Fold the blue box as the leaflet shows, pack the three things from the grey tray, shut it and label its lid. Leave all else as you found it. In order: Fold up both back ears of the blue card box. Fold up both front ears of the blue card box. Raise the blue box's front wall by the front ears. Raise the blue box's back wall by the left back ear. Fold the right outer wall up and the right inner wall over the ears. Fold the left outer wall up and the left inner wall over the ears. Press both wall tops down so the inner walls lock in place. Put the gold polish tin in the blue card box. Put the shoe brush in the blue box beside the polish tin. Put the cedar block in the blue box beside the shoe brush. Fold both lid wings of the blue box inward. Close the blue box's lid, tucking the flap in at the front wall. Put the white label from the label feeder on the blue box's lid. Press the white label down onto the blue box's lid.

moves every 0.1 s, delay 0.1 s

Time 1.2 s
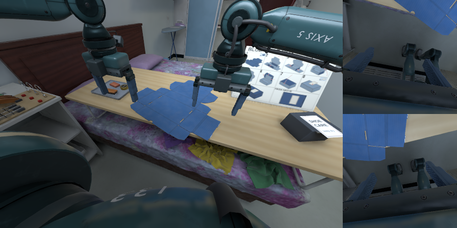C542 R538558322500600500594500465110e599515279 L462554331500600500593500464110e400495291 E521542

hold
B500501500
B500503499
B500506497
B501510495
B501514494
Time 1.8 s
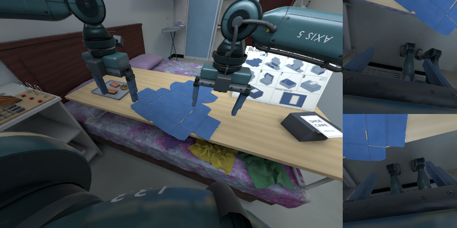C542 R538558322500600500594500465110e598515280 L462554331500600500593500464110e399495291 E521542

B501517493
B500520492
B501522490
B501525489
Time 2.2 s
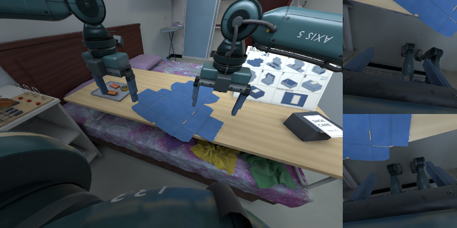C542 R538558322500600500594500465110e598515280 L462554331500600500593500464110e399495292 E521542

B502527488
B502530487
B502532485
B501534484
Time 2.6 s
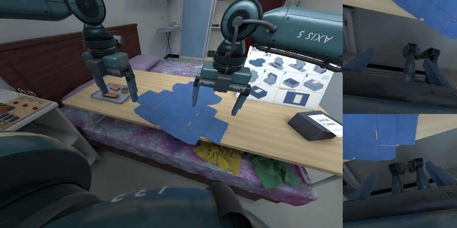C542 R538558322500600500594500465110e597515280 L462554331500600500593500464110e398495292 E521542

B501536484
B502538484
B502539483
B502540483
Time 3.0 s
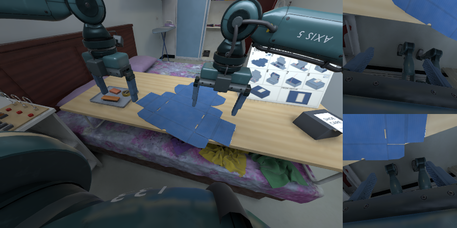C542 R538558322500600500594500465110e597515280 L462554331500600500593500464110e398495292 E521542

B502540482
B503540482
B503541482
B502541482
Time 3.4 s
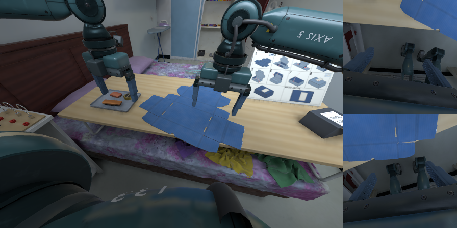C542 R538558322500600500594500465110e597515280 L462554331500600500593500464110e398495292 E521542

B502540482
B502539483
B502538484
B502537484
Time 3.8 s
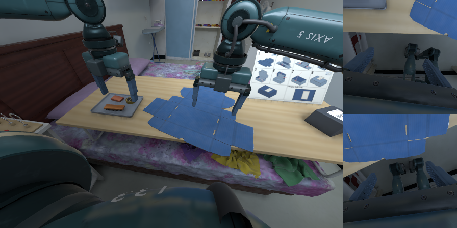C542 R538558322500600500594500465110e599515279 L462554331500600500593500464110e400495291 E521542

B502536484
B502534485
B502532486
B501529487
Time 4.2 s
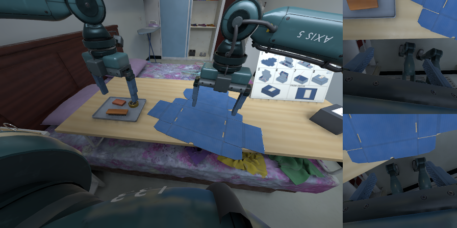C542 R538558322500600500594500465110e597515280 L462554331500600500593500464110e399495292 E521542

B501527488
B501524489
B501522490
B501519492
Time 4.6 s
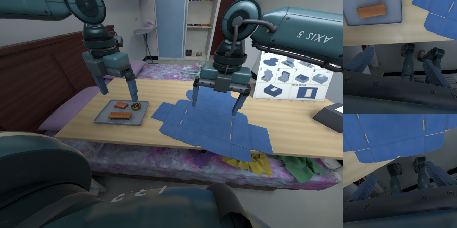C542 R538558322500600500594500465110e598515279 L462554331500600500593500464110e399495291 E521542

B501516493
B501512495
B500509496
B500506497
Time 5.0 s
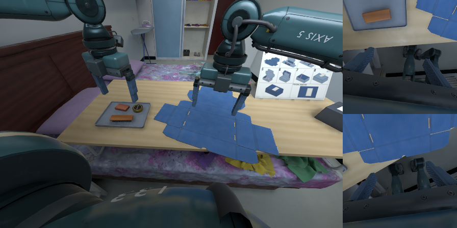C542 R538558322500600500594500465110e598515279 L462554331500600500593500464110e399495291 E521542

hold
hold
hold
hold
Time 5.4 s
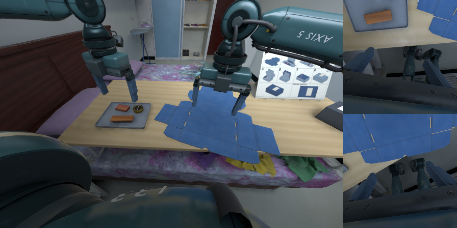C542 R538558322500600500594500465110e598515279 L462554331500600500593500464110e400495291 E521542

hold
E493499
E472497
E444494
E424492
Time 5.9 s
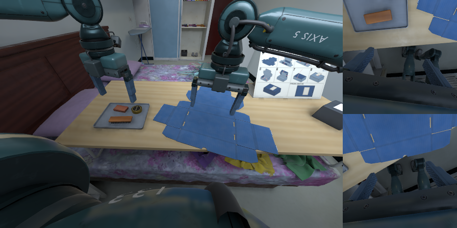C542 R533559324500600500595500470110e596515284 L456554329500600500595500469110e397495285 E518542

E423492
E445494
hold
hold
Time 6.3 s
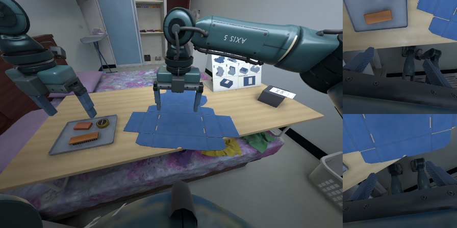C540 R505559328500600499600500498110e577515308 L431554310500600500600500498110e386496251 E501540

hold
hold
hold
hold
R511508515502500500480
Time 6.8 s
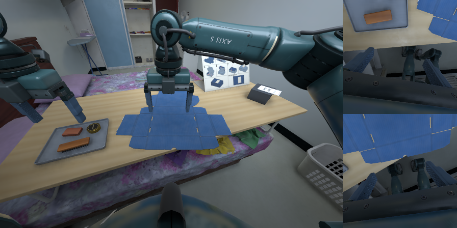C540 R503559328500600499600500501110e575515309 L429554309500600500600500500110e386496248 E500540

R522516531503500501500
R529520539504500501500
R528519539504500501500
R528519538505500501500
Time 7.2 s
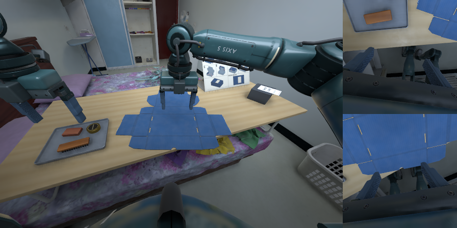C540 R513566342499600504600501501090e582521309 L429554309500600500600500500110e386496248 E500540

R528519538505501501500
R528519537505501501500
R528519538504500501500
R527519538504500501500
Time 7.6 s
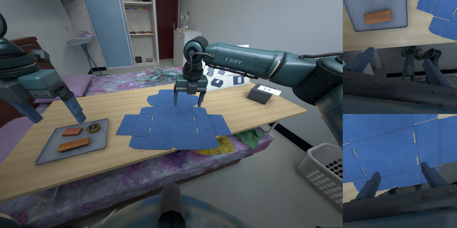C540 R525574358497599511600503500090e588526309 L429554309500600500600500500110e386496248 E500540

R527519538505500501500
R527519537505500501500
R528519537505501501500
R528519538505501501500
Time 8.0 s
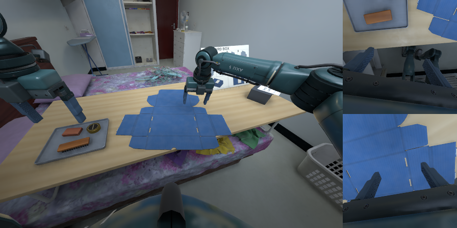C540 R536583374495598517600505500090e590532309 L429554309500600500600500500110e386496248 E500540

R526517535504500501500
R516511522
hold
R499499501501500500500
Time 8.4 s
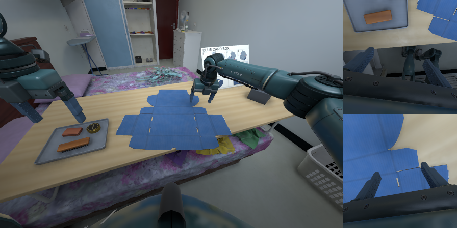C540 R543588384494598520600506500090e588535310 L429554309500600500600500500110e386496248 E500540

R499499500
hold
L499500500
L497500500500499499500
L494500500501497499500
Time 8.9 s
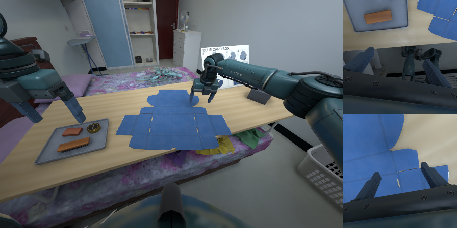C540 R543587384494598521600506500090e588535310 L429554309500600500600500500110e385496248 E500540

L492500500502495498500e495505492
L489501500502494498500e494506489
L487501499502493497500e492510487
L485502499502492496500e491513486
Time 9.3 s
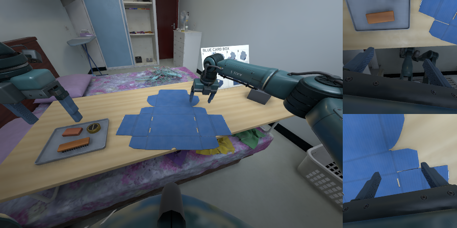C540 R543587384494598521600506500090e588535310 L424555308504600503600496509110e382500244 E500540

L484503499503491495500e490516485
L484505499503490494500e489519485
L485508499503490494500e488522486
L486510500503491493500e488525487
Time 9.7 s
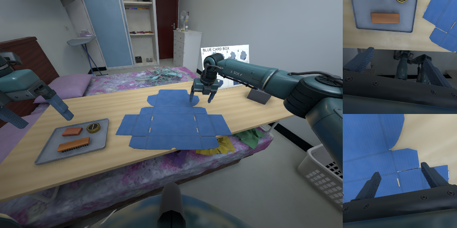C540 R543587384494598521600506500090e588535310 L419556308511599507597488520110e378508237 E500540

L489512501502491492500e489527489
L492514502502492491500e490530492
L496516504501493491500e490533496
L501517506501494491500e491535501
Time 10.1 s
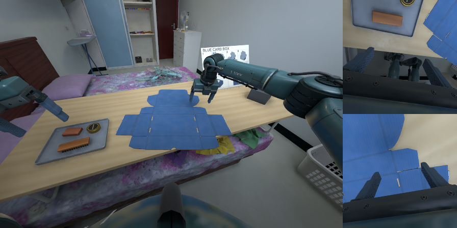C540 R543587384494598521600506500090e588535310 L415562309522597512592475531110e373521234 E500540

L507518507501495490500e493536505
L513518510501497490500e494537510
L519517512500499492500e497534517
L524516513500501493500e499530522
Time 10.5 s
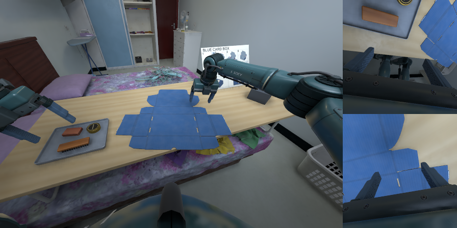C540 R543587384494598521600506500090e589535310 L420569313534593515586463535110e371535238 E500540

Re499500500 L528514514500502494500e501527526
L532511515500504495500e503524531
Re500497500 L536508516500506497500e505517535
L537506515500507499500e508512537
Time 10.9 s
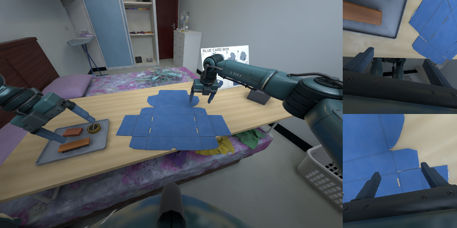C540 R543588384494598521600506500090e588535310 L434575320542590512584456530110e372546251 E500540

L538504513501507501500e510506537
L538503511502507502500e511500535
L536501510502508504500e513494536
L533500509502508506500e515490536
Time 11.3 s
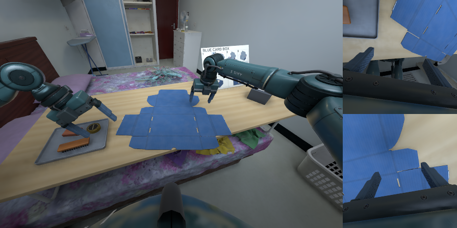C540 R543587384494598521600506500090e588534310 L448575324541591510588458521110e377546266 E500540

L530499507503507508500e515486532
L526499506504506508500e516483529
Re500499500 L523499506504506509500e515480525
L518499505504505510500e515479522
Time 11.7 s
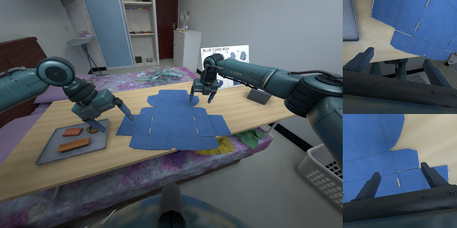C540 R543588384494598521600506500090e588535310 L460576327531594510594468510110e383540279 E500540

L515497505504504510500e516478520
L511498504504504509500e515479516
L508498505504503508500e513480512
L506498505504502508500e510482509
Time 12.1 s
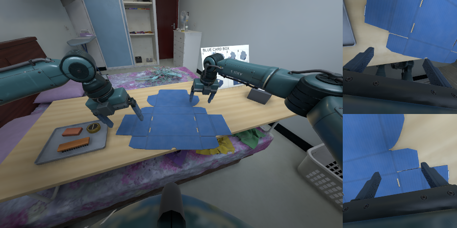C540 R543587384494598521600506500090e588534310 L465575329518597515598482503110e389530286 E500540

L504498504504501507500e510482507
L503498503503501506500e508485505
L502498502503501505500
L501499502502501504500
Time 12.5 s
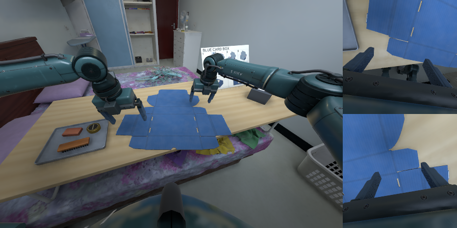C540 R543587384494598521600506500090e588534310 L467574331508598520600492500110e393524289 E500540

Le503496502
hold
hold
hold
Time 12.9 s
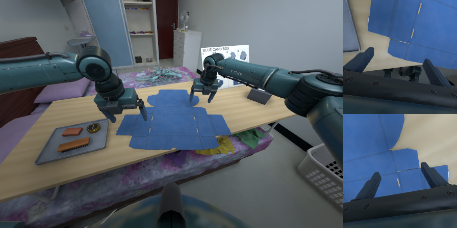C540 R543587384494598521600506500090e588534310 L467574331506598521600494500110e394523289 E500540

hold
R504514500 L500508517500500500480
R507528500 L501517535
R508535501 L501522544e515508516
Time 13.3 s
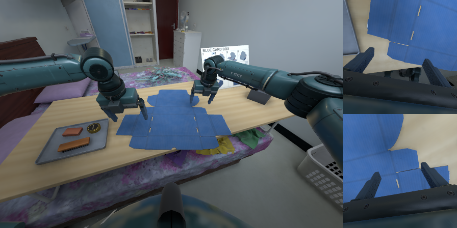C540 R544593384494598521600506500090e589537310 L467577338506598521600494500099e396525292 E500540

R506532501 L501521543
R504525500 L501520542
R502519500 L501521542
R500510500 L501521543501499500500
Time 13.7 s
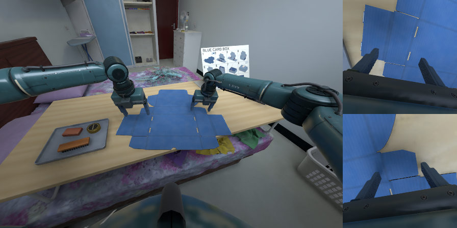C540 R546604384494598521600506500090e590542309 L468586356506598520600494500090e404530299 E500540

L501521542
L502521542e526510516
L501521542
L501523542
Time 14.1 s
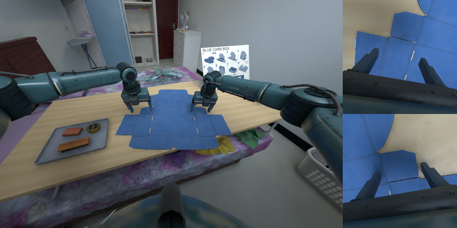C540 R546604384495598521600506500090e590542310 L469594373506598520600494500090e414534306 E500540

L501526538
L501525524
L501522511
L500513503
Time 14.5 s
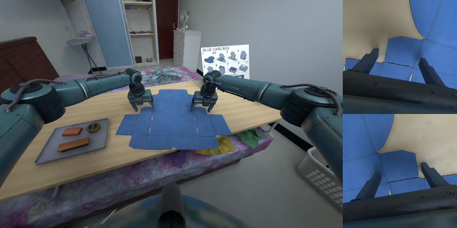C540 R546604384495598521600506500090e590542310 L469603384506598520600494500090e424541310 E500540

L500508501
R500502501
hold
L501507501
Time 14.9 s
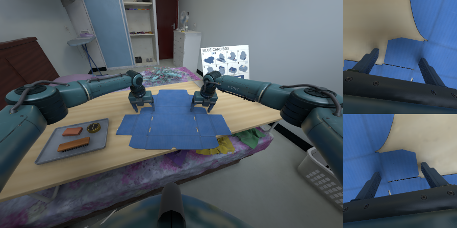C540 R546604384494598521600506500090e590542310 L469603384504598521600495501090e424541311 E500540

R497503502 L506505501
R495504503 L511504501
R493504503 L513503501
R492503503 L513502501
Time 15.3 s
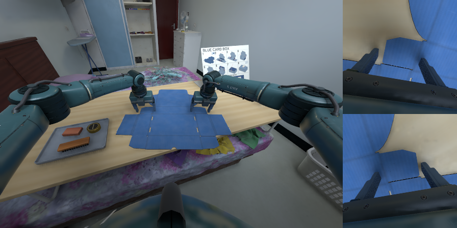C540 R546604384496598520600505499091e588542310 L471603384504598521600496501091e426541311 E500540

R493500502 L508500501
R494496501501499503497 L505496501500501496497
R496490501501499504500 L503490500500500496500
R496484501501499504496 L504484500500500495500e495491499
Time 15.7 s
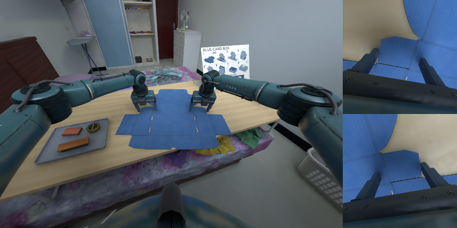C540 R545603384494598521600506499089e589542310 L472602384506598521600494501088e426541311 E500540

R493480500500499505500 L507480499500500495497
R491479500500500506496 L509479500500500494494
R489481500500500506500 L512481500500500494500
R488485500500499506500 L512484500500501494500
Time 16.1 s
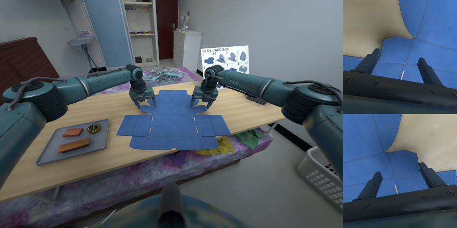C540 R543596385489597521599512499084e590539310 L474595385511597521599488501084e425538310 E500540

R499498499500499503500 L501498499500501497500
R511513500500500499505 L488514499500500501505
R514524500500500496500 L486525499500500504500
R508526500500500495500 L493525500500500505500
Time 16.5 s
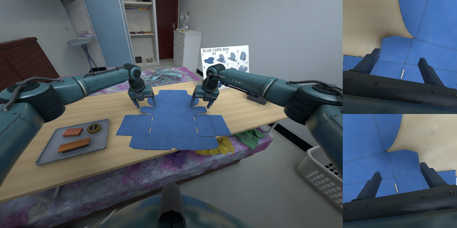C540 R546599384489597521599511500089e591541309 L471599384511597521599489500088e423540310 E500540

R498519500500500496500 L502518500500500504500
R491506500 L508506500
R491492500500500501500 L509492500500500499500
R493483500500500503494 L508483500500500496494
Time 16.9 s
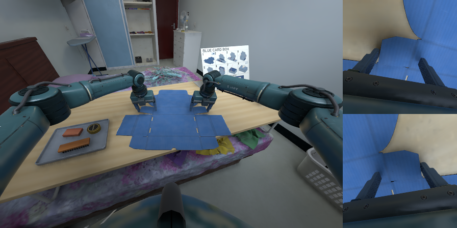C540 R544603384492598521600508500089e589542310 L473602384508598521600492500089e426542311 E500540

R488476500500500506500e502495500 L512475501500500493500e499489500
R481474500500500509485e499495499 L518473500500500491487e501490501
R474480500500499510500 L525480500500500491500e505493501
R473488500500499509484 L526488500500500491485
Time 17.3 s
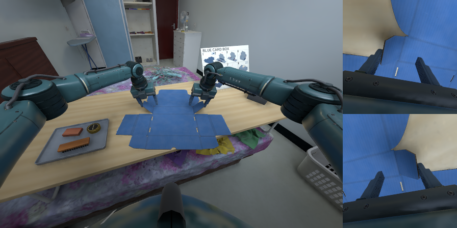C540 R538592384482596521598518500073e589539310 L479591384518596521598482501073e426537311 E500540

R477494500500500508500 L522494501500500492500
R483500500500500507482 L517500501500500493482
R487504500500500508500 L513504501501500493500
R488507500500500509483 L512507500501500491482
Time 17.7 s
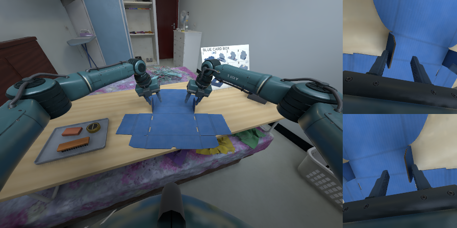C540 R530591384472594521596529500046e587540310 L487590384528594521596472500046e428538311 E500540

R490510500500500511500 L509510500500500489500
R491513500500500512493 L508513500500500488492
R492520500500500514500 L508520501500500486500
R491524500500500515500 L509524500500500485500
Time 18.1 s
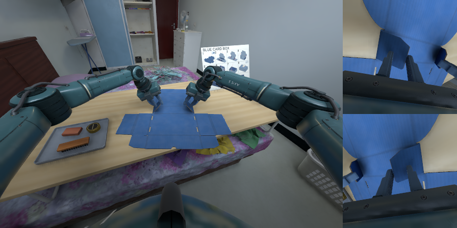C540 R526595385456587521589545500031e590547309 L491594384544587521589455500031e424545310 E500540

R495521500500500510500 L504522501500499490500
R500511501500500503504 L499512501500499498504
R504493501500500494500 L495491500500500507500
R509483501499500486515 L492481500499500514518
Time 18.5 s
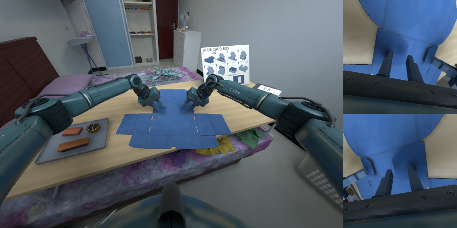C540 R525599384451585521587550500034e591550309 L492598384548585521587450500033e423549309 E500540

R511478500500500484500 L491477500500500515500
R510481500500500485519 L492482500500500514519
R510488500500500488500 L490489500500500512500
R510493497500500490534 L490492496500500510534e502484501
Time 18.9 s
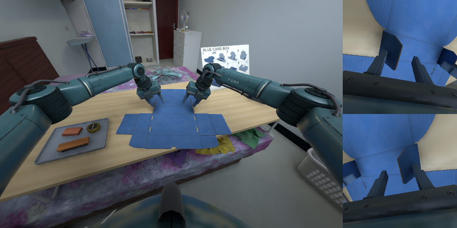C540 R529591384470593521595531500062e587541310 L488591384530593521595469501061e427540311 E500540

R508497478500500494500 L493496478500501506500e482488494
R504499458 L497498459500500503500e467489488
R505502447500500497500 L495502447499500503500
R509504446500500495500 L491503446499500505500
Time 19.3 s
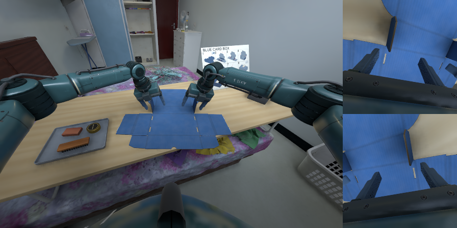C540 R532591370476595521597524500090e599539306 L485590370524595521597476500090e416535307 E500540

R515506448499500493500 L485506448499500507500
R520508449499500493500 L481508450500500508500
R522510450499500493500e527494480 L478509450500500508500e473493482
R523511451499500492500 L477511450499501507500e475495482
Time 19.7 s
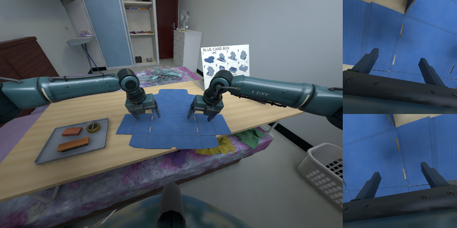C540 R540594349486597521599514500090e611537297 L477593349513597522599486501090e404533300 E500540

R523513452499500493500 L478513452499501507500e476498482
R521517455499500495500 L480517455499500506500e480502484
R513521469499500497500 L488521470
R504523485 L495523485
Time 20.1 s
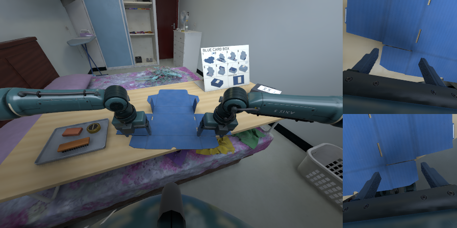C540 R548601332493597521600507500090e620538290 L469600331506597521600493500090e396534294 E500540

R499517496 L500517496
R499506499
hold
L501502500
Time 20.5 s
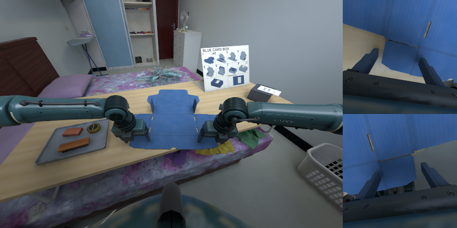C540 R548605330493598521600507500090e620540290 L469604330506598521600494500090e396536294 E500540

R499501500 L502502500
R494501500 L507502500
R489501500 L512502500
R489502501 L513502500
R492501501 L511501500500500498497
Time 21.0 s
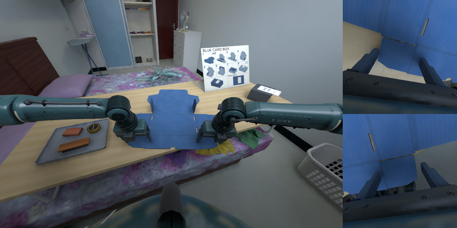C540 R545605330494598521600507500090e618540292 L471604330504598521600496501091e398536296 E500540

R496499501 L508498501
R496495500500500501497 L508494501500501496496
R495489500501499503500 L507488501500501495500
R494483500501499504493 L507483500500501494496
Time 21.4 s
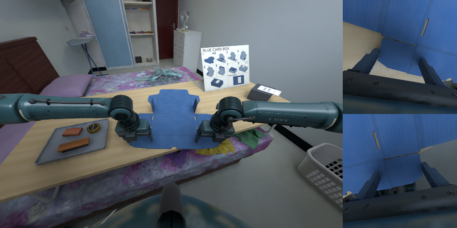C540 R545604330495598520600506499090e618539291 L472603330504598521600495501089e398535295 E500540

R492480500500499505500 L509480500500500493500
R489480500500499507496 L512479500500500493495
R487481500500499508500 L514480500501501492500
R487485500500499507500 L513485500501501492500
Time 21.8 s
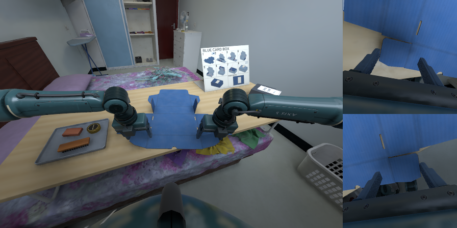C540 R544596331490597521599511499085e619537290 L473595330509597521600490501085e397533294 E500540

R500498500500499503500 L500499501500500496500e495499495
R515511501500500498506 L485512501500500502506
R516523500500500495500 L485522500500500505500
R508527500500500494500 L492526500500500506500
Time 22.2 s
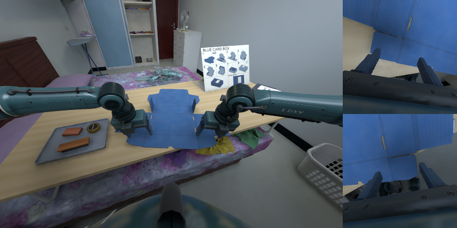C540 R545597330488597521599512500089e620538289 L472596330511597521599488500087e395534292 E500540

R498518500 L502519500
R492506500 L508506500
R491492501500500501500 L509492500500500498500
R492483500500500503493 L508483501500500496494
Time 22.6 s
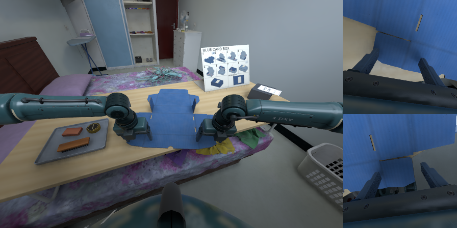C540 R544603330492598521600508500089e618540292 L473602330507598521600492500089e398535295 E500540

R489476500501500506500 L511476500500500494500
R484474500500500508488e501489499 L516473500500500492486
R479479500500500509500 L521479500500500491500e504493502
R476487500500500509486 L524487501500500492485
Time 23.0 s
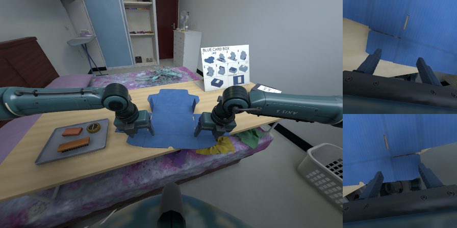C540 R539593330484596521599517500072e617536292 L478592330516596521599483500072e398532295 E500540

R478495500500500508500 L522494501500500493500
R483500501500500506483 L517500501500500494482
R487504500500500507500 L513504500500500493500
R488507500500500509482 L511507500501500491482
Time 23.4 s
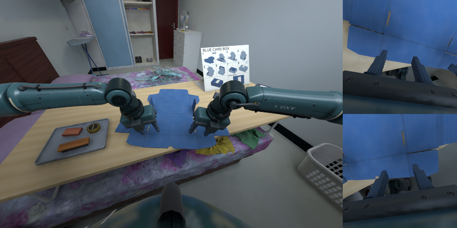C540 R530591330474594521596527500047e616538293 L487590330526594520596473500046e400534297 E500540

R491510500500500511500 L509510501501500489500
R491513500500500512492 L508513501500500487493
R491519500500500515500 L509519501500500485500
R491523500500500515500 L508524500501499485500
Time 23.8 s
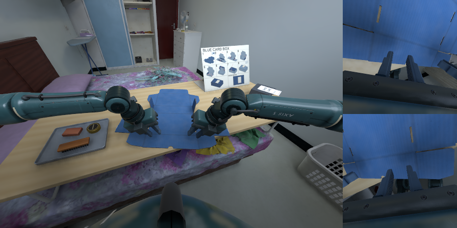C540 R526596330459589521591542500030e619544290 L491595330542589521590457500030e396541294 E500540

R495517500500500510500 L505517500501499490500
R499505500 L501504500500500497500
R503490500500500495500 L497489500500501506500
R507481500500500488513 L493481499500500512512e508479509
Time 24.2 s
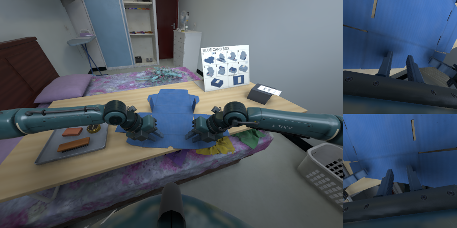C540 R525600330451585521586550500030e621547288 L492599330549585521587450500030e394544292 E500540

R508479500501500486500 L493479499500500513500
R507485500501500488500 L493485499500500512500
R507494501506501490491 L493494501506499510489
R508500502513503491500 L493500502513497509500
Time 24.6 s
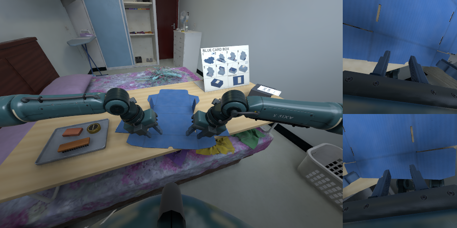C540 R528594331466591524594535501042e617541292 L489593330533591525594466499039e398537295 E500540

R508502501517503492500 L492503501516497509500
R508502502517503492500 L492503501516497509500
R508502502517503492500 L492503502517497508500e506497504
R507502502517503492500 L492502502517497508500
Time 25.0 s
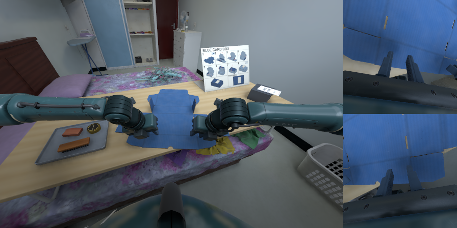C540 R531595331477587545597524503031e617541292 L486594331523587544597476497030e399536296 E500540

R508501501517503492500 L492502501517497509500
R508501501517503492500 L492502501517497509500
R508501501517503492500 L492501501517497509500
R507500501517504492500e490506510 L492501501517496508500
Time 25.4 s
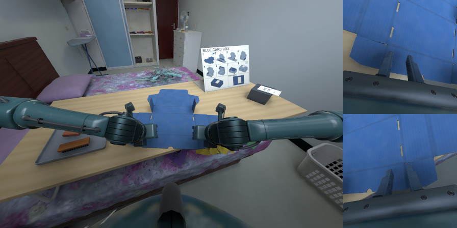C540 R535595332489575565599512503031e615544294 L483594332511575565599488497030e403537300 E500540

R508500501517504492500e487505511 L492501501517496508500e516506512
R507499501516503492500e487507510 L492500501515497508500
R504499500510502495500 L495499500510498506500
R501500500
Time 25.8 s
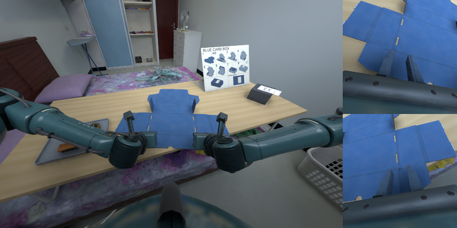C540 R538595332500558581600500500031e610546298 L480594332500559581600499500030e409539303 E500540

L500500500
R500500500500500500469 L500500501500500500470
hold
L500500500
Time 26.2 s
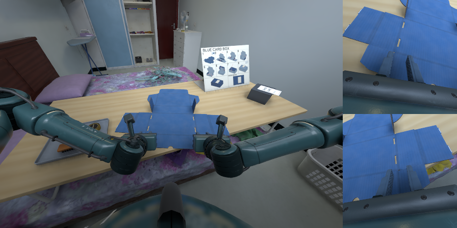C540 R538595332500557582600500500026e610546298 L479594332499557582600500501021e410539304 E500540

hold
hold
hold
hold
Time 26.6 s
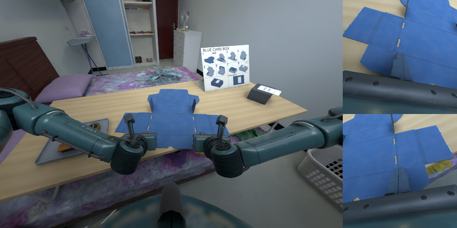C540 R538595332500557582600500500000e610546298 L479594332499557582600500501000e410540304 E500540

hold
R503501500493500500540 L496501501493501499540
R505502500486500501540 L492502502486501499540
R505501500483500502540 L490501502483501498540
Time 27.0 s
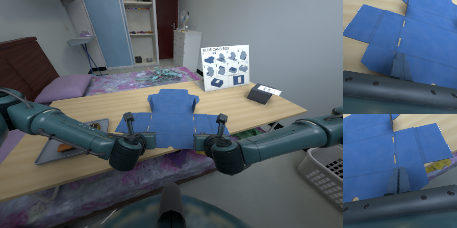C540 R539595332500565576600500500011e612544297 L478594332500565576600500500007e406538301 E500540

R505501500483500502540 L491501501482502498540
R505500500483500502540 L490501502482502498540e484486486
R504500499483501502540 L490500501483502498540
R505500499482501502540 L490500501483501498540
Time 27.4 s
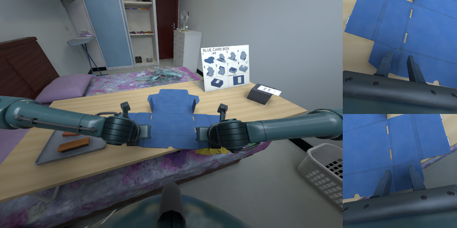C540 R541596332498581558600503499047e616540294 L474595333503582557600498498043e398533295 E500540

R505500499482500502540 L491501501483501498540
R505500499483500502534 L491500501483501499538
R505500498483500501500 L491500500483502499500
R505499498483500501500 L490499500483502498500
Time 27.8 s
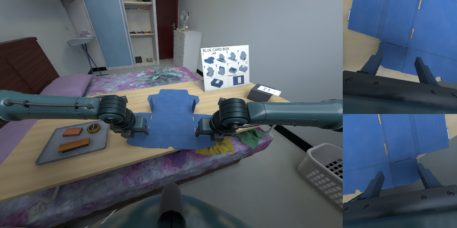C540 R543596331496593536600505498083e617537292 L470596333505593535600496497079e395531292 E500540

R504501498484501502500 L491501500484501498500
R502509498490501501500 L494509500490501499500
R501518499496500500500 L498518500
R500523500 L499523500e503507503
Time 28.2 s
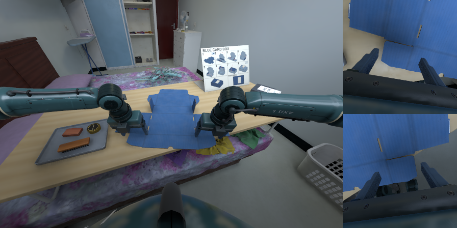C540 R544600331495598521600506496090e617539293 L467600333507598521600494496090e394533292 E500540

R500521500 L500521500
R500513500 L500513500
L500505500
hold
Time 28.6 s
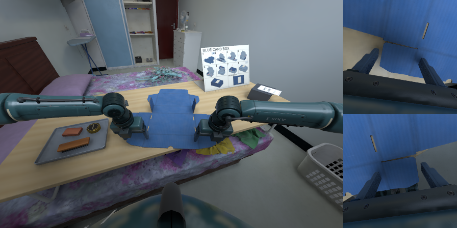C540 R544604331495598521600506496090e616541293 L467604334507598521600494496090e395534293 E500540

hold
R496500501 L505502498
R492500501 L509501497
R491500501 L511501497499500499500
R494500500 L508500499
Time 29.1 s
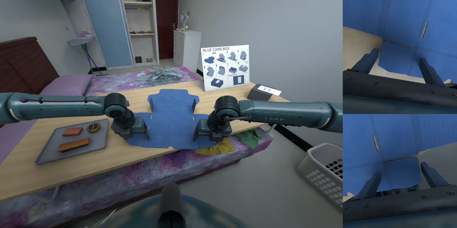C540 R542604331495598521600506496090e614541295 L469604333506598521600495496091e397534294 E500540

R496498500500500501500 L506498500500500498497
R496495500500499502496 L505494500500500497500
R495489500500499504500 L506488499500500496497
R494486500501499505495 L506484499500500495495
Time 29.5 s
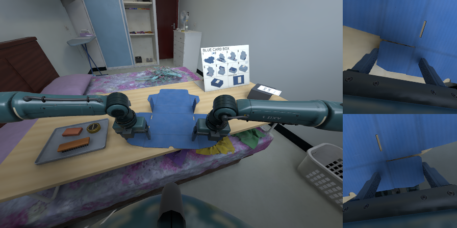C540 R541603331495598521600506496089e615540295 L469603333506598520600494497089e397534294 E500540

R492484500501500505500 L508483499500500495500
R490484500500500506494 L510483500500500494495
R484482500500500508500 L516481500500500492500
R479481501500500509488 L520479500500500491488
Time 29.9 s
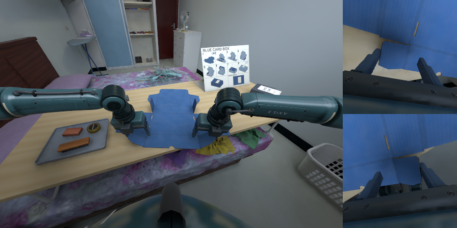C540 R538596331489597521599513496081e615539294 L472596333512597520599488497082e396532293 E500540

R478485501500500508500e495495504 L523484499500500491500e504495503
R480492501500500507485e494497505 L522491499500500492484
R483499501501500506500 L518497500500500494500
R485502500501500506484 L515501500500500494483
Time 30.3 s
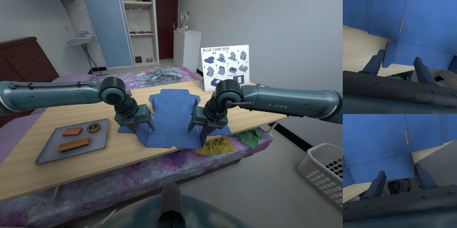C540 R530591331478595521597523496057e613537296 L481590332523595520597477497057e398531294 E500540

R488504500500500507500 L512504500500500492500
R490506500500499510484 L511507500500500490484
R492510501501500511500 L508510500500500489500
R492513501501500512494 L507513500500500488494
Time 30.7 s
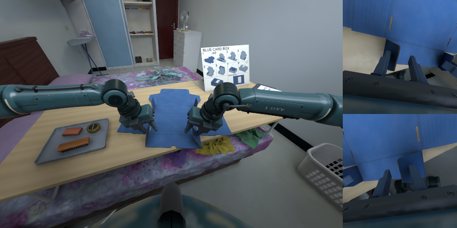C540 R525593332467592522594535497033e615542294 L486592332534592520594465497033e396535294 E500540

R491519500500500514500 L508519500500500486500
R491523500500500515500 L509524500500500486500
R495517501500500510500 L504523500499499491500
R498506501500500503500 L498518501498499498497
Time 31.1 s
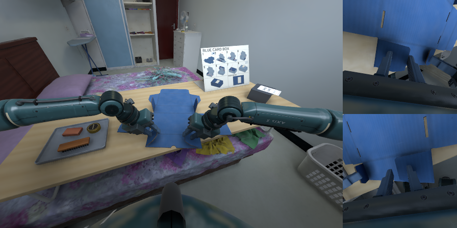C540 R521600332449583523585553497029e618549291 L490597332552583519585448496032e392543291 E500540

R504495501500500493500 L495495502500500505500
R508485501500500487513 L492481501501500512512
R509481500499500486500 L493479500501500513500e510476509
R507484499500500488494 L494484499501500512490
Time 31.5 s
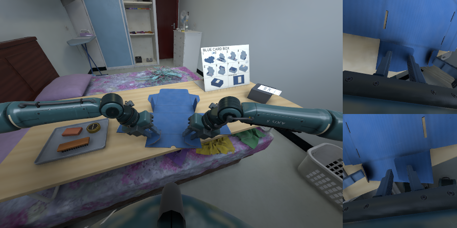C540 R523596332458588523590543497041e616544293 L488595332543588520590456497042e395538292 E500540

R507493501506502490500 L494494501506498510500
R508500501513503491500 L493501502513497509500
R508502501517503491500 L492503502517497508500
R508502501517503491500 L491503502517497508500
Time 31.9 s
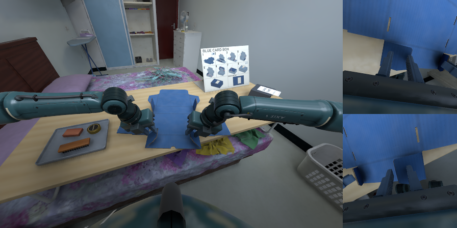C540 R526595332472590534595530498030e614542295 L485594333530590532595470495030e396535293 E500540

R508502502516503491500 L491503502517497508500
R508502502516503491500 L492502502517497508500
R507501501517503492500 L492502501517497508500e506500505
R507501501517503492500e490503507 L492502502517497508500e507502506
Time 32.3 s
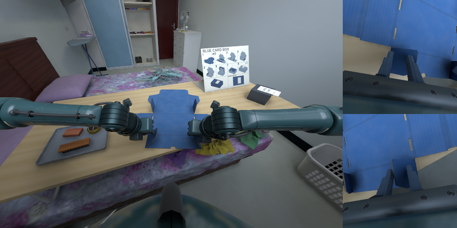C540 R530596333485582556598518500030e612543297 L481595334519581555598482493030e397536295 E500540

R508501501516503491500 L492501502517497508500
R508500501516503491500 L492500502517496508500
R508500500517503491500 L492501501517496508500
R507500500516503492500 L493501501516497508500
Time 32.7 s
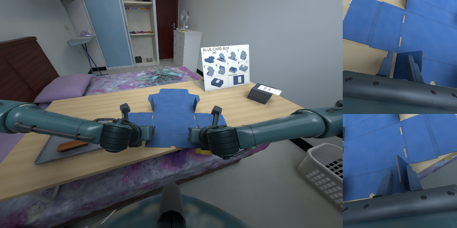C540 R533594333497567574600506499030e607544300 L478594334508567574600494495030e401538298 E500540

R504500500510502495500 L495500500510498505500
hold
hold
R500500500500500500470 L500501500500500500470
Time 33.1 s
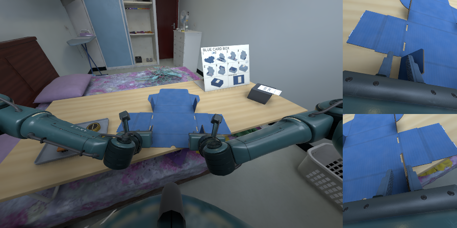C540 R535594333503557582600500497030e605545302 L476593334503557582600500497030e403540300 E500540

hold
hold
hold
hold
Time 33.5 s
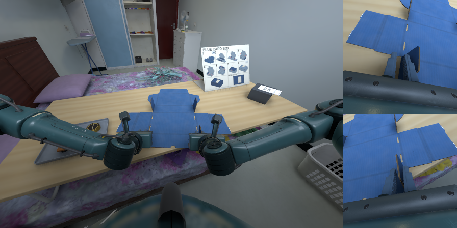C540 R535594333503557582600500496007e605545302 L476594334503557582600500497007e403540300 E500540

hold
hold
hold
L500485501e499487499
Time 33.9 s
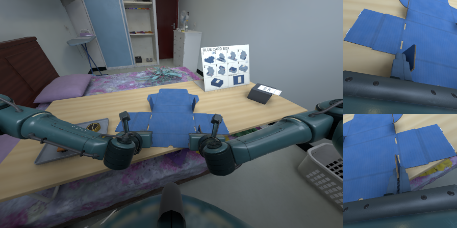C540 R535594333503557582600500497002e605545302 L476594334503557582600500497000e403540300 E500540

L500471500500500500512
L500467499
L500475497500500500540
L500485499500500500536
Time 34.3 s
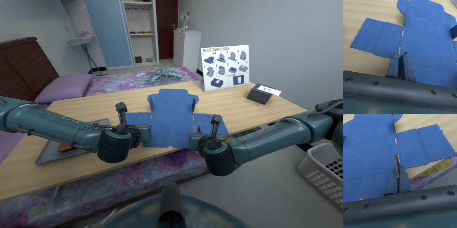C540 R535595333503557582600500497002e605546302 L476583334502557582600500497017e402533298 E500540

hold
L500500500
hold
hold
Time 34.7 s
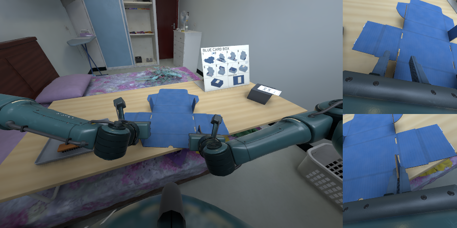C540 R535595333503557582600500497002e605546302 L476582334502557582600500497044e402533298 E500540

L500502500
L500514500
L501526500500500500482e505513505
L502531500
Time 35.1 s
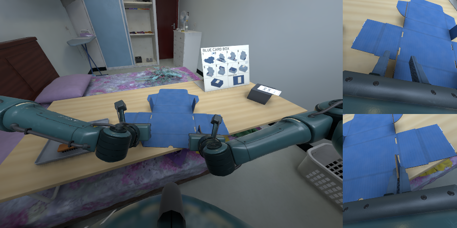C540 R535595333503557582600500497002e605546302 L476589334503557582600500497037e402536299 E500540

L502526500
L501516500
hold
hold
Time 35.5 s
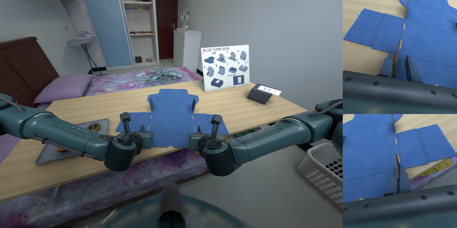C540 R535595333503557582600500497002e605546302 L477594334503557582600500497026e404540300 E500540

L500500500500500500474
hold
hold
hold
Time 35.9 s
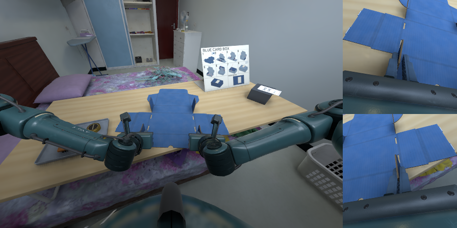C540 R535595333503557582600500497002e605546302 L477594334503557582600500497004e404540300 E500540

hold
hold
hold
hold
R501499501492500501500 L501498502492499500500
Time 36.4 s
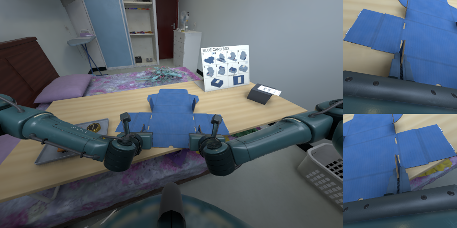C540 R535595333503557582600499497002e605545302 L477594334503557582600500496002e404540300 E500540

R502498503484500501500 L501496503484498500500
R503498503480500501500 L501496503480498499500e496482496
R502498502480500501500 L501496502480498499500e497482497
R502499502480501501500 L501497503480499500500e501486499
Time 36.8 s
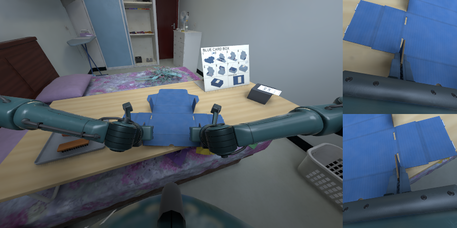C540 R535593334501575566600500498002e609539299 L477592335502576565600500497002e402533298 E500540

R501499502480501500500 L502497503480499500500
R501500502480500500500 L502499503480499500500
R501501502480500501500 L502499502480499500500
R501501503480501501500 L502500502480499500500
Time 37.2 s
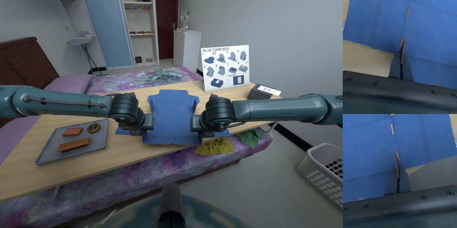C540 R536593336501590543600500498002e609536299 L477592336501591541600500497002e403531299 E500540

R500502503479501501500 L502500502480499499500
R500503502479501500500 L502501502480499499500
R500504502480500500500 L502502502480500500500
R501505502480500500500 L502503501481500500500e514503509
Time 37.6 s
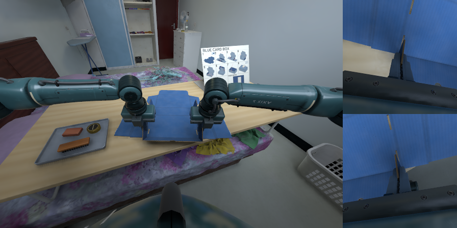C540 R536593337500599516600500498002e606536301 L478593337500599514600500497002e407531302 E500540

R501505502480501501500 L502504501480499500500
R501506500479501500500 L502504500480499499500
R500507500480500500500 L502505500480500499500
R500507499480500500500 L502505499480500500500
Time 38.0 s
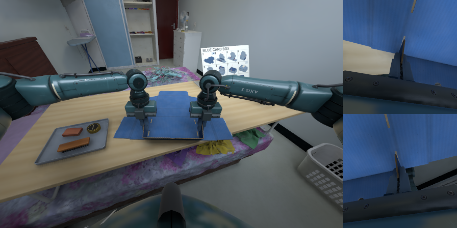C540 R537594338500599488600500499002e601538304 L478594338500599486600500498002e414534305 E500540

R501508498480501500500 L503506497480500500500
R501509497480501500500 L502507496480499499500
R501509496480500500500 L502507494480499499500
R501510493480500500500 L503508490480500499500e520513508
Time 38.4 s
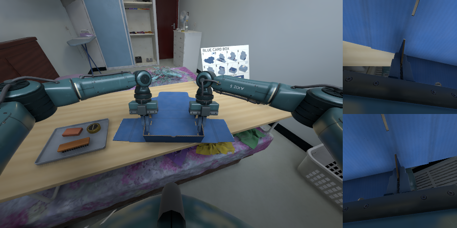C540 R537596337499592460600500499002e593542308 L478596337499591459600500499002e422539309 E500540

R501510488481500500500e485508506 L503508485481500499500e515512504
R502508477487500500500e499500501 L504506474488499499500
R503505466494500499500 L505503465
R504504459499500499500 L506501460501498499500
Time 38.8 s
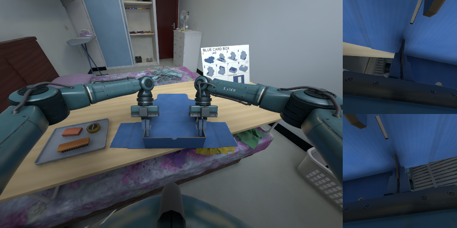C540 R538598329499583444600500500002e593543308 L479597327499582443600501499002e423542310 E500540

R503503461500499500500 L506501462
R501503475 L504501476501498499500
L503501490
hold
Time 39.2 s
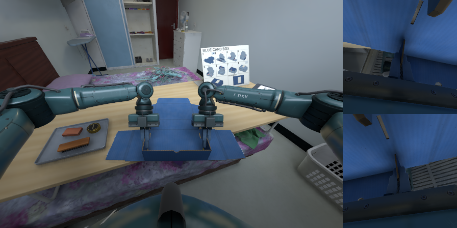C540 R539598318500583445600501501002e600543305 L480597317499583444600501500002e417542307 E500540

hold
B500498502
B500494506
B500488513
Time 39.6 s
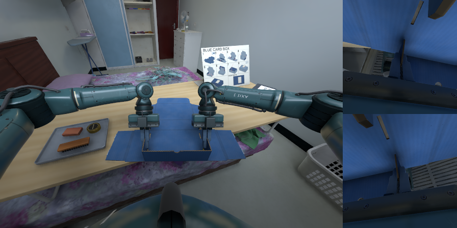C540 R539598318500583445600500501002e600543305 L480597317499582443600501500002e417542307 E500540

B500482521
B500476527
B500471532
B500467536
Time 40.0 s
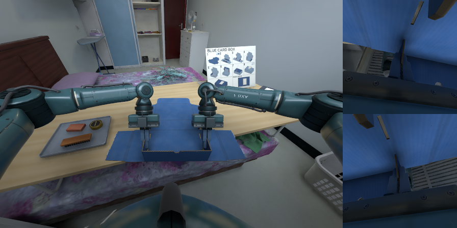C540 R539598318500583444600500501002e600543305 L480598317499582443600501500002e417542307 E500540

B501465539
B501464540
B501464540
B500466539
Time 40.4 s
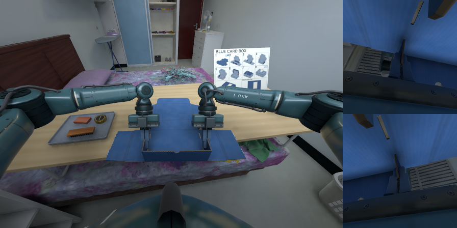C540 R539598318500583444600500501002e600543305 L480598317499582443600501500002e417542307 E500540

B500468536
B500472531
B500477526
B500482520
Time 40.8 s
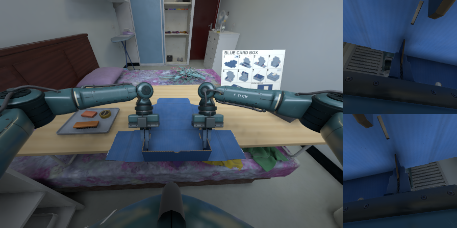C540 R539598318500583444600500501002e599543305 L480598317499582443600501500002e417542307 E500540

R499503499 B500488513
hold
hold
hold
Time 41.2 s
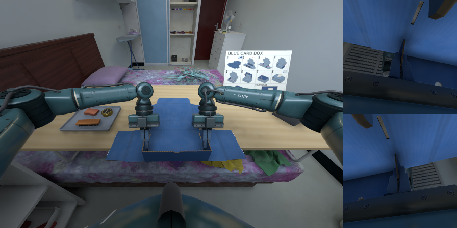C540 R539598318500583444600500501002e600543305 L480598317499582443600501500002e417542307 E500540

R499503500500501500516 B500499501
hold
hold
hold
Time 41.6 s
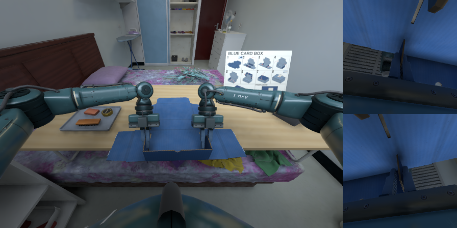C540 R539599318500583444600501501018e600543305 L481597317501583444600500501002e417542307 E500540

R500500501503501499496
R500499502509500499500
R500499503514500500500
R500499504516500500500
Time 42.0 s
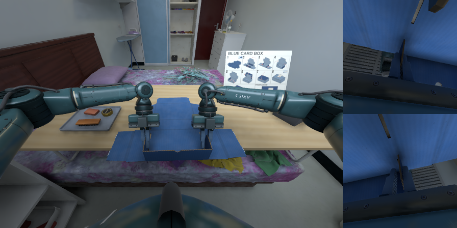C540 R539598319500589454600500500014e602542304 L481597317501583444600500501002e417542307 E500540

R500499504516500500500
R499499504516500500500
R499499504516500500500
R499498505516500500500
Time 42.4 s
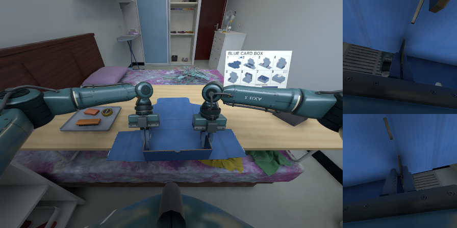C540 R539598320500597476600500500014e606539301 L481597317501583444600500501002e417542307 E500540

R500498504513500500500
hold
R500500500
hold
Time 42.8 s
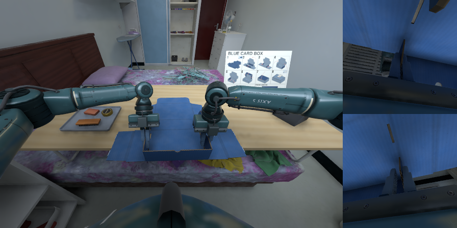C540 R539598321500599487600500500014e608538300 L481597317501583444600500501002e417542307 E500540

R499500500500500500486
hold
R500500500
R500500500500500500500
hold
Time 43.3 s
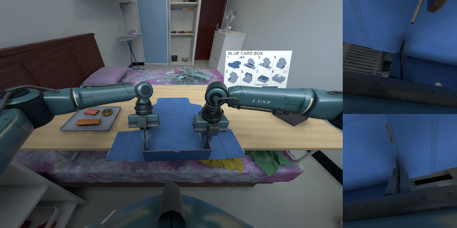C540 R539598321501599488600499501003e608538300 L480597317500583444600500500002e417542307 E500540

hold
L502501500500499500524
hold
hold
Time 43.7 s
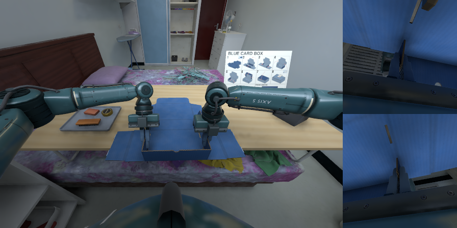C540 R539597321500599488600500500002e608538300 L481598317500583444600500500013e417542307 E500540

R500500500
hold
hold
L499496509501500500506
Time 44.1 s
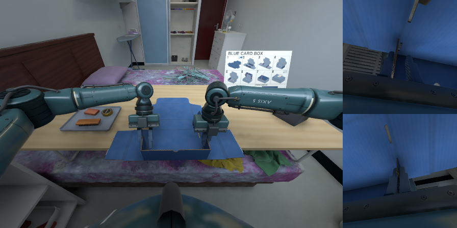C540 R539597321500599488600500500002e608538300 L481598317500583444600500501026e417542307 E500540

L498488529503500499500
L498485546505500499500
L498490553505499500500
L498498555505499500500
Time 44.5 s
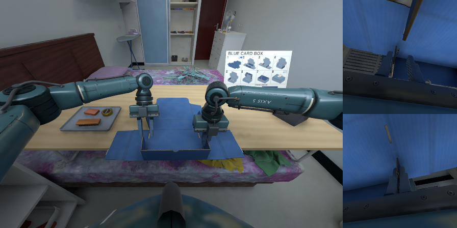C540 R539597321500599488600500500002e608538300 L480593333501586448600499501032e424540310 E500540

L498504556506500500500e540498510
L499507550506500500500e543500510
L499505538e538501506
L499504523503500500500
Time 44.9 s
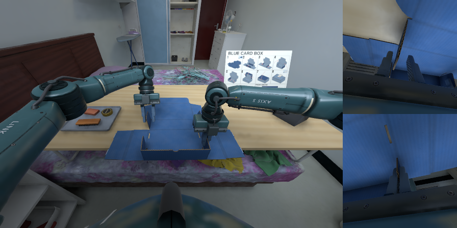C540 R539597321500599488600500500002e608538300 L480594353502589454600499502032e440540314 E500540

L499502511
hold
hold
L500501500500500500468
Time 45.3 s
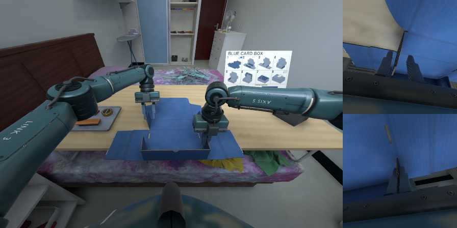C540 R539598321500599488600500500002e608538300 L480595356502589455600499502032e444541314 E500540

hold
hold
hold
hold
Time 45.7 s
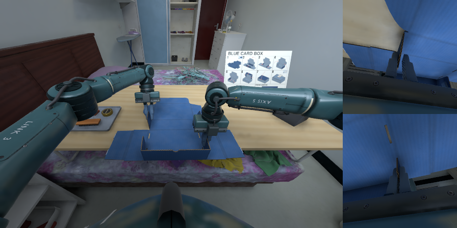C540 R539598321500599488600500500002e608538300 L480595356502589455600499502004e444541314 E500540

hold
hold
L502500500500499500500
L502498499504499500500
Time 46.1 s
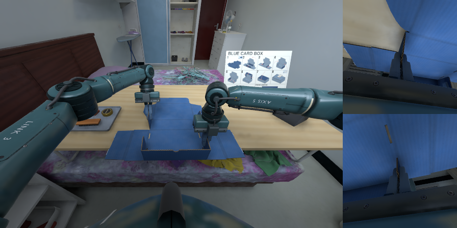C540 R539598321500599488600500501002e608538300 L479595356501589455600500501002e444541314 E500540

R500500501 L502496497511499500500
R500500502 L501494496516498500500
R499501502499500499500 L501493495519498499500
R499501502 L501492494519498499500
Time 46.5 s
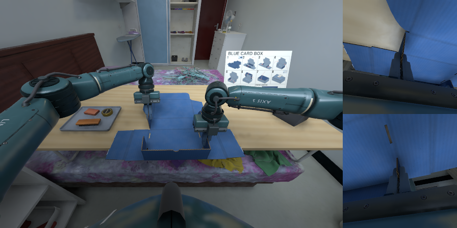C540 R539598322501599488600499501002e608538300 L480593354500597474600500501002e429536312 E500540

R499500502498500500500 L501493493520499500500
R500500502 L502495493520499500500
R500500502 L501497493520499500500
R500500502 L501497493520499499500e477488488
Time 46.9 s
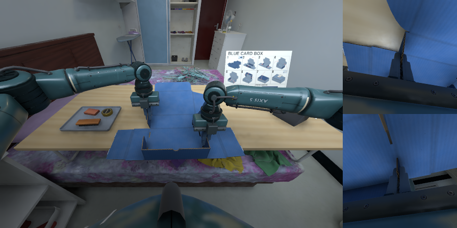C540 R539598323502599486600499501002e607538300 L480591351500600502600500502002e417531307 E500540

R499500502499501501500 L501498493520499500500
R499500502 L501498493519499500500
R499500502 L501499492519499500500
R499500502499500501500 L500499492520500500500
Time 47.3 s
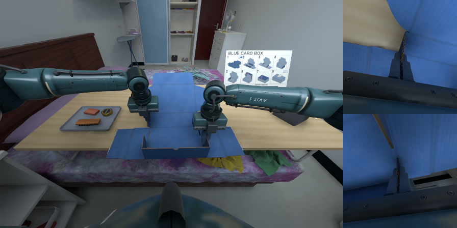C540 R539598324501599486600499501002e607538301 L480590348499595530600500502002e411527303 E500540

R499501502 L500500492520500500500
R500501502498500500500 L500501492520499500500
R500501502 L500502492519499500500
R500500502 L500503493520500500500
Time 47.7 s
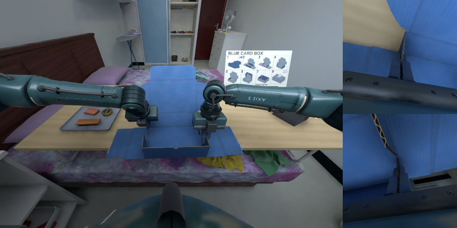C540 R539598325501599485600499502002e606538301 L480590344499583556600500503002e408527301 E500540

R500501502 L500503493520500501500
R499501502498501500500 L500504493520499501500
R500501502e499497501 L500505494520499501500e508513507
R500501502 L500505494520500501500e512512508
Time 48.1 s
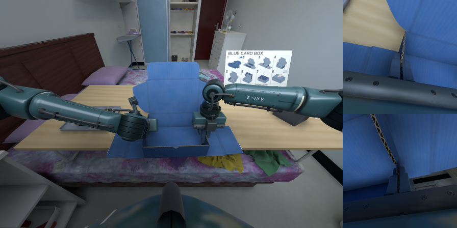C540 R539598325501599483600500502002e606538301 L480592341498564577600499503002e409532303 E500540

R500500502 L500505494520500501500
L501505495518500501500
R500500501
hold
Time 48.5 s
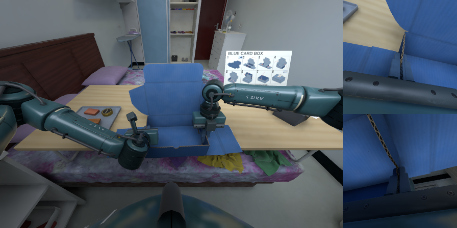C540 R539598326501599484600499502002e606537302 L480593340498547588600499503002e413537306 E500540

hold
R499500500498501500522
L501503500503501500500
hold
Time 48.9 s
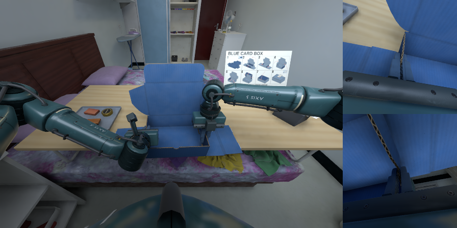C540 R539598326501599483600499501016e605538302 L480593339498545589600499502002e414537306 E500540

hold
hold
hold
R500492500
R501473497
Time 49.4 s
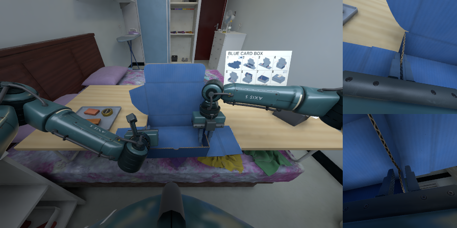C540 R539598326501598483600499501024e605537302 L480593339499545589600499502002e414537306 E500540

R505460494500501502500
R514465493500503505500
R523478493501506509500
R527489494502509512500
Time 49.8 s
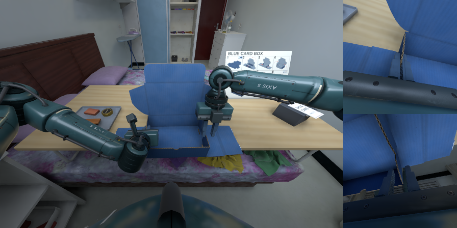C540 R543584324495598483600504498024e613533295 L480593339499545589600499502002e414537306 E500540

R527496495502511513476
R526501495502511514500
R525505495502511514500
R524511495502511515500
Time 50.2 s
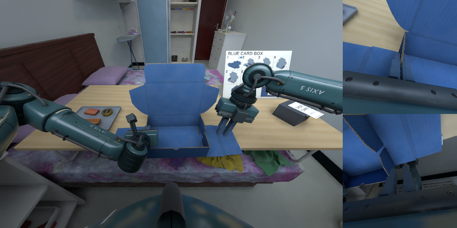C540 R554583321474596489596524483005e628537278 L480593339499545589600499502002e414537306 E500540

R522515496502511515500
R521517496502510514500
R521518496502510514500
R521518496503511514500
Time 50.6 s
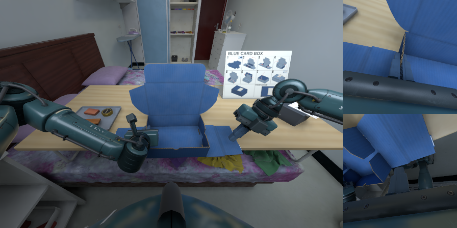C540 R563589319453588497585544470000e637542260 L480593339499545589600499502002e414537306 E500540

R521517496503511514500
R521517496502511514500
R522517497502511514500
R522517497502511515500
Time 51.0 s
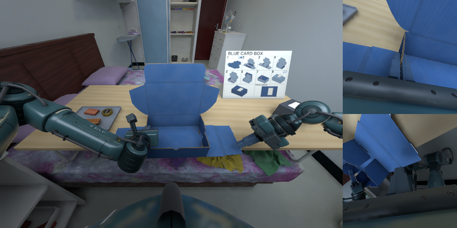C540 R572596318436577509568561459000e640542245 L480593339499545589600499502002e414537306 E500540

R521518497502510514500
R520522497502509513500
R513527499502508510500
R499533503
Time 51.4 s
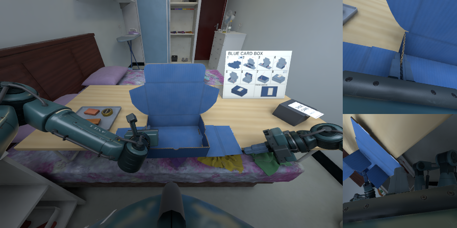C540 R580604317425562522548574453000e640541238 L480593339499545589600499502002e414537306 E500540

R486532504
R481521503500500500500
R483504501
R488483501
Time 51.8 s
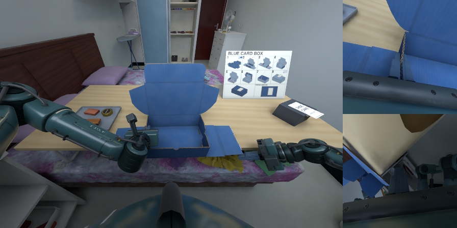C540 R575615318424560524545576452000e640544244 L480593339499545589600499502002e414537306 E500540

R489469503501499499500
R484466504503498497500
R479469506505496494500
R479470507508494490500
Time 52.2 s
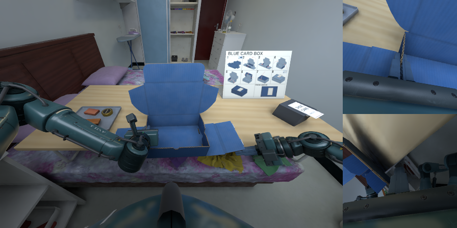C540 R569603319425562524548576455000e640542242 L480593339498545589600499503002e414537306 E500540

R480471508510493487500
R481472510510492486500
R481472511510491485500
R480472511509491485500
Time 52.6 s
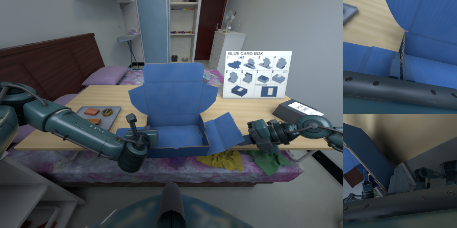C540 R561591322435571526566570472000e640542248 L480593339498545589600499503002e413537306 E500540

R479473512509491486510
R476477514509491487509
R473481516509491488520
R470485516509492489500
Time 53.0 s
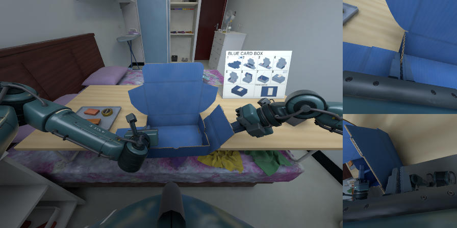C540 R552581327447580528581557490008e636542263 L480593339498545589600499503002e414537306 E500540

R472490516508494492527
R479499512506497496500
R487507508503500499523
R490511507502501501500
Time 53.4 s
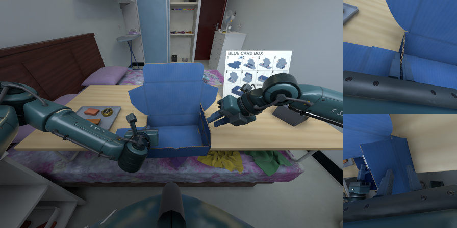C540 R542578332453582533587549502038e630542275 L480593339498546589600499503002e414537306 E500540

R488512508502501501516
R488515508503502499500
R487519508503502496500
R488525508503502492500e486487522
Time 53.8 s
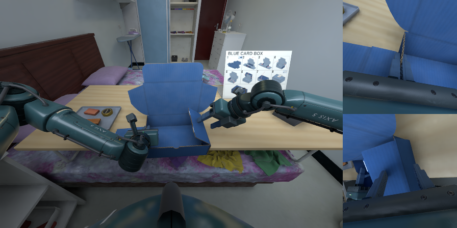C540 R536584336455581537588547502059e627544280 L480593340497546589600499504002e414537306 E500540

R490529508502501487494
R495528507501501483500
R500528505499500481490
R503525504497500480500
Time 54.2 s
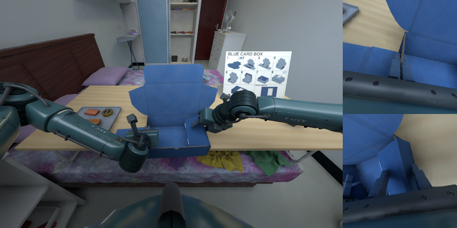C540 R534594338471587540595530502050e619540291 L480593340497546589600499503002e414538306 E500540

R503522503497500482490
R505517502498500486487
R505513500499499490490
R505509500499500492486 L500503501
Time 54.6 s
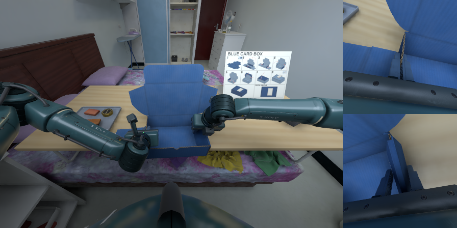C540 R536601339494592538600505502027e611540298 L480593339498546589600499503002e414538306 E500540

R505507500499500494481
R502505499
R500504499499499499494
R500504499499500499495
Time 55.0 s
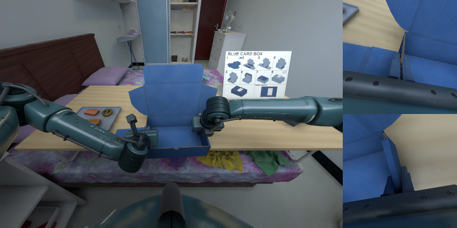C540 R538601340499593538600500503009e610539298 L480593339498546589600499503002e414538306 E500540

R500504499499501500495
hold
hold
L500503501502501500522
hold
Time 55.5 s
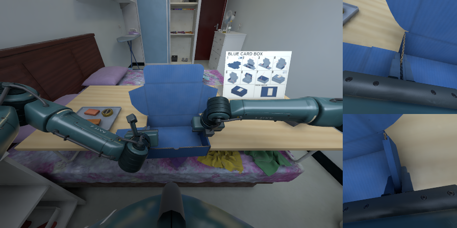C540 R538601339499593538600500504009e610539298 L480593339498546589600499503002e414538306 E500540

hold
hold
hold
hold
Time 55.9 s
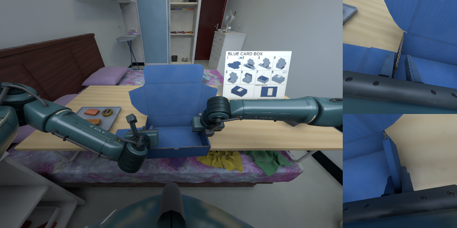C540 R538601339499593537600500504009e610539298 L480593339499545589600499502024e413538306 E500540

L499502501498499501500
L499496500493499500500
R500503499 L499488500490500500500
L499482499488500500500
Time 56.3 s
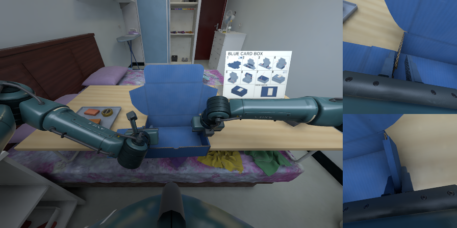C540 R538602339499593536600500503009e610539298 L480591339498553585600499502024e411535304 E500540

L500482498487500499500
L501482498486500499500
R500503499 L497485498487500497500e485482488
R499503497501502499500e497499502 L487491495489499491500
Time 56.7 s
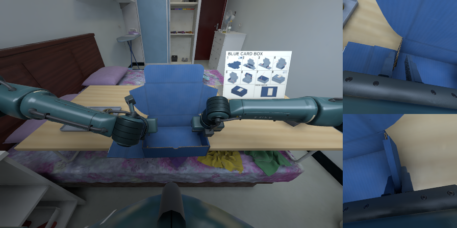C540 R538601339499593537600500503008e610539298 L479583338500569572600497503024e407527301 E500540

R498503496e498496502 L477496493490498486476
Re499500501 L472498492491498484500
L473499491491498484500
R501503499 L474502490491498484500
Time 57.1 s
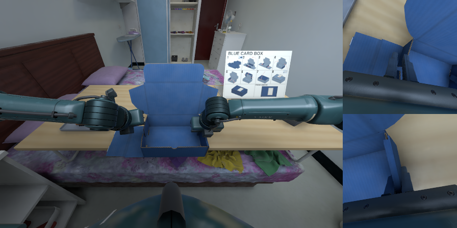C540 R537601338500593537600500501008e609538299 L469582335513577563597478507003e389529285 E500540

L475504489491497484500
L477510487491497484500
L479513486491498484500
L480515486491498484500
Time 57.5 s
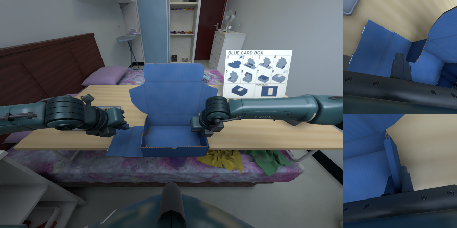C540 R537601338500593537600500501008e609538299 L460585329529580553589457515000e377535266 E500540

L480515486491497484500
L481516485491497484500
L480516485491498484500
L480515485491498485500
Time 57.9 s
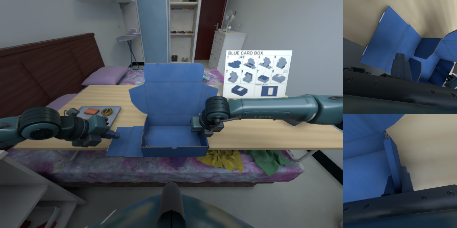C540 R537601338500593537600500501008e609538299 L452591323546577544576440525000e371540248 E500540

L481515485490498485500
L481515485490498484500
L480515485491497484500
L481514485491497484500
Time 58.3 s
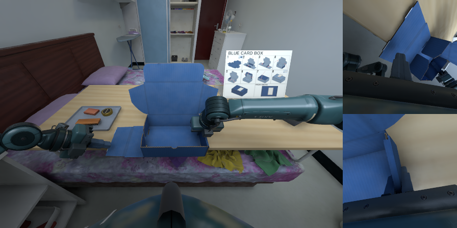C540 R537601338500593537600500501008e609538299 L444598317562570535560429537000e371542235 E500540

L482515486491498484500
L485518488491498485500
L491523492493498487500
L504530499496499493500
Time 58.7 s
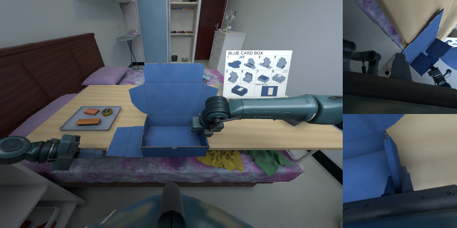C540 R537601338500593537600500501008e609538299 L438605312575560529543423548000e371543231 E500540

L514531504
L519521504
L517504502
L513482502
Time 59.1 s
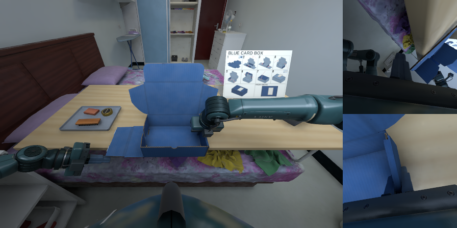C540 R537601338500593537600500501008e609538299 L444613313576559528541423549000e371543240 E500540

L511468503501501501500
L517465504502502503500
L524468506504504506500
L525470507507506510500
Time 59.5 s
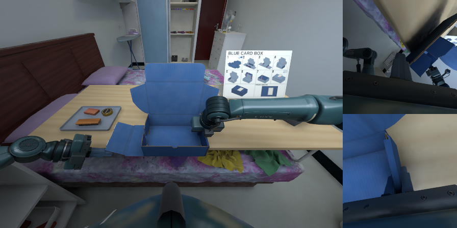C540 R538601339500593537600500500008e610538299 L450600315573561529546424545000e371542238 E500540

R498503499500499500500 L523470508509508513500
L524470510510509514500
L522470512509509515500
L522470512509509515500e507486535
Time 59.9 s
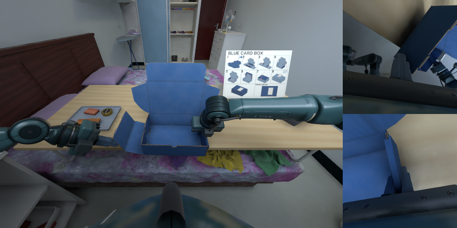C540 R538601339501593537600500498009e609538299 L458589318563572529566430529000e371540247 E500540

R498502498 L523471514509509515510e508481539
L525476515509509514509
L527480517509508512520
L530482518509508511500
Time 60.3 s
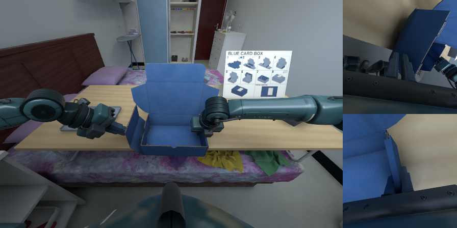C540 R538601338501593537600500500009e609538299 L469578325550580533583444509015e376533264 E500540

L528488517508507509523
L520498513506503505500
L513507509503500501520
L510511507502499500500
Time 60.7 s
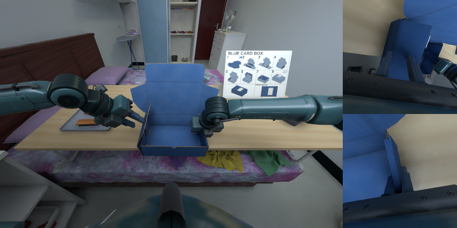C540 R538601338500593537600500500008e609538299 L477577329547581536586449502042e383529276 E500540

L510512508502498500516
L510515508503498501500
L512518508503498504500
L512524508503498509500
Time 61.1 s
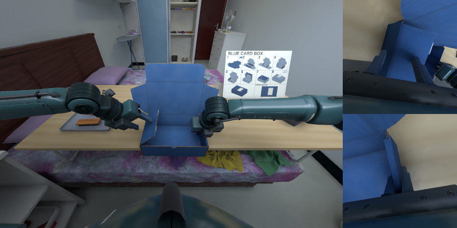C540 R538601338500593537600500500008e609538299 L481583332544580540587451501058e387530283 E500540

L510528508502498513494e527496530
L506527507500499517500
L501524506498500519485
L498524504496501520500
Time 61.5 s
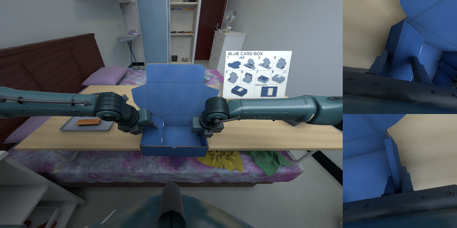C540 R538602338501593536600500499009e609538299 L483593335525587542596472502045e398528294 E500540

L498523502496501518490
L497517501497500514487
L497512500498500510490
L496508499499500508490
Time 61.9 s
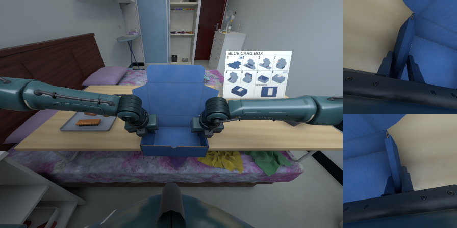C540 R538602338501593536600499499009e609538299 L481599336504592539600494503028e408526301 E500540

L496506499499501506490
L498504499499501502490
L499502499500500500490
L500501499500500499493
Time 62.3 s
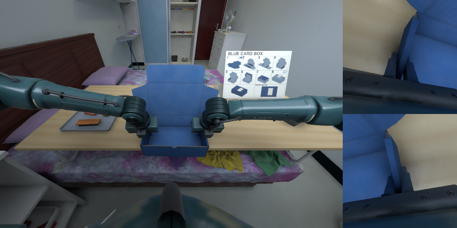C540 R538602338501593537600500500009e610538299 L479600336499592539600500502010e409526302 E500540

L502501499499500500495
L502501500499500500495
L502501500500499499495
hold
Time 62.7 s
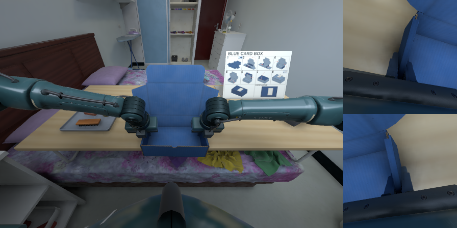C540 R538602338500593537600500500009e610538299 L479600336500592539600500501009e408526302 E500540

hold
hold
B504504500
B510512502
B517520504
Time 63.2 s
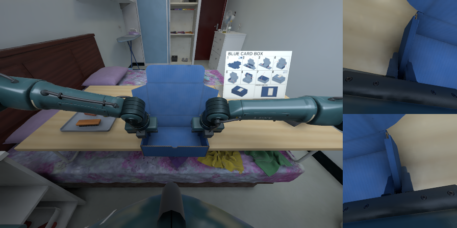C540 R538602338500593537600500500008e610538298 L479600336500592539600500501009e409526301 E500540

B520523505
B518520504
B511513502
hold
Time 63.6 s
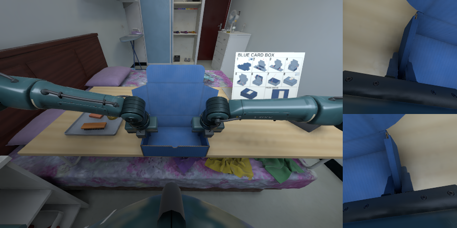C540 R538602338500593536600500500008e610538298 L480600336500593538600500501009e409526301 E500540

hold
hold
L502502500500498499500
hold
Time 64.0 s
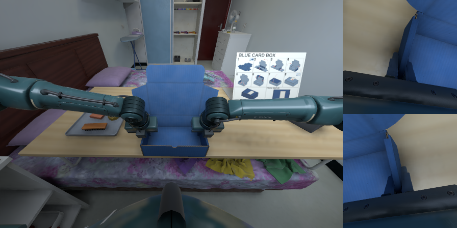C540 R538602338500593536600500500008e609538299 L479600336500592538600500501009e408526301 E500540

hold
R491501510501498500507 L494502509500497499507
R484500520502497500500 L488502517501497499500
R486499516508498500500 L490502516507498499500
R492497505514499500500 L497501507512500500500
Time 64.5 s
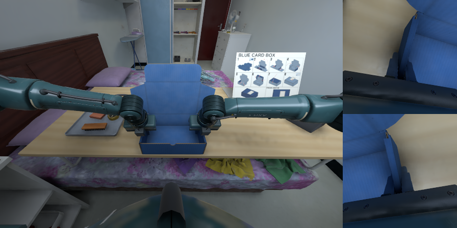C540 R535602344500593538600499501009e606539301 L476600340500592539600499503010e406527300 E500540

R496498499517500501500 L501501501515500501500
R496500499516499501500 L501503500515500501500
R496505499511499500500 L501510500509500500500
R497512499 L502514499503499500500
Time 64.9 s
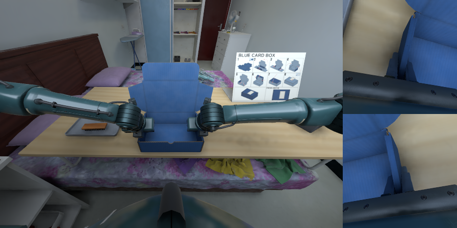C540 R534601344500584555600500501009e607540301 L476600341500582557600500501010e405529300 E500540

R497516498 L502517499e506507505
R497518498 L502519498
R497517497
hold
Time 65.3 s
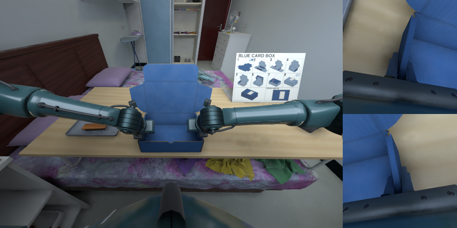C540 R534602346500583555600500501009e607541302 L476601342500583556600499502010e406529301 E500540

hold
hold
R497519496 L501519497
R497521496 L501522497
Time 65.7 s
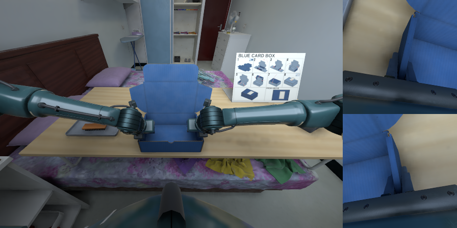C540 R534602346500583556600500500009e607541302 L476601342500583556600499502010e406529301 E500540

hold
R497521496503498500517 L501522498502500500516
hold
L501520498
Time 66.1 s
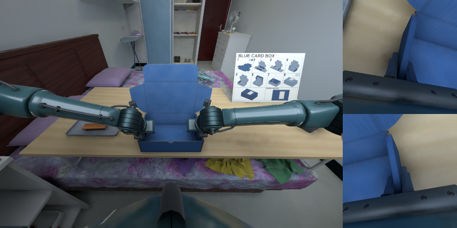C540 R534602346499583556600500501014e607541302 L476602342501584555600498502020e406529301 E500540

R499520497504500499500
R499519497 L500518499
R499514497 L500512499
R500508496503501498500 L499505499
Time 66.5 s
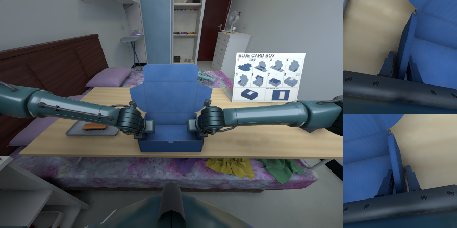C540 R533602345497583555600502503026e607541301 L476602342501584554600497501026e405529301 E500540

R500500497500501498500 L500497499501499502500
R500494498498501498500 L500491499498499502500
R500492501 L500490501499499501500
R501495501501501499500
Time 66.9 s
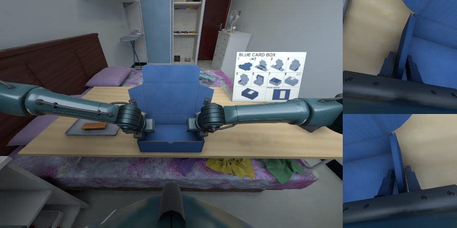C540 R533600344498586552600500503026e607539301 L476599341500586551600499502026e406527300 E500540

L500499500501500500500
hold
L500501500500500500500
hold
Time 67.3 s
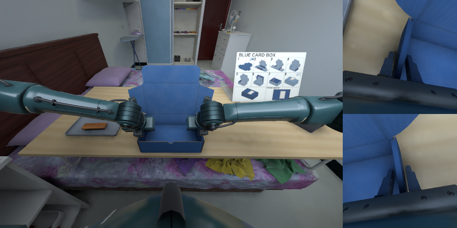C540 R533599344499585552600500502026e607539301 L476599341500586552600499502026e406527300 E500540

R500502499
hold
R500502500
hold
hold
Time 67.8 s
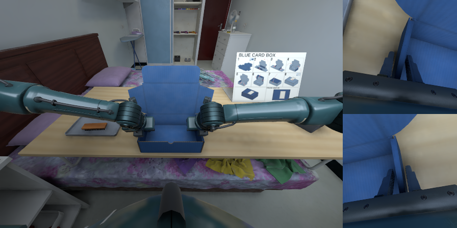C540 R533600344499585552600500502026e606539301 L476599341500586552600499502026e406527300 E500540

hold
R500501500500500500497 L500500500500500500497
Le501496500
hold
R500500500500500500497 L500501500500500500497
hold
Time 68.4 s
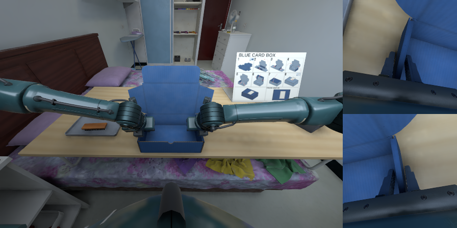C540 R533600344499585552600500502020e606539301 L476599341500586552600499502020e406526300 E500540

R500500500500500500497 L500501500500500500497
hold
R500501500500500500497 L500500500500500500497
hold
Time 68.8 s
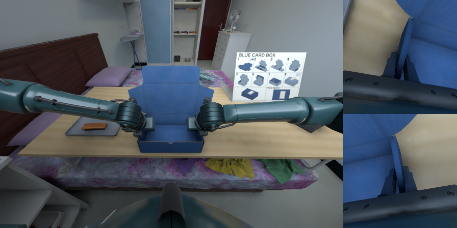C540 R534600344500585552600499502015e607539301 L476599341500586552600499502015e406526300 E500540

R499500500500500500497 L500500500500500500497
hold
R499500500500499500497 L501500501500500500497
hold
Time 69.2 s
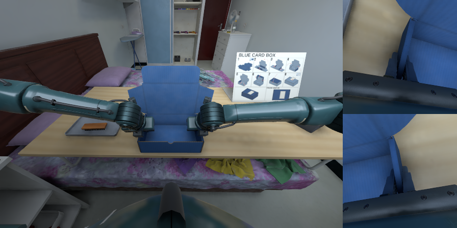C540 R534600344500585552600499501010e607539301 L476599341499586551600499502010e406526300 E500540

R498500499500500501497
L502500500
L502500500500500500497
R498502499498499500500 L501501500499500500500
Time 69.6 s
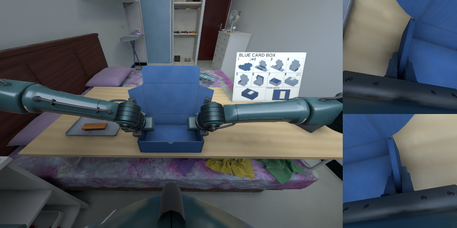C540 R534600344500585553600500501009e607539301 L476599341499586551600499502010e406526300 E500540

R499504499495500501500 L501503500496501500500
R499506499498500501500 L500505500499501500500
R499507499505500501500 L499506500506500501500
R499509499508500500500 L499509500509499500500
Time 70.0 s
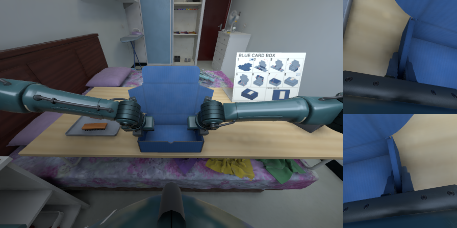C540 R534600344500585552600500500010e607540301 L476599341500586552600500500010e406527300 E500540

R499514498505500500500 L500514499505499500500
R499518497 L499518498
R499520497 L499521498
R499521497 L499518499
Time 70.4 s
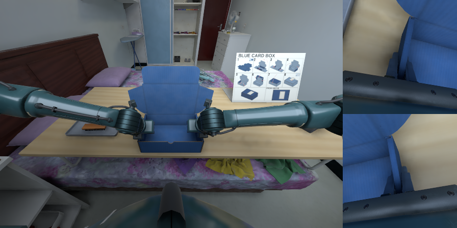C540 R534601345500581558600500500010e607541301 L476601342500581558600500499010e406529301 E500540

L499518499
hold
hold
R499519498
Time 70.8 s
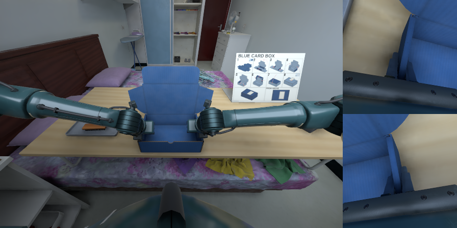C540 R534601345500582557600500500009e607541302 L476601342500582557600500500010e406529301 E500540

hold
R499520498 L499518499
R499522498 L499522499
R499523498 L499523499
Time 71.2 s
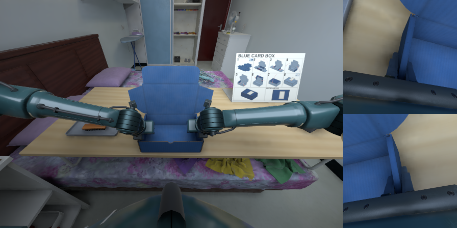C540 R534601345500582557600500500009e607541302 L476601342500582557600500500009e406529301 E500540

R499523498500500500517 L499523499500499500516
hold
L499522500
hold
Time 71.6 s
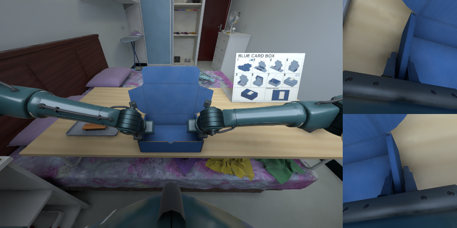C540 R534602345499584555600501500026e607541302 L476602342501584555600499500025e405530301 E500540

R500520500504500499500
R500516500 L498515501
R501511500 L498508501e505501503
R501503500502501498500 L498499502502499502500
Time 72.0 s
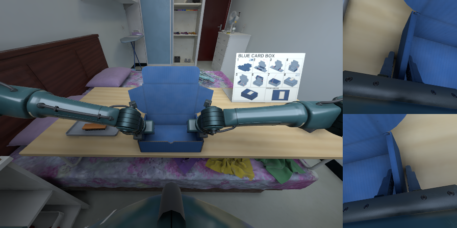C540 R534602344498584554600502501026e607541301 L476602341501584554600499500025e405529301 E500540

R501495500498501498500 L499491502499499501500
R501491501498500499500e498490501 L500488502498500500500e501496499
Le500494499
hold
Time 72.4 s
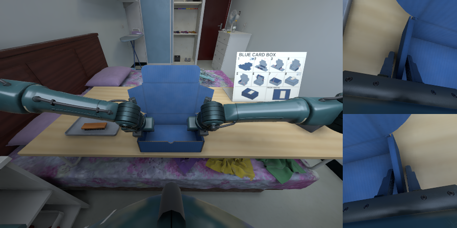C540 R534599344499586550600500501026e607538301 L476599341500586551600500500025e405526300 E500540

hold
hold
L500501500
hold
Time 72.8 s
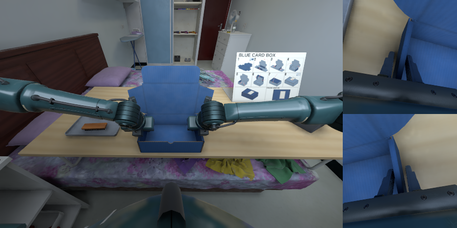C540 R534599344499586552600500501026e607538301 L476599341500586551600500500025e406526299 E500540

L500502500
hold
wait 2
R500478500 L500478500
R500457500499501500500 L499455500
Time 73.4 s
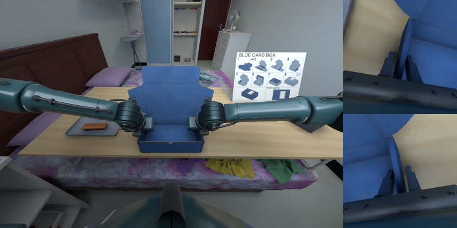C540 R534599344499586551600500501026e607537300 L476599341500586551600500500025e405524299 E500540

R502455499497504503500 L489447497497496499500
R505470498494508506510 L476456494492493499540e482479478
R507481498492511508500 L460472492489491499540e475489473
R508486497491513509500 L450486491489490499540e469500470
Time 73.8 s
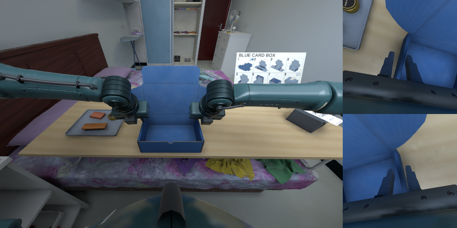C540 R535583343498588547600506493032e609531298 L469578339497589545600500507034e397516290 E500540

R508489497490514509500 L444497495489489498539e470508470
R509490498490514510500 L445500503488488498500
R510491497490513510500 L452503518488489498500
R511492497490513510500 L460504532489489498500
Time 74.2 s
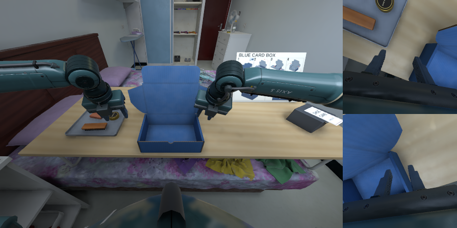C540 R539577342493594534594517472036e613530295 L446576339494596529597500523070e387520280 E500540

R512493497490513509500 L466506540489489497500
R512493497490513510500 L470506544489489496500
R512494497490514510500 L472508545490489496500e523503527
R512494498490514510500 L474512543491489496500
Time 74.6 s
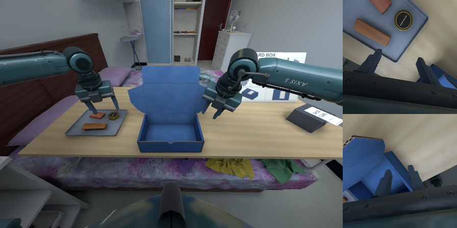C540 R544574341485596522584524452036e618531291 L432578356496599511592500538078e394522288 E500540

R512494498490513509500 L481526532492490497500
R512493499490513509500 L488538519494492497500
R512493500490513510500 L495530509497496499500
R511493502490514510500
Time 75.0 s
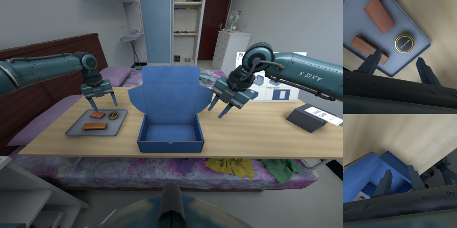C540 R549571340475596512569526433036e621533287 L425590367500600500587500550078e401529296 E500540

R510492504490513510500e505499494
R509493506490513510500 L500500500
R508493509490513510500
R506494511490513509500
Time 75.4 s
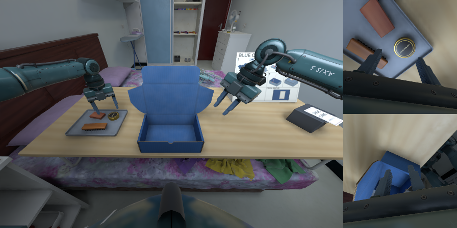C540 R553568342463593504551524417036e623533285 L425591368499600500587501550078e401529297 E500540

R503494512490513509500
R501495513490514509500
R500496514491514510500
R499496515491513510500
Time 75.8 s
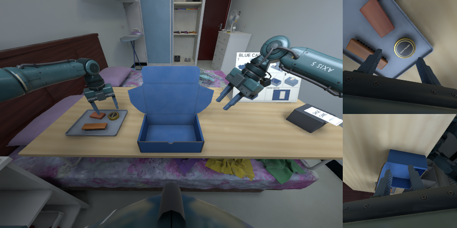C540 R554566347451587499530516406036e622535287 L425591368499600500587501550078e401529297 E500540

R499496515490513510500
R499495515490514510500
R499495515490514510500
R499496515491512509500
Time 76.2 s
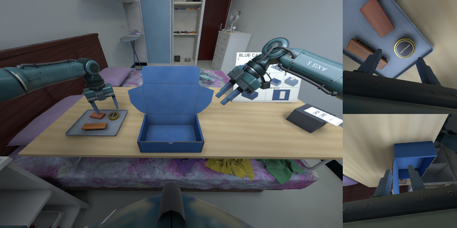C540 R554564354438579498510505401036e620536289 L425591368499600500587501550078e401529297 E500540

R499497510495507505500
R500499503498503502500
hold
R500500500
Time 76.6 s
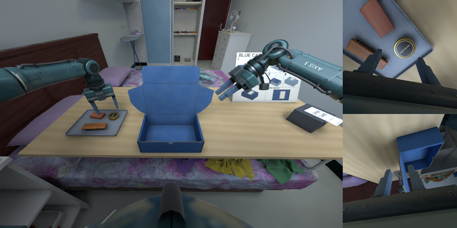C540 R554563357433574498500498400036e619537290 L425591368499600500587501550078e401529297 E500540

hold
R500500500
R500500500
R500499500 L500499500
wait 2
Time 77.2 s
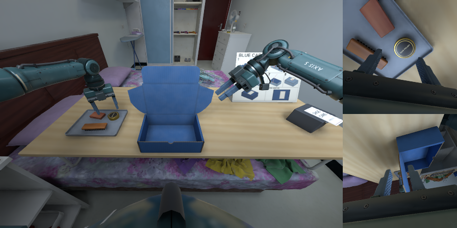C540 R554562357433574498500498400036e619537290 L425591368499600500587501550078e401529297 E500540

hold
L502515505500499499500
L504529509
L504533508
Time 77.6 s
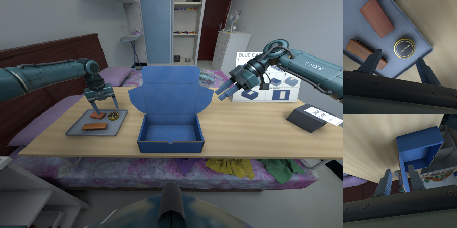C540 R554562357433574498500498400036e619537290 L426595369500600500586500551078e402532299 E500540

L502525503
L500513500
hold
L500500500
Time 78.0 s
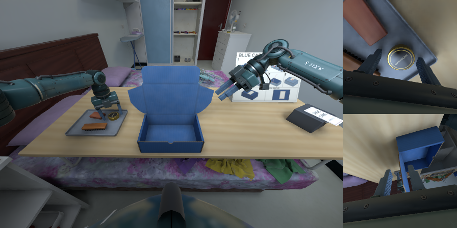C540 R554562357433574498500498400036e619537290 L427603371501600500586500551078e403535300 E500540

L500500500500500500495
hold
L500500500500500500495
hold
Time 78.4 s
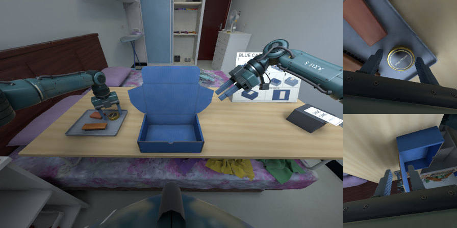C540 R554562357433574498500498400036e619537290 L427603371501600500586500551067e403535300 E500540

L500500500500500500495
hold
L500500500500500500495
hold
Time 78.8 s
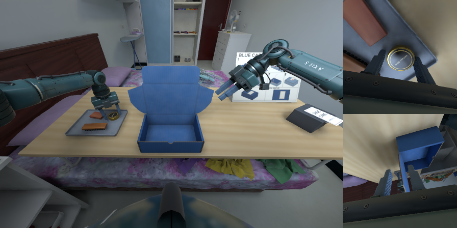C540 R554562357433574498500498400036e619537290 L427603371501600500586500551058e403535300 E500540

L500500500500500500495
hold
L500500500500500500495
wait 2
L500478500e500488499
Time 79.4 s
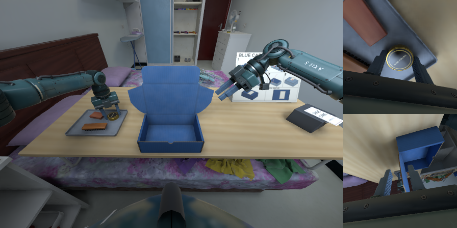C540 R554562357433574498500498400036e619537290 L427603371501600500586500550056e403535300 E500540

L501455499500502500500e499477496
L504443494500504500500e497473494
L508450486500506500500e493475490
L514465473500507500500
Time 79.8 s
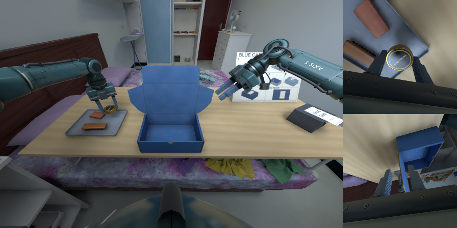C540 R554562357433574498500498400036e619537290 L428586369500600500588500547056e402525297 E500540

L521479460499507500500
L526489453499507499500
L527494452500508499500
L528496452500507500500
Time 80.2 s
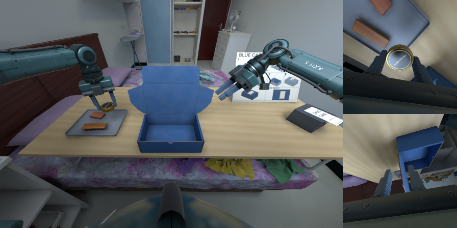C540 R554562357433574498500498400036e619537290 L436578352500600500593500538056e393522288 E500540

L531496454499507500500e491494488
L539497464499507500500e503491500
L547498477499507499500e515490512
L554500491499507499500
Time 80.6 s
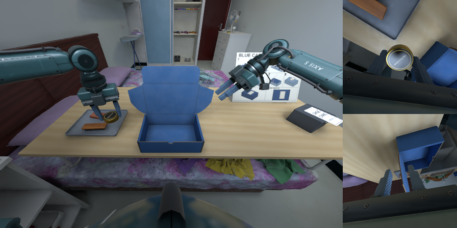C540 R554562357433574498500498400036e619537290 L450576335500600500596500528056e394519287 E500540

R500500500 L556500500500507499500
L556501504500508500500
L556501505500507500500
L556500506500507499500e545495525
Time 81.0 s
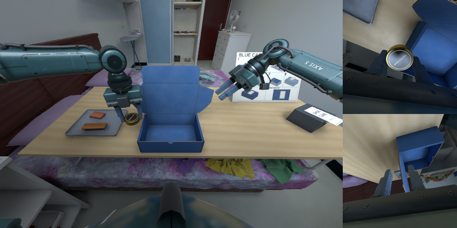C540 R554562357433574498500498400036e619537290 L473576335500600500598500517056e410516299 E500540

L556501506500507499500e545496521
L555501505500507499500e548498519
L555501505500507500500
L555501505501507500500
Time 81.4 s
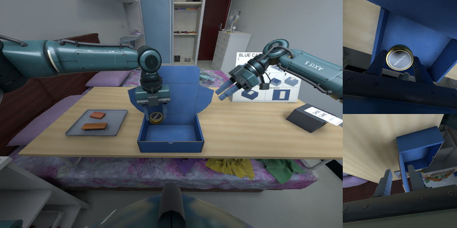C540 R554562357433574498500498400036e619537290 L496577337500600499600500508056e430515308 E500540

L554505505501506499500
L545518504
L533534504500501500500e533517506
L517547503e520521505
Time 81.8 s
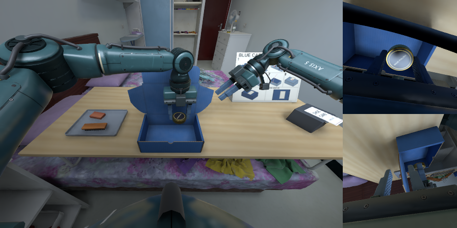C540 R553562357433574498500498400036e619537290 L517582339500600500600500501056e448521312 E500540

L506551501
L500544500
L499530500501500500512
L499515500
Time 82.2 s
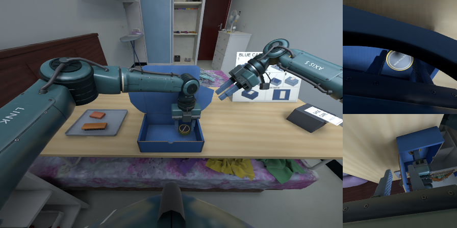C540 R554562357433574498500498400036e619537290 L520601339500600500600500501056e451530313 E500540

hold
hold
hold
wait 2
L500477499
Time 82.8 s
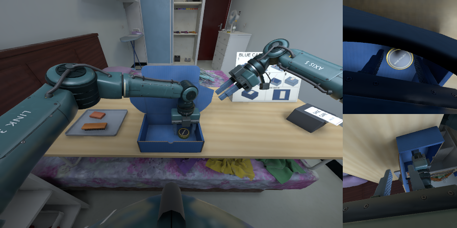C540 R554562357433574498500498400036e619537290 L520603339500600500600500501068e451530313 E500540

L499455498e496475496
L496445498500499499500e491469494
L489450497499497499495
L476463497499490500500
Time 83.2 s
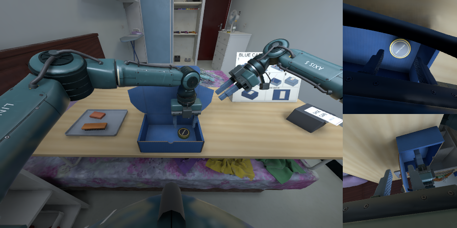C540 R553562357433574498500498400036e619537290 L519586339501600501600499502068e447520311 E500540

L464477496499484501495
L457490496499482501500
L454496496499481500495e458491489
L454499497500481500500
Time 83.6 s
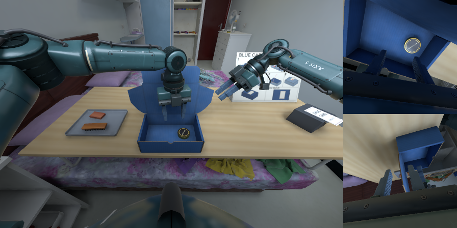C540 R554562357433574498500498400036e619537290 L501577337501600500596499527054e431515307 E500540

L453499496500481500497
L453500496499481501500
L453500497499481501500
L454499497499481501500e464498480
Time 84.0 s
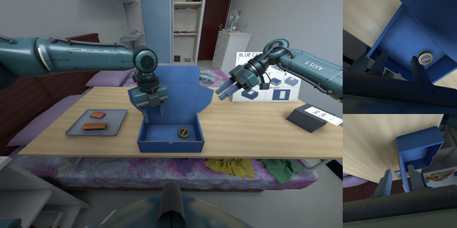C540 R554562357433574498500498400036e619537290 L484577335501600500587500550051e414514301 E500540

L453499496500481500500e465498477
L453499496500481500500e466500476
L453500497499481501500e468503476
L453499498499481501500e471505476
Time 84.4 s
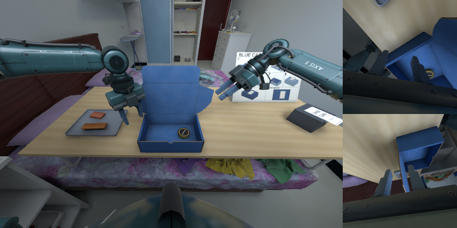C540 R554562357433574498500498400036e619537290 L462577334501600500567499574051e399514291 E500540

L453500499499481500500e473508476
L454501504500481500500e477507478
L455502510500481501500e483505482
L456503515499482501500
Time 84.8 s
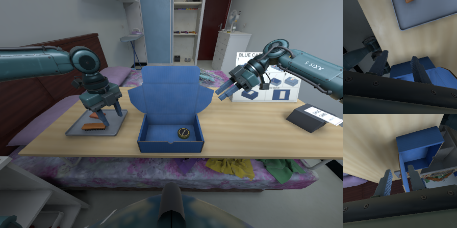C540 R554562357433574498500498400036e619537290 L445577335501600500547499588051e389517281 E500540

L457504518499482500500
L457505520500481500500
L458505520500481501500
L459507520500481501500
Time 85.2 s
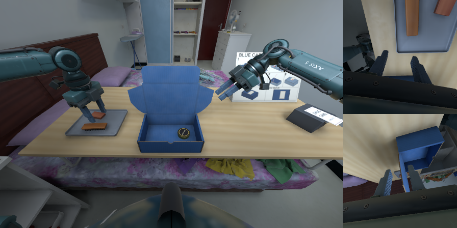C540 R554562357433574498500498400036e619537290 L425578344501600500518500598051e386520278 E500540

L461512519500482501500
L471527514500486500500e500507503
L483537508500490500500
L493527504
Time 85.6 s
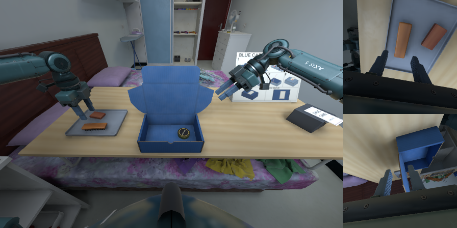C540 R554562357433574498500498400036e619537290 L413586349501600499498501600051e386524279 E500540

L498510501
hold
hold
hold
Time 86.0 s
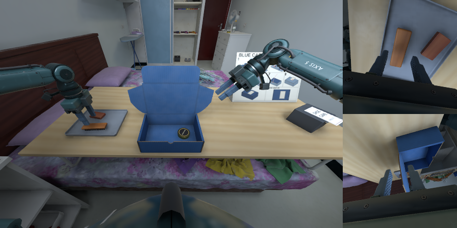C540 R554562357433574498500498400036e619537290 L412591350501600500496500600051e386525280 E500540

hold
L503515500500500501500
L505529500
L504532499500500501500
L501523500
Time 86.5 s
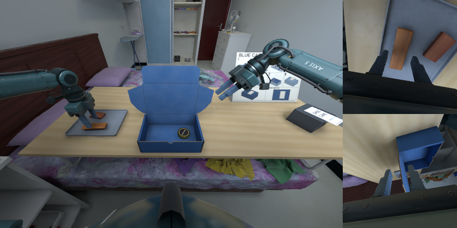C540 R554562357433574498500498400036e619537290 L413598350500600500496500600051e386528281 E500540

L500513500
hold
hold
L500500500500500500495
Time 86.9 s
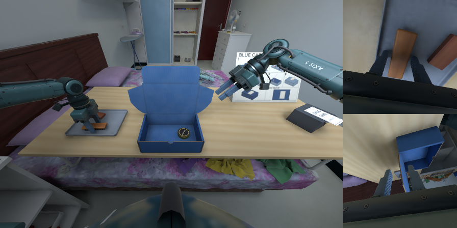C540 R554562357433574498500498400036e619537290 L413603350500600500496500600051e386529282 E500540

hold
hold
L500500500500500500495
hold
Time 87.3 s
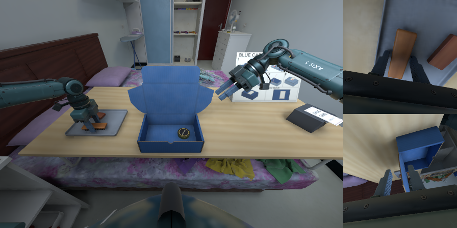C540 R554562357433574498500498400036e619537290 L413603350500600500496500600041e386529282 E500540

L500500500500500500495
hold
L500499500500500500495
hold
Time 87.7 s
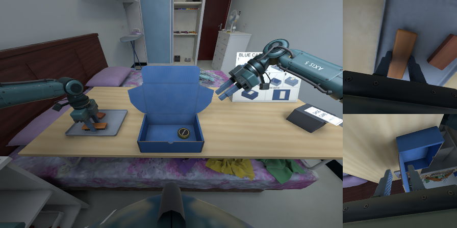C540 R554562357433574498500498400036e619537290 L413603350500600500496500600035e386529282 E500540

hold
L500500500500500500505
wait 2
L500479500500503500500
L501458500500506500500e499484494
L503450499501511500500e499482493
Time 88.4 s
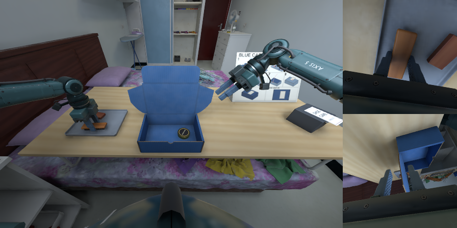C540 R554562357433574498500498400036e619537290 L413597350500600500499500600035e386526280 E500540

L507457496500517500500e500486495
L516467492500519500500e501488496
L526475487500519500500
L534484483500520500500
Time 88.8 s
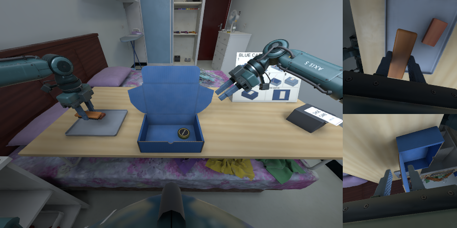C540 R554562357433574498500498400036e619537290 L418581347499600501522499598035e386521278 E500540

L537492482499520500500
L538496481499519500500
L539496481500519499500
L539497482500519499500e507492506
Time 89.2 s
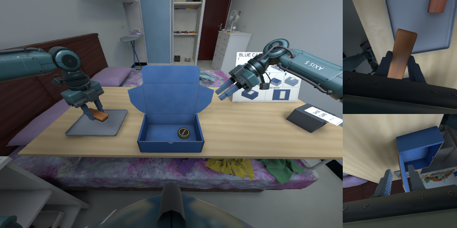C540 R554562357433574498500498400036e619537290 L433577340499600500548501588035e387519280 E500540

L540497485500519499500
L542498489500520500500
L542499494500520500500
L542500499500519500500
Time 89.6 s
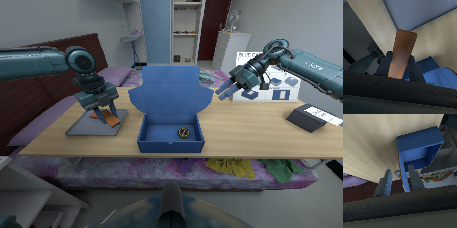C540 R553562357433574498500498400036e619537290 L450577334499600500571501570035e394516286 E500540

L543500502500519499500
L543501504500519499500e529495523
L542501505500519500500e531495522
L543501505500519500500e532497521
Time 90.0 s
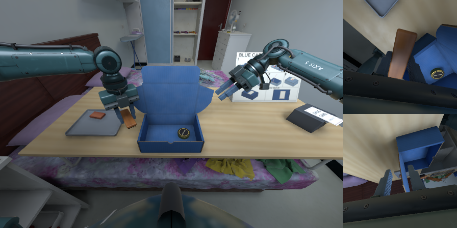C540 R554562357433574498500498400036e619537290 L468577335499600500588501548035e406514296 E500540

L543501504500520499500e532498519
L542501504501520499500e533500518
L542501504501519500500
L542503504500519500500
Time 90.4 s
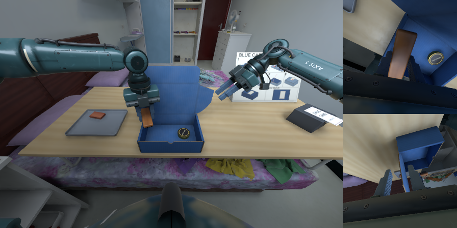C540 R554562357433574498500498400036e619537290 L486577336499600500598501521035e420514304 E500540

L541508504500517499500
L534523504500511499500
L525539503e524517511
L513548502501500500500
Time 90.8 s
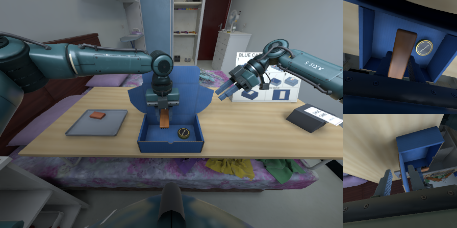C540 R553562357433574498500498400036e619537290 L501584338500600499600500500035e433520310 E500540

L504548501
L499538500
L499526500500500500512
L500513500
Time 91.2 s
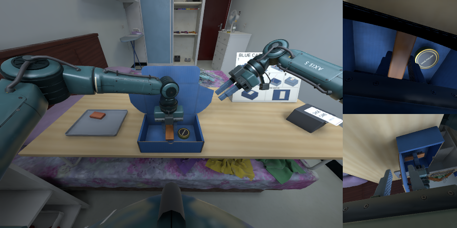C540 R554562357433574498500498400036e619537290 L503602338500600500600500501035e435528312 E500540

L500504500
hold
hold
hold
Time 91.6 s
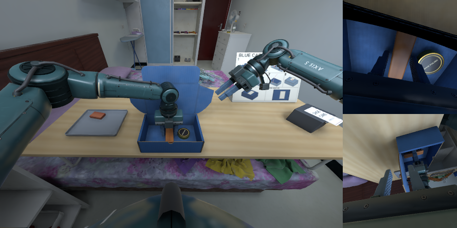C540 R554562357433574498500498400036e619537290 L503604338500600500600500501047e435529312 E500540

L500477500
L499455500e496475494
L495444499500499500500e492469491
L488449498500496500510e486474490
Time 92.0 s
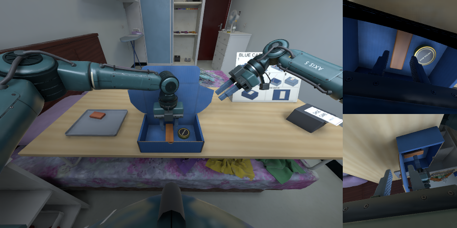C540 R554562357433574498500498400036e619537290 L502589338499600500600501501047e433520310 E500540

L472462497500490500500e473480487
L457477496499484500500e461487484
L447490495499481500500e454494481
L445496495499481500500e454497478
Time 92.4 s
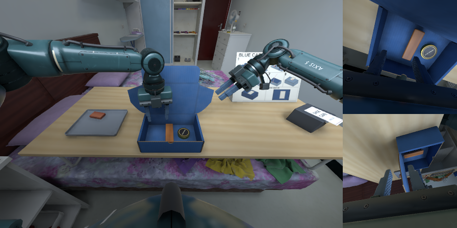C540 R554562357433574498500498400036e619537290 L487578336500600500598500521057e419514303 E500540

L445499494500482500500e456500476
L445498494500481501500e457501473
L444498495500481501500e460503472
L444499497499481501500e464505471
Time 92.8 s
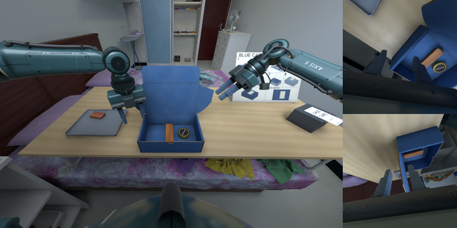C540 R554562357433574498500498400036e619537290 L463577334500600501588500547057e400515292 E500540

L446500503499481500500e469507473
L447500511500481500500e476509478
L451501523500481501500e487506488
L455503532500481501500
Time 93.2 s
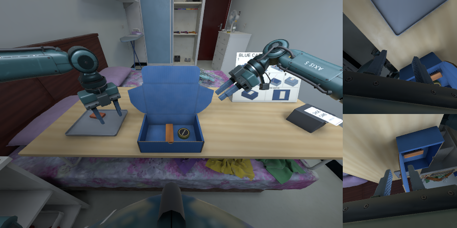C540 R554562357433574498500498400036e619537290 L442577339500600500572500570057e390518283 E500540

L459504537500481500500
L459504538500481500500
L460503538500481501500
L461504539500482501500
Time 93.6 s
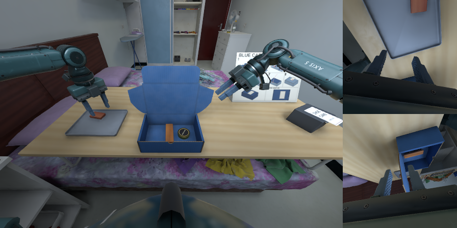C540 R554562357433574498500498400036e619537290 L424578354500600500550500587057e392521286 E500540

L462506539500482500500
L463511537500482500500e521507522
L472525527501486501500
L484536517501490501500
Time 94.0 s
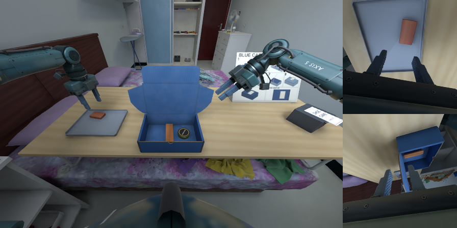C540 R554562357433574498500498400036e619537290 L410583369500600499527500596057e399524294 E500540

L493529508
hold
hold
hold
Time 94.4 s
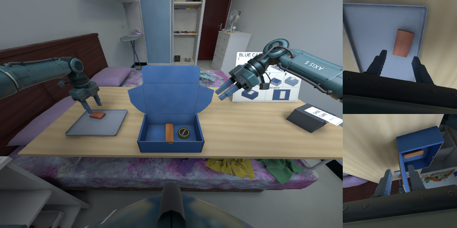C540 R554562357433574498500498400036e619537290 L408590371500600500523500597057e400528296 E500540

hold
hold
L493515503500500500497
L487529506
L489533504500501500500
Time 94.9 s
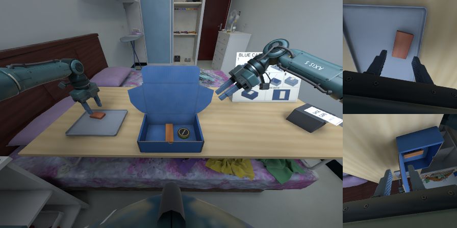C540 R554562357433574498500498400036e619537290 L405596372500600500523500597054e401532297 E500540

L496525502
L499514500
hold
hold
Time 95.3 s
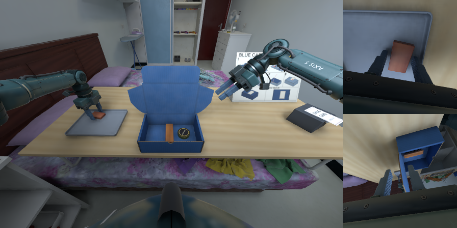C540 R554562357433574498500498400036e619537290 L404603373500600500524500597054e401535298 E500540

L500499500500500500495
hold
hold
L501500500500500500495
hold
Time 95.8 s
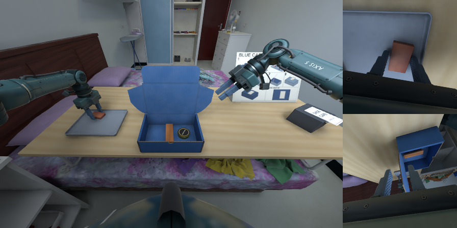C540 R554562357433574498500498400036e619537290 L404603373500600500524500597045e401535298 E500540

L500500500500500500495
hold
L500500500500500500495
hold
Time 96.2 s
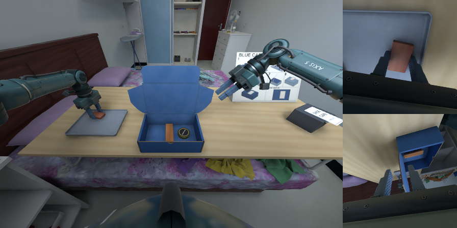C540 R554562357433574498500498400036e619537290 L404603373500600500524500597041e401535298 E500540

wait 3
L500478500500502500500
L501456499500505500500e499477497
L505445496501511500500
L511451490500516500500
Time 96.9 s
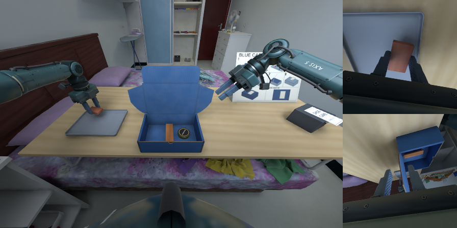C540 R553562357433574498500498400036e619537290 L405589372500600501532499595041e400528296 E500540

L522466481500519500500
L532480471500520500500
L538490465500520500500e482488479
L539495464499519499500e486491482
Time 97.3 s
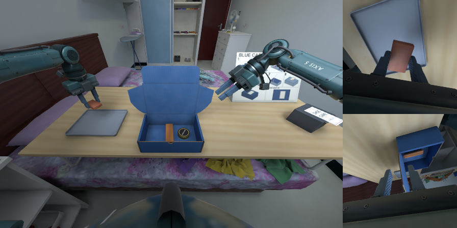C540 R554562357433574498500498400036e619537290 L417578361499600501557500582041e394522288 E500540

L540498464499519499500e489495486
L540498464499519500500e492496489
L540497464500519500500e495496492
L541497465500519499500e497495494
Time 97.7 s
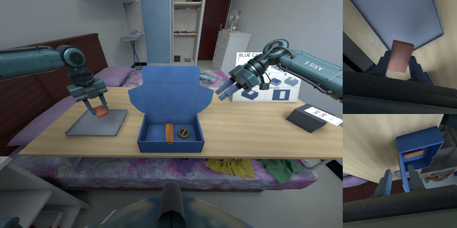C540 R554562357433574498500498400036e619537290 L433577346499600501577500563041e390519283 E500540

L543498468499519499500
L546498474499519500500
L550500485499520500500
L553501495500520499500
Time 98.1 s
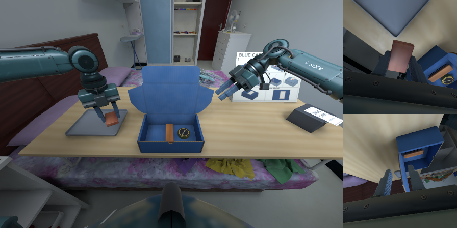C540 R554562357433574498500498400036e619537290 L452577335499600500592501539041e394517286 E500540

L554502503500519499500e533493528
L553502507500519499500e537494528
L553502509500519500500e541497528
L551505509501518500500e541501525
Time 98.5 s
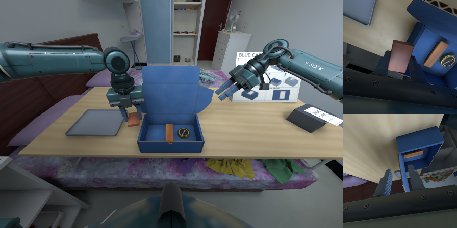C540 R554562357433574498500498400036e619537290 L474578337499600500599501512041e409515298 E500540

L545518507501512499500e536508522
L535533506500505499500e529514518
L519546504500501500500
L506551502
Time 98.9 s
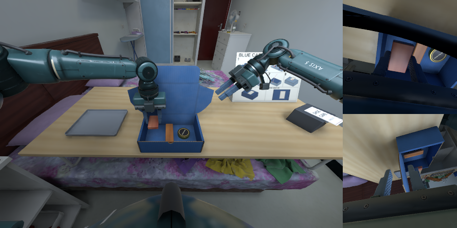C540 R553562357433574498500498400036e619537290 L489590339499600500600501501041e422520307 E500540

L499544500
L499532499500499500512
L500517500
hold
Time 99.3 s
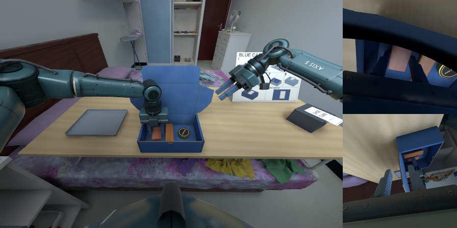C540 R554562357433574498500498400036e619537290 L489604339499600500600501501052e423527309 E500540

L499500500
hold
hold
hold
L500478500e499486497
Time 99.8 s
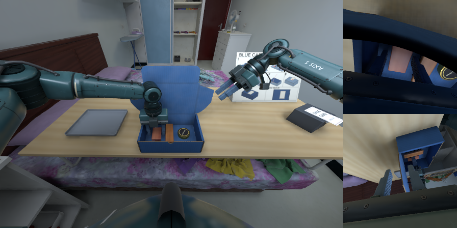C540 R554562357433574498500498400036e619537290 L489604339499600500600501501053e423527309 E500540

L500456500500501499500e495476493
L498448499501503498500
L494457499502505498495
L491468500504510497500
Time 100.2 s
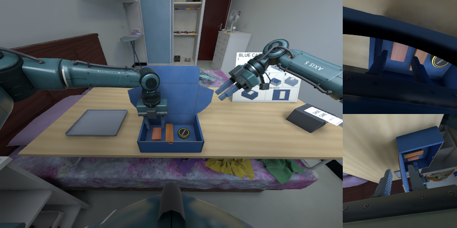C540 R553562357433574498500498400036e619537290 L488588339501600501600499499053e419519305 E500540

L490477500506514495495
L487484500507516494500
L485487500507516493495
L483489500506517493500
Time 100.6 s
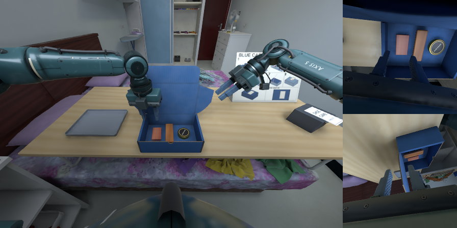C540 R554562357433574498500498400036e619537290 L483578339509599508597493478040e409518299 E500540

L482491499506517494497e472504482
L481492499506516494500
L481492499507516494500
L480493500507516494500
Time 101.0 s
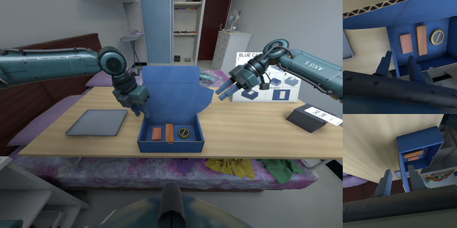C540 R554562357433574498500498400036e619537290 L476574339521597513588487455036e397521292 E500540

L480494499506516494500
L481493499506516494500
L481493499507517494500
L481493499507516494500
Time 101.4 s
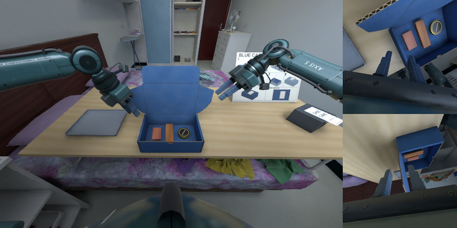C540 R554562357433574498500498400036e619537290 L468571338533593515573485434036e388526283 E500540

L481493500506516494500
L482492503506516493500
L482492506507517493500
L484492510507517494500
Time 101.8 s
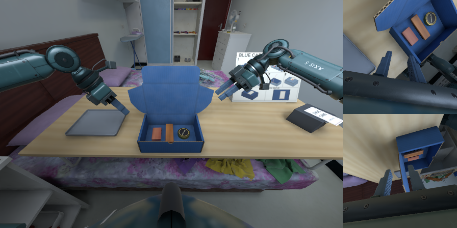C540 R554562357433574498500498400036e619537290 L460568339546588514554485417036e382531276 E500540

L488492513507517494500e499502499
L492493516507516494500
L495492519507516494500
L498494520507516494500
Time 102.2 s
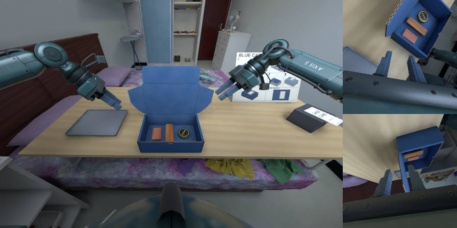C540 R553562357433574498500498400036e619537290 L456565345556582509531489406036e383532278 E500540

L500495520507517494500
L500494519507517494500
L500495518506515494500
L500497511504509496500
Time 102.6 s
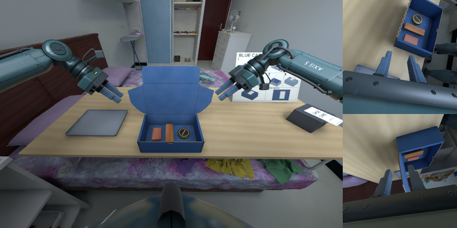C540 R554562357433574498500498400036e619537290 L455562353565576502507496400036e388534285 E500540

L500499504
hold
hold
R487500500500500500494 L513500501500500500494
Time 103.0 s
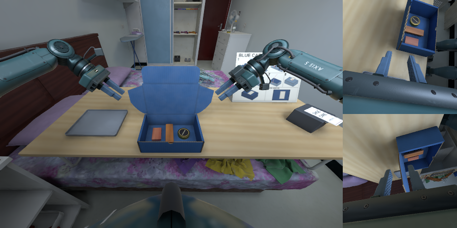C540 R554562357433574498500498400036e619537290 L456562355567574500501499400036e389535286 E500540

R475500500 L526500501
R468500500 L533500501e510495510
R471500501e490495509 L530500501
R482500501e494496505 L519499500
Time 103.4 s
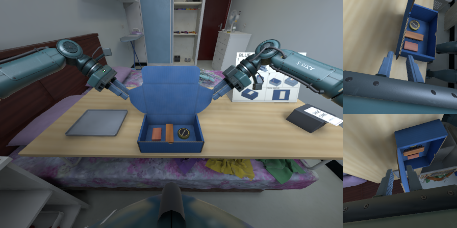C540 R542562357433574498500498400030e615536294 L467562355567574499501499400030e393533290 E500540

R493500500 L507500500
hold
R500500500500500500494 L500500500500500500494
L500500500
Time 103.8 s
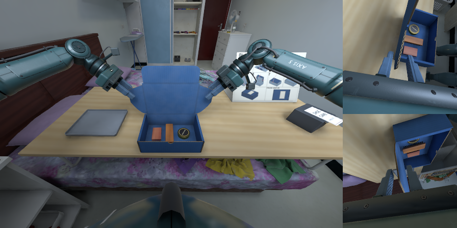C540 R540562357433574498500498400030e615536294 L469562355567574500501499400030e393533291 E500540

R501500500500500500494
R500500500500500500494 L500500500500500500494
R500500500500500500494
R500500500500500500494 L500500500500500500494
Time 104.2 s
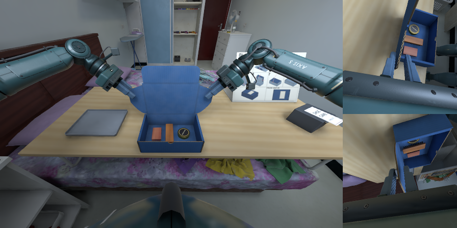C540 R540562357433574498500498400016e615536294 L469562355567574500501499400018e393533291 E500540

R500500500500500500494
R500500500500500500496 L500500500500500500496
R500500500500500500497
R500500500500500500497 L500500500500500500497
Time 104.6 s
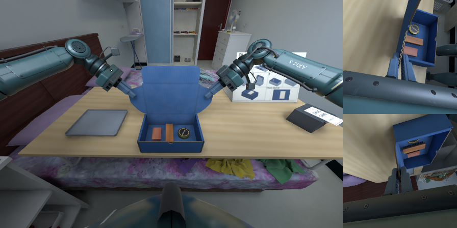C540 R540562357433574498500498400004e615536294 L469562355567574500501499400006e393533291 E500540

hold
hold
R500500499500501500500 L500500499500499500500
R500500497500507500497 L500500497500492500500
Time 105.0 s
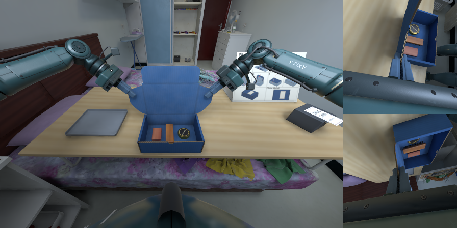C540 R540562357433574498500498400002e615536294 L469562355567574500501499400002e393533291 E500540

R500500495500515500500 L500500496499485501500
R499500494500519500500 L500500495499482501500
R499500495500519500504 L501500495499481501500
R499500495500519500500 L501500495499481501500
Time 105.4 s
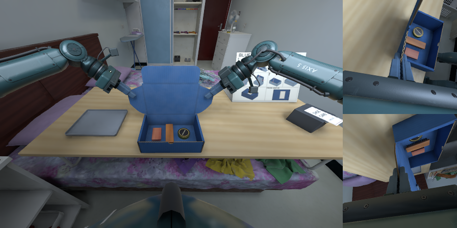C540 R540562355434574512479498402002e621535288 L469562353565575514522499402002e388532284 E500540

R498500495500519500500 L502500495499480501500
R498499495500519499500 L502500495499480501500
R498499495500519499500 L502500495499481501500
R497500496500519499500 L503500495499481501500e497488493
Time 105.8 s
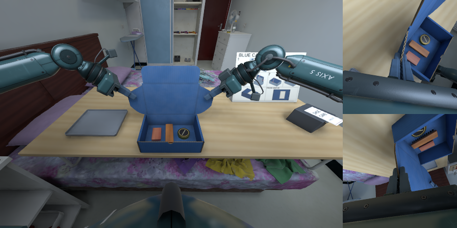C540 R539562353440575530454498411002e625532283 L470562351559575531548499412002e385530279 E500540

R497499496500520500500 L504500495499481501500
R497499496500520500500 L504500495499481501500
R496500496500519499500 L504501496498481500500
R495500496500519499500e496488503 L504501496498480500500
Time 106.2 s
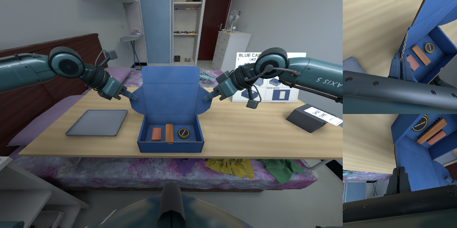C540 R538562351451575545431499428002e625530282 L471562349548575546570500429002e385526278 E500540

R495500496500519500500 L505501496498480501500
R495499497500519500500 L505501496499481501500
R495499498500519500500 L505501497498481500500e512487511
R495499498500519500500 L506501497498481500500
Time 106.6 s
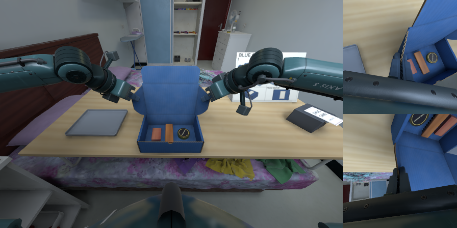C540 R536562349468575558412499452002e621525285 L473561348530575559589500454002e388521282 E500540

R496500498500517500500 L505501498498484500500
R499500500500504500500 L501501499499497500500
R503500501500490500500 L497501501499510500500
R505500502500482500500 L495501502499517499500
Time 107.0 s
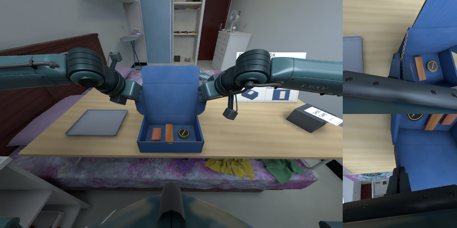C540 R535562349474575560408499461002e620524287 L474561347525575561593500463002e390520283 E500540

R505501503500481500500 L495501503499519499500
R505500503500482500500 L495501503500519499500
R505500503500482500511e507505492 L495501504500518499511
R504500504501484500500e505503494 L496501504501516499500
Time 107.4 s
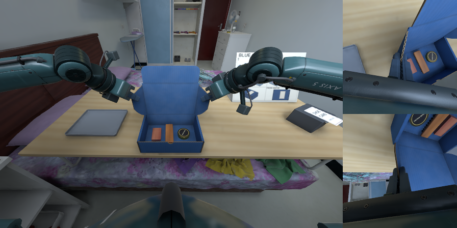C540 R537562350458575551422498437002e624528282 L472561348541575551579499438002e385525279 E500540

R505500503501486500520 L495500503501513499519
R510500498500487500500 L490499498500513500500
R518500494500485500506 L482499494500515500505e490506486
R527500491500483500500 L473499491501517500500
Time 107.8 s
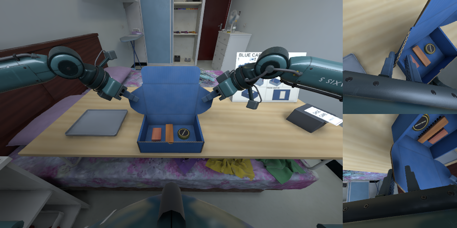C540 R541562350448575541437498422027e627530279 L469562348551575541564499423027e382528275 E500540

R532500491500482501500 L468500491501518499500
R526501497500482502500 L473500496501518497500
R517502504501482504500 L483501504502518495500
R508502510502483506500 L491501510502517494500
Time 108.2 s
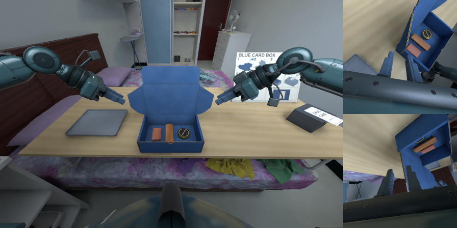C540 R552562348437573526459497409028e630535274 L458561346562573528543498410027e379532270 E500540

R503502513502483508500 L496502513503517493503
R501502513502483508500 L498501513503516492500
R501501513502483508500 L498501513503516492500
R502501513502484509500 L498501513503516492500
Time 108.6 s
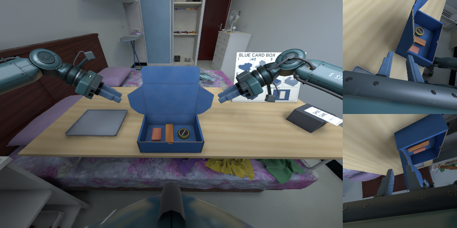C540 R553562354423564509486497401028e626538281 L456562352576564511516497401030e382536277 E500540

R500501513502485508503 L500501513502516492500e516505523
R488501509502490505500 L513501509501510495500
R474500503501496502513e490499513 L526500504501504498511
R467500497e493497508 L533499498
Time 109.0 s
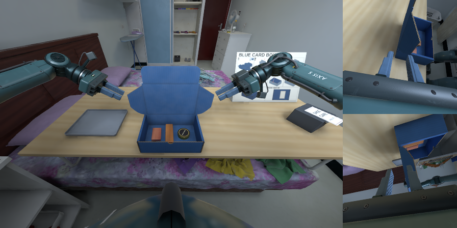C540 R550563357418557498501498400035e621541288 L459562355582558499501498400030e388537285 E500540

R467499495500500500515e495497506 L532499496500499500523
R470500493 L530500493
R473499491 L528500492
R472500492500501500497 L529501493500500500497
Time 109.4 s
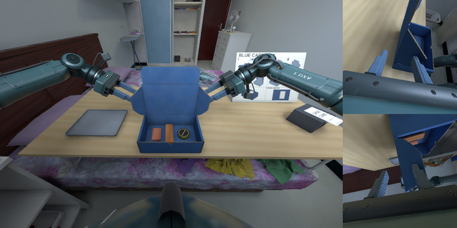C540 R538563355418557498501498400054e618540291 L472562353582558500501498400054e390537287 E500540

R471500495500501500494 L530500496500500500494
R476500499 L523500499500500500494
R483500502500500500494 L516500502500500500494
R489500503 L511500504500500500494
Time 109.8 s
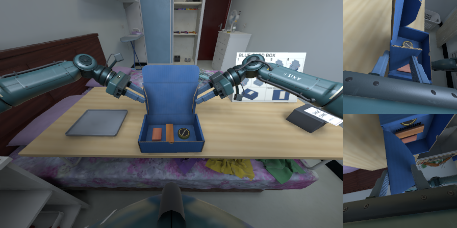C540 R527563353418557498501498400045e615540294 L482562352582558500501498400042e393537291 E500540

R492500504500500500494 L509500504500500500494
R494500505 L506500505500500500494e504497503
R495500505500500500494 L504500506500499500494e503497502
R497500504 L503500504500499500494e503498503
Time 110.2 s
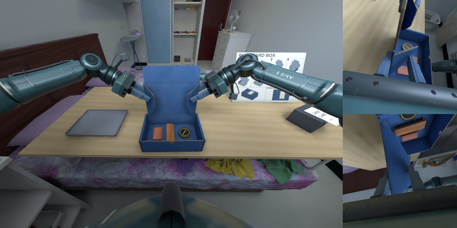C540 R524563355418557498501498400033e613540296 L485562353582558499501498400031e395536293 E500540

R499500502500501500494 L501500501500500499494
L500500500500500499494
R500501500500500500494 L500501500500500500494
L500500500500500500494
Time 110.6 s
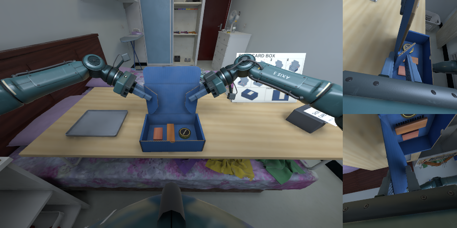C540 R523563356418557498501498400022e613540296 L486563354582557500501498400021e396537293 E500540

R500501500500500500494 L500500500500500500494
L500500500500499500494
R500500499500500500495 L500500500500499500494
hold
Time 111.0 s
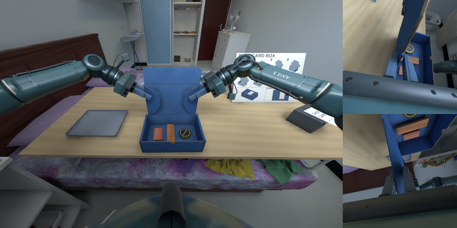C540 R523563356418557498501498400011e613540296 L486563354582557500501498400010e395537293 E500540

R500500500500500500497 L500500500500500500497
hold
R501500500500501500505 L500500500500500500506
R501500499 L499500499
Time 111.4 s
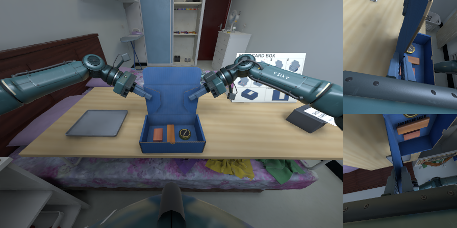C540 R523563356418557498502498400009e613540296 L486563354582557500500499400007e396537293 E500540

R502500498500501500516 L498500498500499500517
R503500498 L497500498
R503500498500500500518 L497500498500500500519
R505500497 L495500497
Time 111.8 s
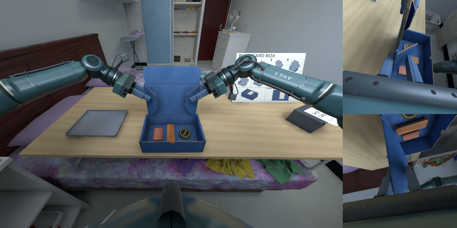C540 R524563355418557498501498400032e614540295 L485563353582557500501499400032e394537292 E500540

R508500496500500500519 L492500496500500500518
R511500496 L489500496
R514500497500500500515 L486500496500500500515
R523500497 L477500497
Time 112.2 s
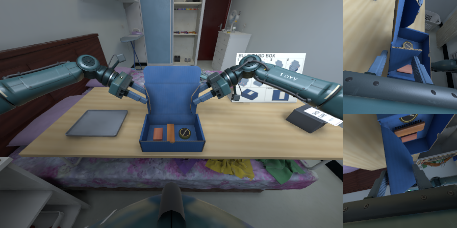C540 R528563353418557499501498400059e617541293 L481563352582557500501499400058e392538289 E500540

R531500497 L469500497e488498486
R522500499e509499490 L477500498e491497489
R509500500 Le496500495
hold
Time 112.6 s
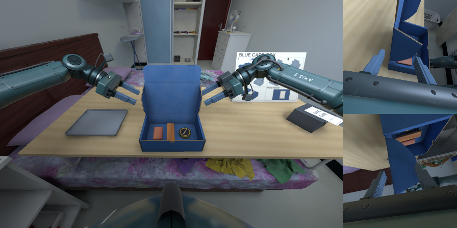C540 R537562353418557498501498400065e620539289 L472562351582557500501498400065e388537285 E500540

hold
hold
hold
R506507520499499497540 L490486502501500503494
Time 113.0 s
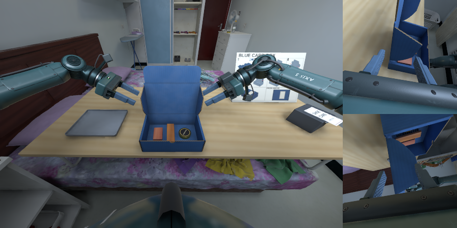C540 R538563353418557498501498400065e620540289 L472563351582557500501498400065e388537285 E500540

R511514540499498495540 L482473503501500507500
R511520550498497494540 L485468505502499512494
R505521547499497493532 L494471505502499517494
R487522535499498493500 L501472505503499519494
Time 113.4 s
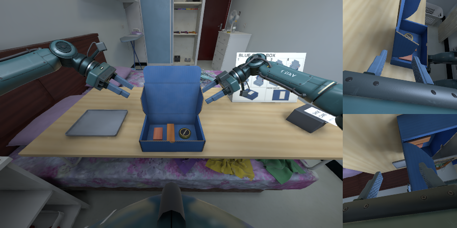C540 R541569368422562494504496400091e605540302 L467552352574567502502501400053e390529287 E500540

R468523522499498493500 L503472505503498519494e520466511
R455523511499498494500 L506473505503498519496e524464511
R451522504500499495500 L511475505503499519500
R451523500500500497500 L518480505503499519500
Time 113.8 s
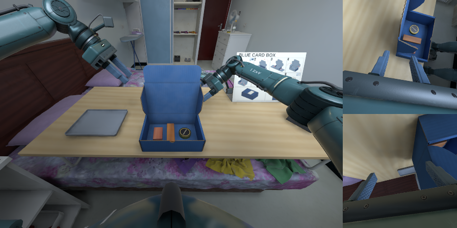C540 R525579376429569491507494400110e588542310 L469539355549587508503507400046e400515291 E500540

R452527498 L522485505503499519500
R455530498 L525492504503498519500
R460530498 L527497502503498519500
R475519498 L529501501503499519500
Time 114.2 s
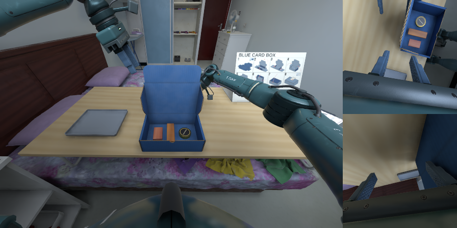C540 R508589375430570491507493400110e577547313 L477535357526596513503512401046e416505297 E500540

R491507499 L530503501503499518500e544481508
L535504501502499515500e546485507
L540503501502499511500e548491507
L547505501e548497507
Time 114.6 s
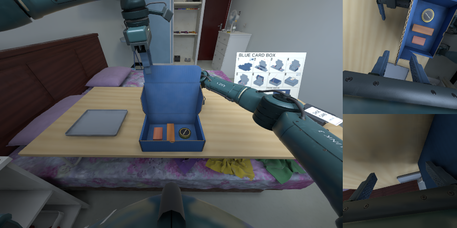C540 R504593375429570491506494400110e576549313 L490536357503599517501517401046e435499301 E500540

L549505501
L533503500
L513501500
hold
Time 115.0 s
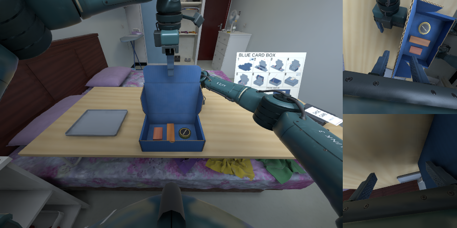C540 R504593375429570491506494400110e576548313 L506538357499598518501518402046e447499302 E500540

hold
R500500498500499500500 L501501490502500500494
R500500496 L501501481503500500500
R500500496 L500499484503500500494
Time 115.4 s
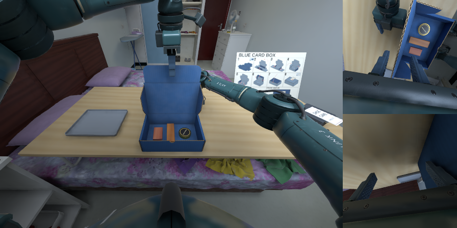C540 R504593375429570490507494400110e576548313 L507538354500598519501519402040e444498301 E500540

L500499494501500500494
L500500499500500500494
R500500500 L500501500500500500494
L500500500500500500494
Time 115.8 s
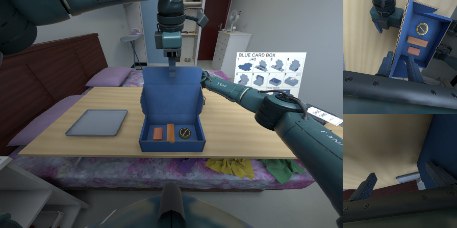C540 R504593374429570490507494400110e577549313 L506538352500598521501521402028e443497301 E500540

L500500500500500500494
L500500500500500500494
L500500500500500500494
L500500500500500500494
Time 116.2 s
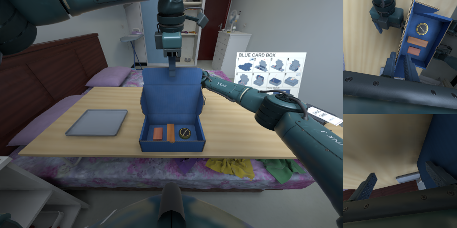C540 R504593374429570490507494400110e577549313 L507538352500598521501521402016e443497301 E500540

L500500500500500500494
L500500500500500500496
L500500500500500500497
L500500500499500500497
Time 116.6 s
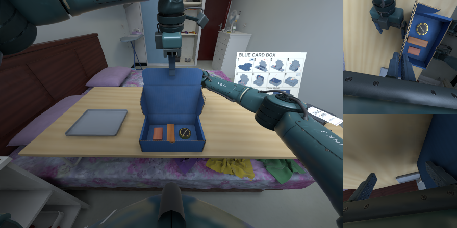C540 R504593374429570490507494400110e577548313 L506538352500598521501521402005e443497301 E500540

hold
L501500500500500500497
hold
hold
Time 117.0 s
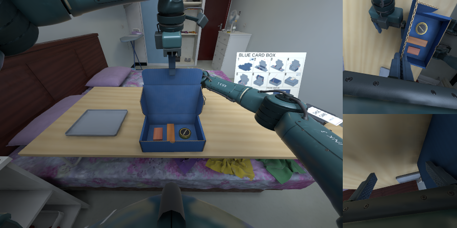C540 R504593374430570490507494400110e577548313 L507538352500598520501520402002e443497301 E500540

L500500500501500500504
L500501499505500500500
L500502496513499500500
L501503493518499500500e483485487
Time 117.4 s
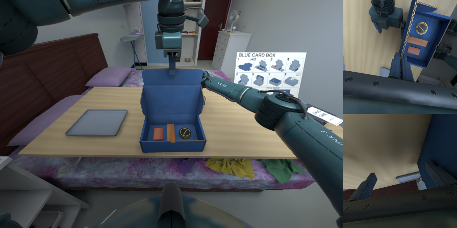C540 R504593374429570490507494400110e577549313 L507538351500597525501525403002e441496300 E500540

L501504492520499501500
L501504494520499501500
L500505495520499501500
L500506496519500501500
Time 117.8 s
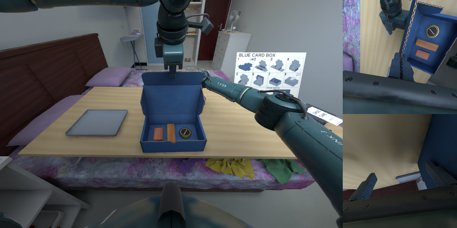C540 R504593374429570490507494400110e577548313 L507539348499584554501554416002e435490294 E500540

L500507497519500501500
L500507497520499500500
L500507497520499500500
L500507497519499501500
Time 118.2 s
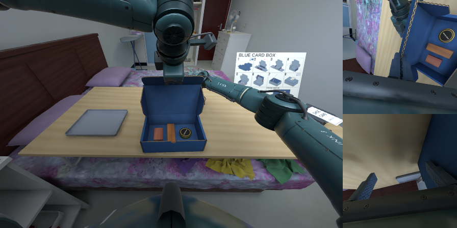C540 R504593374429570490507494400110e577548313 L507541346500568573501573432002e435486291 E500540

L500507497519499501500e514491495
L500507497519499501500
L500507498519499501500
L500507500519498500500
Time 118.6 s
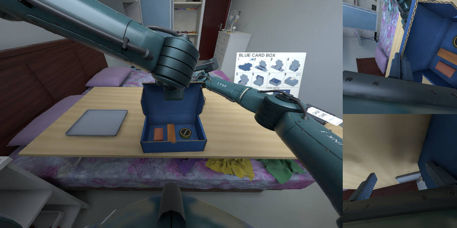C540 R504593374429570490507494400110e577549313 L507544344500546589500589454002e441484289 E500540

L499508502519498500500
L499508502519498501500
L498508502519498501500
L498508501519498500500
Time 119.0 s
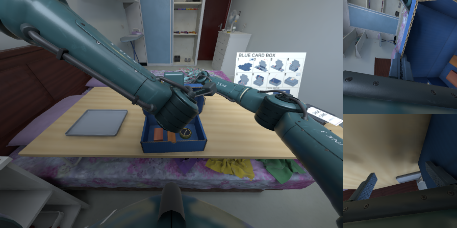C540 R504593374429570490507494400110e577549313 L507547344499519598500598481002e452486292 E500540

L498508501519498500500
L499509498513499500500e527512505
L499510495502499500500
L499513491491499500510
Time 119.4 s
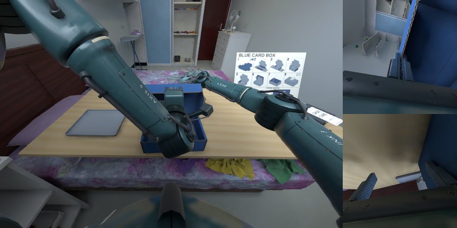C540 R504593374430570490507494400109e577549313 L507549343500497600499600503002e462490294 E500540

L499518489483499499509
L499520487480499499519
L499517486479500499500
L499517484479500500519
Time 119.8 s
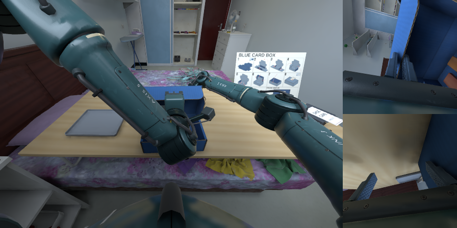C540 R504593374429570490507494400110e577549313 L507555338499517598500598483018e456490295 E500540

L500518482479500500500e483499501
L500520480479499500507
L500522478479500499500
L500524477480500499504
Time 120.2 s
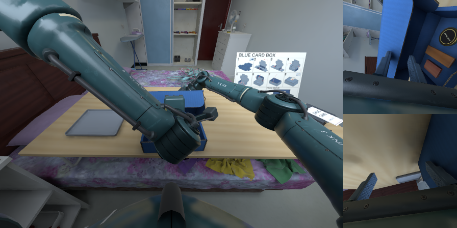C540 R504593374429570490507494400110e577549313 L507562330499544590500590456040e450490296 E500540

L500526477480500500500
L500528479481500500500
L500530481482500500500
L500531483484499500500e500514510
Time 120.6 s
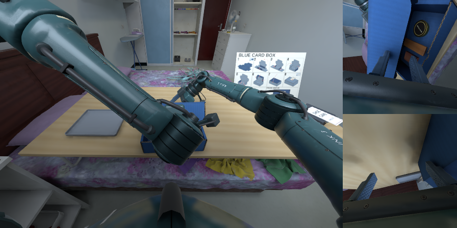C540 R504593374429570490507494400110e577548313 L507572320500566575500575434044e447495299 E500540

L500532487486499500500
L500533489488500500503
L500532490489500500500
L500525492491500500500
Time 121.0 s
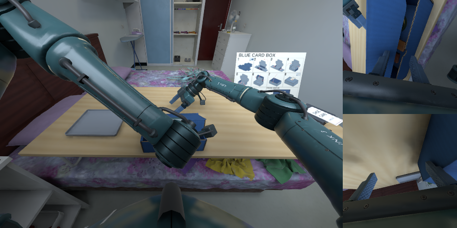C540 R504593374429570490507494400110e577548313 L507585314500578562501562422047e448501304 E500540

L500513497
hold
L500501502
hold
hold
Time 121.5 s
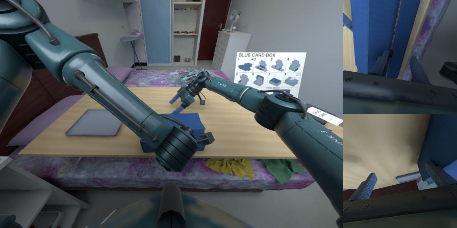C540 R504593374430570490507494400109e577548313 L507589312500582558500558418047e448503305 E500540

hold
R500500509 L500501502
R500496517 L500501501
R500481515
R500468505 L500500501
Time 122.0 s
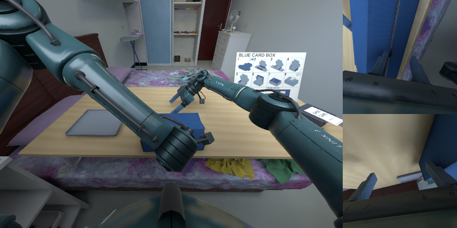C540 R504591378429570490507493401110e569547314 L507589312500582558501558418047e448504305 E500540

R500474490
R500488476e541492493
R501496468e545493491 L500500502
R501495460
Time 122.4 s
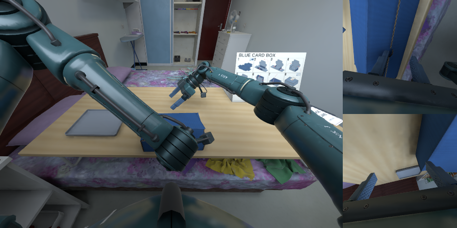C540 R504583372430570491507494400110e582542312 L507590312499582557501557418047e448504305 E500540

R500496453
R500500461 L501499495
R500505478 L500497488500500500494
R499513488 L495490487496500500494
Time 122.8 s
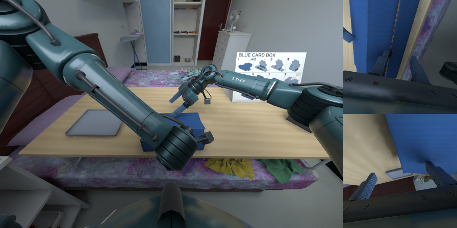C540 R504581357429570491506494400109e595541307 L507589311500582557501557418045e449503305 E500540

R499516494 L489483488490500500500
R499513498 L485477490487500500500
R499510499 L484476490486500500500e462491490
R499508499 L484477490486500499500e464494489
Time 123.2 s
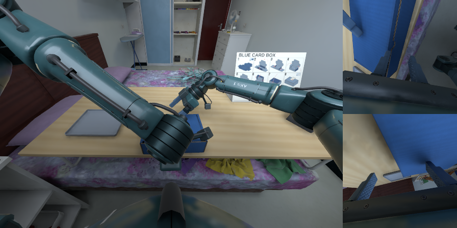C540 R504585355429570490507493400110e596543307 L501581306499590543501543410040e436500302 E500540

R499507499 L485477491487500499500
L490484494491500500500
R500505500 L496493497
L500500499499500500500
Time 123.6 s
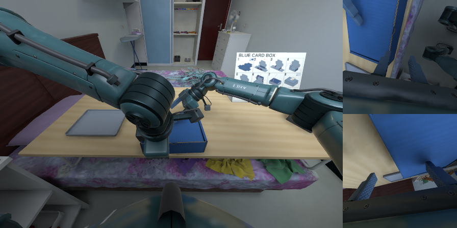C540 R504586355429570490507493400110e596543307 L497574303499595531501531405040e426499299 E500540

L500501500
R500504500501500499494 L499501502
R511490501 L491501509499500500500
R525473501502500499494 L482501518497500500500
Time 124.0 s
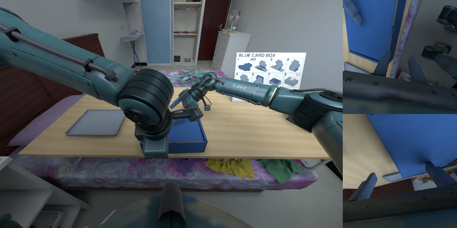C540 R504586354429570490507492401104e597543306 L497574303500595531501531405040e424500299 E500540

R539468499504500499500 L475501523496499500500
R548479496507500497494 L474501524496499500500
R555490495510501494500 L475501524496500500500
R557495496513502493494 L475501524496500500500e476510491
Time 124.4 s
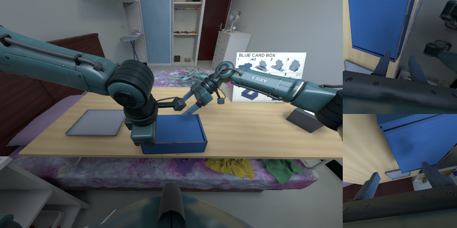C540 R522576354432573496506500400092e611538297 L487575313500597525502525403040e412506296 E500540

R557497495513502492500 L474501523496499500500
R557498495514502492494e532493465 L474501524496499500500
R557497495514502492500e530493462 L475501524496499500500
R557497495514502492494 L475501524496500500500
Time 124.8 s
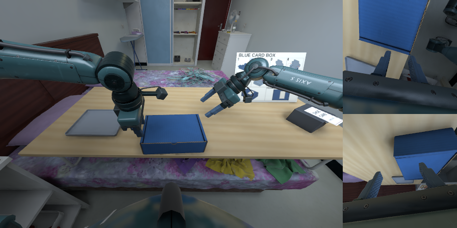C540 R546574352440579514504520402080e626535282 L477575322500598519503519402040e403511292 E500540

R557497495514502492500 L475501523496500500500
R557496495514501492494 L474501524497499500500
R558496495513501492500 L475501524497499500500
R558496495513502492494 L475501523496500501500e495504498
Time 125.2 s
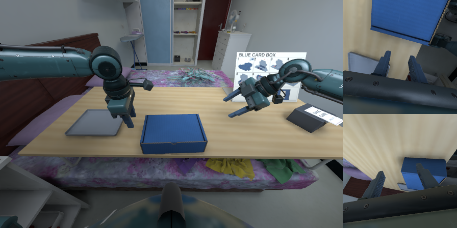C540 R570572350450580532505539408068e635536265 L466575332500599513504513401040e398515290 E500540

R557496495514503492500 L475501523496500500500e497503499
R557495495514502492494 L475501524496499500500
R557496495514502492500 L474502523496499500500
R558496495514502492494 L476501523496500500500
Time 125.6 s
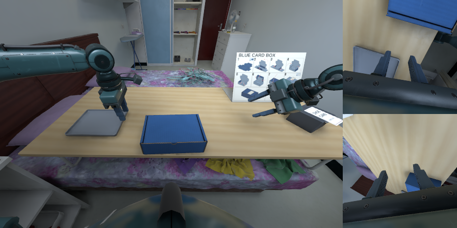C540 R594571348460577549507556418056e640539248 L456576342500600507504507400040e397517290 E500540

R558496494514502492500 L483500516
R557495494514503492494
R557495494514503492500
R557494494514502492496e498505474
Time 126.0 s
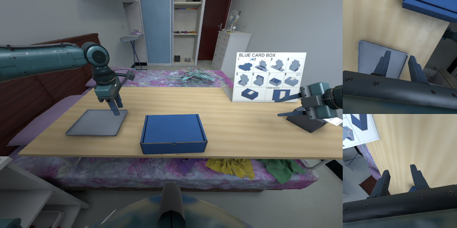C540 R618569345471569566512571431044e640540233 L450576348500600504504504400040e398518291 E500540

R557494494513502492500e498507478
R557494494513502492500e498507482 L500500500e501497500
R557494494512502493500e498505487
R557495494510502494500e499503495
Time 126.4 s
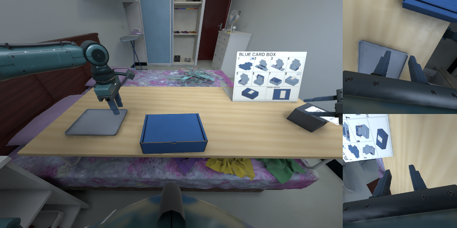C540 R643566343480557579518582446040e640543226 L450575348500600504504504400040e398517291 E500540

R556497493506501496500e500503502
R554496492
R537497494
hold
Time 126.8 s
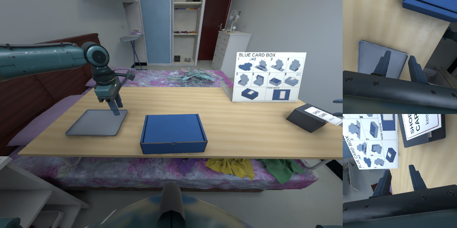C540 R666564340483552584521585452040e640543228 L450575348500600504504504400040e398518291 E500540

hold
hold
R501500500
R501500500 B499497500
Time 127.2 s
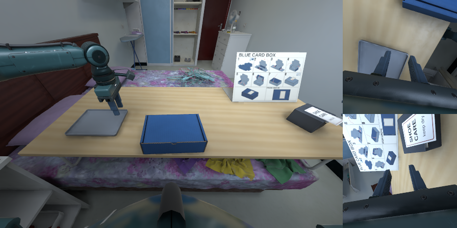C540 R667564340483552584522585452040e640543228 L450575348500600504504504400040e398518291 E500540

B497490500
B495482500
B493475500
B491470500
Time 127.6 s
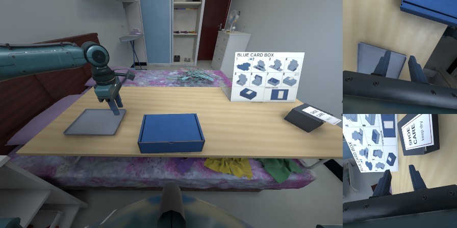C540 R667564340483552584522585452040e641543228 L450575348500600504504504400040e399518290 E500540

B490467500
B490467500
B491470500
B493476500
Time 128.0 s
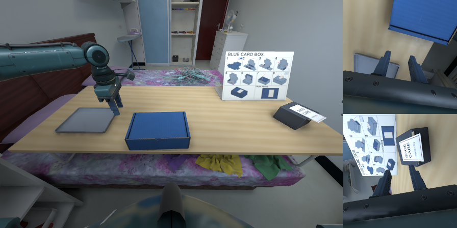C540 R667564340483552584521585452040e640543229 L450575348500600504504504400040e397518291 E500540

B495482500
B497490500
hold
hold
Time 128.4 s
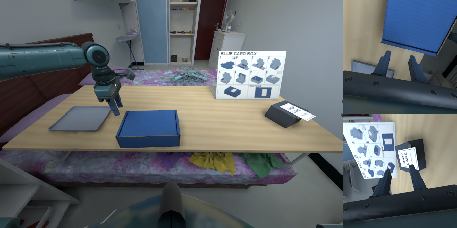C540 R667564340483552584521585452040e640543229 L450575348500600504504504400040e397518291 E500540

hold
hold
hold
hold
R500519500
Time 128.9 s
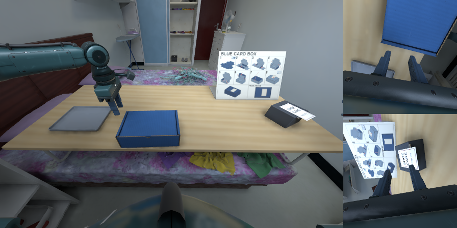C540 R667564340483552584522585452040e640543229 L450575348500600504504504400040e398518291 E500540

R500539499
R500549499
R500544499
R500528499
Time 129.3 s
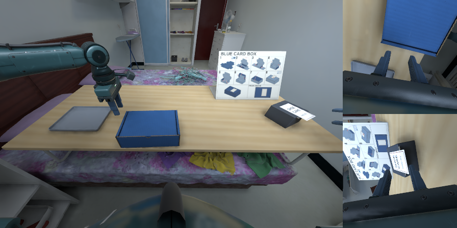C540 R667579340483552584521585452040e640543229 L450575348500600504504504400040e398518291 E500540

hold
hold
hold
R496502508
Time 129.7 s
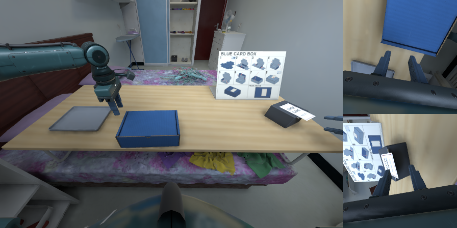C540 R667584340483552584521585452040e640544229 L450575348500600504504504400040e398518291 E500540

R493503515500500499500
R491504520
R491503519
R491501519
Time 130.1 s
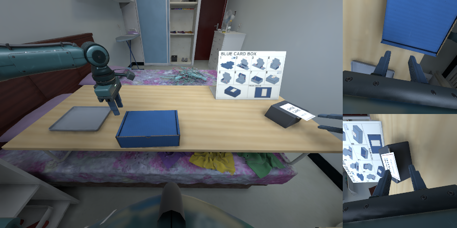C540 R664585346483552584522585452040e640543234 L450575348500600504504504400040e398518291 E500540

R492500518500500500494
R495497512
R498495504500500500494
R500493500500500500494
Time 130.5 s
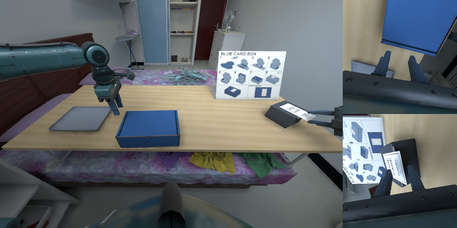C540 R661585352483552584522585452034e640542238 L450575348500600504504504400040e398518291 E500540

R500493500
R500495501500500500494
hold
R500500500500500500494
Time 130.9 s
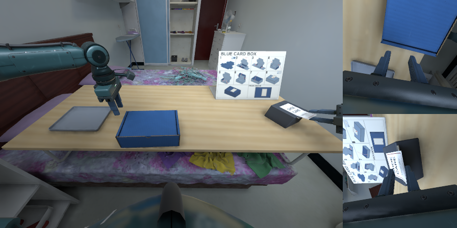C540 R661582352483552584522585451022e640542238 L450575348500600504504504400040e398518291 E500540

R500500500
R500500500500500500496
R500499500
hold
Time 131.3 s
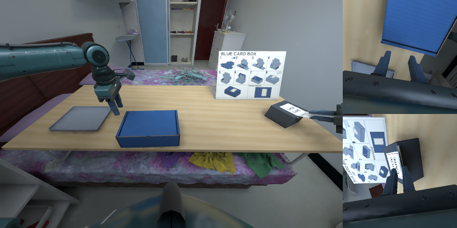C540 R661582352483552584522585451012e640542238 L450575348500600504504504400040e398518291 E500540

hold
R500500500500500500496
hold
R500500500500500500497
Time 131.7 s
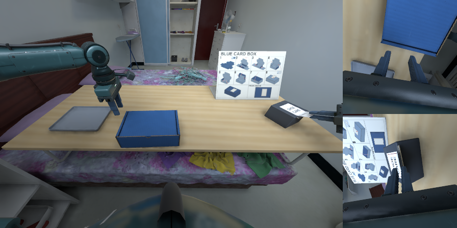C540 R661582352483552584522585451006e640542238 L450575348500600504504504400040e398518291 E500540

hold
hold
hold
R500490501
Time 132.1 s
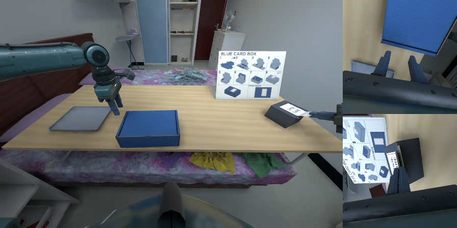C540 R661582352483552584522585451000e640542238 L450575348500600504504504400040e398518291 E500540

R499480503
R497475506
R496476508
R495478511
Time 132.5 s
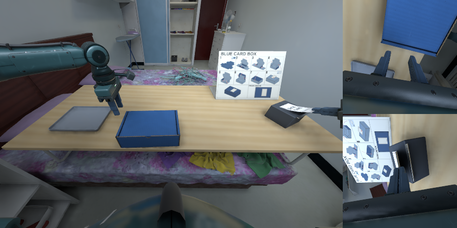C540 R661575354483552584522585451000e640541239 L450575348500600504504504400040e398518291 E500540

R493479512
R488472506
R480465499
R466473497500501500500
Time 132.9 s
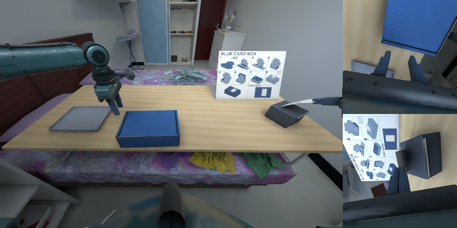C540 R655562356483552584522585451000e640540239 L450575348500600504504504400040e398518291 E500540

R453487500500502500500
R446497503501503500500
R445500503501503500500
R445501502500504501500
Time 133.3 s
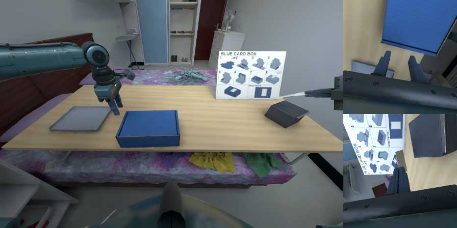C540 R637558357486552584521585451000e640541236 L450575348500600504504504400040e398518291 E500540

R445500502500504501500
R445501503500504500500
R446501503500504500500
R445501503500504501500
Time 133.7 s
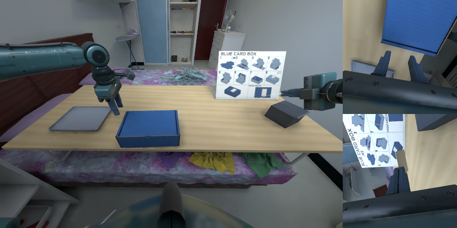C540 R611559358492552585518584450000e640540240 L450575348500600504504504400040e398518291 E500540

R445500503500504501500e497492528 Le500501500
R446501503500504501500
R446499503501504500500
R445502502500504500500
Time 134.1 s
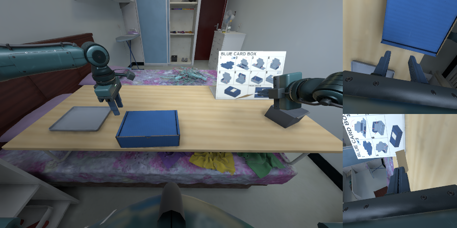C540 R591559358496552585515585449000e638536254 L450575348500600504504504400040e398518291 E500540

R445501503500504500500
R445500503500504501500e478486551
R445500502500504501500e472484552
R446500502500504500500
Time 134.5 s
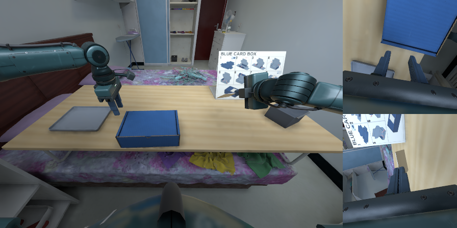C540 R568559359501552585512585448000e630530275 L450575348500600504504504400040e398518291 E500540

R446501502500504500500
R446501502500504500500
R445501500500504500500
R445501497500504500500e448490540
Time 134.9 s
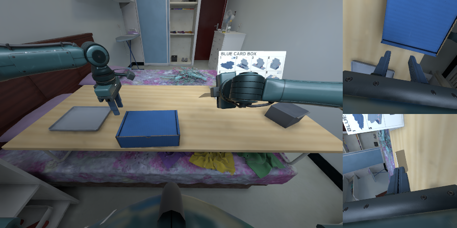C540 R545560360506552585509585448000e612527296 L450575348500600504504504400040e398518291 E500540

R445501493500504500500
R446501488500504500500
R447502484500504500500
R448502482500504501500e441488517
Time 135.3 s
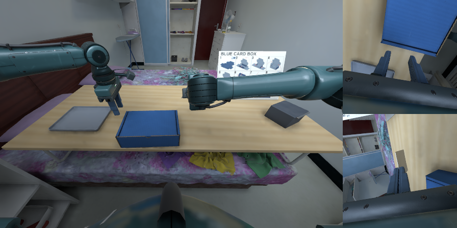C540 R522560356512552584506585447000e588524308 L450575348500600504504504400040e398518291 E500540

R449501481500503501500e440482510
R449501480500502500500e439477503
R450504479500502500500e440479498
R458506480e449485495
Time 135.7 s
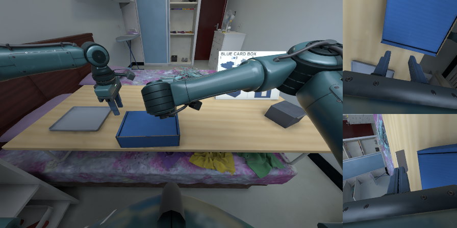C540 R501561348515552584503585447000e562516310 L450575348500600504504504400040e398518291 E500540

R467507483e461494495
R477508486e472495495
R483508489e478493494
R490505493e487493495
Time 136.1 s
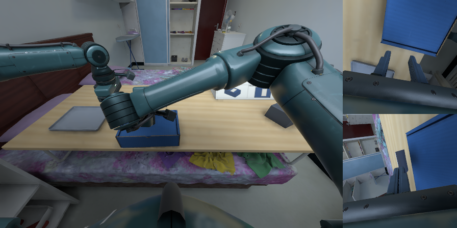C540 R488564341516552584502585447000e549513308 L450575348500600504504504400040e398518291 E500540

hold
hold
hold
R499504500
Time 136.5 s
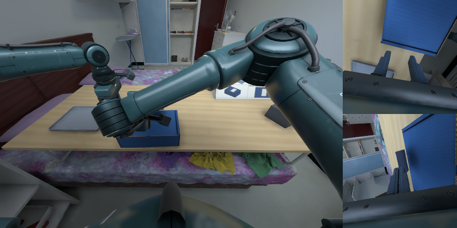C540 R487565340516552584502585447000e548512307 L450575348500600504504504400040e398518291 E500540

R498508499
R498510498
R498510497 L503500500
R499513493 L519500501
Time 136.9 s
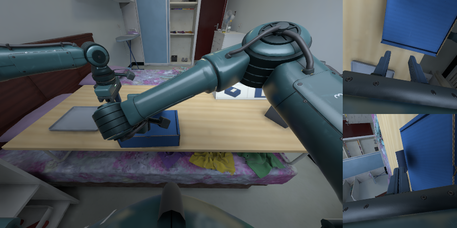C540 R486568339516552584502585447000e546514308 L450575348500600504504504400040e398518291 E500540

R500516489 L537500503
R501519488 L547500504e531493521
R501520490 L548500503e533493520
R501521492 L547500503e534495519
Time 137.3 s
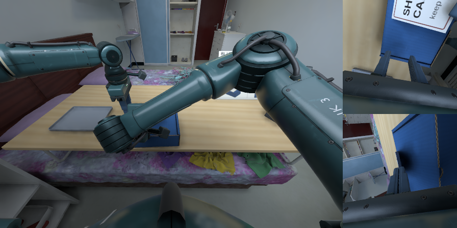C540 R486575335516552584502585447000e543518308 L465575349500600504504504400040e409516299 E500540

R500520494 L546502502e534499518
R500514497 L542509500e531502515
L536517496499500499500e525505512
R500500500500499500500 L522523493
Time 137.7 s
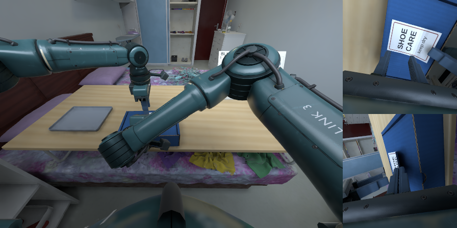C540 R486582333516552584502585447000e541521309 L484578349499600504504504400040e422516305 E500540

L508524493
L500519495
R500500500500500500514 L499512498
hold
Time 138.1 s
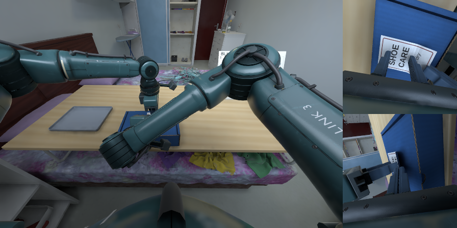C540 R486582333515552584503585447001e542521309 L487586346500600503504503400040e423519307 E500540

L499503500
hold
hold
hold
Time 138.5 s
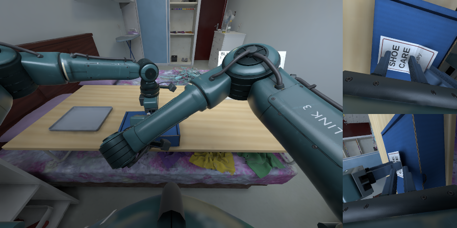C540 R486582333515552584503585447014e542521309 L487587346500600504504504400040e423520307 E500540

hold
hold
hold
R499501501
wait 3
R500500494
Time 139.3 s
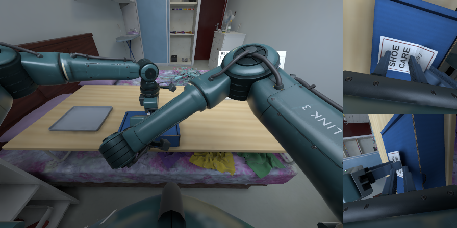C540 R486582333515552584503585447014e542521309 L487587346500600504504504400040e422520307 E500540

R501500488
R501500484
R504499485500500500540
R520492487500500500540e511485499
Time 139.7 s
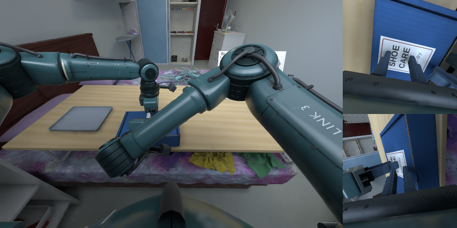C540 R487582327515552584503585447017e540521309 L487587346500600504504504400040e423520307 E500540

R538484491499500500540e526463494
R547480499497500501534e541456492
R546481506493499501500e556467494
R542483512487498502500e569481495
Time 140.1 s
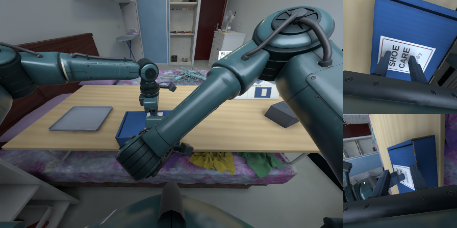C540 R504575326514556582502582443053e556506306 L487587347500600504504504400040e423520307 E500540

R538485514483497503500e575492492 L500501500500500501500
R535485516482497504500e576503489 L500493498501500501500
R535486516482496504500 L500484494503500500500
R536486516482496504500 L500484486504500500500
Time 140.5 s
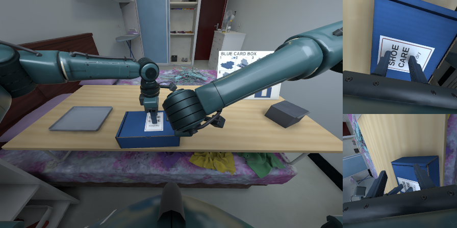C540 R519568332507575566502566425060e587506302 L487584345500600506504506400040e422517306 E500540

R536484515482496503500 L501493479504500500500
R535484515481496503500 L501505480504500500500
R532486514483497503500 L501512486503500500500e495497497
R521491508489498502500 L500513493502500500500
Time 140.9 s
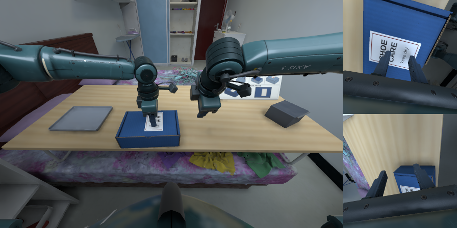C540 R533562339499590544503544410060e606510294 L488585338500599511504511401040e419515304 E500540

R508497503 L500510498
hold
L500503500
hold
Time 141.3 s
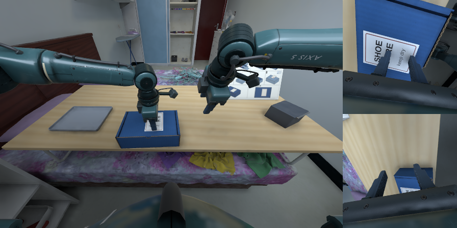C540 R535561339498591541504541409060e607510293 L488587337500599512504512401040e418516304 E500540

hold
L494482499500500501530
L486464498
L471463497
L457477496e463493476
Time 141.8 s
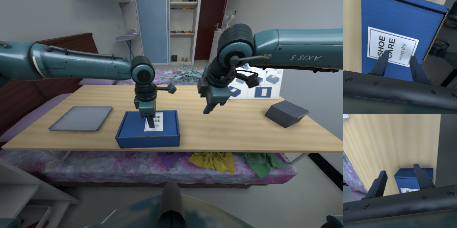C540 R535561339499591541504541409060e607510293 L484578337499599513504513401055e413512300 E500540

L448486496e457499471
L446489495e459503469
L446491494e461507468
L446491495500500500500e464509467
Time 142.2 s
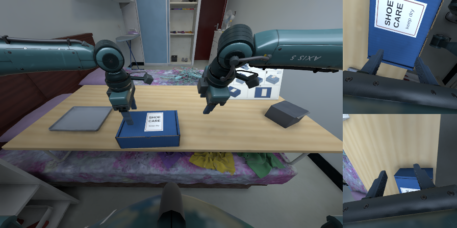C540 R535561339499591541504541409060e607510293 L462571335499599512504513401070e396513287 E500540

L446491495e467511467
L450491495e472512469
L469494496e484508481
L488498499e495502493
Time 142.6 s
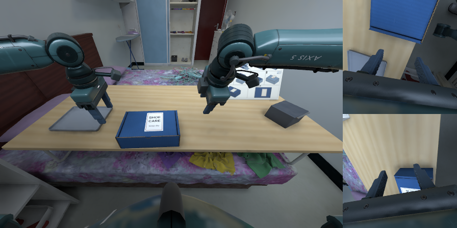C540 R535561339499591541504541409060e608510293 L441568333500599512504512401070e385518275 E500540

hold
hold
hold
hold
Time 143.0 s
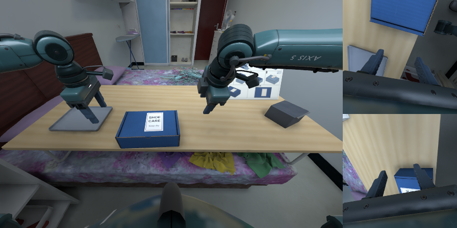C540 R535561339499591541504541409060e607510293 L440567333500599512504512401070e385517275 E500540

hold
hold
hold
hold
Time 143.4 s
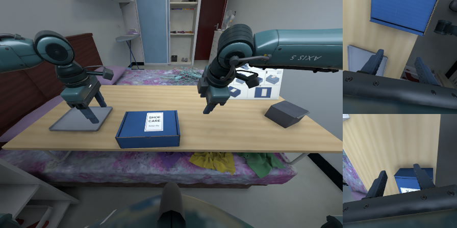C540 R535561339499591541504541409060e607510293 L440568333499599512504512401070e385517275 E500540

hold
hold
hold
hold
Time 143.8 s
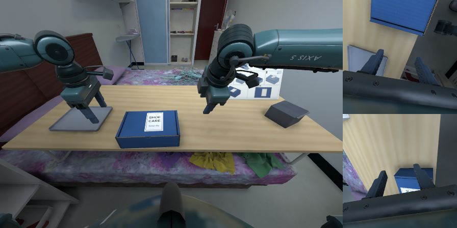C540 R535561339499591541504541409060e607510293 L440568333499599512504512401070e385517275 E500540

done
